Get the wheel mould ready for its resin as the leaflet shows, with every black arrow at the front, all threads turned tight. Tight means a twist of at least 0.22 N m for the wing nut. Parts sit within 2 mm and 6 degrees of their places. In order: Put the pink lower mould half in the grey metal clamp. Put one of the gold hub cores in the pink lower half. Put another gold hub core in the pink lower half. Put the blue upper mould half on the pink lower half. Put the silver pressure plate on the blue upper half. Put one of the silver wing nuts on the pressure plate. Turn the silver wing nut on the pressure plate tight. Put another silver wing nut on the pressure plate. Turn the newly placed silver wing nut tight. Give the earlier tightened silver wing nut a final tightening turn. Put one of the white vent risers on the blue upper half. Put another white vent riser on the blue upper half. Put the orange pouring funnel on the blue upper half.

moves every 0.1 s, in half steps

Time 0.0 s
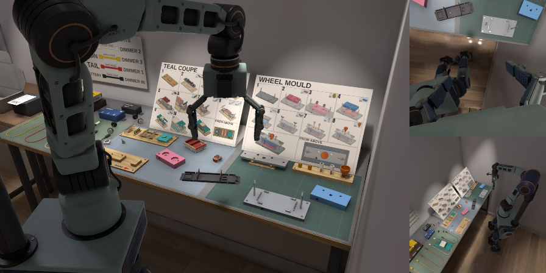C529 R510607436499600500600501492138e449525375

hold
R500500502
R498498506500504500500
R496496516500510500500
R492492530500518498500
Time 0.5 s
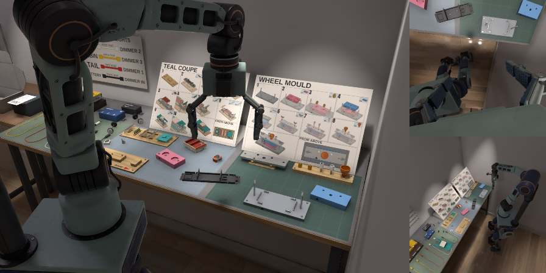C529 R510607438499600500599501489138e449524376

R488490542500526498500
R483490554502532498500
R479492566502538498500
R475494574502542500500
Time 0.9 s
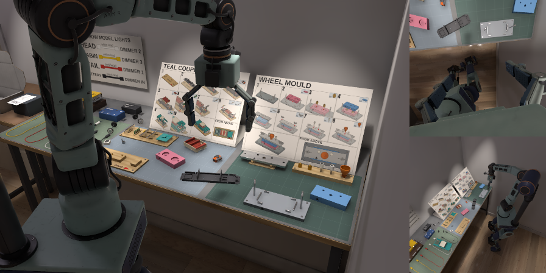C529 R506605449501600500594499465138e445520387

R471496584502546500500
R467502592504552498500
R461510600504556498500
R457518606504560500500
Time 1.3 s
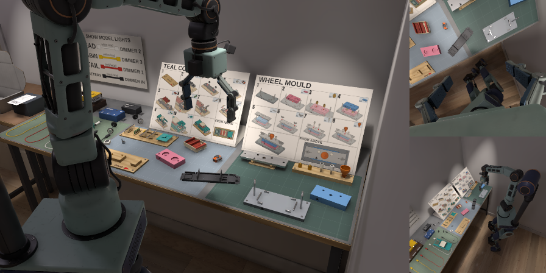C529 R499605468502600500574499433138e439516406

R451526613504564500500
R447538613504566500500
R445546607506564500500
R443556605506566502500
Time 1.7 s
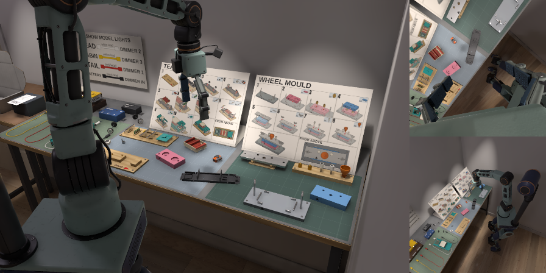C529 R488613492503600501533500406138e431518428

R441564601504566502500
R443572593504564502500
R445576583504560502500
R449578571504558502500
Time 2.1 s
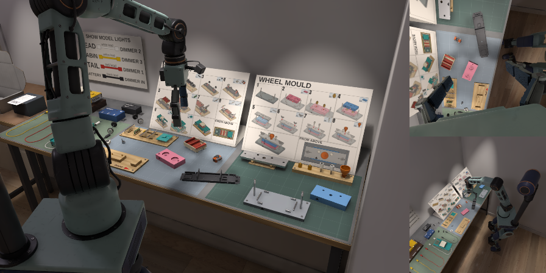C529 R476628512502600500485501401138e422526449

R449580565502556502500
R453578555502552502500
R460572542502546502500
R466564534502540502500e486534538
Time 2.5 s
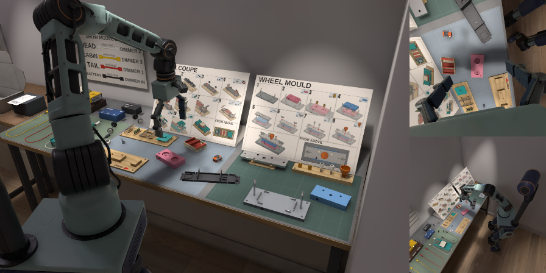C529 R466645524501600500448500415138e414537464

R470556526502534502500e490528530
R480544518502526502500
R484532512502518502500
R490520508502512500500
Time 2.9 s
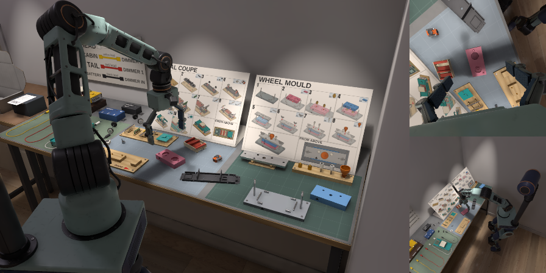C529 R461655529500600500431500428138e412542470

hold
hold
hold
hold
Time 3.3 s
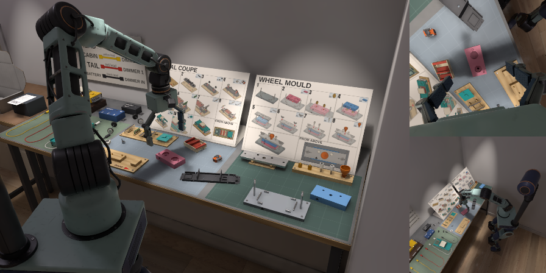C529 R460656529500600500429500429138e411543470

R500522500500500500460
R500544498498500502460
R502556498498500502460
R502548500500500500460
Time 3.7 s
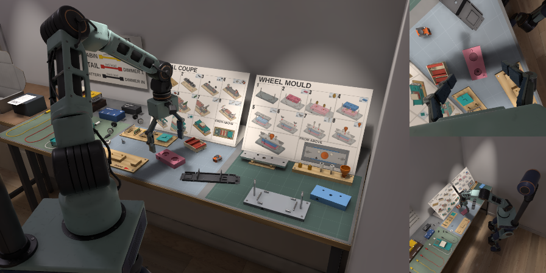C529 R460664529499600499429499429116e412546474

R500530498500498500460
R500510500502500500472
hold
R500500500500500500500
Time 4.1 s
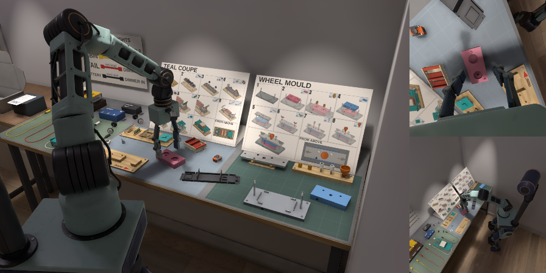C529 R460667529499600500429500429074e413548475

hold
R500500500
hold
hold
R504510504
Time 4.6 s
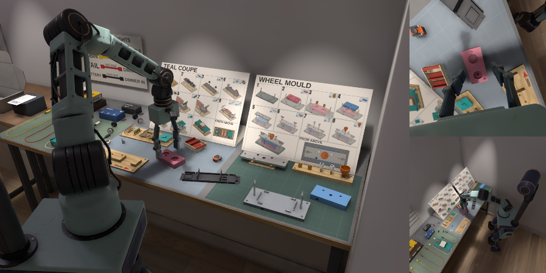C529 R460667529499600500429499429074e413548475

R508522504500500498500
R508530504
R502532502
R500526500
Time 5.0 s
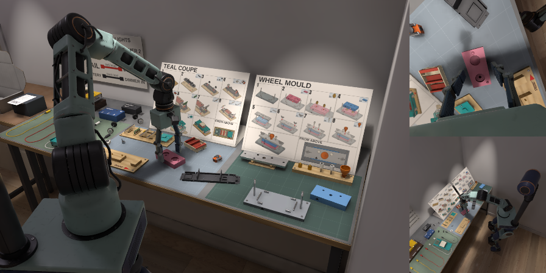C529 R462673530500600499429500429074e413551478

R500516500
R500508498
hold
R500500500
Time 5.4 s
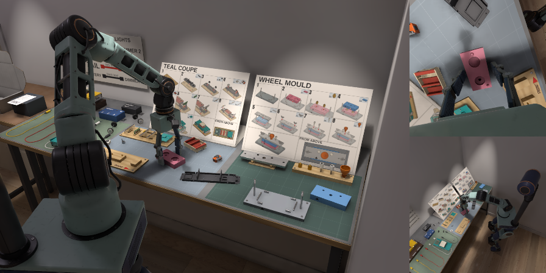C529 R462676530500600499429500429074e414552479

R500498500502500500468
hold
R500500500
hold
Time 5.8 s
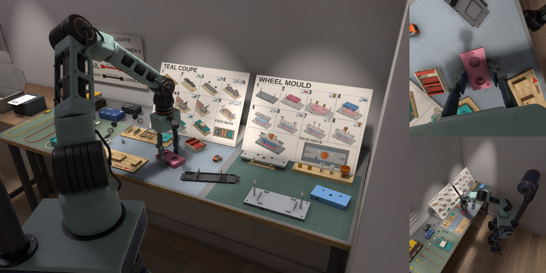C529 R462676529500600500429500429055e414552479

hold
hold
hold
hold
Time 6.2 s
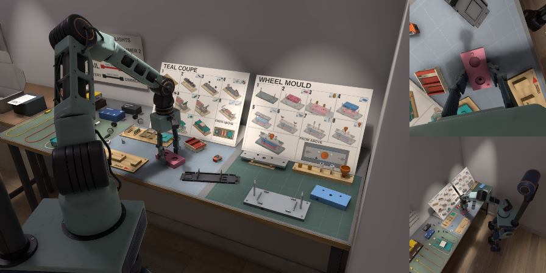C529 R462676530500600500429501429055e414552479

R500488500
R502474500
R508454496
R518440486
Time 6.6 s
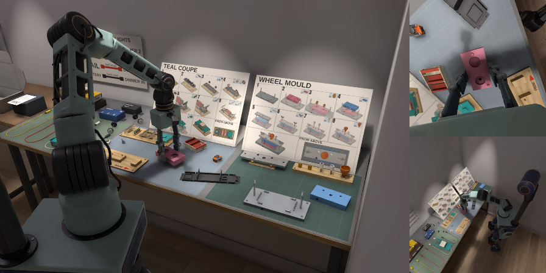C529 R462670529500600500429501429055e414549476

R542426468498498500500
R563420449498496500500
R585426433500494500500
R593438427500490500500e542462466
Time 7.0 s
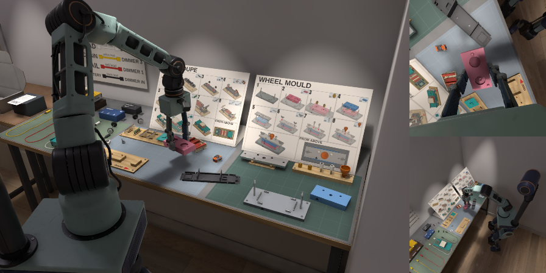C529 R475654519501600501431501427055e419539468

R599448421498488500500
R599458421498488500500
R601466421498490500500
R605472419498488500500
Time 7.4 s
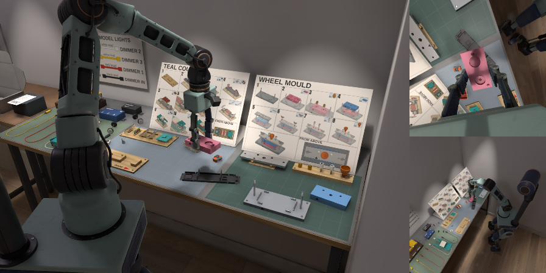C529 R497645502500600500438500421055e431533461

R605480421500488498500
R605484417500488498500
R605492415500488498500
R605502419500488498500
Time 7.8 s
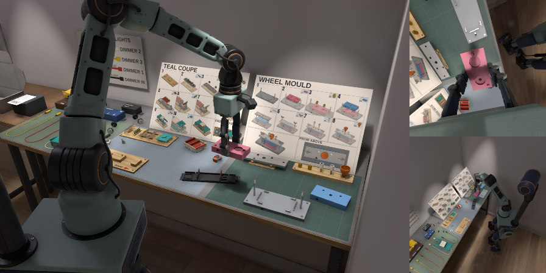C529 R519641484500600501446501416055e445532458

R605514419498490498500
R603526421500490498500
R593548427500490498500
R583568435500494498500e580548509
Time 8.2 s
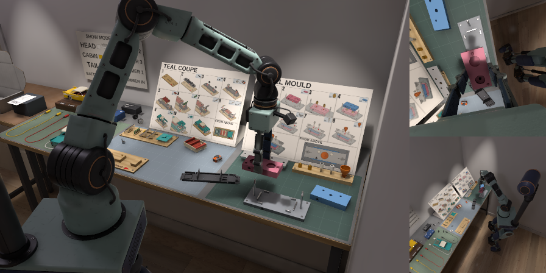C529 R541647467500600500453500412055e463538459

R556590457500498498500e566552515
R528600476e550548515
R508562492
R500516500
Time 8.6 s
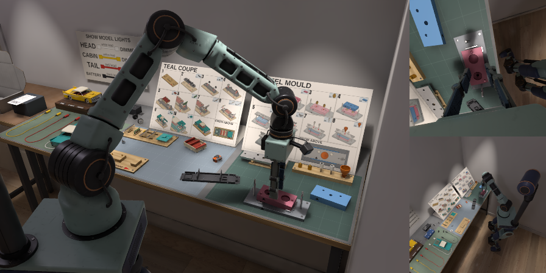C529 R550665461500600500454500411042e475548461

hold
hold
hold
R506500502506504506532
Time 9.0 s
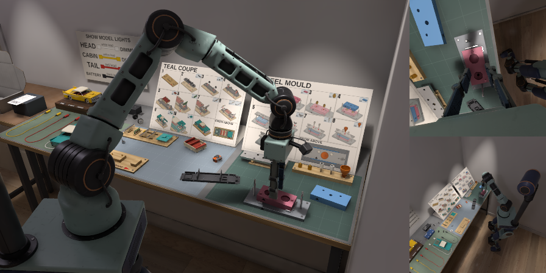C529 R549664461501600500454501411042e474548461

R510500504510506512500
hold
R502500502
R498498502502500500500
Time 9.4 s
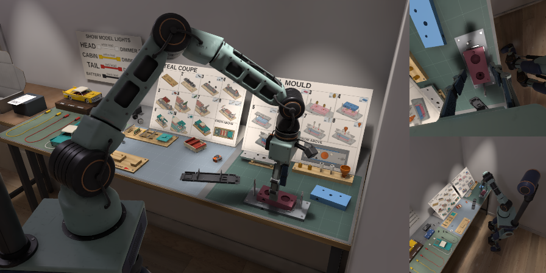C529 R551664462495600505451502413074e478549459

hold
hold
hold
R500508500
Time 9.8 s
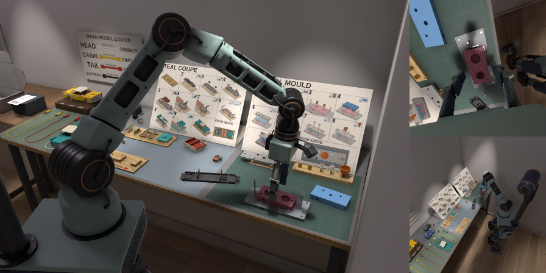C529 R551664462495600506451503413074e478549459

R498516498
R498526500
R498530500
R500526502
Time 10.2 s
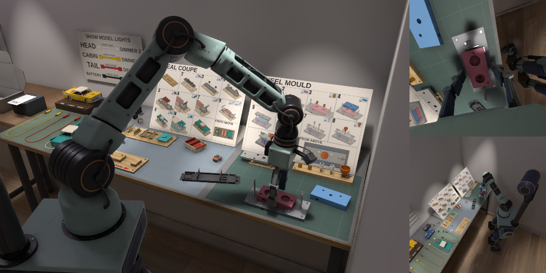C529 R550670462495600506451502413074e480551460

R500518502
R500508500
hold
hold
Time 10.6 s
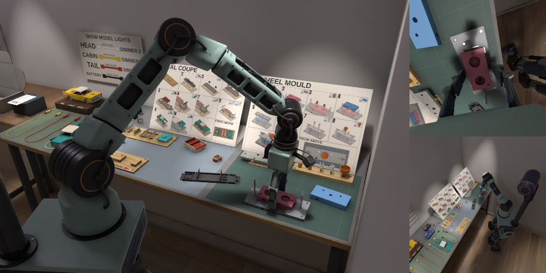C529 R550672462495600506451503413074e481552460

R500498500498500500468
hold
R500500500500500500500
hold
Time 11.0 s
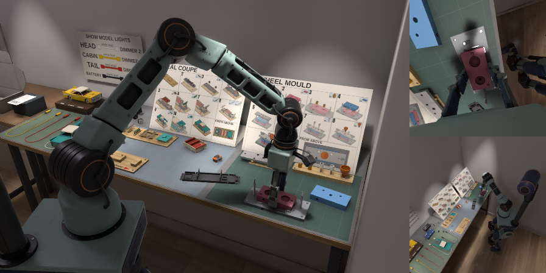C529 R550672462495600505451502413055e481552461

hold
hold
hold
hold
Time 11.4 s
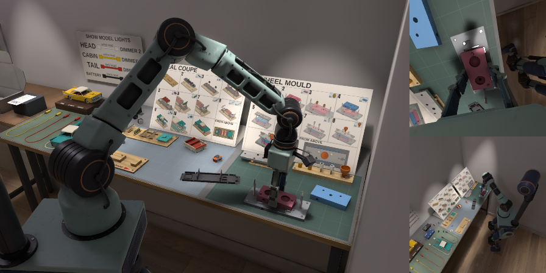C529 R550672462495600505451502413055e481552461

R500494500498500498500
R500488500496498496500
R500486500494496494500
R500490500492496494500
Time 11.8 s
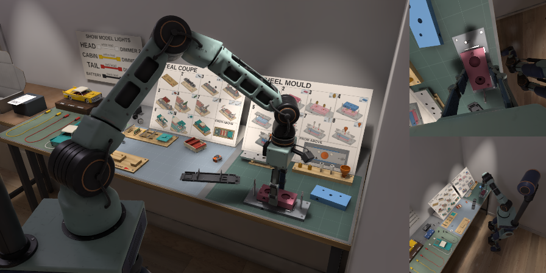C529 R550670462499600502453501412055e478551461

hold
hold
hold
hold
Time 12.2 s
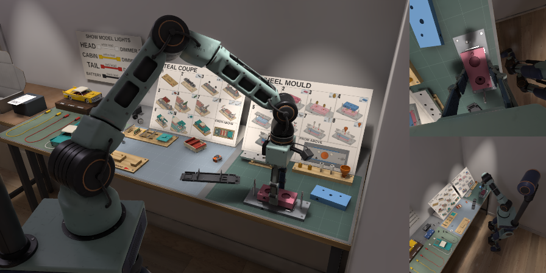C529 R550669461499600500453500411055e477551463

R500502502
R500506500500500498500
R500508500
R498508500
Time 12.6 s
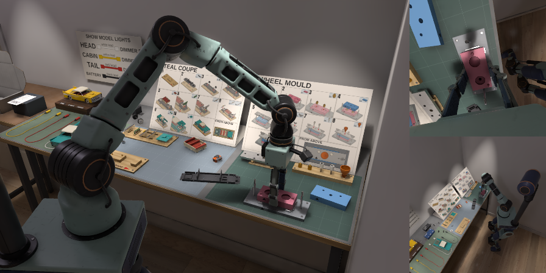C529 R550671462500600500454500411055e477551463

R500510500
R500510500
R500508500
R500506500
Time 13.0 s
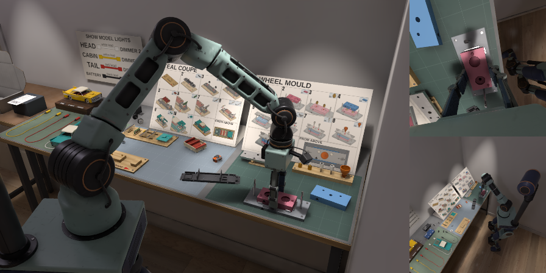C529 R550673462500600500454500411055e478552463

hold
hold
R500502500500500500510
R500500500
hold
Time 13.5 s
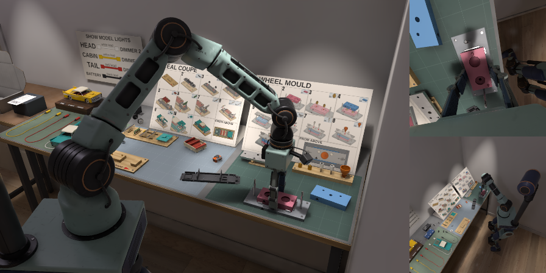C529 R550673462500600500454500411063e478553463

hold
hold
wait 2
R500484500
R500468502
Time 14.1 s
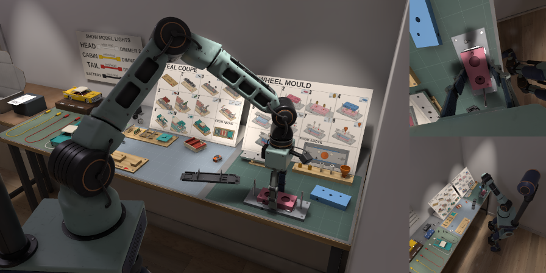C529 R550671462500600500454500411065e477552463

R500454508
R500446518500500500462
R503446550
R505450584
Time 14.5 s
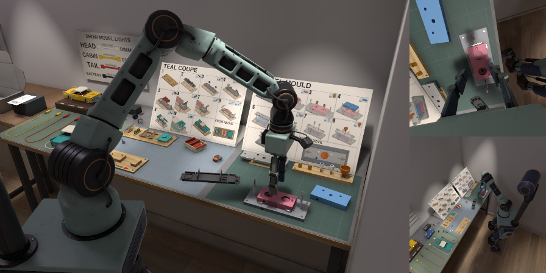C529 R550660467500600500454501411054e473548462

R505466604
R505482612
R505500608e500544540
R503514594
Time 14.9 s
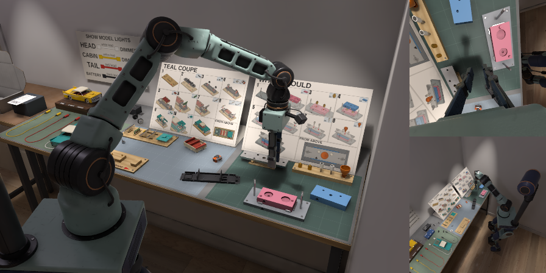C529 R552656489500600499454499411027e472555470

R503522566
R502522534
R502514512
hold
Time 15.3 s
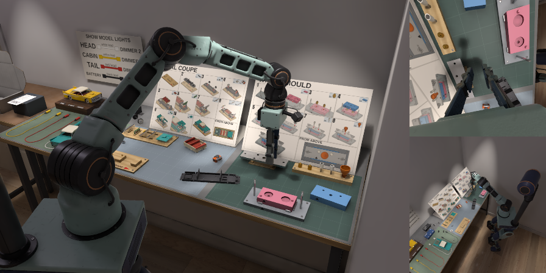C529 R552660499500600499454499411027e473561474

R500500500
hold
hold
B502496500
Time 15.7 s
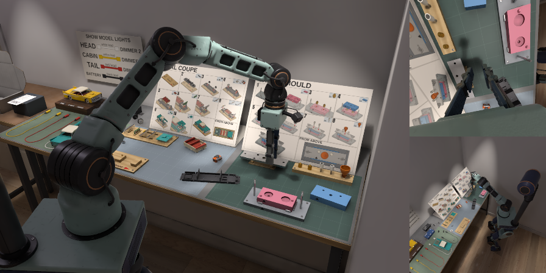C529 R552660499500600500454500411027e473560473

B505489500
R502502500500498500500 B508481500
B510475500
B512470500
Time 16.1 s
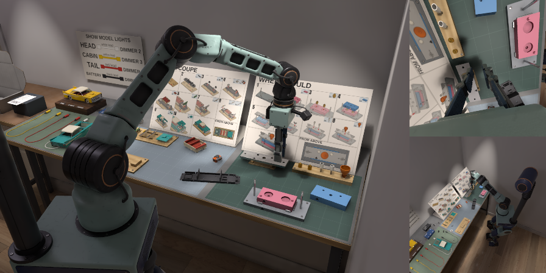C529 R561660502500600500454500411027e480560476

B513468500
B513468500
B512471500
B509476500
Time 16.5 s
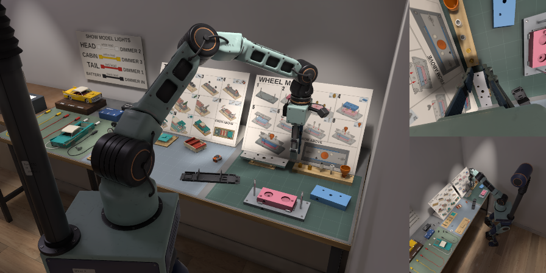C529 R575660506500600500454500411027e494560480

B507482500
B505489500
hold
hold
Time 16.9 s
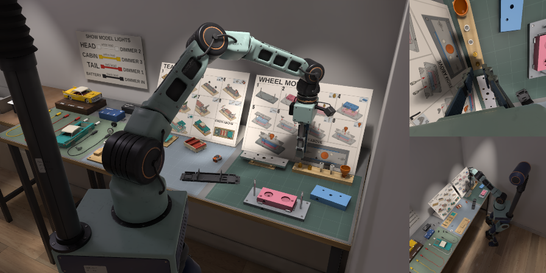C529 R579660508500600500454500411027e500560482

hold
hold
hold
hold
R502516500
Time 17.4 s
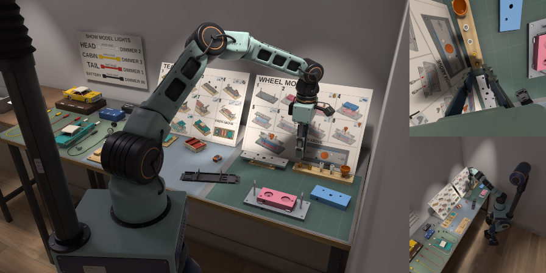C529 R578660508500600500454500411027e500560482

R506534500
R504542500
R500538500
R500528500
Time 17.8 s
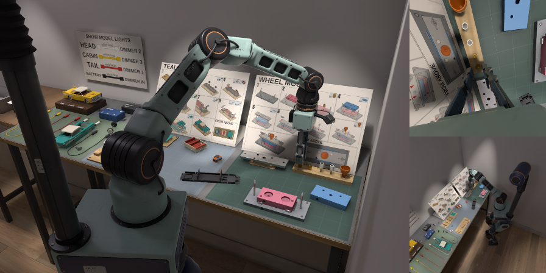C529 R579668508500600500454500411027e502564483

R500520500
R500516500
R500514500
hold
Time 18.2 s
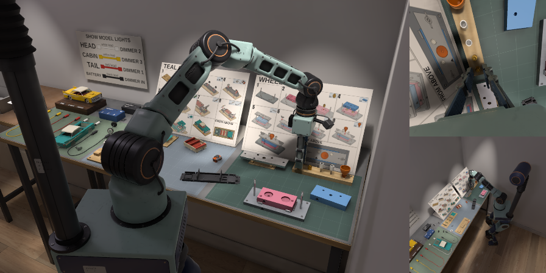C529 R579672508500600500454500411027e502566484

R500502500
R500500500500500500473
hold
hold
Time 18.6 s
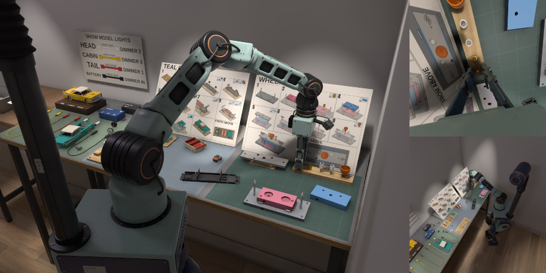C529 R579672508500600500454500411019e503566484

hold
hold
hold
hold
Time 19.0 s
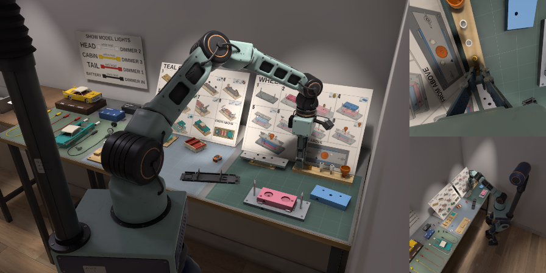C529 R579672508500600500454500411012e503566484

hold
R500488500
R500476498
R496464496
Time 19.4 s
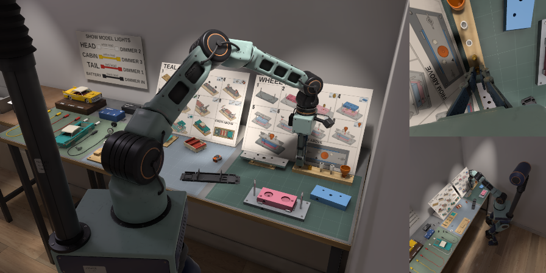C529 R579669508500600500454500411012e502565483

R492456490
R476442470
R457434448
R443442431
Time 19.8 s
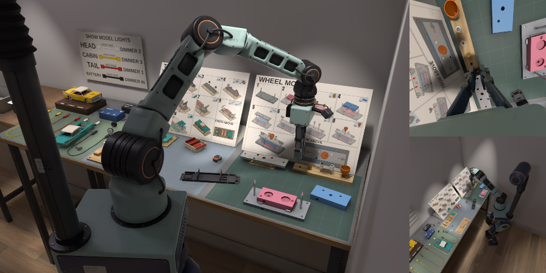C529 R574658501501600501454501411012e496553479

R433456417
R427474411e442432459
R425486407
R423504407
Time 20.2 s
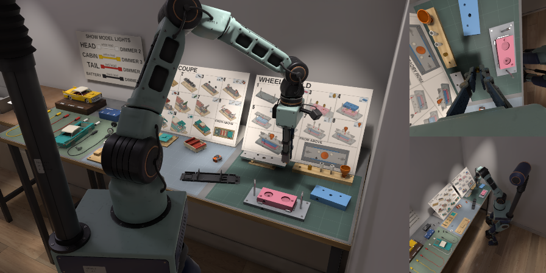C529 R559651483501600501454501411012e483537469

R427520409
R439542423
R453556445
R474554468
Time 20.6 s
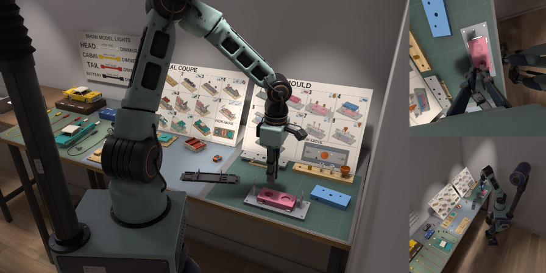C529 R546659467500600501454501411012e480531462

R490540486500500500500
R498520496
hold
R500500500
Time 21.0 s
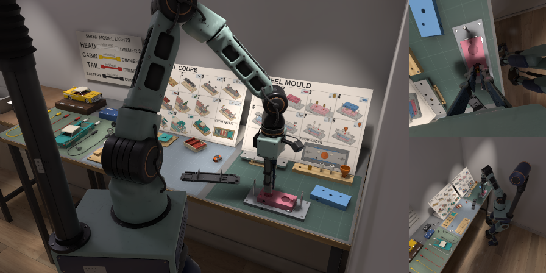C529 R544664465500600501454501411012e482532463

hold
hold
R500504502
R498506502
R498510500
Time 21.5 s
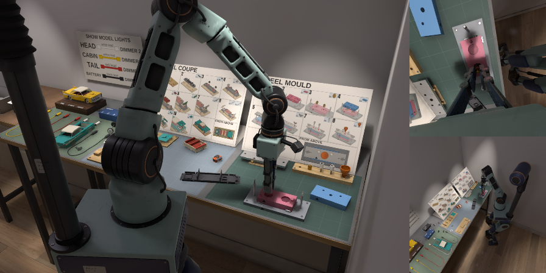C529 R544665465500600501454501411012e482533463

R498510500
R500514500
R500518500
R500516500
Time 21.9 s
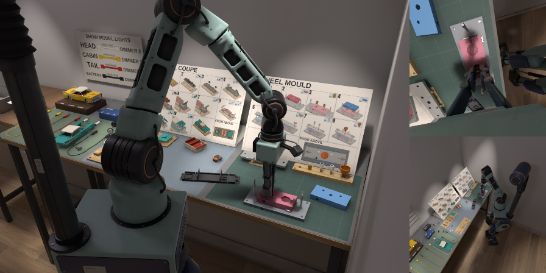C529 R544669465500600500454500411012e484534464

R500510500
R500504500500500498500
hold
hold
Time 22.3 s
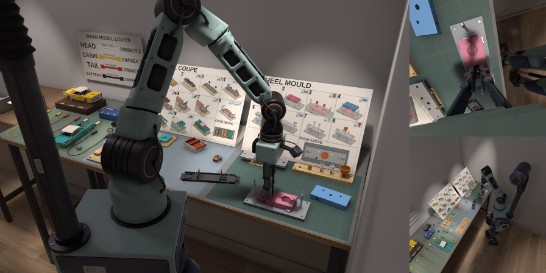C529 R544669465501600500454501411012e484534465

R500502500500500500511
R500500500
hold
hold
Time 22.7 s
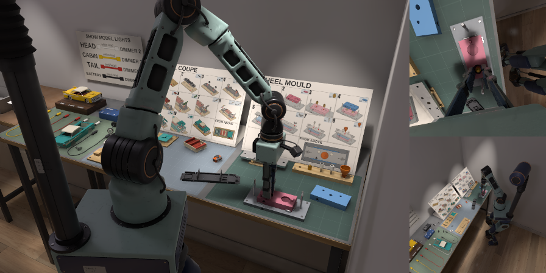C529 R544669465501600500454501411023e484534465

hold
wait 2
R500484500
R502466502500500500504
R516446516
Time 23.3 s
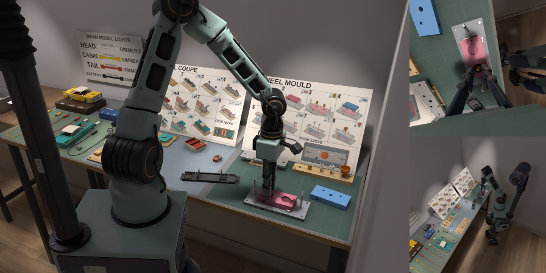C529 R544665465501600501454501411025e482533463

R534438532
R561444553
R581460573
R591482583
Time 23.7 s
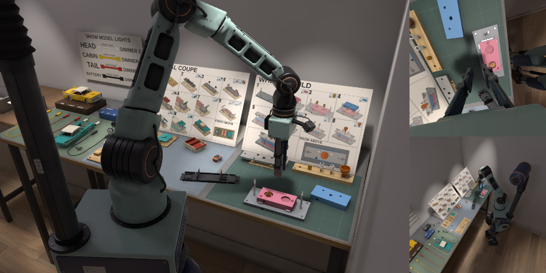C529 R556654476501600500454501411027e483535466

R591500585
R593512585500502500500e565580551
R593524585e569588545
R583540577e568588533
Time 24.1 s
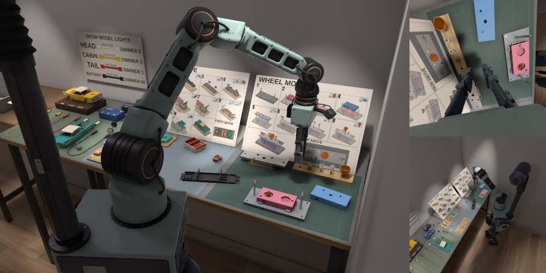C529 R576655494500600499453499412027e496552477

R571548563e564582523
R544546542
R522540522
R508524510
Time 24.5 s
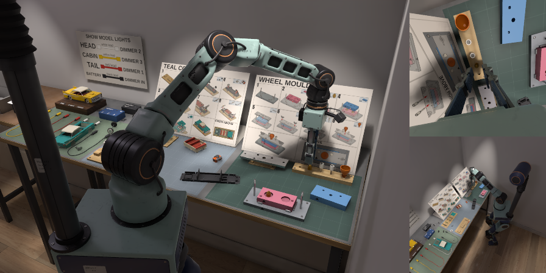C529 R586665504500600499453499412027e507566481

hold
hold
hold
R502512498
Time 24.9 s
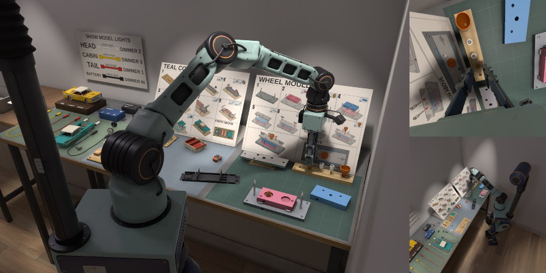C529 R586666504500600500453500412027e507566481

R504522498
R502522498
R500518500
R500516500
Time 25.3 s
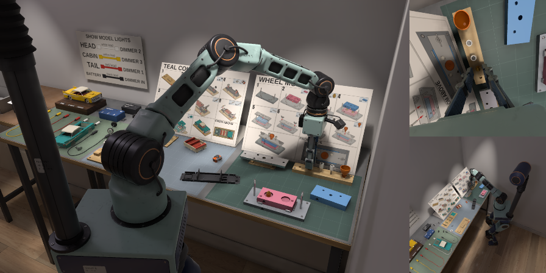C529 R587670504501600500453500412027e508568481

R500514500
hold
R500502500
R500500500500500502473
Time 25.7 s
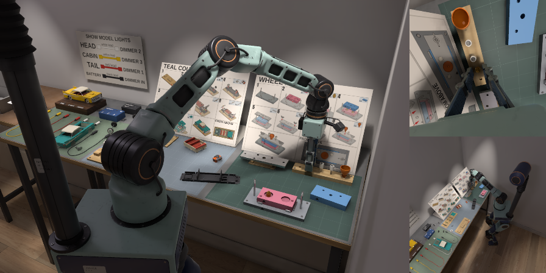C529 R587672504501600500453500412027e508569482

hold
hold
hold
hold
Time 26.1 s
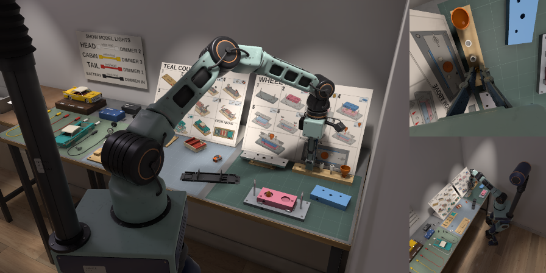C529 R587672504500600500453500412012e508569481

hold
hold
hold
R500490500
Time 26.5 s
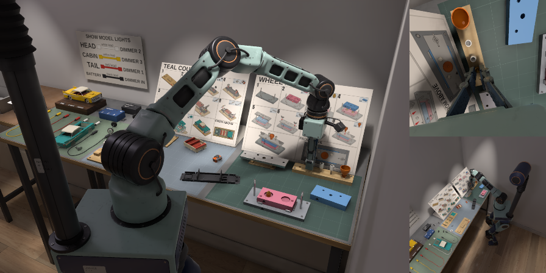C529 R587672504500600500453500412012e508569481

R500478500
R498464496
R492454490
R480442468
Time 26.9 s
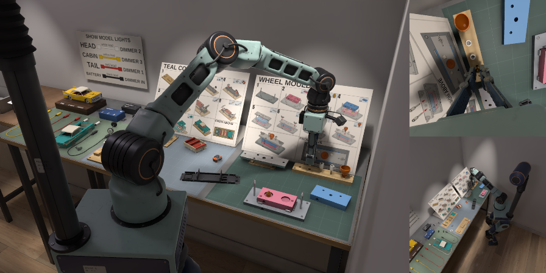C529 R586665503500600500453500412012e507565480

R465436446
R449442425
R439456413
R437472405500498502500e450432465
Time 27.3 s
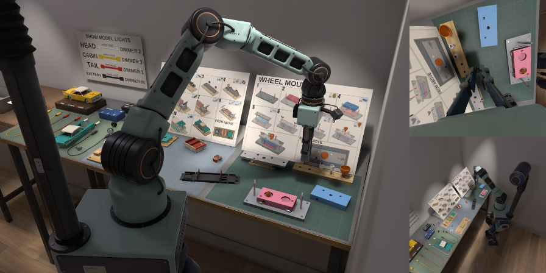C529 R576653488501600501453501412012e496548474

R435488401e456442462
R435506405
R437520407
R447540421
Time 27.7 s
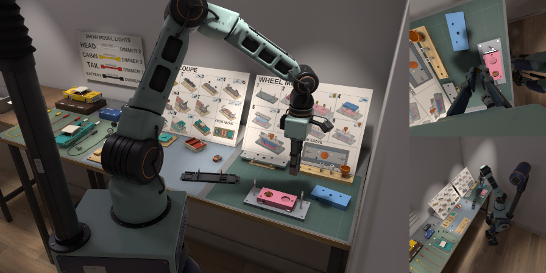C529 R562653467500600502454501411012e488536464

R459556438498500502500
R478554466
R492540488
R498522498
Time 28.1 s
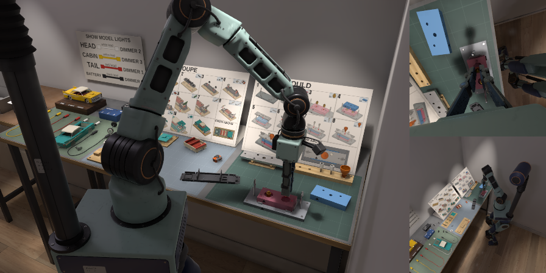C529 R556664459499600501454500411012e491536463

hold
hold
hold
R500502500
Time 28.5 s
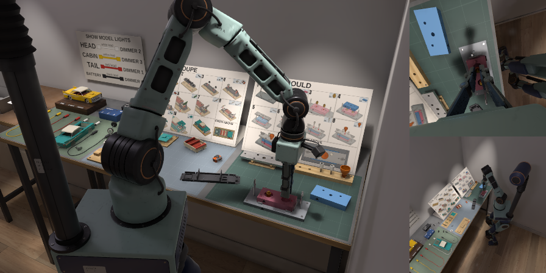C529 R556665459499600501454500411012e491537464

R500506500500500498500
R500510500
R500510500
R500512500
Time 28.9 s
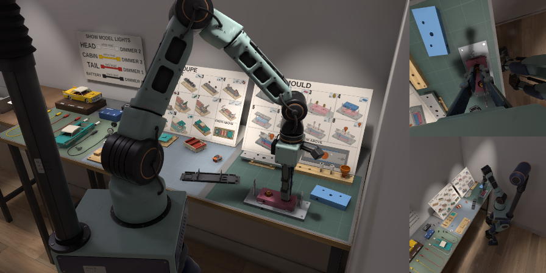C529 R556667458500600501454501411012e492537464

R500514500
R500512500
R500508500
R500504500
hold
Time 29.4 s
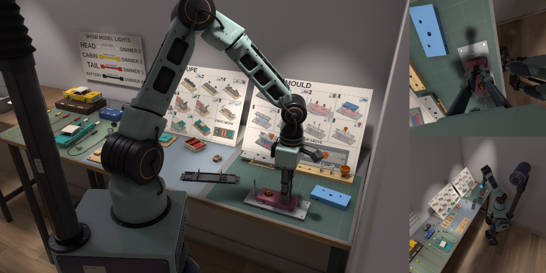C529 R556669458500600501454501411012e493538464

hold
R500500500500500500511
hold
R500498500
hold
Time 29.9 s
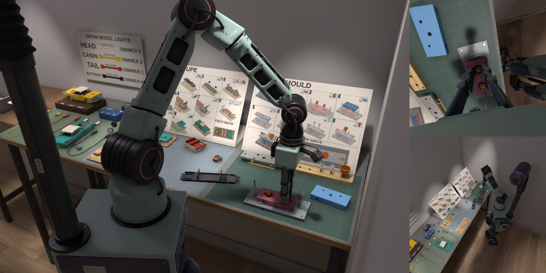C529 R556669458500600501454501411023e493538464

hold
hold
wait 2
R500484500
R504468500500500500540
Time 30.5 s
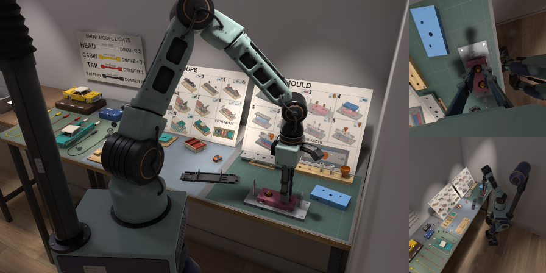C529 R556666458500600501454501411023e492538464

R514448502500502500540
R532438506500504500540
R562448513500506500540
R592470517498510502529
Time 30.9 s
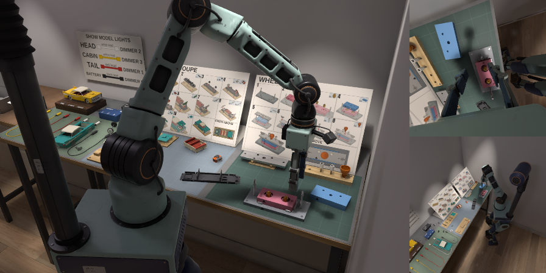C529 R566655460501600501451501413066e491536463

R610500521498514502500
R610526521500514500500
R596546517500512498500
R578558515502510498500
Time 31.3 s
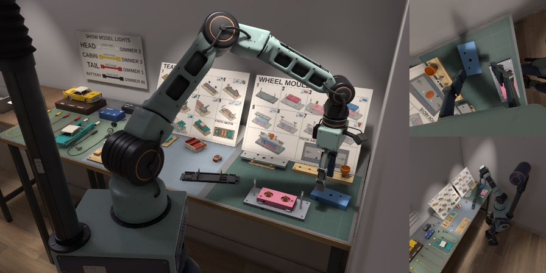C529 R588661464499600499443499418074e507551468

R548556509502506498500
R522542504
R508522500
R502508502
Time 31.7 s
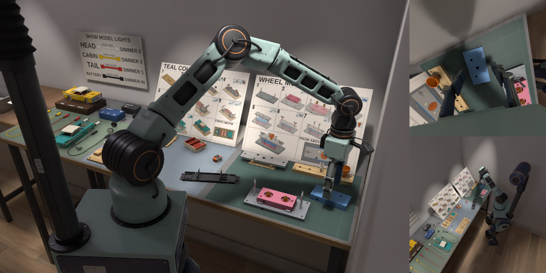C529 R593668465500600500441500419074e514559468

hold
hold
R500512500
R502524500e504514508
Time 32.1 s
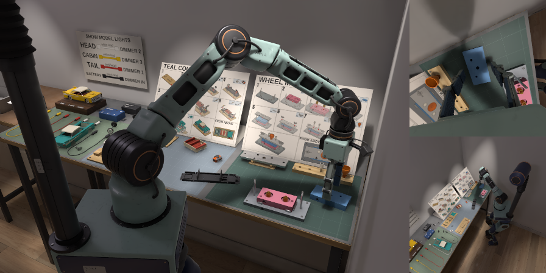C529 R593670465500600500441500419074e514559469

R502528500e504518510
R500524500
R500520500
R500516498
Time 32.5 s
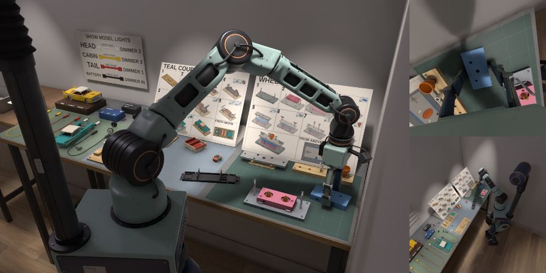C529 R593675465500600500441500419074e516563470

R500508500
hold
R500500500500500500468
R500500500
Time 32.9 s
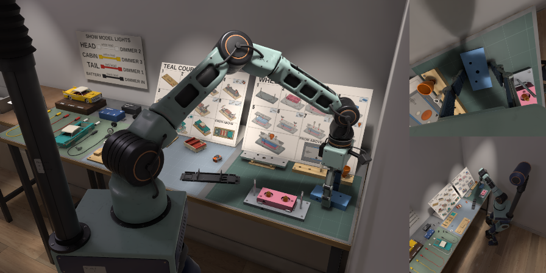C529 R593676465500600500441500419070e516563470

hold
hold
hold
hold
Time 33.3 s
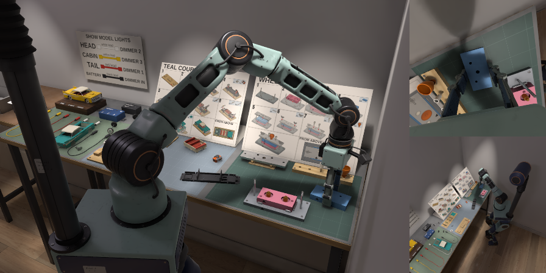C529 R593676465500600500441500419055e516563470

hold
hold
R500488500
R498474500
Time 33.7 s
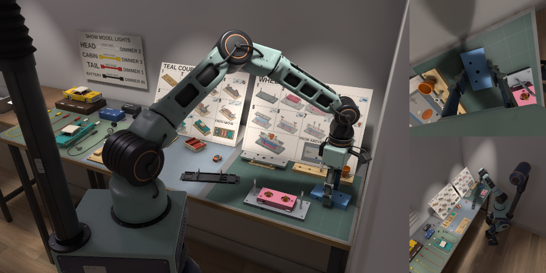C529 R593674465500600500441500419055e516563470

R494454500
R482438498500498500500
R456422496500494500500
R426414493500492500500
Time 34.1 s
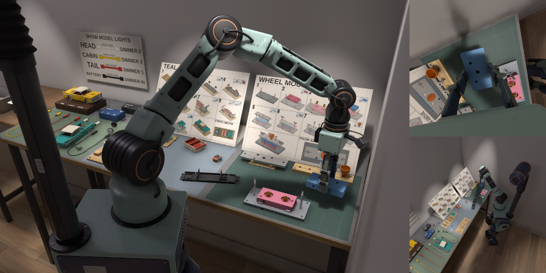C529 R586660465501600501444501417055e509553468

R400422491500490500500
R384440489500488502500
R376468489498488502500
R382498489498488502500
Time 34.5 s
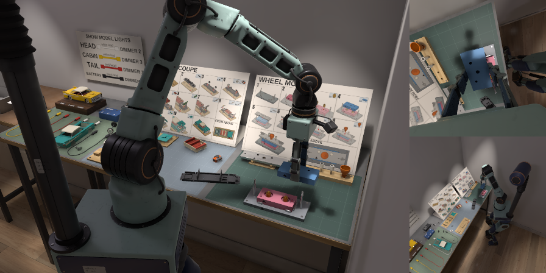C529 R561650463502600501451502413055e488534462

R406534491e454474489
R442558493500496504500e490502510
R470564496e514516518
R490550498e520518516
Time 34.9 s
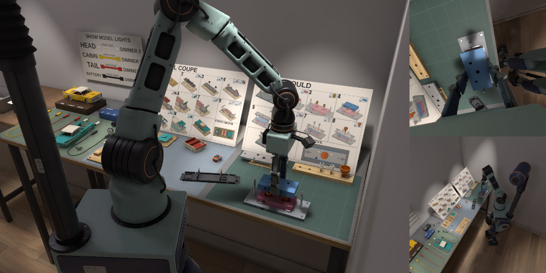C529 R550661462500600501454501411055e483532462

R498526500e514510510
Re504502502
R500498500
hold
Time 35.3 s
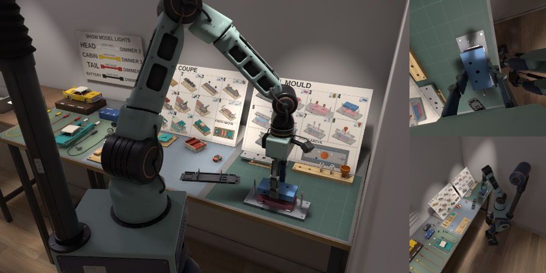C529 R550663462500600501454501411055e485534463

R500500500
R500502500498500500500
R500506500
R500508500
R500510500
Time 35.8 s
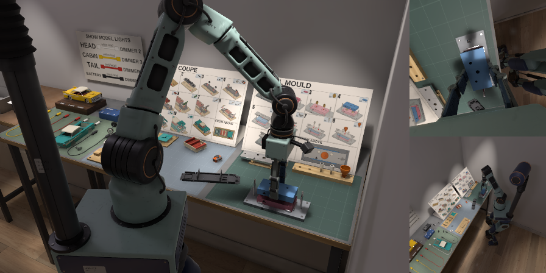C529 R550664462500600500454500411055e486535464

R500514500
R500518500
R500514500
R500508500
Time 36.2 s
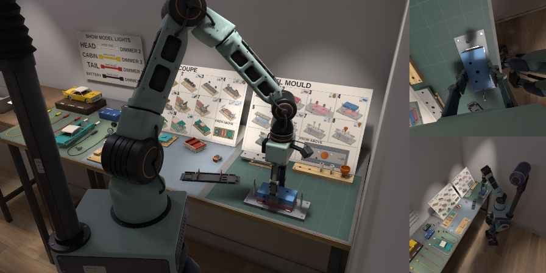C529 R550668462500600500454500411055e487536465

hold
hold
R500502500500500500510
R500500500
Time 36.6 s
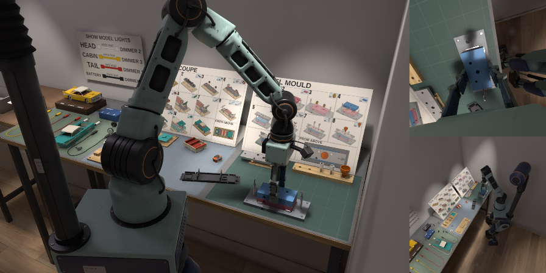C529 R550668462500600500454500411058e488536465

hold
hold
hold
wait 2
R500482500
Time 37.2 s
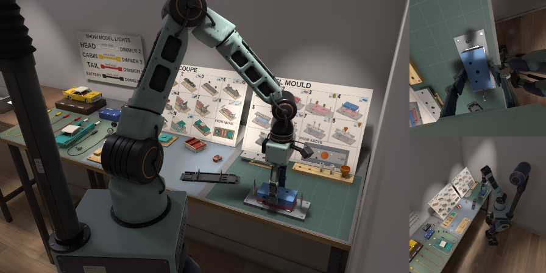C529 R550668462500600500454500411065e488536465

R500464504
R500450526
R501446552
R499454588
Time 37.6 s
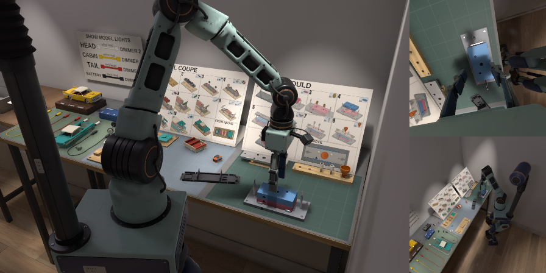C529 R550658467500600500454500411065e482533464

R497466616
R497484630
R497496634
R497510634
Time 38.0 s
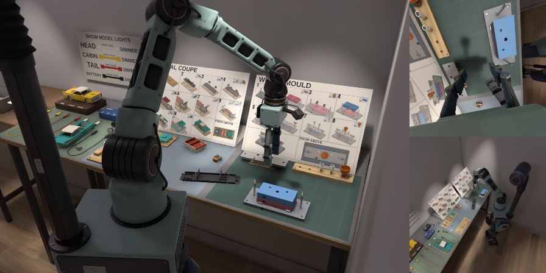C529 R550653494500600499454499411065e477538473

R497524626
R497544614
R497558592
R499558558
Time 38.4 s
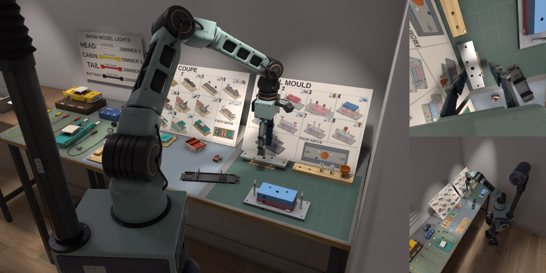C529 R549662518499600498454498411065e479551485

R500546526
R502526506e500514510
hold
hold
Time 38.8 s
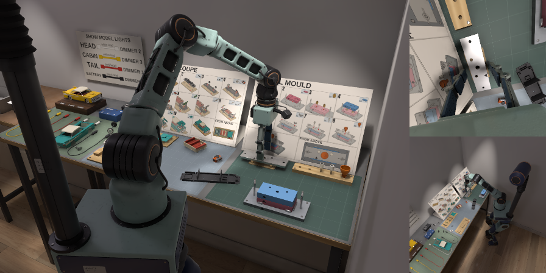C529 R549668521500600499454499411065e480555488

hold
R502512500
R502522500
R502518500
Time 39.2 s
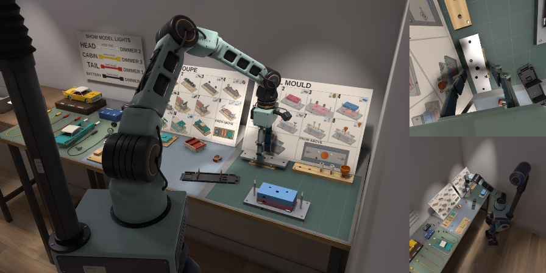C529 R549670521500600500454500411065e480556489

R500510500
R500510500
R500512498
R502508498
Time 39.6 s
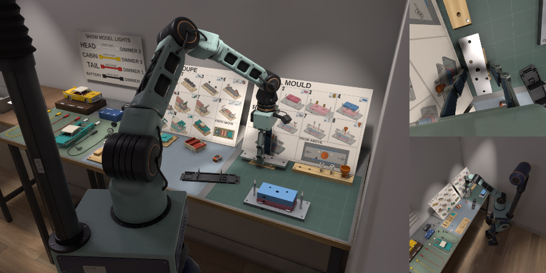C529 R549673521500600500454500411065e481557489

hold
R500500500
R500500500500500498468
hold
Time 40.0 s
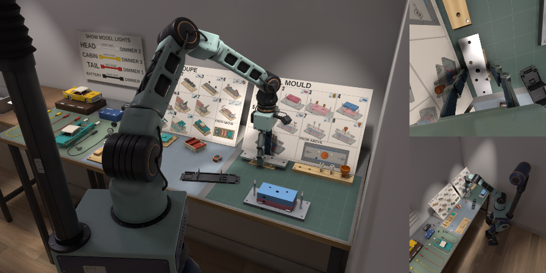C529 R549673521500600500454500411065e481558489

R498500500500500500500
hold
R500500500
hold
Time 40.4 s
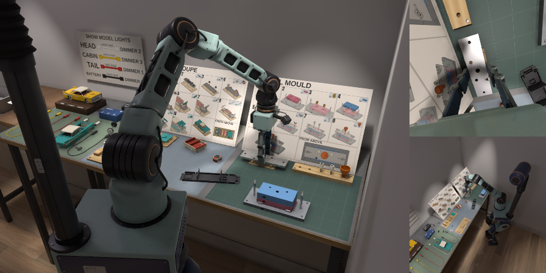C529 R549673521501600500454500411047e481557489

hold
hold
R500488500
R500476500
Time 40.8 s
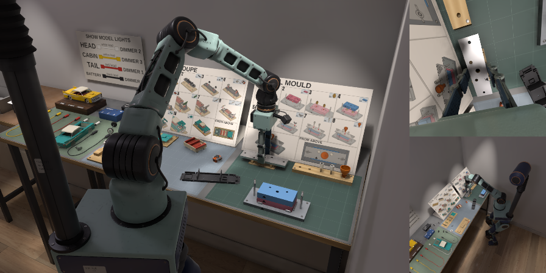C529 R549672521500600500454500411047e481557489

R500462494
R500450486
R502436460
R501430432
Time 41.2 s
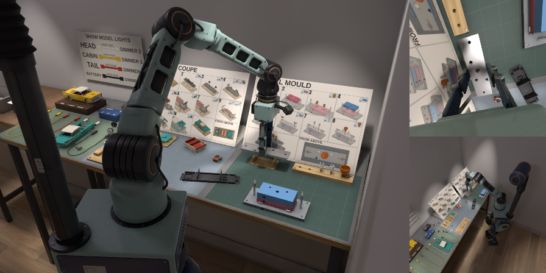C529 R550660515501600500454500411047e479550485

R503436406
R503448392
R503462382
R503472380498500500500e493456446
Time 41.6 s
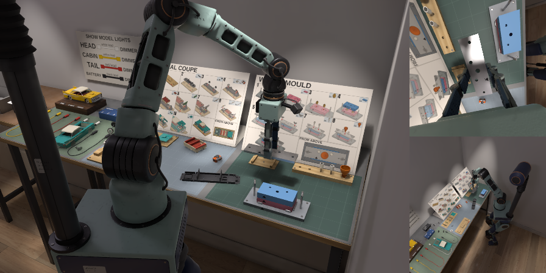C529 R550650491501600501454501411047e477537472

R503484376e497462450
R501494382e505470452
R503512390e514480462
R503526408e520492476
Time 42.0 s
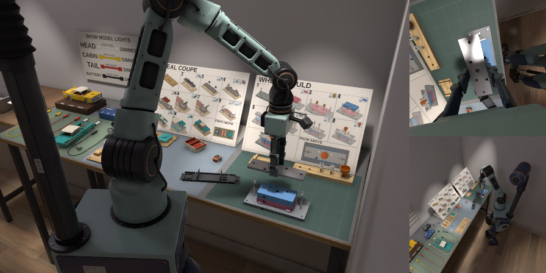C529 R550651467501600501454501411047e478530461

R501534442
R502532476
R500518494
R500506498
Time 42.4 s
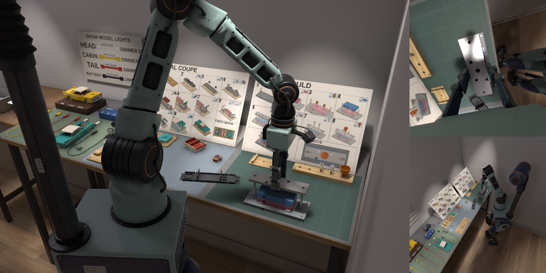C529 R550656461501600500454500411047e481531460

hold
hold
R500502502
R498506502
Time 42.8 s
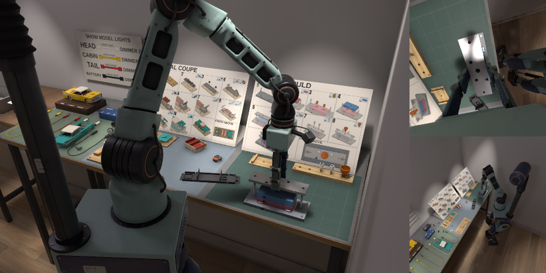C529 R550657462501600500454500411047e482531461

R498508500
R500510500
R500514500
R500520500
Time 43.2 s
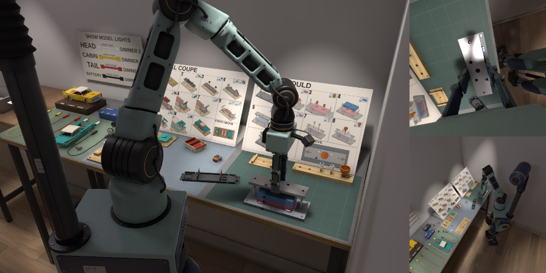C529 R550659462501600500454500411047e483532462

R498524500
R500522500
R500516500
R500508500
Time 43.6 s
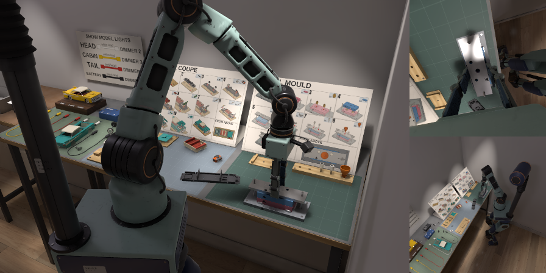C529 R550664462501600500454500411047e485534463

hold
hold
R500502500502500500510
R500500500
hold
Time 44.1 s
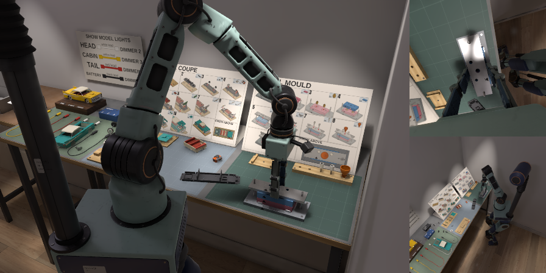C529 R550664462501600501454501411053e485534463

hold
hold
hold
hold
R498480500
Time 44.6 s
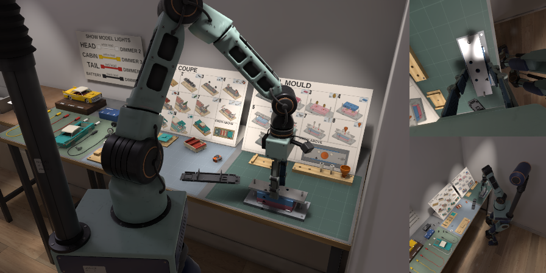C529 R550663462501600501454501411057e485534463

R490460504500500500470
R462446520
R430442537
R407450549
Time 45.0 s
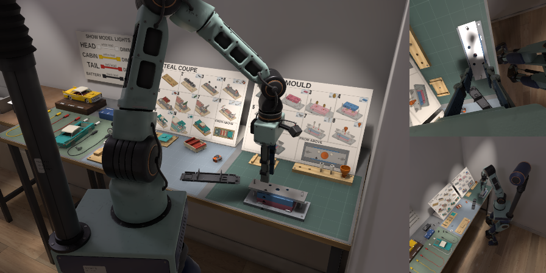C529 R540652467501600501454502411028e474527457

R391460555498498500500
R385472559498496500500
R385480561500496502500
R381484563500496502500e457482446
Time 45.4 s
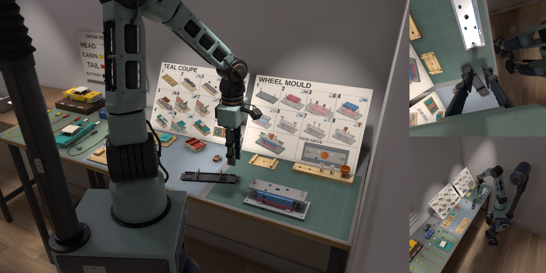C529 R515646480502600501456501410027e459520444

R383486561500494502500e469488454
R379490561500494502500
R379492561500494504500
R379494561500494504500
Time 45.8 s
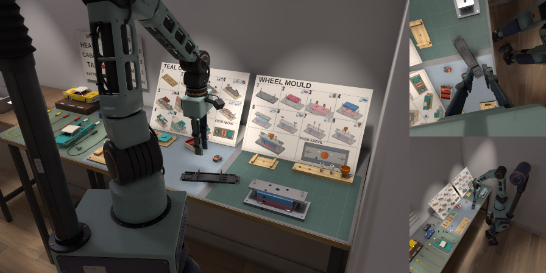C529 R490644493502600500460501408027e453518435

R379496561500494502500
R383500559500494502500
R381500561502494502500
R379502563502494502500
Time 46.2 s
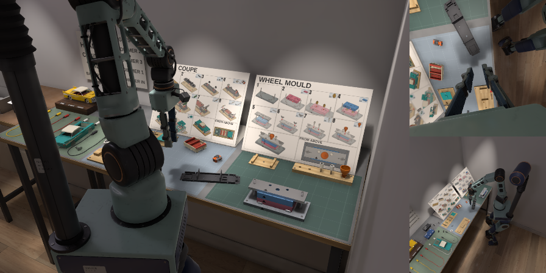C529 R464644506502600500464501407027e445519438

R379504563500494504500
R381506561500494504500e434526537
R381508561502494502500
R383510559502494502500
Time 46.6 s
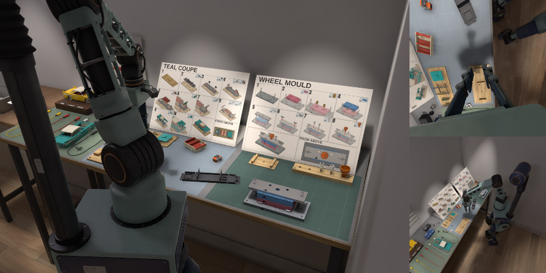C529 R438645519502600500468501405027e431524446

R381512561
R381514563500494502500
R383516561500494502500
R381518561502494502500
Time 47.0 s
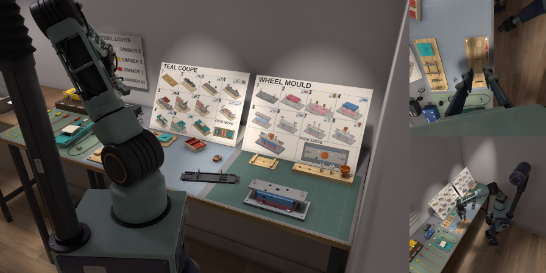C529 R412648532502600499472500404027e417534454

R385520559502494502500
R387522559502494504500
R387528561500496504500
R387534561500496502500
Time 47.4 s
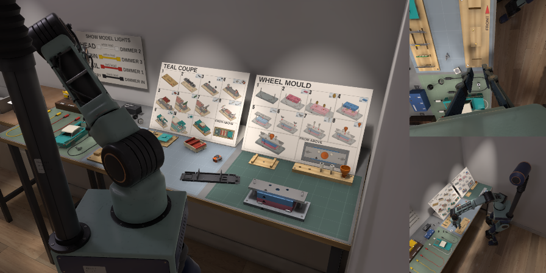C529 R387653545501600499475499403027e406548464

R391540559502496502500
R399548555
R417554547
R444554533
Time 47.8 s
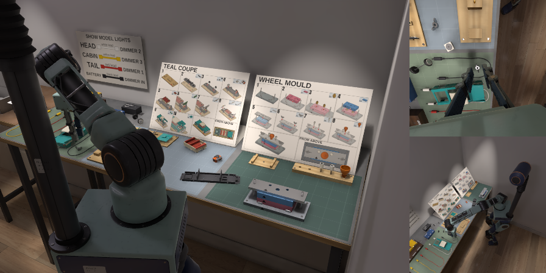C529 R367663555501600499477500403027e399569475

R472544518
R492524508
hold
R502500502
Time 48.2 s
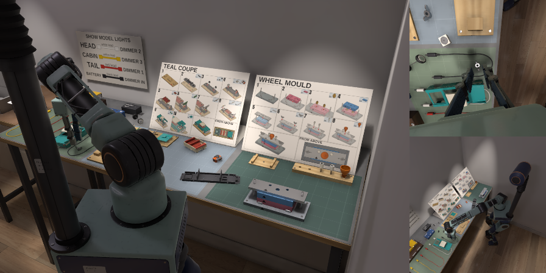C529 R365668556500600500477500403027e398575478

hold
hold
hold
R502514500
R504528500500498500500
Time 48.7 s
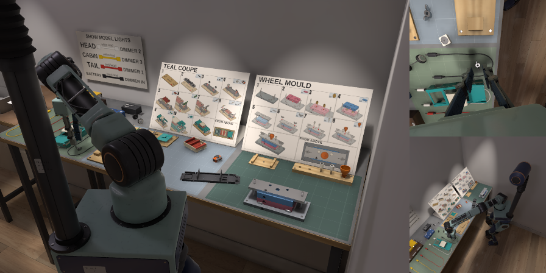C529 R365669556500600500477500403027e398575478

R504534500
R502528500
R500522500
R500514500
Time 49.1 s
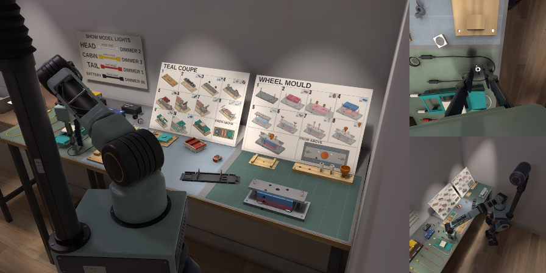C529 R365675556500600500478500403027e397578479

R500508500
hold
hold
R500500500500500500472
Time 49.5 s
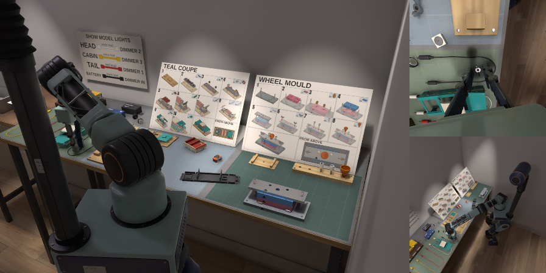C529 R365676556500600500478500403027e397578479

hold
hold
hold
hold
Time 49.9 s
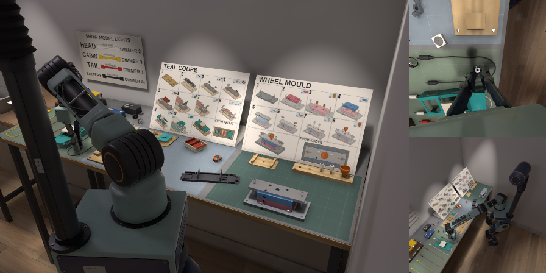C529 R365676556500600500478500403013e397578479

hold
hold
hold
R500488500
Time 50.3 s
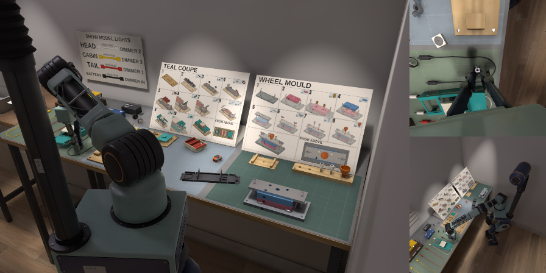C529 R365676556500600500478500403012e397578479

R500474500
R502454500
R508442496e500470486
R534436482
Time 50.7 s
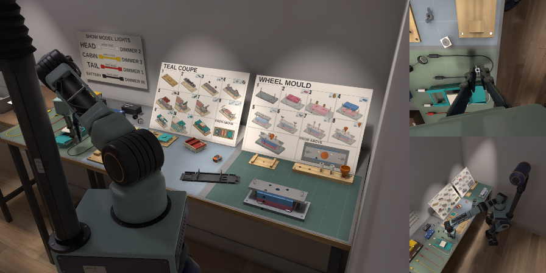C529 R367665556500600500478500403012e398573477

R562434467500496500500
R590444455500490500500
R603458447498484498500
R609470445498478496500
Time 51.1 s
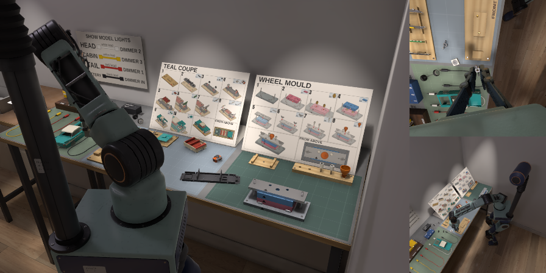C529 R387654545499600501486501401012e404553467

R611476443498470496500
R613482443498466498500
R613484443500464498500
R617486441500462498500
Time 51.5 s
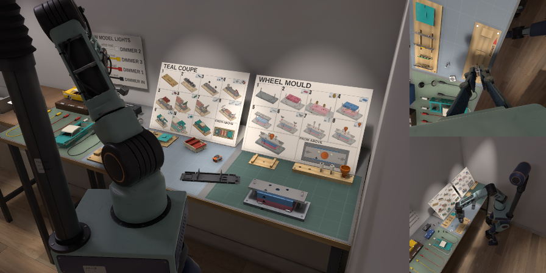C529 R411651533499600501512501401012e417536458

R617488441500462498500
R615492445498462496500
R615494443498462496500
R617494441500462498500
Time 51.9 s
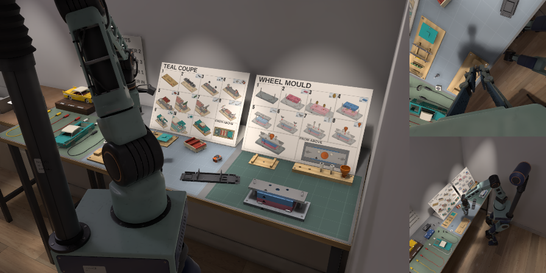C529 R436649520500600501540502408012e433526451

R615494443500464498500
R617496443500462496500
R615498443498462496500
R615500443498464498500
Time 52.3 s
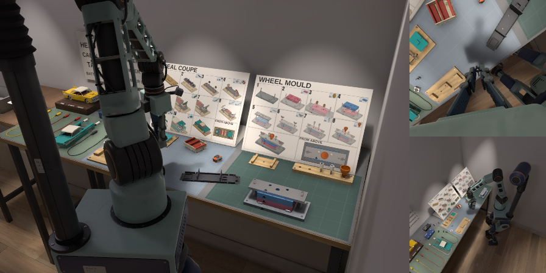C529 R461648507500600502564502423012e447520442

R615502443500464498500
R617502441500462498500
R615502441500462496500
R615504443498462496500
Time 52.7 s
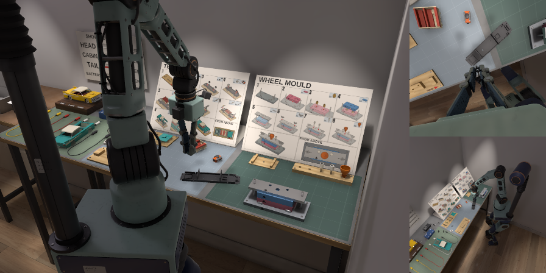C529 R486649495499600503583502444012e456518437

R617506443498462496500
R617508441498466496500
R615508441500470496500e522506524
R615510443500474498500e526510536
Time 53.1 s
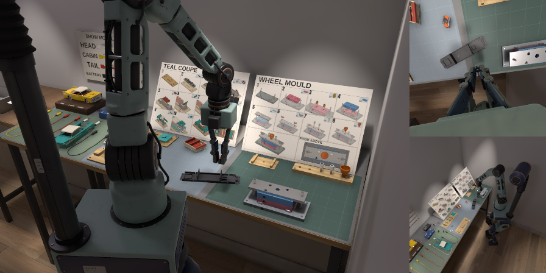C529 R511650482499600503594502466012e462519439

R615512443498480498500
R605516449498488496500
R590518455500494496500
R560520469
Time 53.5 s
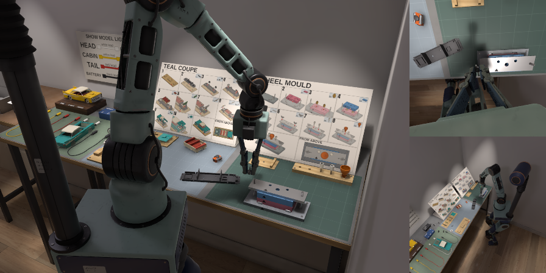C529 R531654471500600503596501473012e471522447

R532520484
R512512496
R504504500
hold
hold
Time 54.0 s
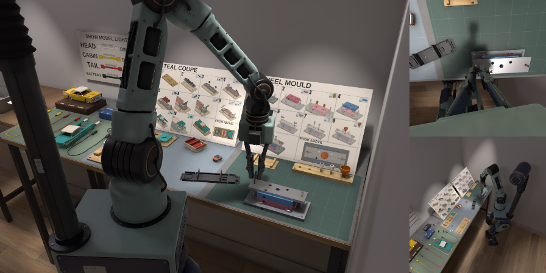C529 R534656470501600503596500473012e474524450

R498504500
R498506500498500502500
R500510500
R500512500
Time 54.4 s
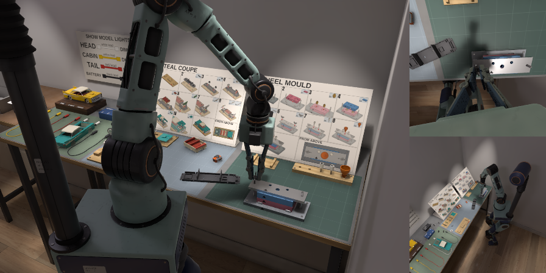C529 R534657470500600502596501473012e475525451

R498516500
R498524500
R498528498
R498524496
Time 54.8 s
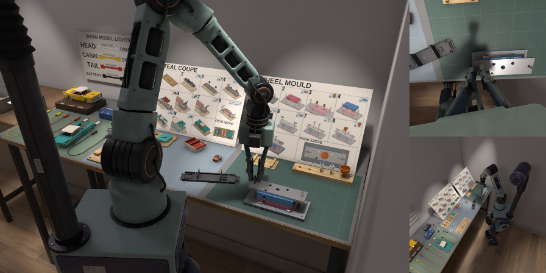C529 R534659470500600503596501473012e476525452

hold
hold
R500512498
R500504498
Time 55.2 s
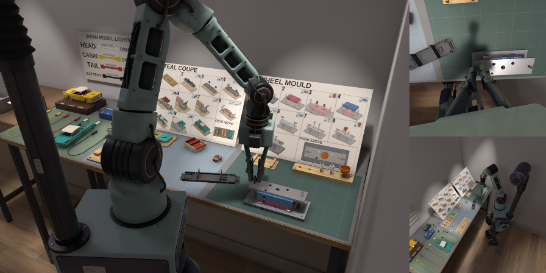C529 R534659470500600503596501473012e476525452

R500498498
R500492498
R500490498
hold
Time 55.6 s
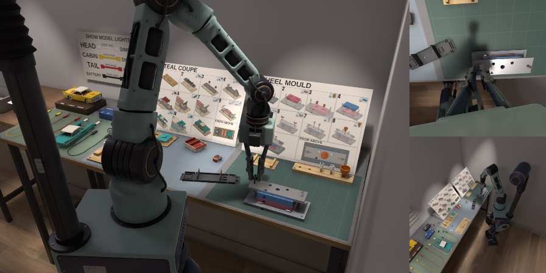C529 R534658470500600502596501473012e475525451

hold
hold
R498500496514500496500
R496502494528500492500
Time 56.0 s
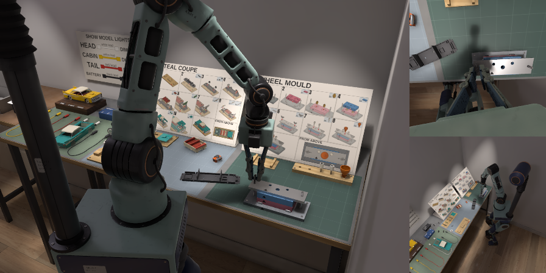C529 R534658470502600509596501473012e475524449

R498500492534500490500
R498500494534500490500
R496500494532500490500
R496500492532500490500
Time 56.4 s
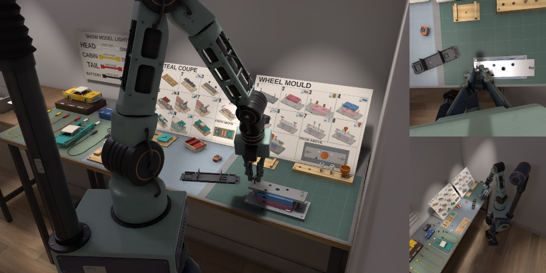C529 R533658469510594534596499473012e477520436

R496502492534500490500
R496502492532500492500
R500506494518500494500
R502510500
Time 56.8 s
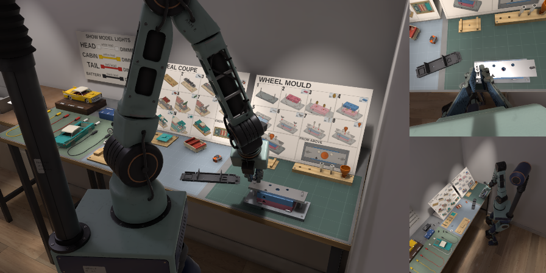C529 R533658467516585551596498473012e482521431

R500516502
R500522502
R500526502498500502500
R502524504
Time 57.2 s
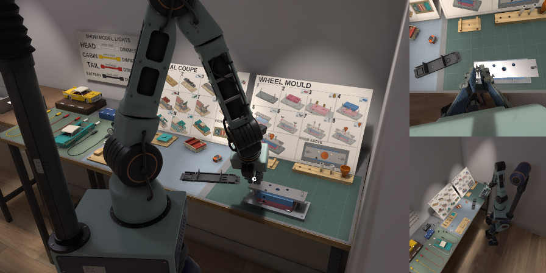C529 R533660468516584551596498472013e484521432

hold
hold
R500508500
R500502500
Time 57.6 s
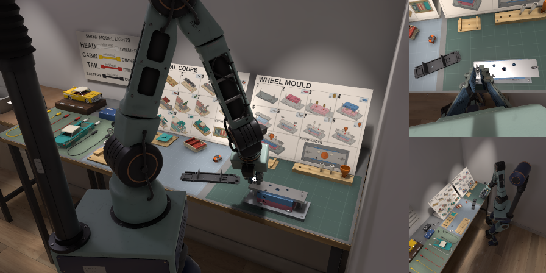C529 R533660468516585551596498472012e485522432

R500496500
R500492500
R500490500
hold
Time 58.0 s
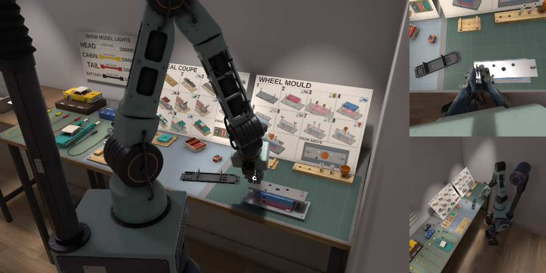C529 R533659467516585550596498472012e483521432

hold
hold
hold
hold
R498502504488500504500
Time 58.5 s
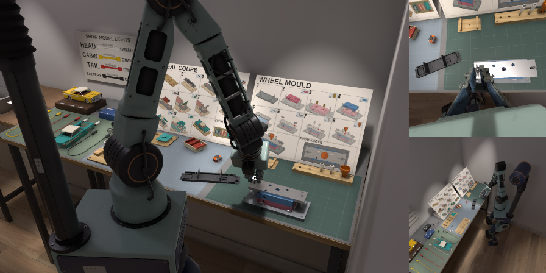C529 R533659467515586549596499472012e483521431

R498502506476500508500
R502500506472500508500
R502500506474500506500
R502502508474500506500
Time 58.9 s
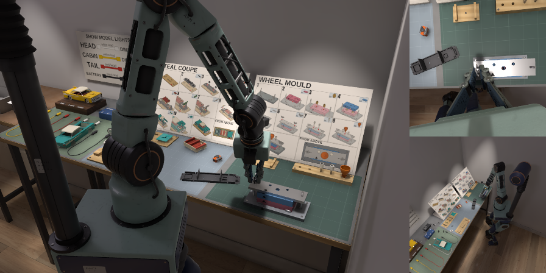C529 R533659468510595531596499473012e478520434

R502502508474500508500
R502502508474500508500
R502502508476500506500
R502504506484500502500
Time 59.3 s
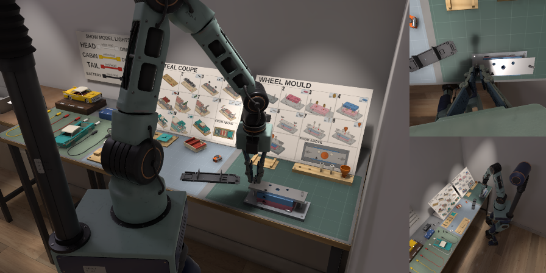C529 R534659469504599512596499473012e477522444

R502508504
R500510502
R500510502
R500508504
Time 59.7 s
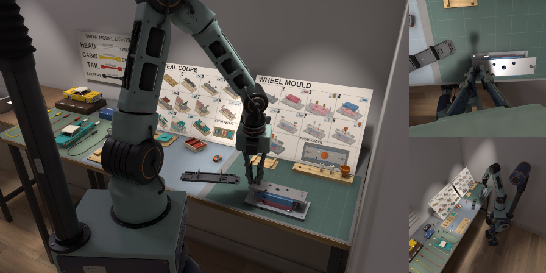C529 R534661469505599511596498473012e477523446

hold
hold
R500504504500542500500
R498504506500584500500e472506530
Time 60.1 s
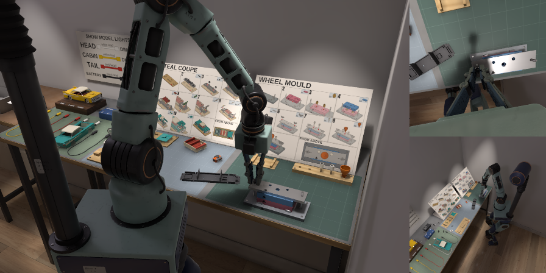C529 R533661469507599510589498454012e476523447

R498504506502600500500
R498504506502602500500
R500504506502602500500
R500504506502602500500e463526564
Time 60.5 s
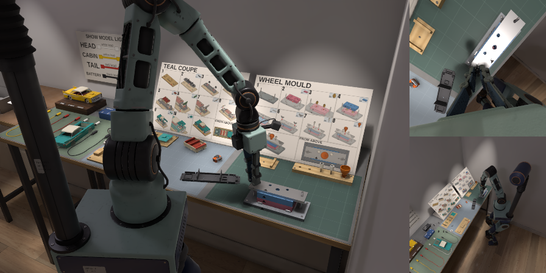C529 R533661470512599502533498406012e468525456

R500504506502602500500
R500506506502602500500
R500506506502602500500
R502506506500602500500
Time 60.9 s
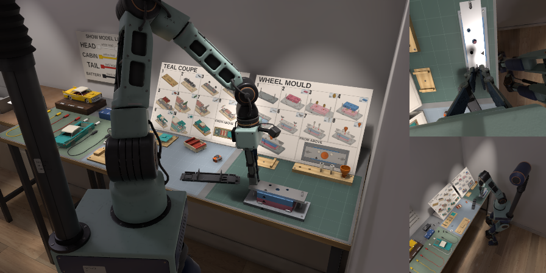C529 R533661470510599493459498409012e460533470

R502506506500602500500e477558570
R502506504502594500514
R500506504502558498500
R500506504500524498500
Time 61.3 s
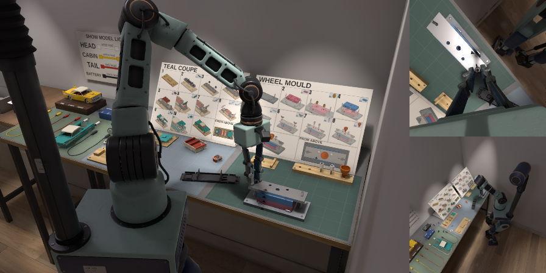C529 R533662471505599489418498443024e457543482

R500500500
hold
hold
R502490498
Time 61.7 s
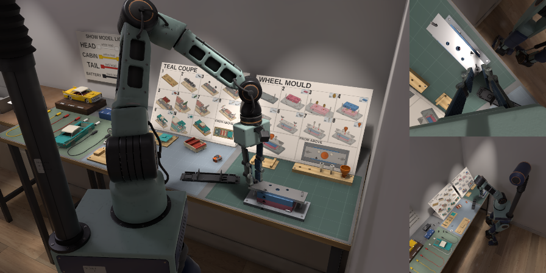C529 R533661471505599489417498444026e456543482

R502480496
R500474496504500502500
R500476496506500504500
R502484484508500504500
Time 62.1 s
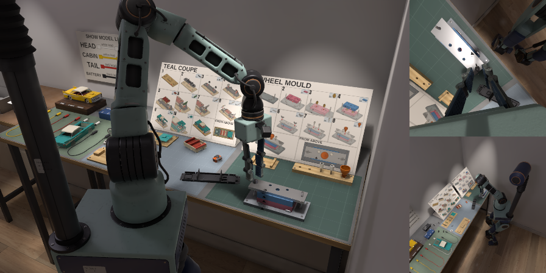C529 R534656470504600492417499444027e456540479

R502492474508500504473e518482480
R496500468508500504500
R488506472506500504500
R478512490506500504500
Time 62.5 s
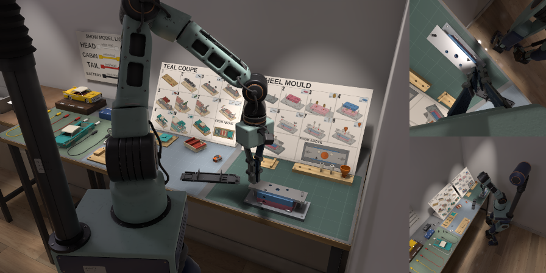C529 R532656464501600498417500444000e460536474

R472514510506500504500
R474514524
R482512532502500502500
R494508540
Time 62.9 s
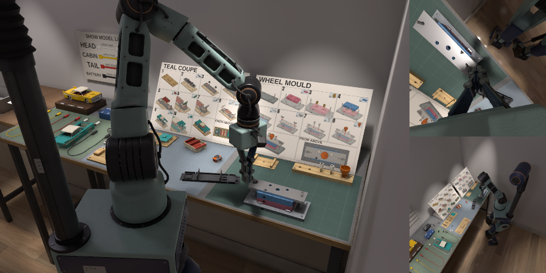C529 R527659470499600501417500444000e458535473

R510502544
R526500538
R538500526
R546502509
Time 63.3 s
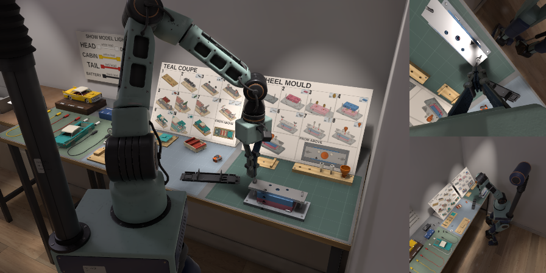C529 R533659477499600500417499444000e461539477

R546502489
R538500472
R528500462500498498500e524500496
R511500454e514494490
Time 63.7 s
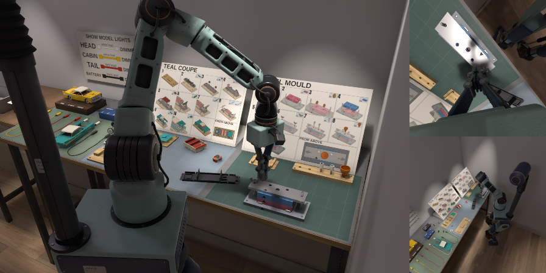C529 R540660471499600501418499443000e468540478

R491500454e502486484
R474500460e488482482
R460500472
R454500491
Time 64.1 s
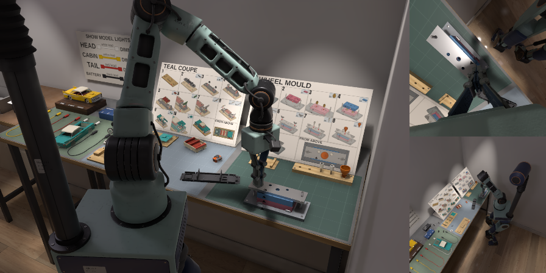C529 R534660464499600501418500443000e466537474

R454500511500498500500
R462500526
R470500538
R491500548
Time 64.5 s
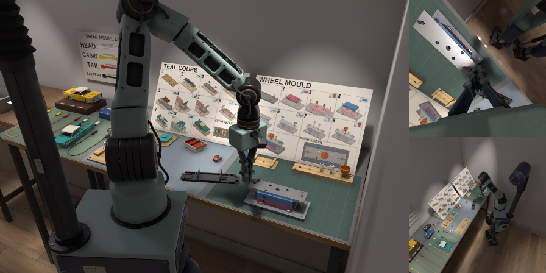C529 R527660470500600501418500442000e459535473

R511500546
R528502540
R538502528
R546500509500498500500
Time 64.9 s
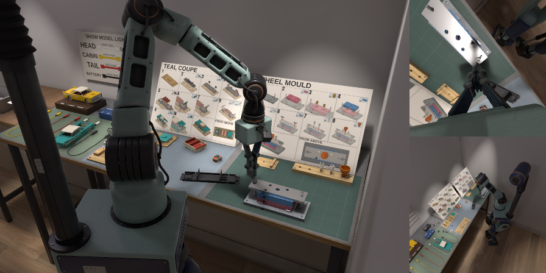C529 R533660477499600500418499442000e461539477

R546500489
R538500472e534506504
R528500460e528500496
R511500452e518492488
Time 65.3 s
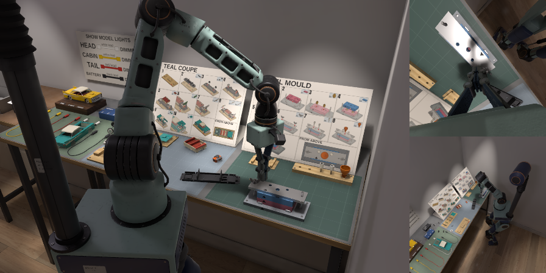C529 R540660471499600500419499442000e468541478

R491500454e504486482
R474500460500498500500e488482482
R460500472
R452500491
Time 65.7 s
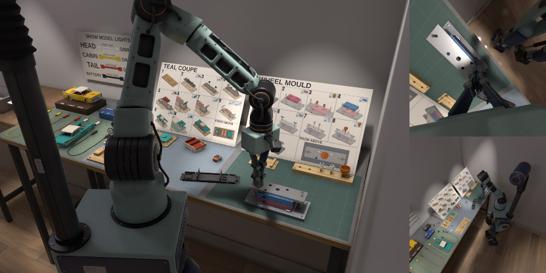C529 R534660463499600501419500441000e467537474

R454500511
R462500528
R472500540
R493500546500498500500
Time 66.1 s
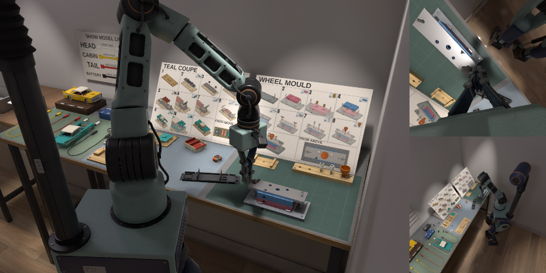C529 R527660470499600501419500441000e459535473

R511500546
R526502538
R540502526
R546500507
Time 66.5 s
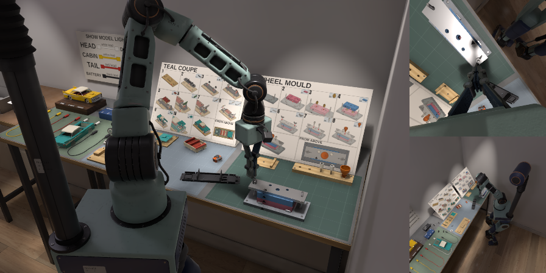C529 R533660477499600500420500440000e461539478

R546500489
R538500472500498500500
R530500460
R509500454
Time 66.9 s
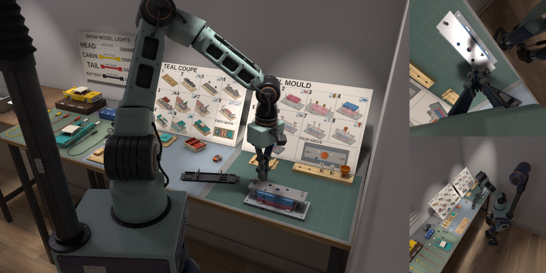C529 R541660471499600501420499440000e469540478

R489500454e500486486
R472500462e486484486
R462500472e476482482
R454500491500498500500e466484484
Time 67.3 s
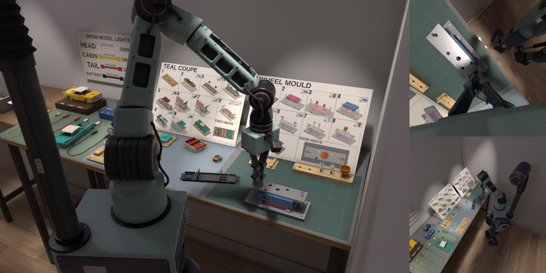C529 R534660463499600501420500440000e467537474

R454500511e462488490
R462500528
R472500540
R493500546
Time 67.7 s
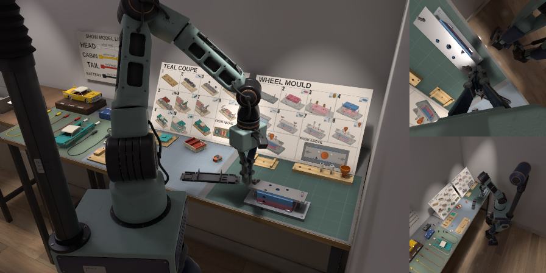C529 R527660470500600501421500439000e459535473

R511500546
R528502538
R540502528
R546500507
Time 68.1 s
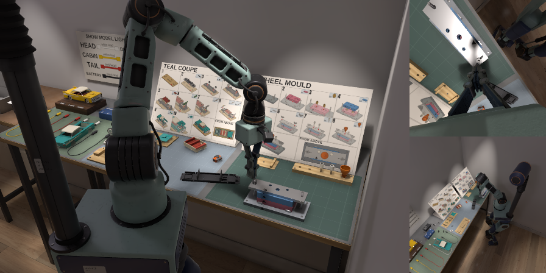C529 R533660477499600500421499439000e461539478

R546500489
R538500472
R528500460
R509500454
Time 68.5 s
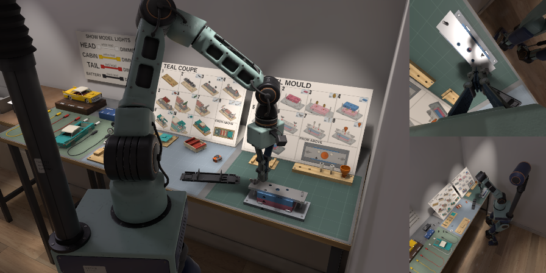C529 R541660470499600501421500439000e469540478

R492500456
R490500472
R496500488
hold
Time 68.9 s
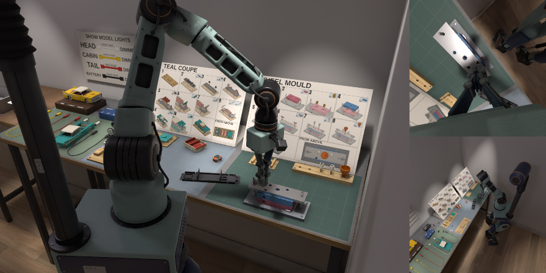C529 R539660466499600501421500439000e470538475

hold
R498486500e488500502
R494472504498498500527
R474468522
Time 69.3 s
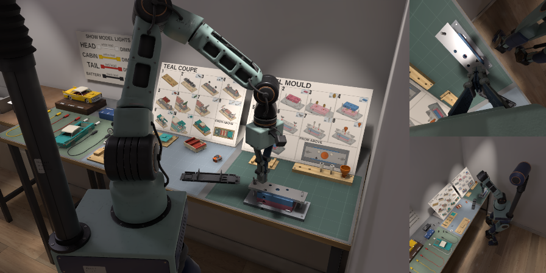C529 R538657466500600500421500439000e467538475

R450474541500500500500
R425480559
R407482573
R395486581e400496485
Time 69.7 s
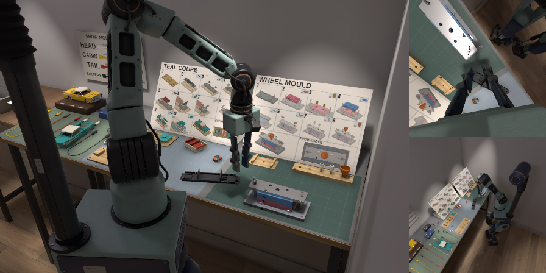C529 R521652480500600500421500439027e450534471

R395488583e404504485
R395492583e412510483
R393494585e416514481
R393496583e424516483
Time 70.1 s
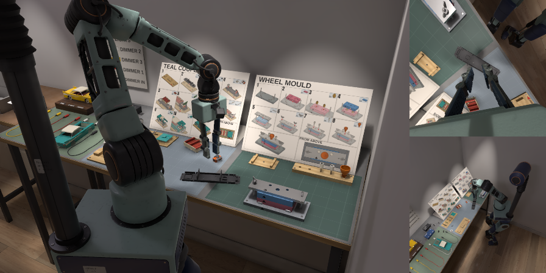C529 R498650498500600500421500439027e430536467

R393496583e430520485
R393498585
R393500583
R393500583
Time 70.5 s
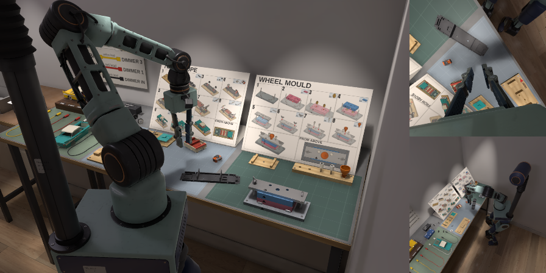C529 R475650516500600500421500439027e415542464

R395502583
R395504585e456538506
R395508583e460542510
R393510583e466542514
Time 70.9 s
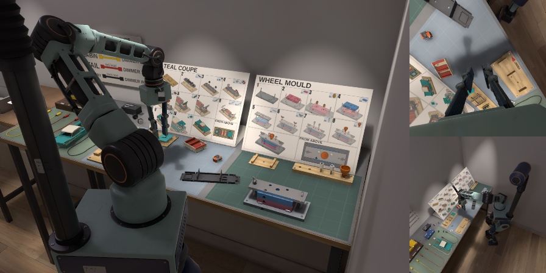C529 R452651534500600499421500439027e405550465

R393512583e472544518
R395514583e476548524
R397520583e482554530
R399526583
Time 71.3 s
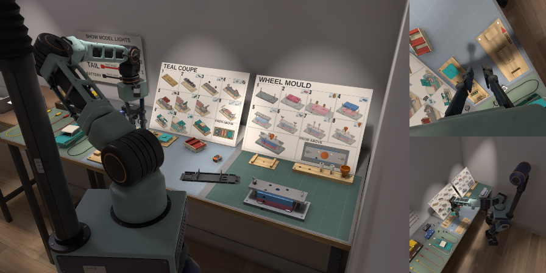C529 R429654551501600499421500439027e399561471

R401532579
R409544575
R425554565
R452552541
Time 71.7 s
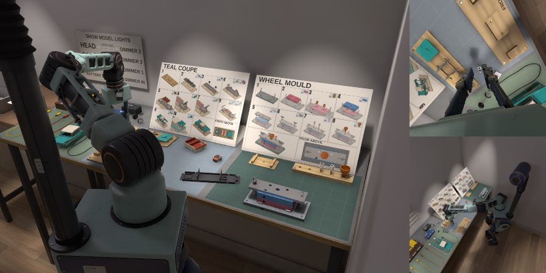C529 R410664566501600499421500439027e399575480

R476544522
R494524510
hold
hold
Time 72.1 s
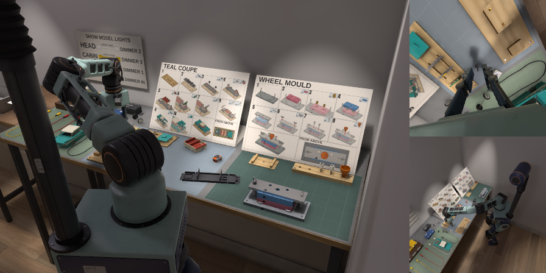C529 R408669567500600500421500439027e400580482

hold
R504512500
R506524500500502500500e494518502
R504530500e496518502
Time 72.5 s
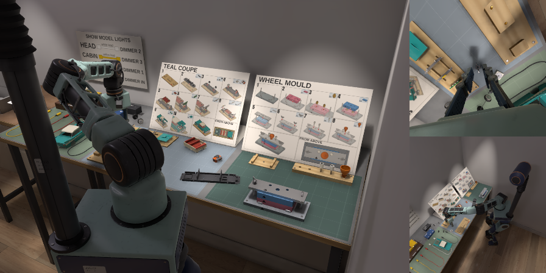C529 R409672567500600500420500439027e399581482

R502528500e498514502
R502520500
R502514500
R500508500
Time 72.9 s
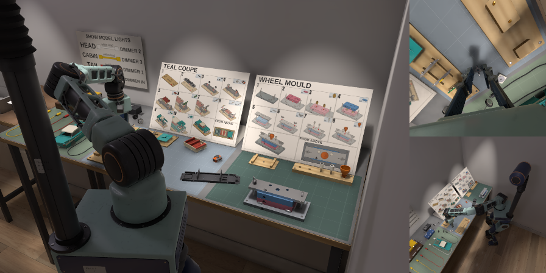C529 R409676567500600500420500439027e399583483

hold
hold
R500500500500500500473
hold
hold
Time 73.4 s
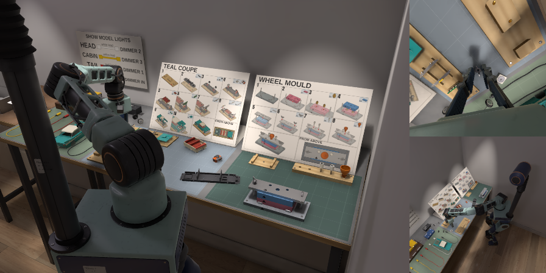C529 R409676567500600500420500439018e399583483

hold
hold
hold
hold
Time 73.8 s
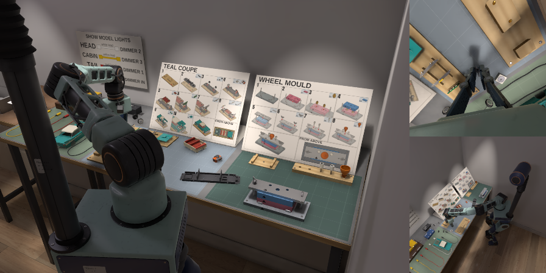C529 R409676567500600500420500439012e399583483

hold
R500488500
R500474498
R502454498
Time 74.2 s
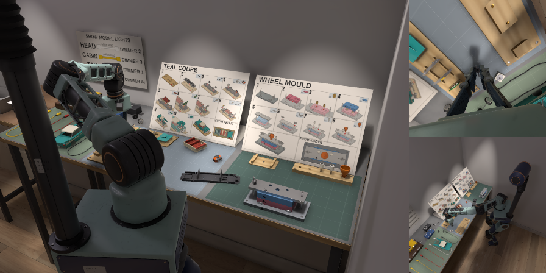C529 R409672567500600500420500439012e399582482

R508440494
R534432476500498500500
R562436455500496500500e498438466
R585446439500490500500e500436462
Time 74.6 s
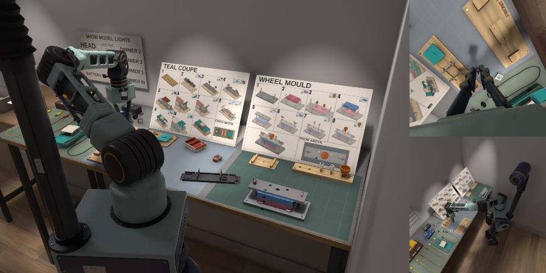C529 R419659561499600501422500438012e399571477

R599458429498482498500e508434464
R603470425498474498500e518436468
R607476423498470498500e524438472
R609480421498464498500e532440476
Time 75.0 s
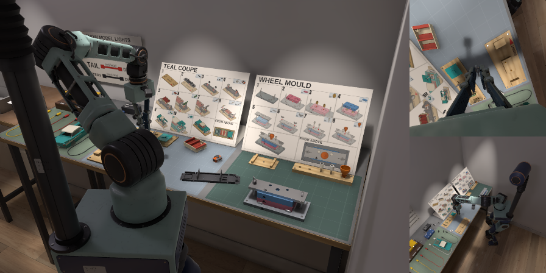C529 R441652544499600501436500424012e403556470

R609484421498462498500e540442480
R607488423498462498500e546446483
R609490423498460498500e552448485
R609490423498460498500e556452487
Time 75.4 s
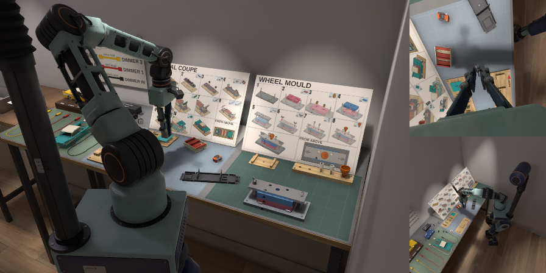C529 R464650528499600501460500408012e413544465

R611492421498460498500
R609494423498460498500
R609496423500460498500
R609496423500462498500
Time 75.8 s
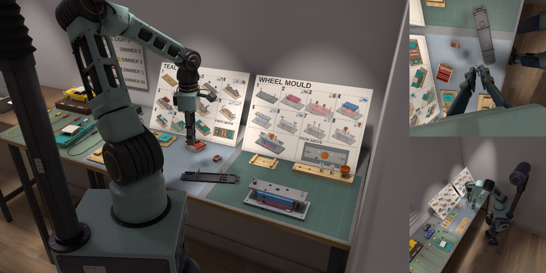C529 R487649511499600501489501401012e428534463

R609498421498462498500e570474493
R607498423498462498500e568480495
R607500423498462496500e572482497
R607502423500462498500e574488497
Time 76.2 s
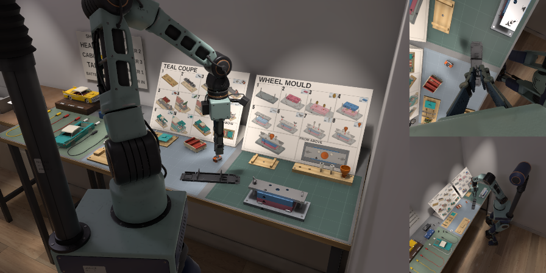C529 R510649494499600501518501402012e444528461

R609504421500460498500e578494501
R609504423500460498500
R609504423498460498500
R607506423498464498500
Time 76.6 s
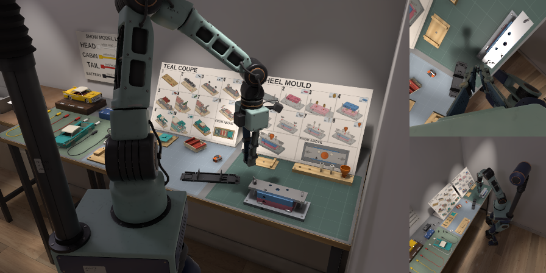C529 R533650477499600500545501411012e462528462

R607506423500468498500
R607508421500474498500
R605512423500480498500e584528507
R595516431500488498500e578532507
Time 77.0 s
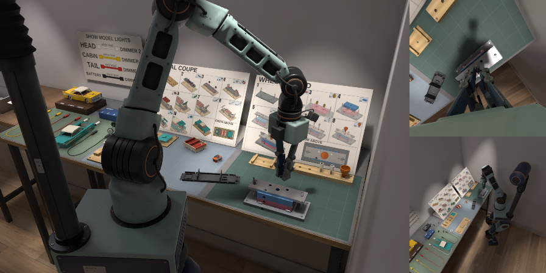C529 R556652461498600501561501420012e482532463

R581518441500494498500e570530501
R558520457
R532520478
R510512494
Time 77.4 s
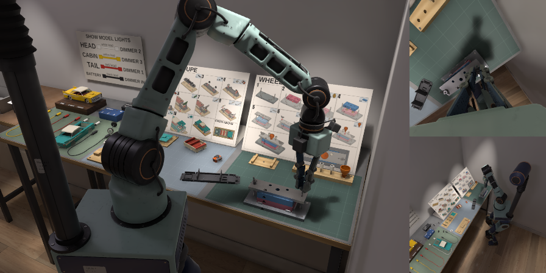C529 R567656453499600501562501421012e494538463

R502504498
hold
hold
R498502500
R496506500
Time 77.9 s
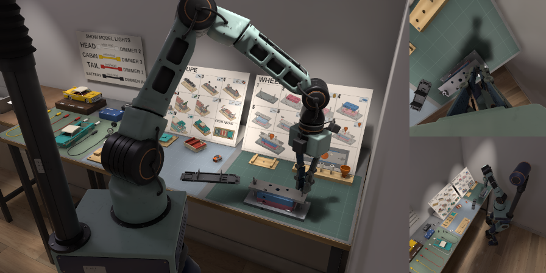C529 R567657453500600501562501421012e494538463

R498510500500500498500
R500512500
R500512500
R500514500
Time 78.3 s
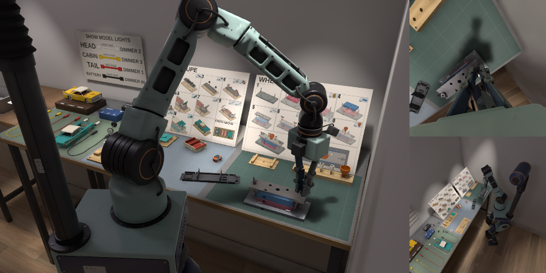C529 R566659453500600501562500421012e495539463

R500512500
R500508502
R500504500
hold
hold
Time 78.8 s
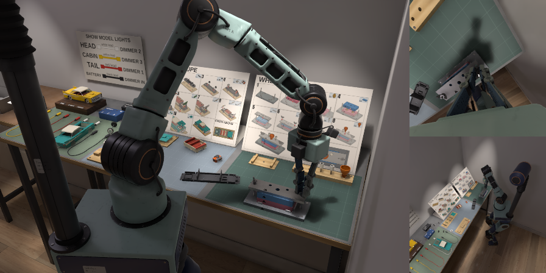C529 R567660453500600501562500421012e496539464

R500504500500542500500
R500504500500584502500
R500504500500600502500e494528542
R500504500500600500500
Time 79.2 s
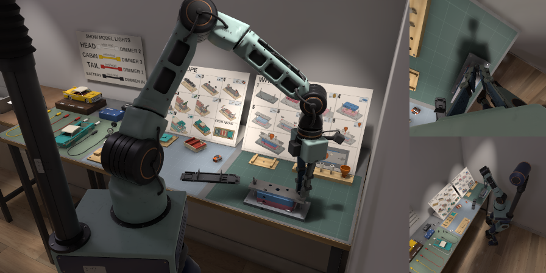C529 R567660453500600501517501402012e495543469

R500506500500600500500
R500506498500602502500
R500506498498604502500e494536540
R498506498498602500500
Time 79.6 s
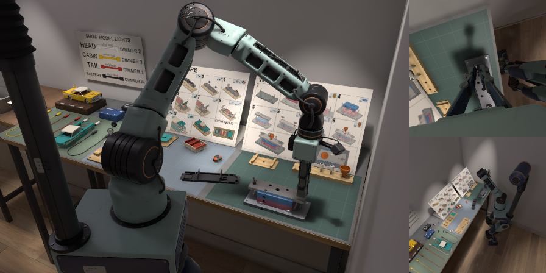C529 R567660453500600501446500416012e493548476

R498506498498602500500
R498506498498600502500e496540536
R498506498500602502500
R498506498500598502514
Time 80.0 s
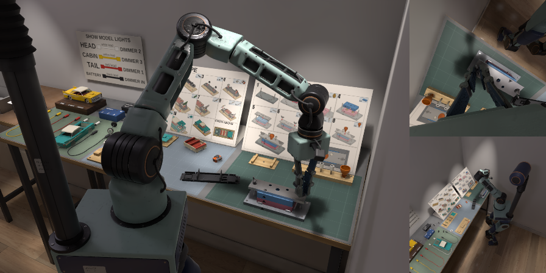C529 R567660453500600501403500477012e492555483

R498506498498560502500
hold
hold
R500498500500500500500
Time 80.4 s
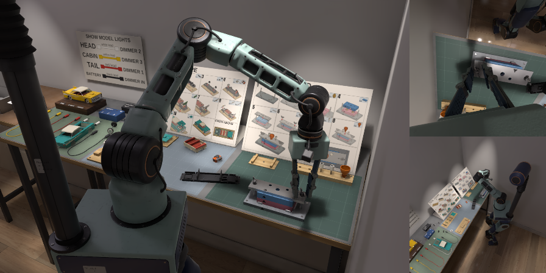C529 R566661453499600500400499503027e492558485

hold
R500500500
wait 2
R502490500
R502480500e494498502
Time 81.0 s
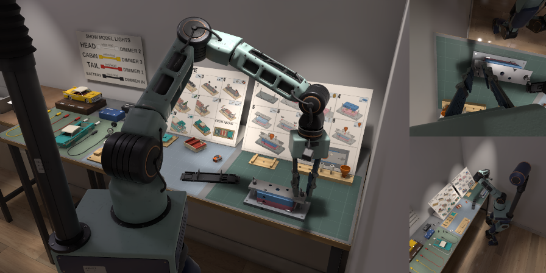C529 R567659453499600500400499503027e492558485

R502474502
R500478500
R496484488
R490492476500500500473
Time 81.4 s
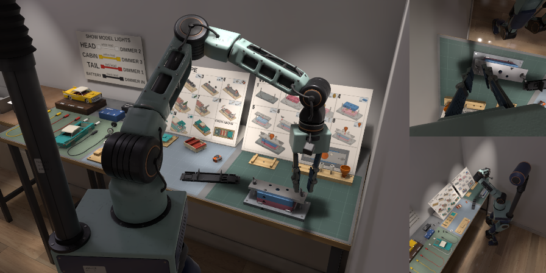C529 R566655452499600500400499503027e490556484

R482502474
R476506480
R474512500
R478514520500500500500
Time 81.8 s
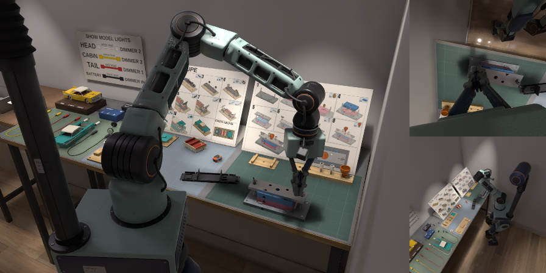C529 R561657449499600501400499503000e488554484

R488514534
R496512538500498500500
R512508540500494500500
R526502536500492500500e508518510
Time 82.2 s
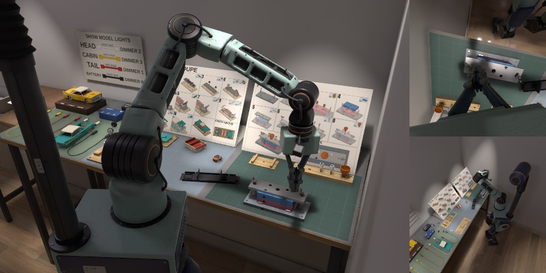C529 R562659458500600500400500500000e486555486

R540500524500488500500e524518502
R546502507502486500500e534514494
R546500489502484498500
R538500474500480498500
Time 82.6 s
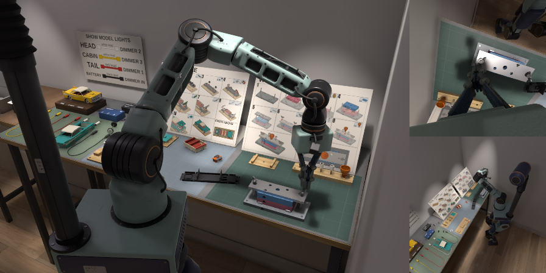C529 R571659458500600500401500489000e492559485

R524500460500476498500
R509500454500474500500
R489500452500472500500
R472500462500470500500
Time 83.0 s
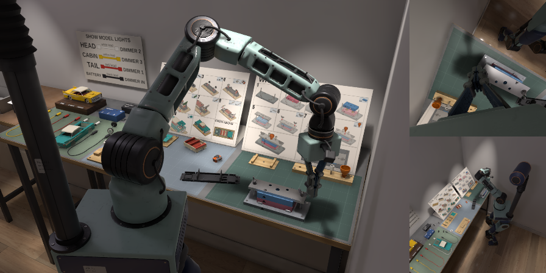C529 R572659449500600501405500469000e497556481

R458500476500468500500
R452500491500466500500e468472496
R456498512500466500500
R464500528498466500500
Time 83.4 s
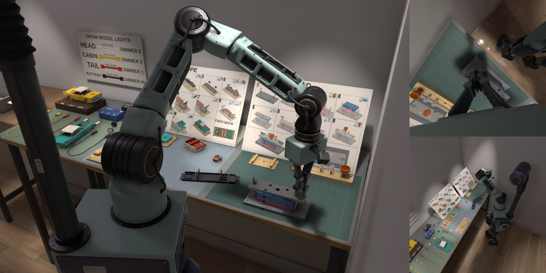C529 R563659448500600501415501447000e491550479

R476500540498466500500
R491500548500466502500
R513500546500466500500
R528502540500466500500
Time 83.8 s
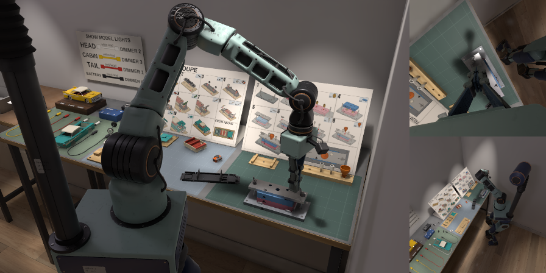C529 R562659458500600500432500427000e487548479

R540500526502466500500
R548500505502466500500
R546500485500466500500e540512488
R540500472500466500500e536508484
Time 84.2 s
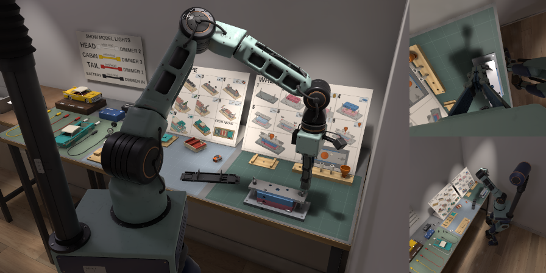C529 R571659458499600500453500412000e494550478

R524500460500466500500e528494476
R505500452502466498500e518484472
R485500452500468498500
R472500460500466500500
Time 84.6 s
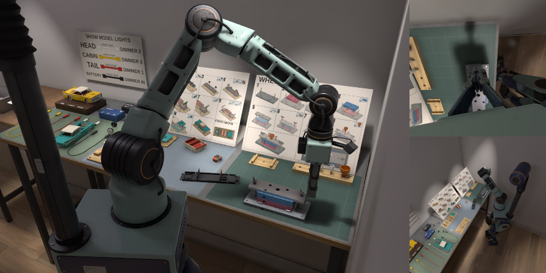C529 R571660448500600501477501403000e498548472

R460500478500466500500
R452500495498466500500
R452500513498466500500
R464498530500466500500
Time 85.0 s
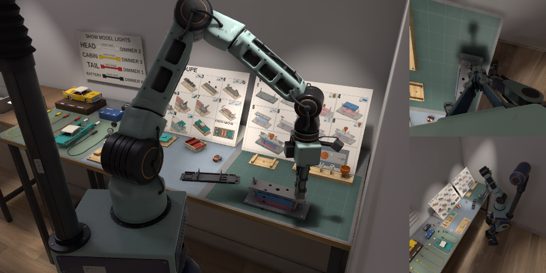C529 R562659448501600501503501400000e492541468

R480500542500466502500
R495500548498468502500
R515500546500468500500
R530502536500466500500
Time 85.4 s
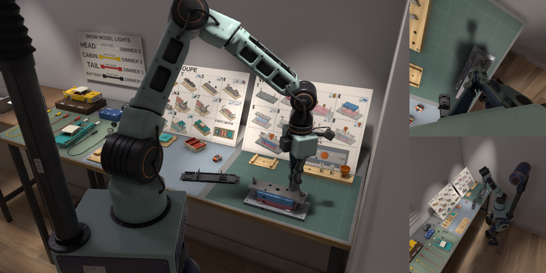C529 R562659458500600500527500404000e490540469

R542500520500466500500
R548500507502466500500e534516498
R544500486502466500500
R536500468500466498500
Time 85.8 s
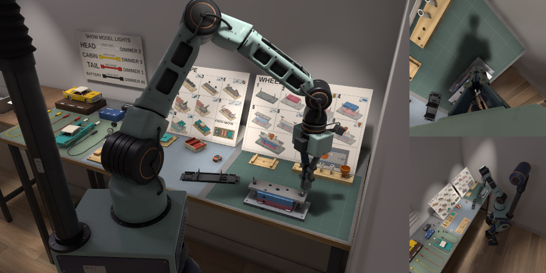C529 R571660458499600501551501414000e497543468

R522500456500466498500
R505500452500466498500
R484502456500466500500
R470500462500466500500
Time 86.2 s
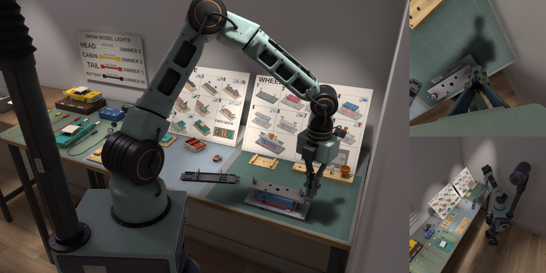C529 R571660449500600501572501430000e500541462

R458500476498468500500
R454498497498468500500
R454500519500466500500
R462500530500468500500
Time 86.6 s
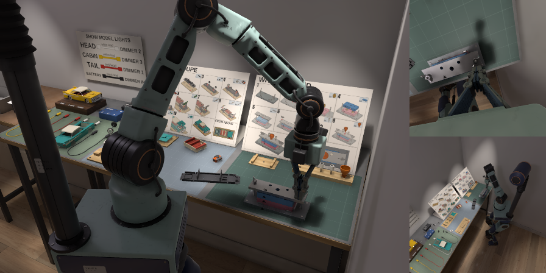C529 R562660449501600501586500450000e495535457

R478500542500470502500
R497500548500472502500e492506516
R517500546500476500500
R530500540500480500500
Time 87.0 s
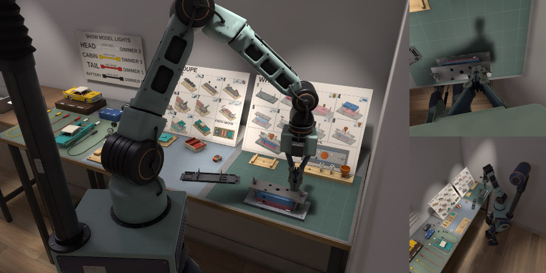C529 R562660458500600500595500468000e493535460

R542502518500484500500
R550502501500484500500
R544500484500488500500
R536500468502492500500
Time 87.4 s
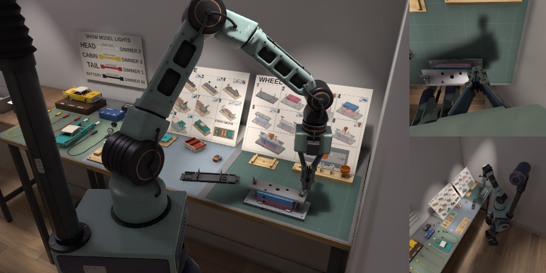C529 R572660458499600500598501478000e499539461

R518500456502494498500
R501500450500496498500
R483500454
R474500464
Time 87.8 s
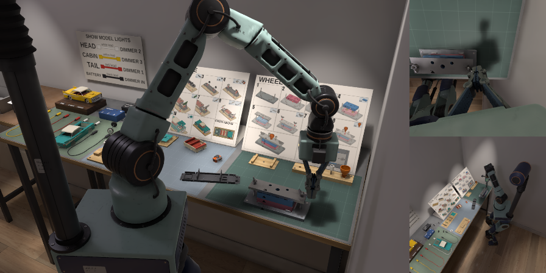C529 R571660448500600501598500480000e501538456

R478496480
R490492494
R498482500
R500474504500500500527
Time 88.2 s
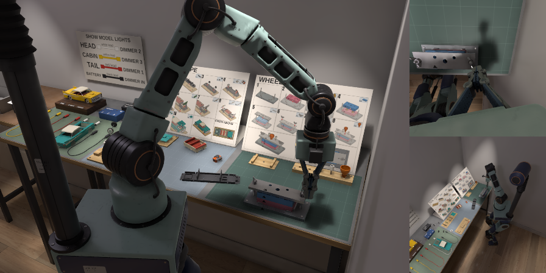C529 R569657447500600501598500480000e499535454

R496478512
R490488524
R490492532498500502500
R490492530
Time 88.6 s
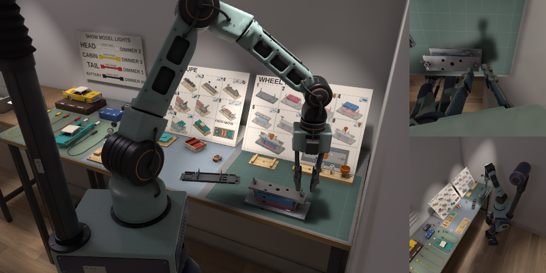C529 R567654452500600500598500480027e496534455

R494496516
R498498504
hold
hold
R500512500500486498500
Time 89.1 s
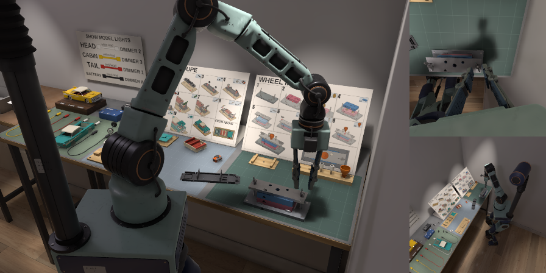C529 R567654453500600500598500480027e495534456

R500526498500476498500e510506504
R498530498500482500500
R498528500
R500522500
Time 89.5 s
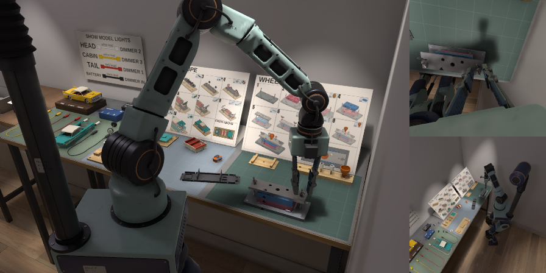C529 R566659453500600500600500492027e497535456

R502514500
R500508500
hold
hold
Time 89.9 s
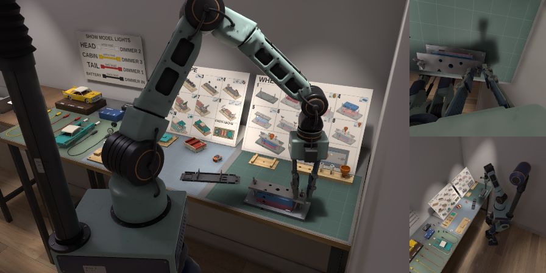C529 R567662453500600500600500492027e498536457

R500498500500500500473
hold
hold
hold
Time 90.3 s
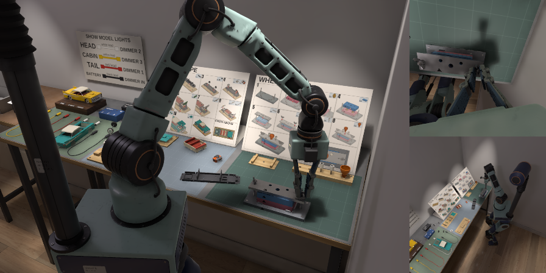C529 R567661453500600500600500492013e498536457

hold
hold
hold
hold
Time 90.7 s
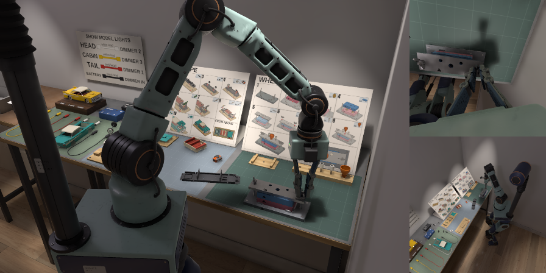C529 R567661453500600500600500492012e498536457

R500500500500540500500
R500500500500578500500
R500502500500592500500
R500502500500594500500e490520538
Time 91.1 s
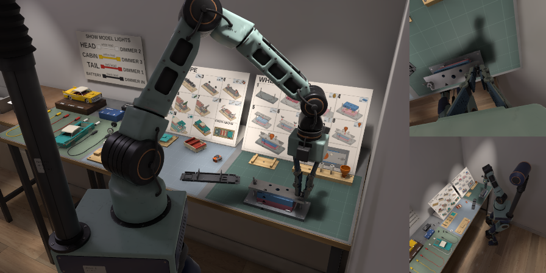C529 R567661453500600500581500441012e497538461

R500502500500594500500
R500502500498590500500
R500502500498576500500
R500502500498562500500
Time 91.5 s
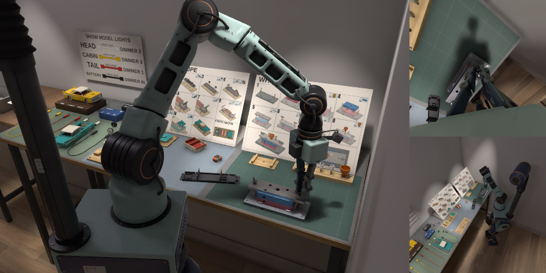C529 R567661453500600499532499405012e495542468

R500502500500552500500e494516524
R500502500500550500500
R500502500500552500500
R500502500500552500500
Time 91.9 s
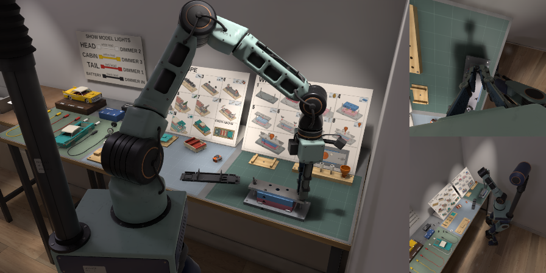C529 R567661453499600499494499400012e494545472

R500502500500552500500
R500502498498552500500
R500502498498552500500
R500502498498548500500e496518522
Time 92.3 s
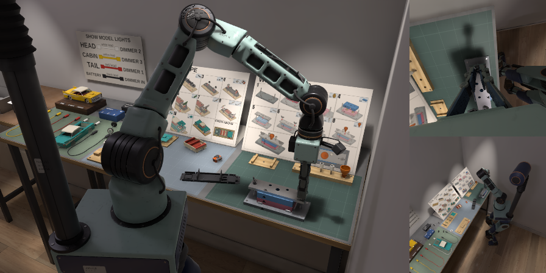C529 R567661453499600499458499409012e494548476

R500502498500530500500
R500500498500512500500
hold
hold
R500502498498498500518
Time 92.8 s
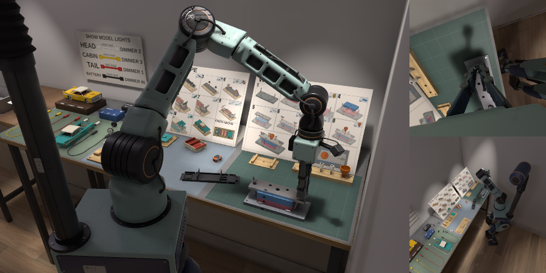C529 R567661453499600499450499413012e494549477

R500502498498496500500
hold
hold
hold
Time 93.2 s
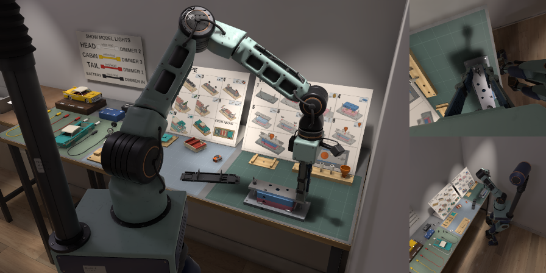C529 R567662453499600498452498412030e494550477

hold
hold
R500482500
R498464502500498500497
R486450508502488500500
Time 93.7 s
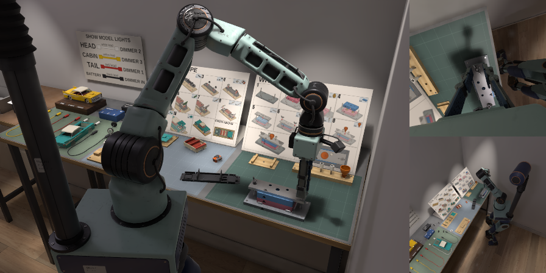C529 R567658453499600499452498412027e492548476

R472450514500474500500
R468460516500454500500e458464482
R470476516500434502500e466466476
R472488514500424502500e476466470
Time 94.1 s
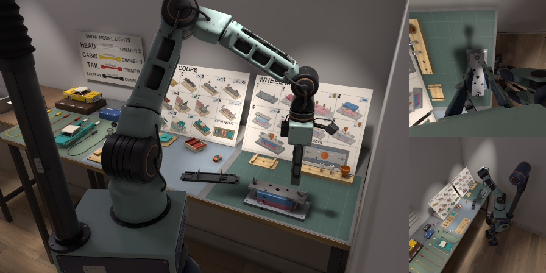C529 R560649456500600499483499401027e484540472

R472490516500422502500e478466466
R470492516500422500500e480468466
R472496516500422500500e482470464
R472498514500422502500e484474464
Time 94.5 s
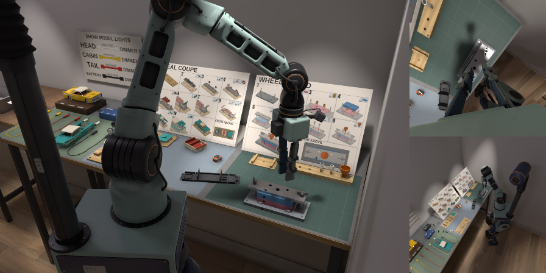C529 R554648460500600499541499409027e479532464

R472498514500424502500e486476464
R470498516500422500500e486476464
R470500516500424500500e488478468
R472502516500422500500e490482468
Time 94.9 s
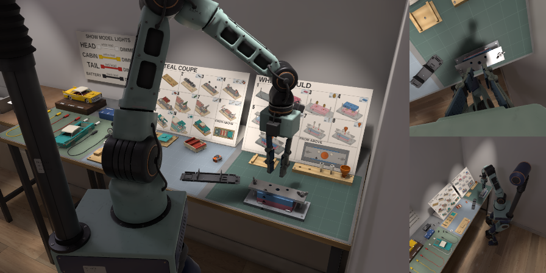C529 R548648463500600499585499447027e476527457

R472502514500424502500e492484470
R472502514500424502500e494486472
R470506516502422500500e494488474
R466510518502428500500
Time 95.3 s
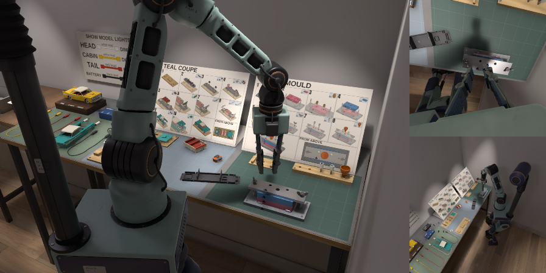C529 R542648466500600500600500503027e474524450

R460514518500436500500
R466522518500462500500
R472528514500486500500
R484520508
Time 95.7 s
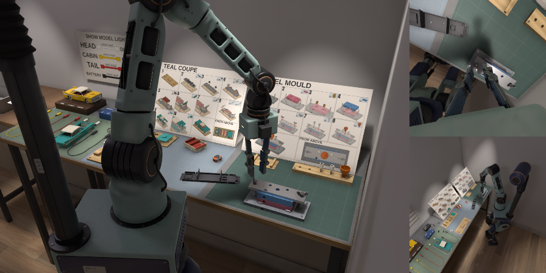C529 R534653470501600500594499534027e473523449

hold
hold
hold
R500506500500508500500
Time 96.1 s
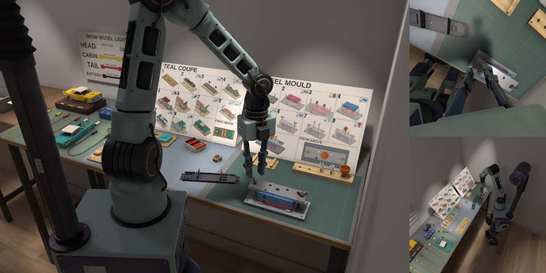C529 R534654470501600500594499533027e473523449

R500514500500518500500
R500518498500522502500
R502516498500520500500
R500520500500512500500
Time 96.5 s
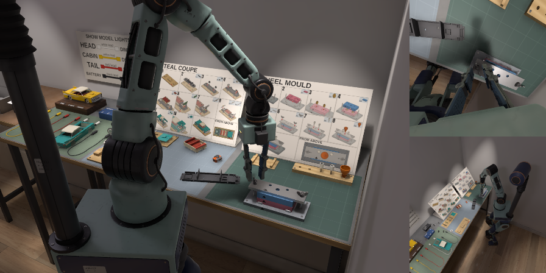C529 R534657470500600500598500519027e474525452

R498522500
R500520500
R502516498
R500508500
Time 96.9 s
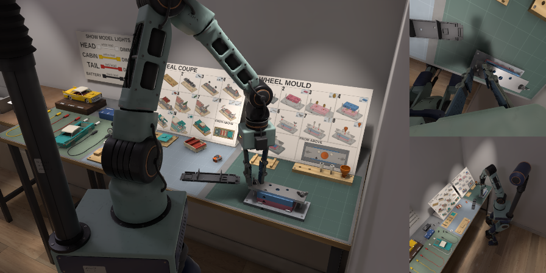C529 R534662470500600500598500518027e476527455

hold
hold
R500500500500500500473
hold
hold
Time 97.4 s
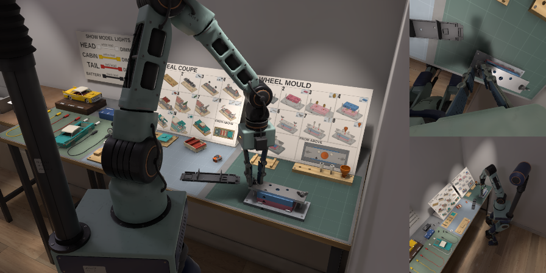C529 R534662470500600500598500518016e476527455

hold
hold
hold
hold
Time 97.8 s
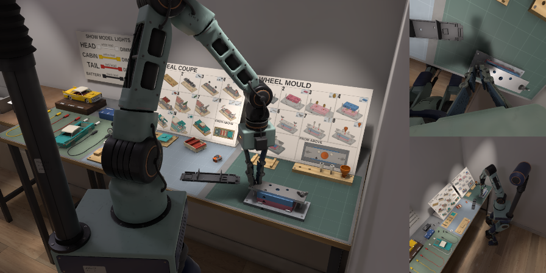C529 R534662470500600500598500518012e476527455

hold
R500500500500544500500
R500500500500588500500
R500500500500604500500e478514536
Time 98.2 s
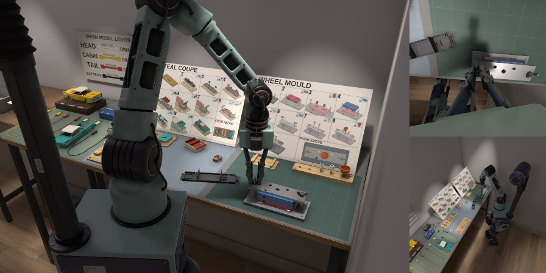C529 R534662470500600500597500477012e475527457

R500500500500602500500
R500500500498584500500
R500500500498562500500
R500500500500552500500
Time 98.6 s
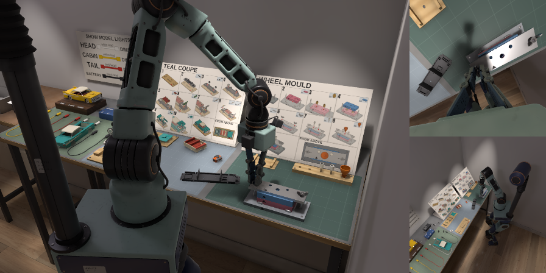C529 R534662470500600499569500428012e471530464

R500500500500552500500
R500500498500550500500
R500500500500550500500
R500500498500552500500e486514526
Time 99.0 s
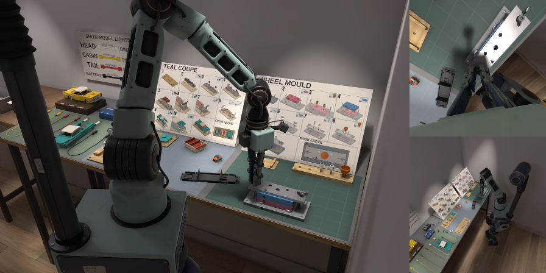C529 R534662470499600500538500407012e470532467

R500500498498552500500
R500500498498552500500
R500500498498550500500
R500500498498532500500
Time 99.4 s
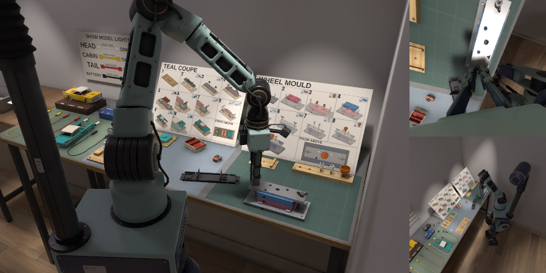C529 R534662470499600500503500400012e467535472

hold
hold
R500500498500500500518
R500500498500496500500
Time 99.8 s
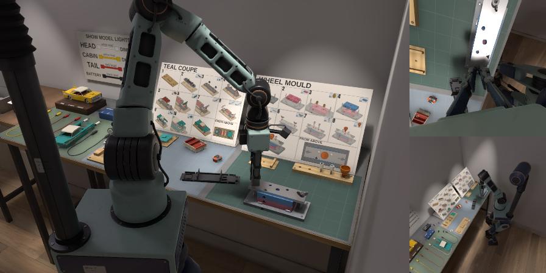C529 R534662470499600500502500400018e467535472

hold
R500500502498498500500
hold
hold
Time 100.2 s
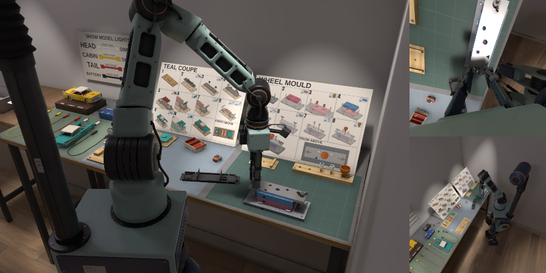C529 R534662470499600499504499400030e467535473

hold
hold
R500486500
R502470500
R514458506
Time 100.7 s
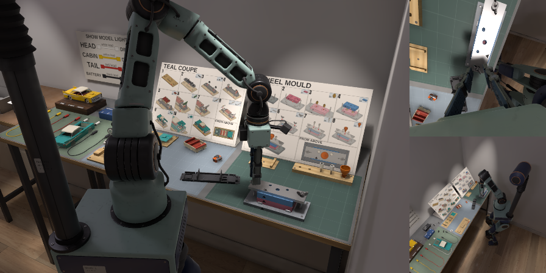C529 R534657470499600499504499400030e465534471

R532456516500502500496
R562466531500510500500
R590478541500518500500e548544543
R605492547500526500500e565560553
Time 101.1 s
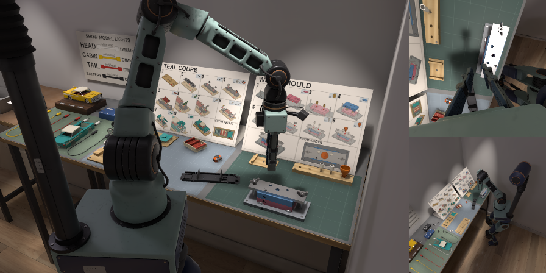C529 R549651477499600499494499400026e470538475

R607502551502532500500e573566547
R609508553502534498500
R607514551502534498500
R607518551502534498500
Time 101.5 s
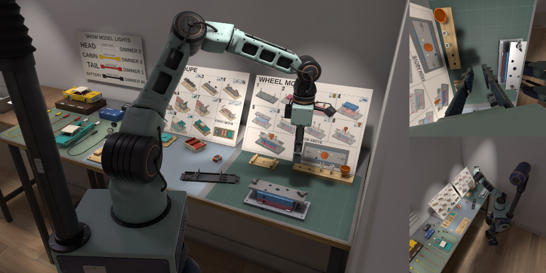C529 R573652488499600499469498405026e487554484

R607524549502532498500
R599530547504526496500
R584532539504516496500
R558528529
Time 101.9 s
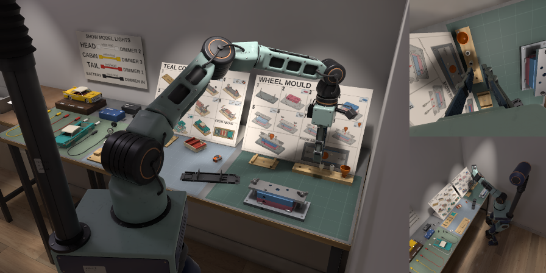C529 R592659497499600499454499411026e506570484

R534526518502502498500
R516514508
hold
hold
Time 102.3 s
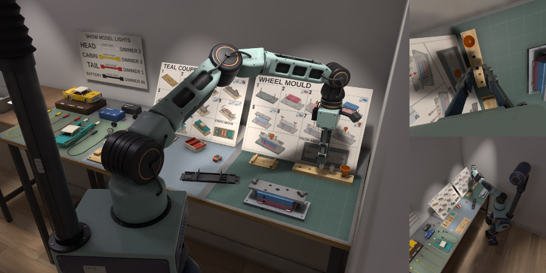C529 R595661499499600499454499411026e511575483

R500500502
R500502502
R500512502e496510506
R500522504502500498500
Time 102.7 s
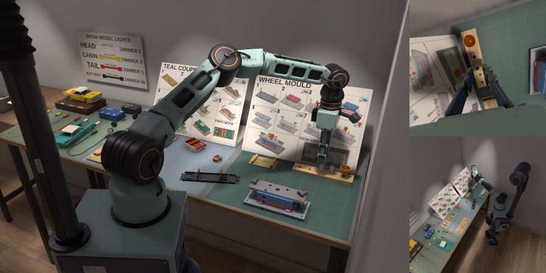C529 R595663499500600500454500411026e510576483

R500528502
R500524500
R500518500
R500514502
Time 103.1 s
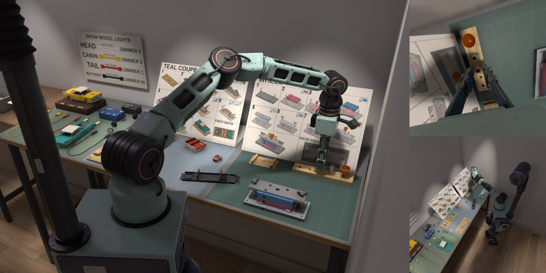C529 R595668499500600501454501411026e510578484

R500508500
hold
hold
R500500500500500500474
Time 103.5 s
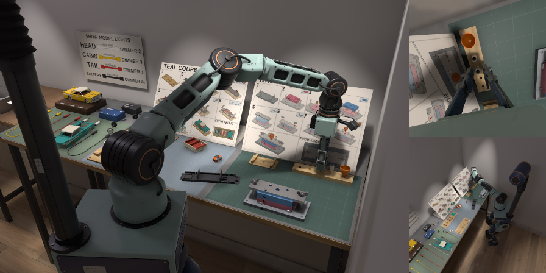C529 R595668499501600501454501411026e510578484

hold
hold
hold
hold
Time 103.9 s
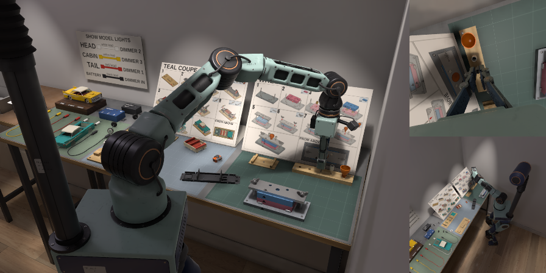C529 R595668499500600501454501411012e510578484

hold
hold
hold
R500488500
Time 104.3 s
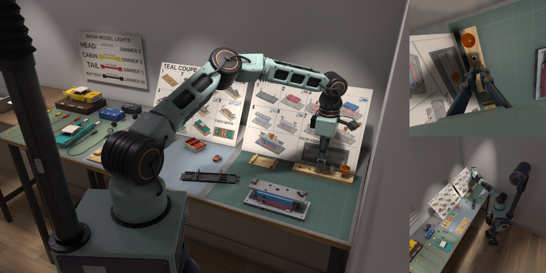C529 R595668499500600501454501411012e510578484

R500476500
R498466500
R494460496
R476450484
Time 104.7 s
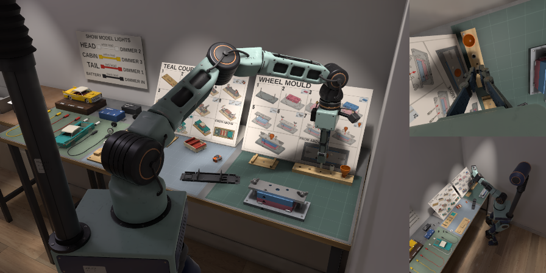C529 R594660499501600501454501411012e509574484

R452440471e448442509
R427442453498500500500
R409452441
R399470435
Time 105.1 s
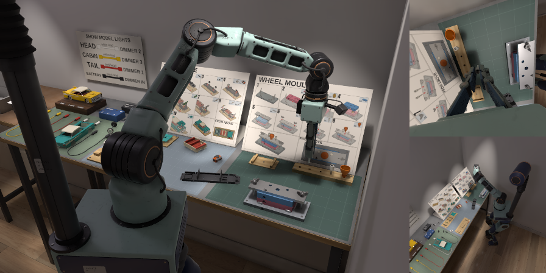C529 R578649488502600501454502411012e494559484

R395480431
R393490431e414438483
R397500433e420448481
R405512437
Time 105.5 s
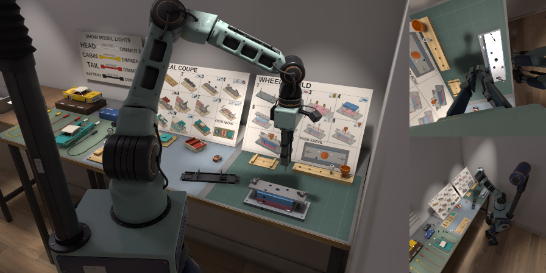C529 R555648474502600501454502411012e476544480

R419518445
R446524463498500500500
R472526482498500500500
R490518494
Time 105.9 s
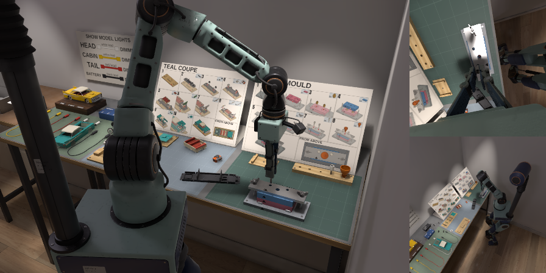C529 R545653467501600500454501411011e469539476

hold
hold
hold
R500504502
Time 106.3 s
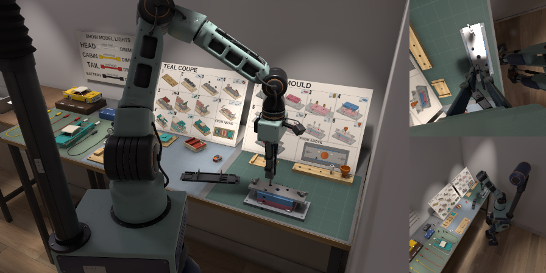C529 R545653467501600500454501411012e469539476

R500508502502500500500
R500510500
R500510500
R500512500
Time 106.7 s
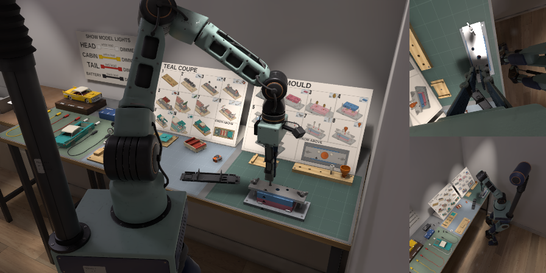C529 R545655467501600501454501411011e470539476

R500514500
R500514500
R500514500
R500512500
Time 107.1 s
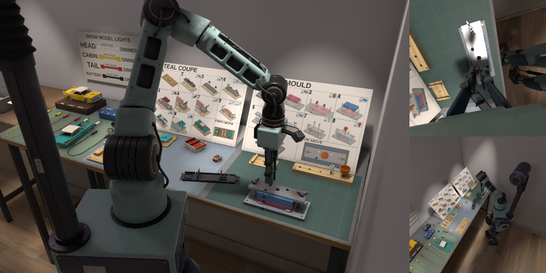C529 R545659467501600501454501411011e471541477

R500508500
hold
hold
R500502500500500500510
R500500500
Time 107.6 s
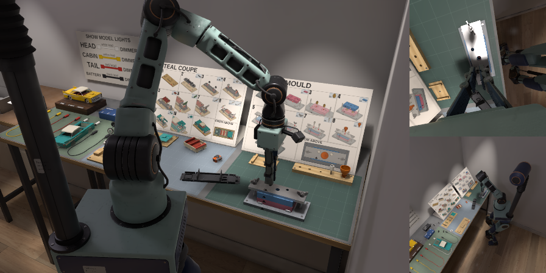C529 R545659467501600501454502411012e472541477

hold
hold
hold
hold
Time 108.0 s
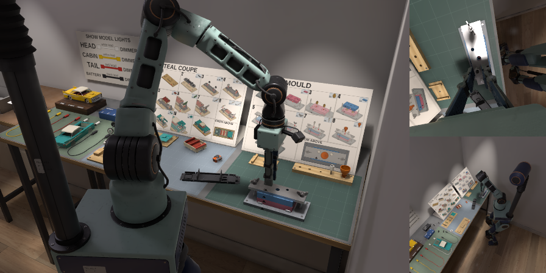C529 R545659467501600501454502411022e472541477

hold
R500482500
R504466502e484492494
R520466510e496502502
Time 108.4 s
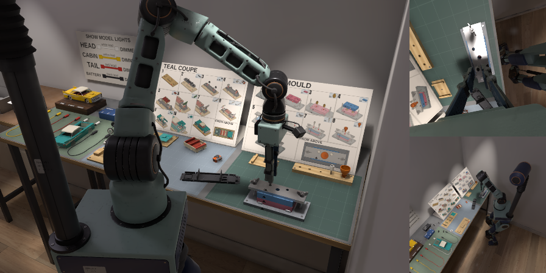C529 R546654467501600501454502411022e470539476

R544474524500500500504e518514512
R576484539e548532523
R603494551e574550529
R615504557e588564527
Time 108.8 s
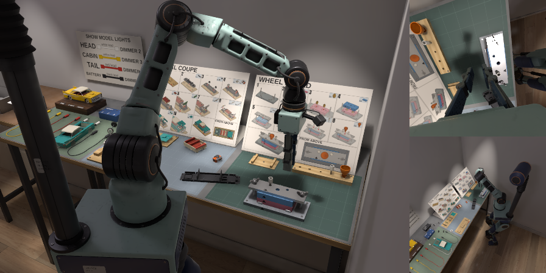C529 R564651477501600501454501411026e479546481

R619512559500500500500
R621516561500500500500
R617520559
R611526555
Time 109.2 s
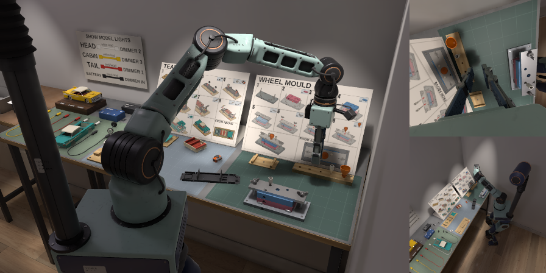C529 R589654489500600499454499411026e501563483

R599530549502500498500
R572532535
R542528522
R518516512
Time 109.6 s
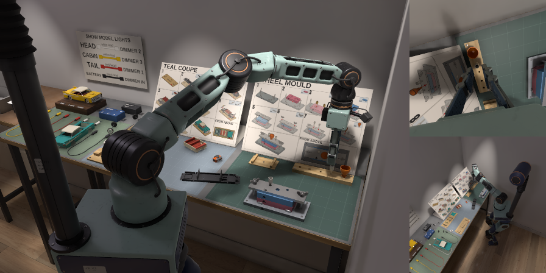C529 R602661496500600499454499411026e517578479

R506504504
hold
hold
R502514498
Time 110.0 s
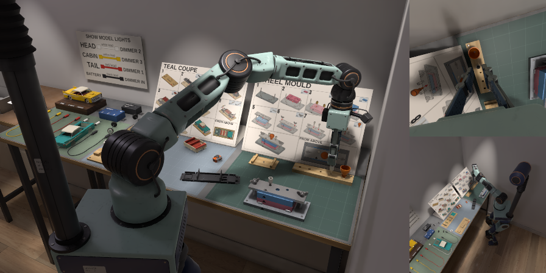C529 R603661496500600500454500411026e517579479

R502526496
R502528496
R500524500e502516506
R500518500
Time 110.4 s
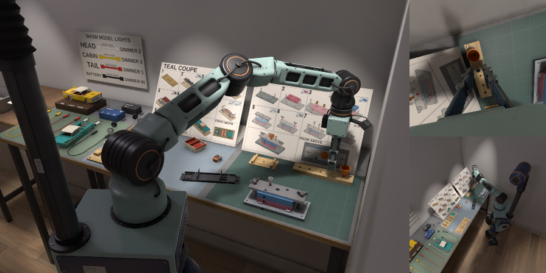C529 R603667495500600500454500411026e518581479

R500516500
hold
hold
hold
R500500500500500500474
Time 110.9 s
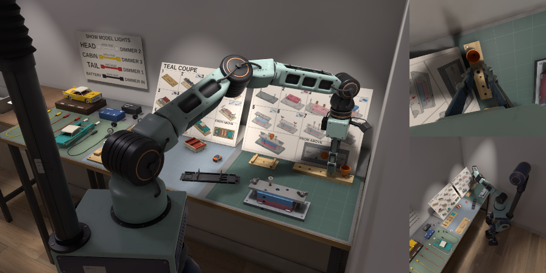C529 R603668495501600500454500411026e517582480

hold
hold
hold
hold
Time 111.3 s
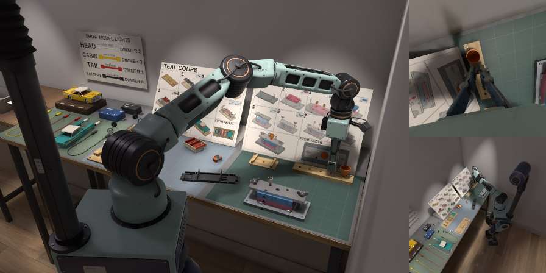C529 R603668495501600500454500411012e518582480

hold
hold
hold
R500488500
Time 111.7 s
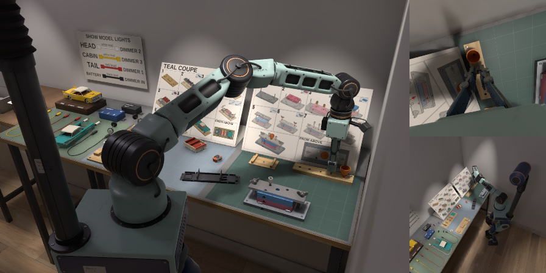C529 R603668495500600500454500411011e518582480

R500478500
R498468500
R496462496
R480450484
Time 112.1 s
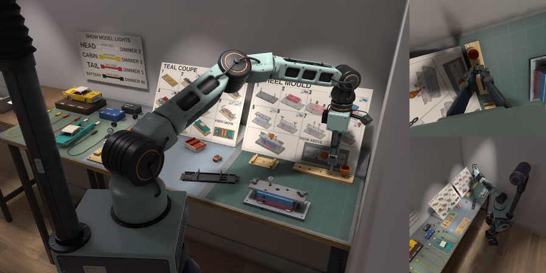C529 R602661495501600500454500411012e517579479

R460440468
R433440453e430420515
R415452437e418418513
R407468431e418422505
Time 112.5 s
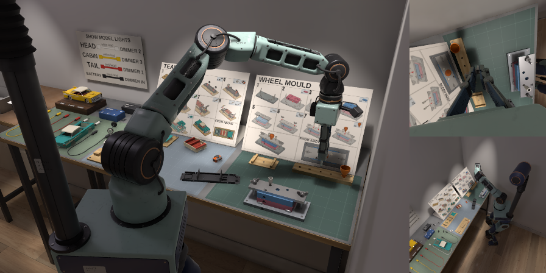C529 R587649483502600501454502411012e503562481

R405480427498500502500e420428497
R403490425e424434489
R403500425498500500500e430442483
R413510433e442452483
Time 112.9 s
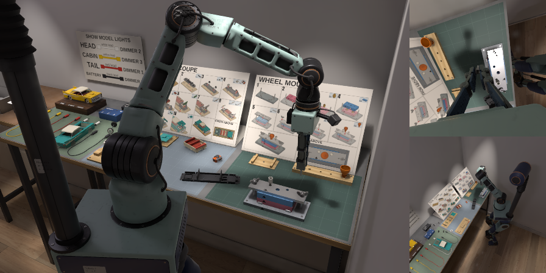C529 R566648468502600502454503411011e486547478

R427518445498500502500e460466484
R454524463e480486492
R476526480e496500502
R492518492
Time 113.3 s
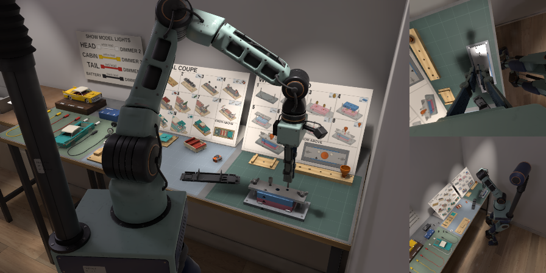C529 R557653461501600501454502411011e480542476

hold
hold
hold
R500502500502500500500
R500506500
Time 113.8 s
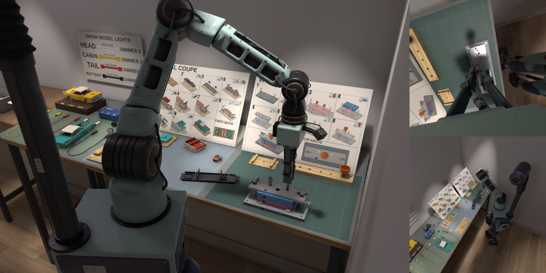C529 R557654461501600501454502411011e481542476

R500510500
R500512502
R500512500
R500512500
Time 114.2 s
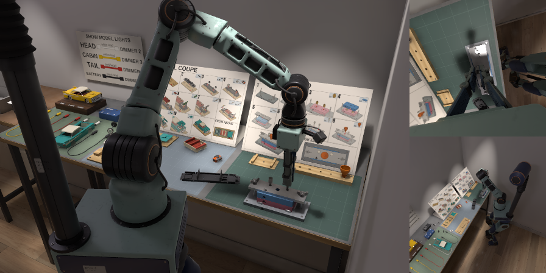C529 R557656461501600502454502411011e482543477

R500514500
R500514500
R500510500
R500506500
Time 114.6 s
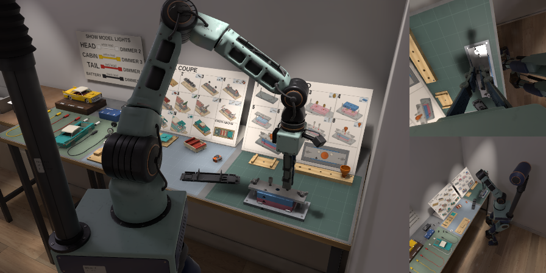C529 R557659461501600502454502411011e483544477

R500504500
hold
hold
R500502500500500500510
R500500500
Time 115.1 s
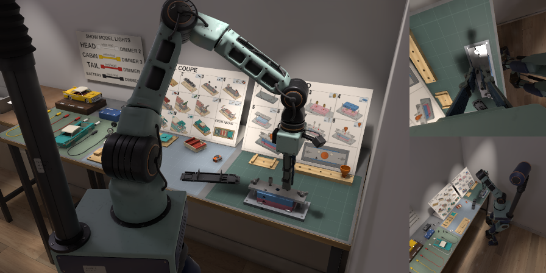C529 R557659461501600502454502411020e483544477

hold
hold
R500498500
hold
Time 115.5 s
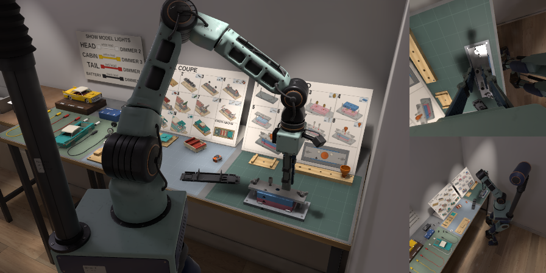C529 R557658461501600502454502411022e483544477

hold
hold
hold
R500484500
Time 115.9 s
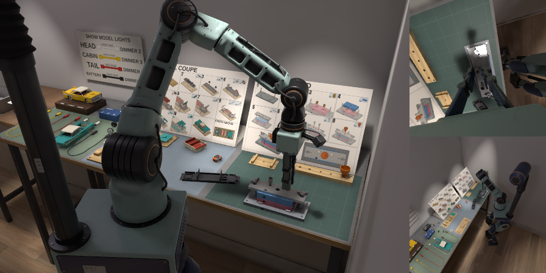C529 R557658461501600502454502411022e483544477

R504468502500500500523
R520466512
R542472524
R572484539e542538518
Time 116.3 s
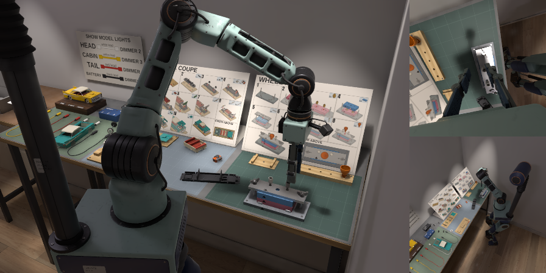C529 R564651464502600502454502411045e483543477

R597492553e564556521
R609502561e580568517
R613508561500500500500
R615514561500500500500
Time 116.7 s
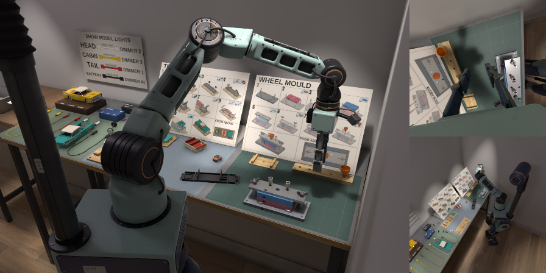C529 R587651477500600500454500411045e499558480

R615518561500500500500
R605522557
R591526549
R566528537
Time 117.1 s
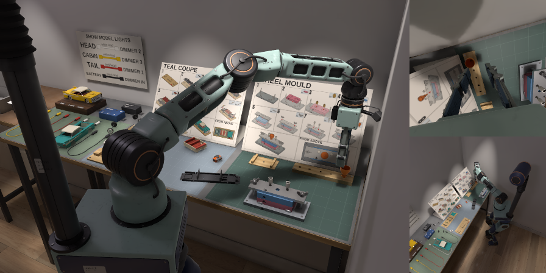C529 R608656488499600499454499411045e520577474

R542528524
R522518514
hold
hold
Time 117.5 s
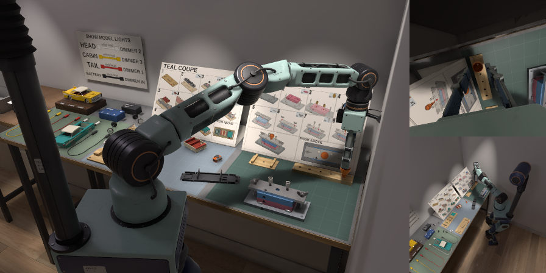C529 R612660491500600500454500411045e527585470

hold
R500514500
R500526500
R500530500
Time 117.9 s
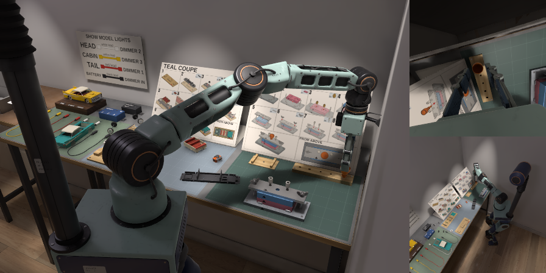C529 R612663491500600500454500411045e526585471

R502522500
R500518500
R500514500
R500508500
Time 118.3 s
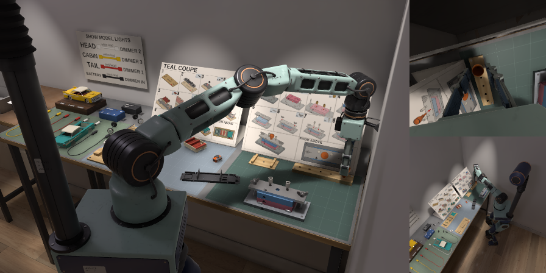C529 R612667491500600500454500411045e527587471

hold
hold
R500500500500500500473
hold
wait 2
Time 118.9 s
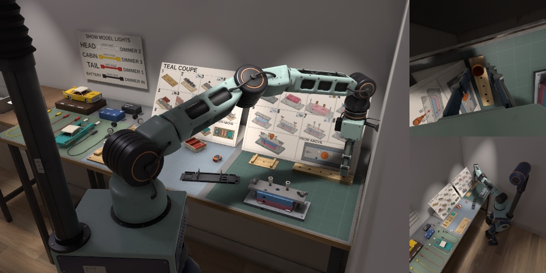C529 R612667491500600500454500411041e527587471

hold
hold
hold
hold
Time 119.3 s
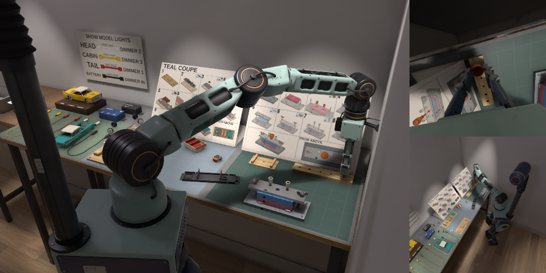C529 R612667491500600500454500411030e527587471

hold
hold
R500488500
R500476498
R498464498
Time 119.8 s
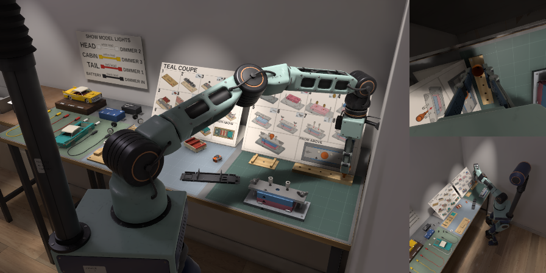C529 R612664491501600500454500411030e526586471

R492456496
R472442488e470454520
R450428477
R424424465
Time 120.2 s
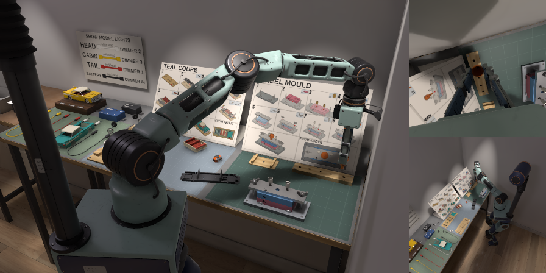C529 R607653488501600501454501411030e519575475

R403430455
R393444451
R389454449498500502500e400416509
R387468447e402426499
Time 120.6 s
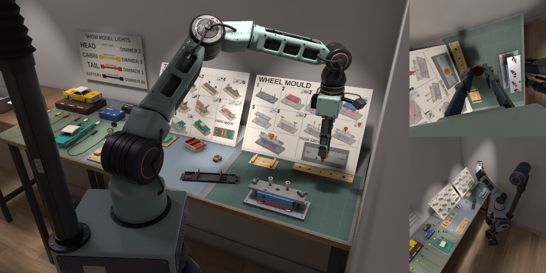C529 R585640478502600502454503411030e497553478

R383478445498500502500e402430487
R385496445e408438481
R387514447e416446477
R405540455498500502500e440466483
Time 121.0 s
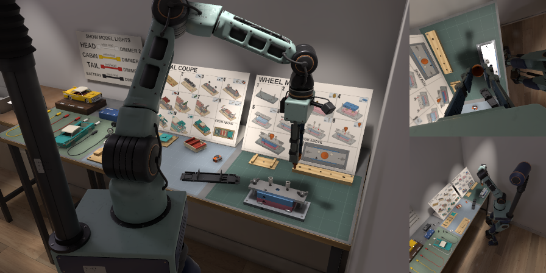C529 R560639466502600502454503411030e476538474

R432560467e470488494
R462560482e496504506
R484546494e508510510
R496526498e508508508
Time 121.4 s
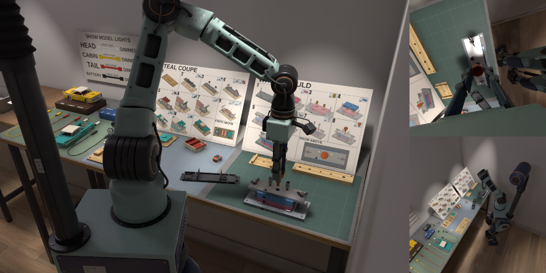C529 R550650462501600502454502411030e473538474

Re504504502
hold
hold
R500502500
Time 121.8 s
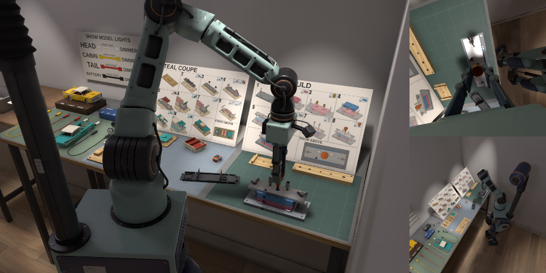C529 R550651462501600502454502411030e474538474

R500506500502500500500
R500510500
R500510500
R500512500
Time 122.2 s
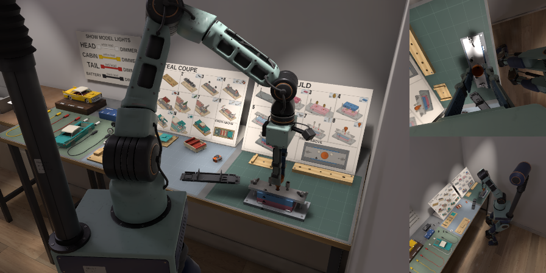C529 R550653462501600502454503411030e475538474

R500514500
R500516500
R500516500
R500512500
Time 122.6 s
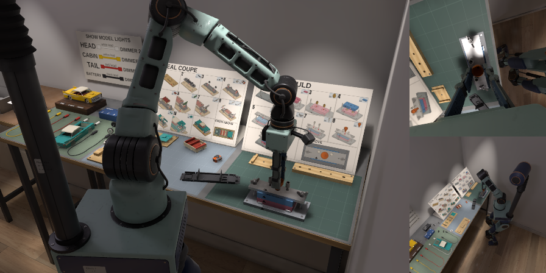C529 R550657462501600502454503411030e476540475

R500506500
R500504500
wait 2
R500502500500500500510
R500500500
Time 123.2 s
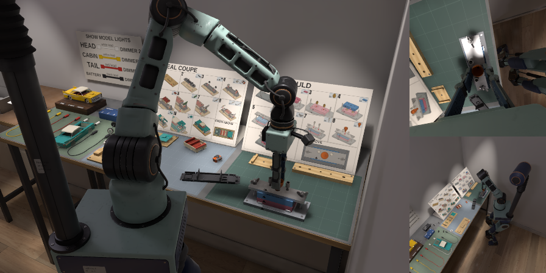C529 R550657462501600502454503411031e477540475

R500498500
hold
hold
hold
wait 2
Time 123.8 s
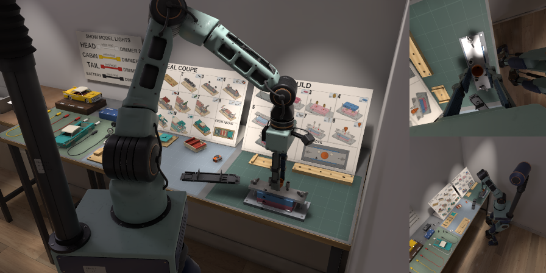C529 R550657462501600503454503411040e476539475

R500488500
R500472500
R500450502
R500436500500500500529e472482486
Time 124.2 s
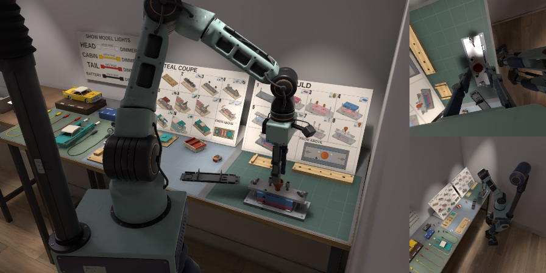C529 R550649462502600503454503411040e474537473

R500426500
R500430500
R500446500
R500462500
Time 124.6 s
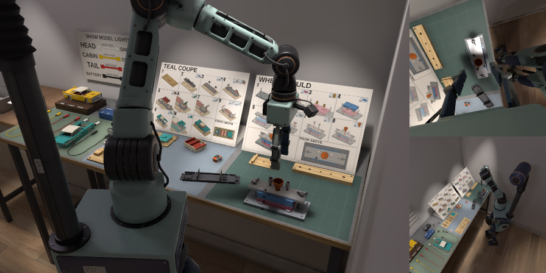C529 R550636462502600503454503411070e468533468

R500482500
hold
R500500500
hold
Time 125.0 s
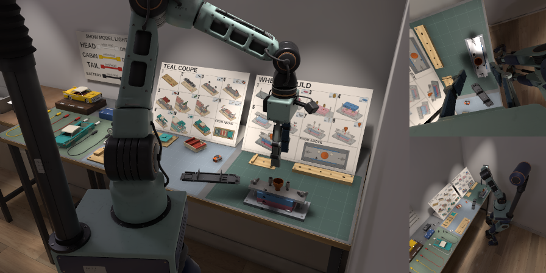C529 R550634462501600503454503411070e467532468

hold
hold
hold
hold
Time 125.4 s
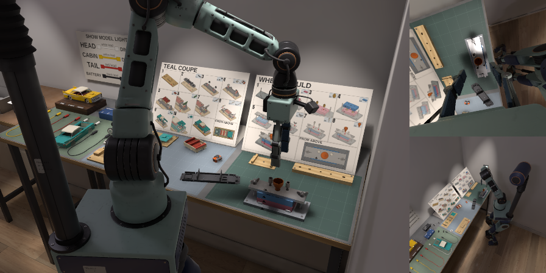C529 R550634462501600503454503411069e467532468

hold
hold
hold
hold
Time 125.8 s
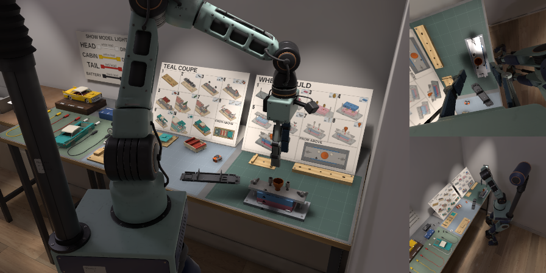C529 R550634462501600503454503411069e467532468

done
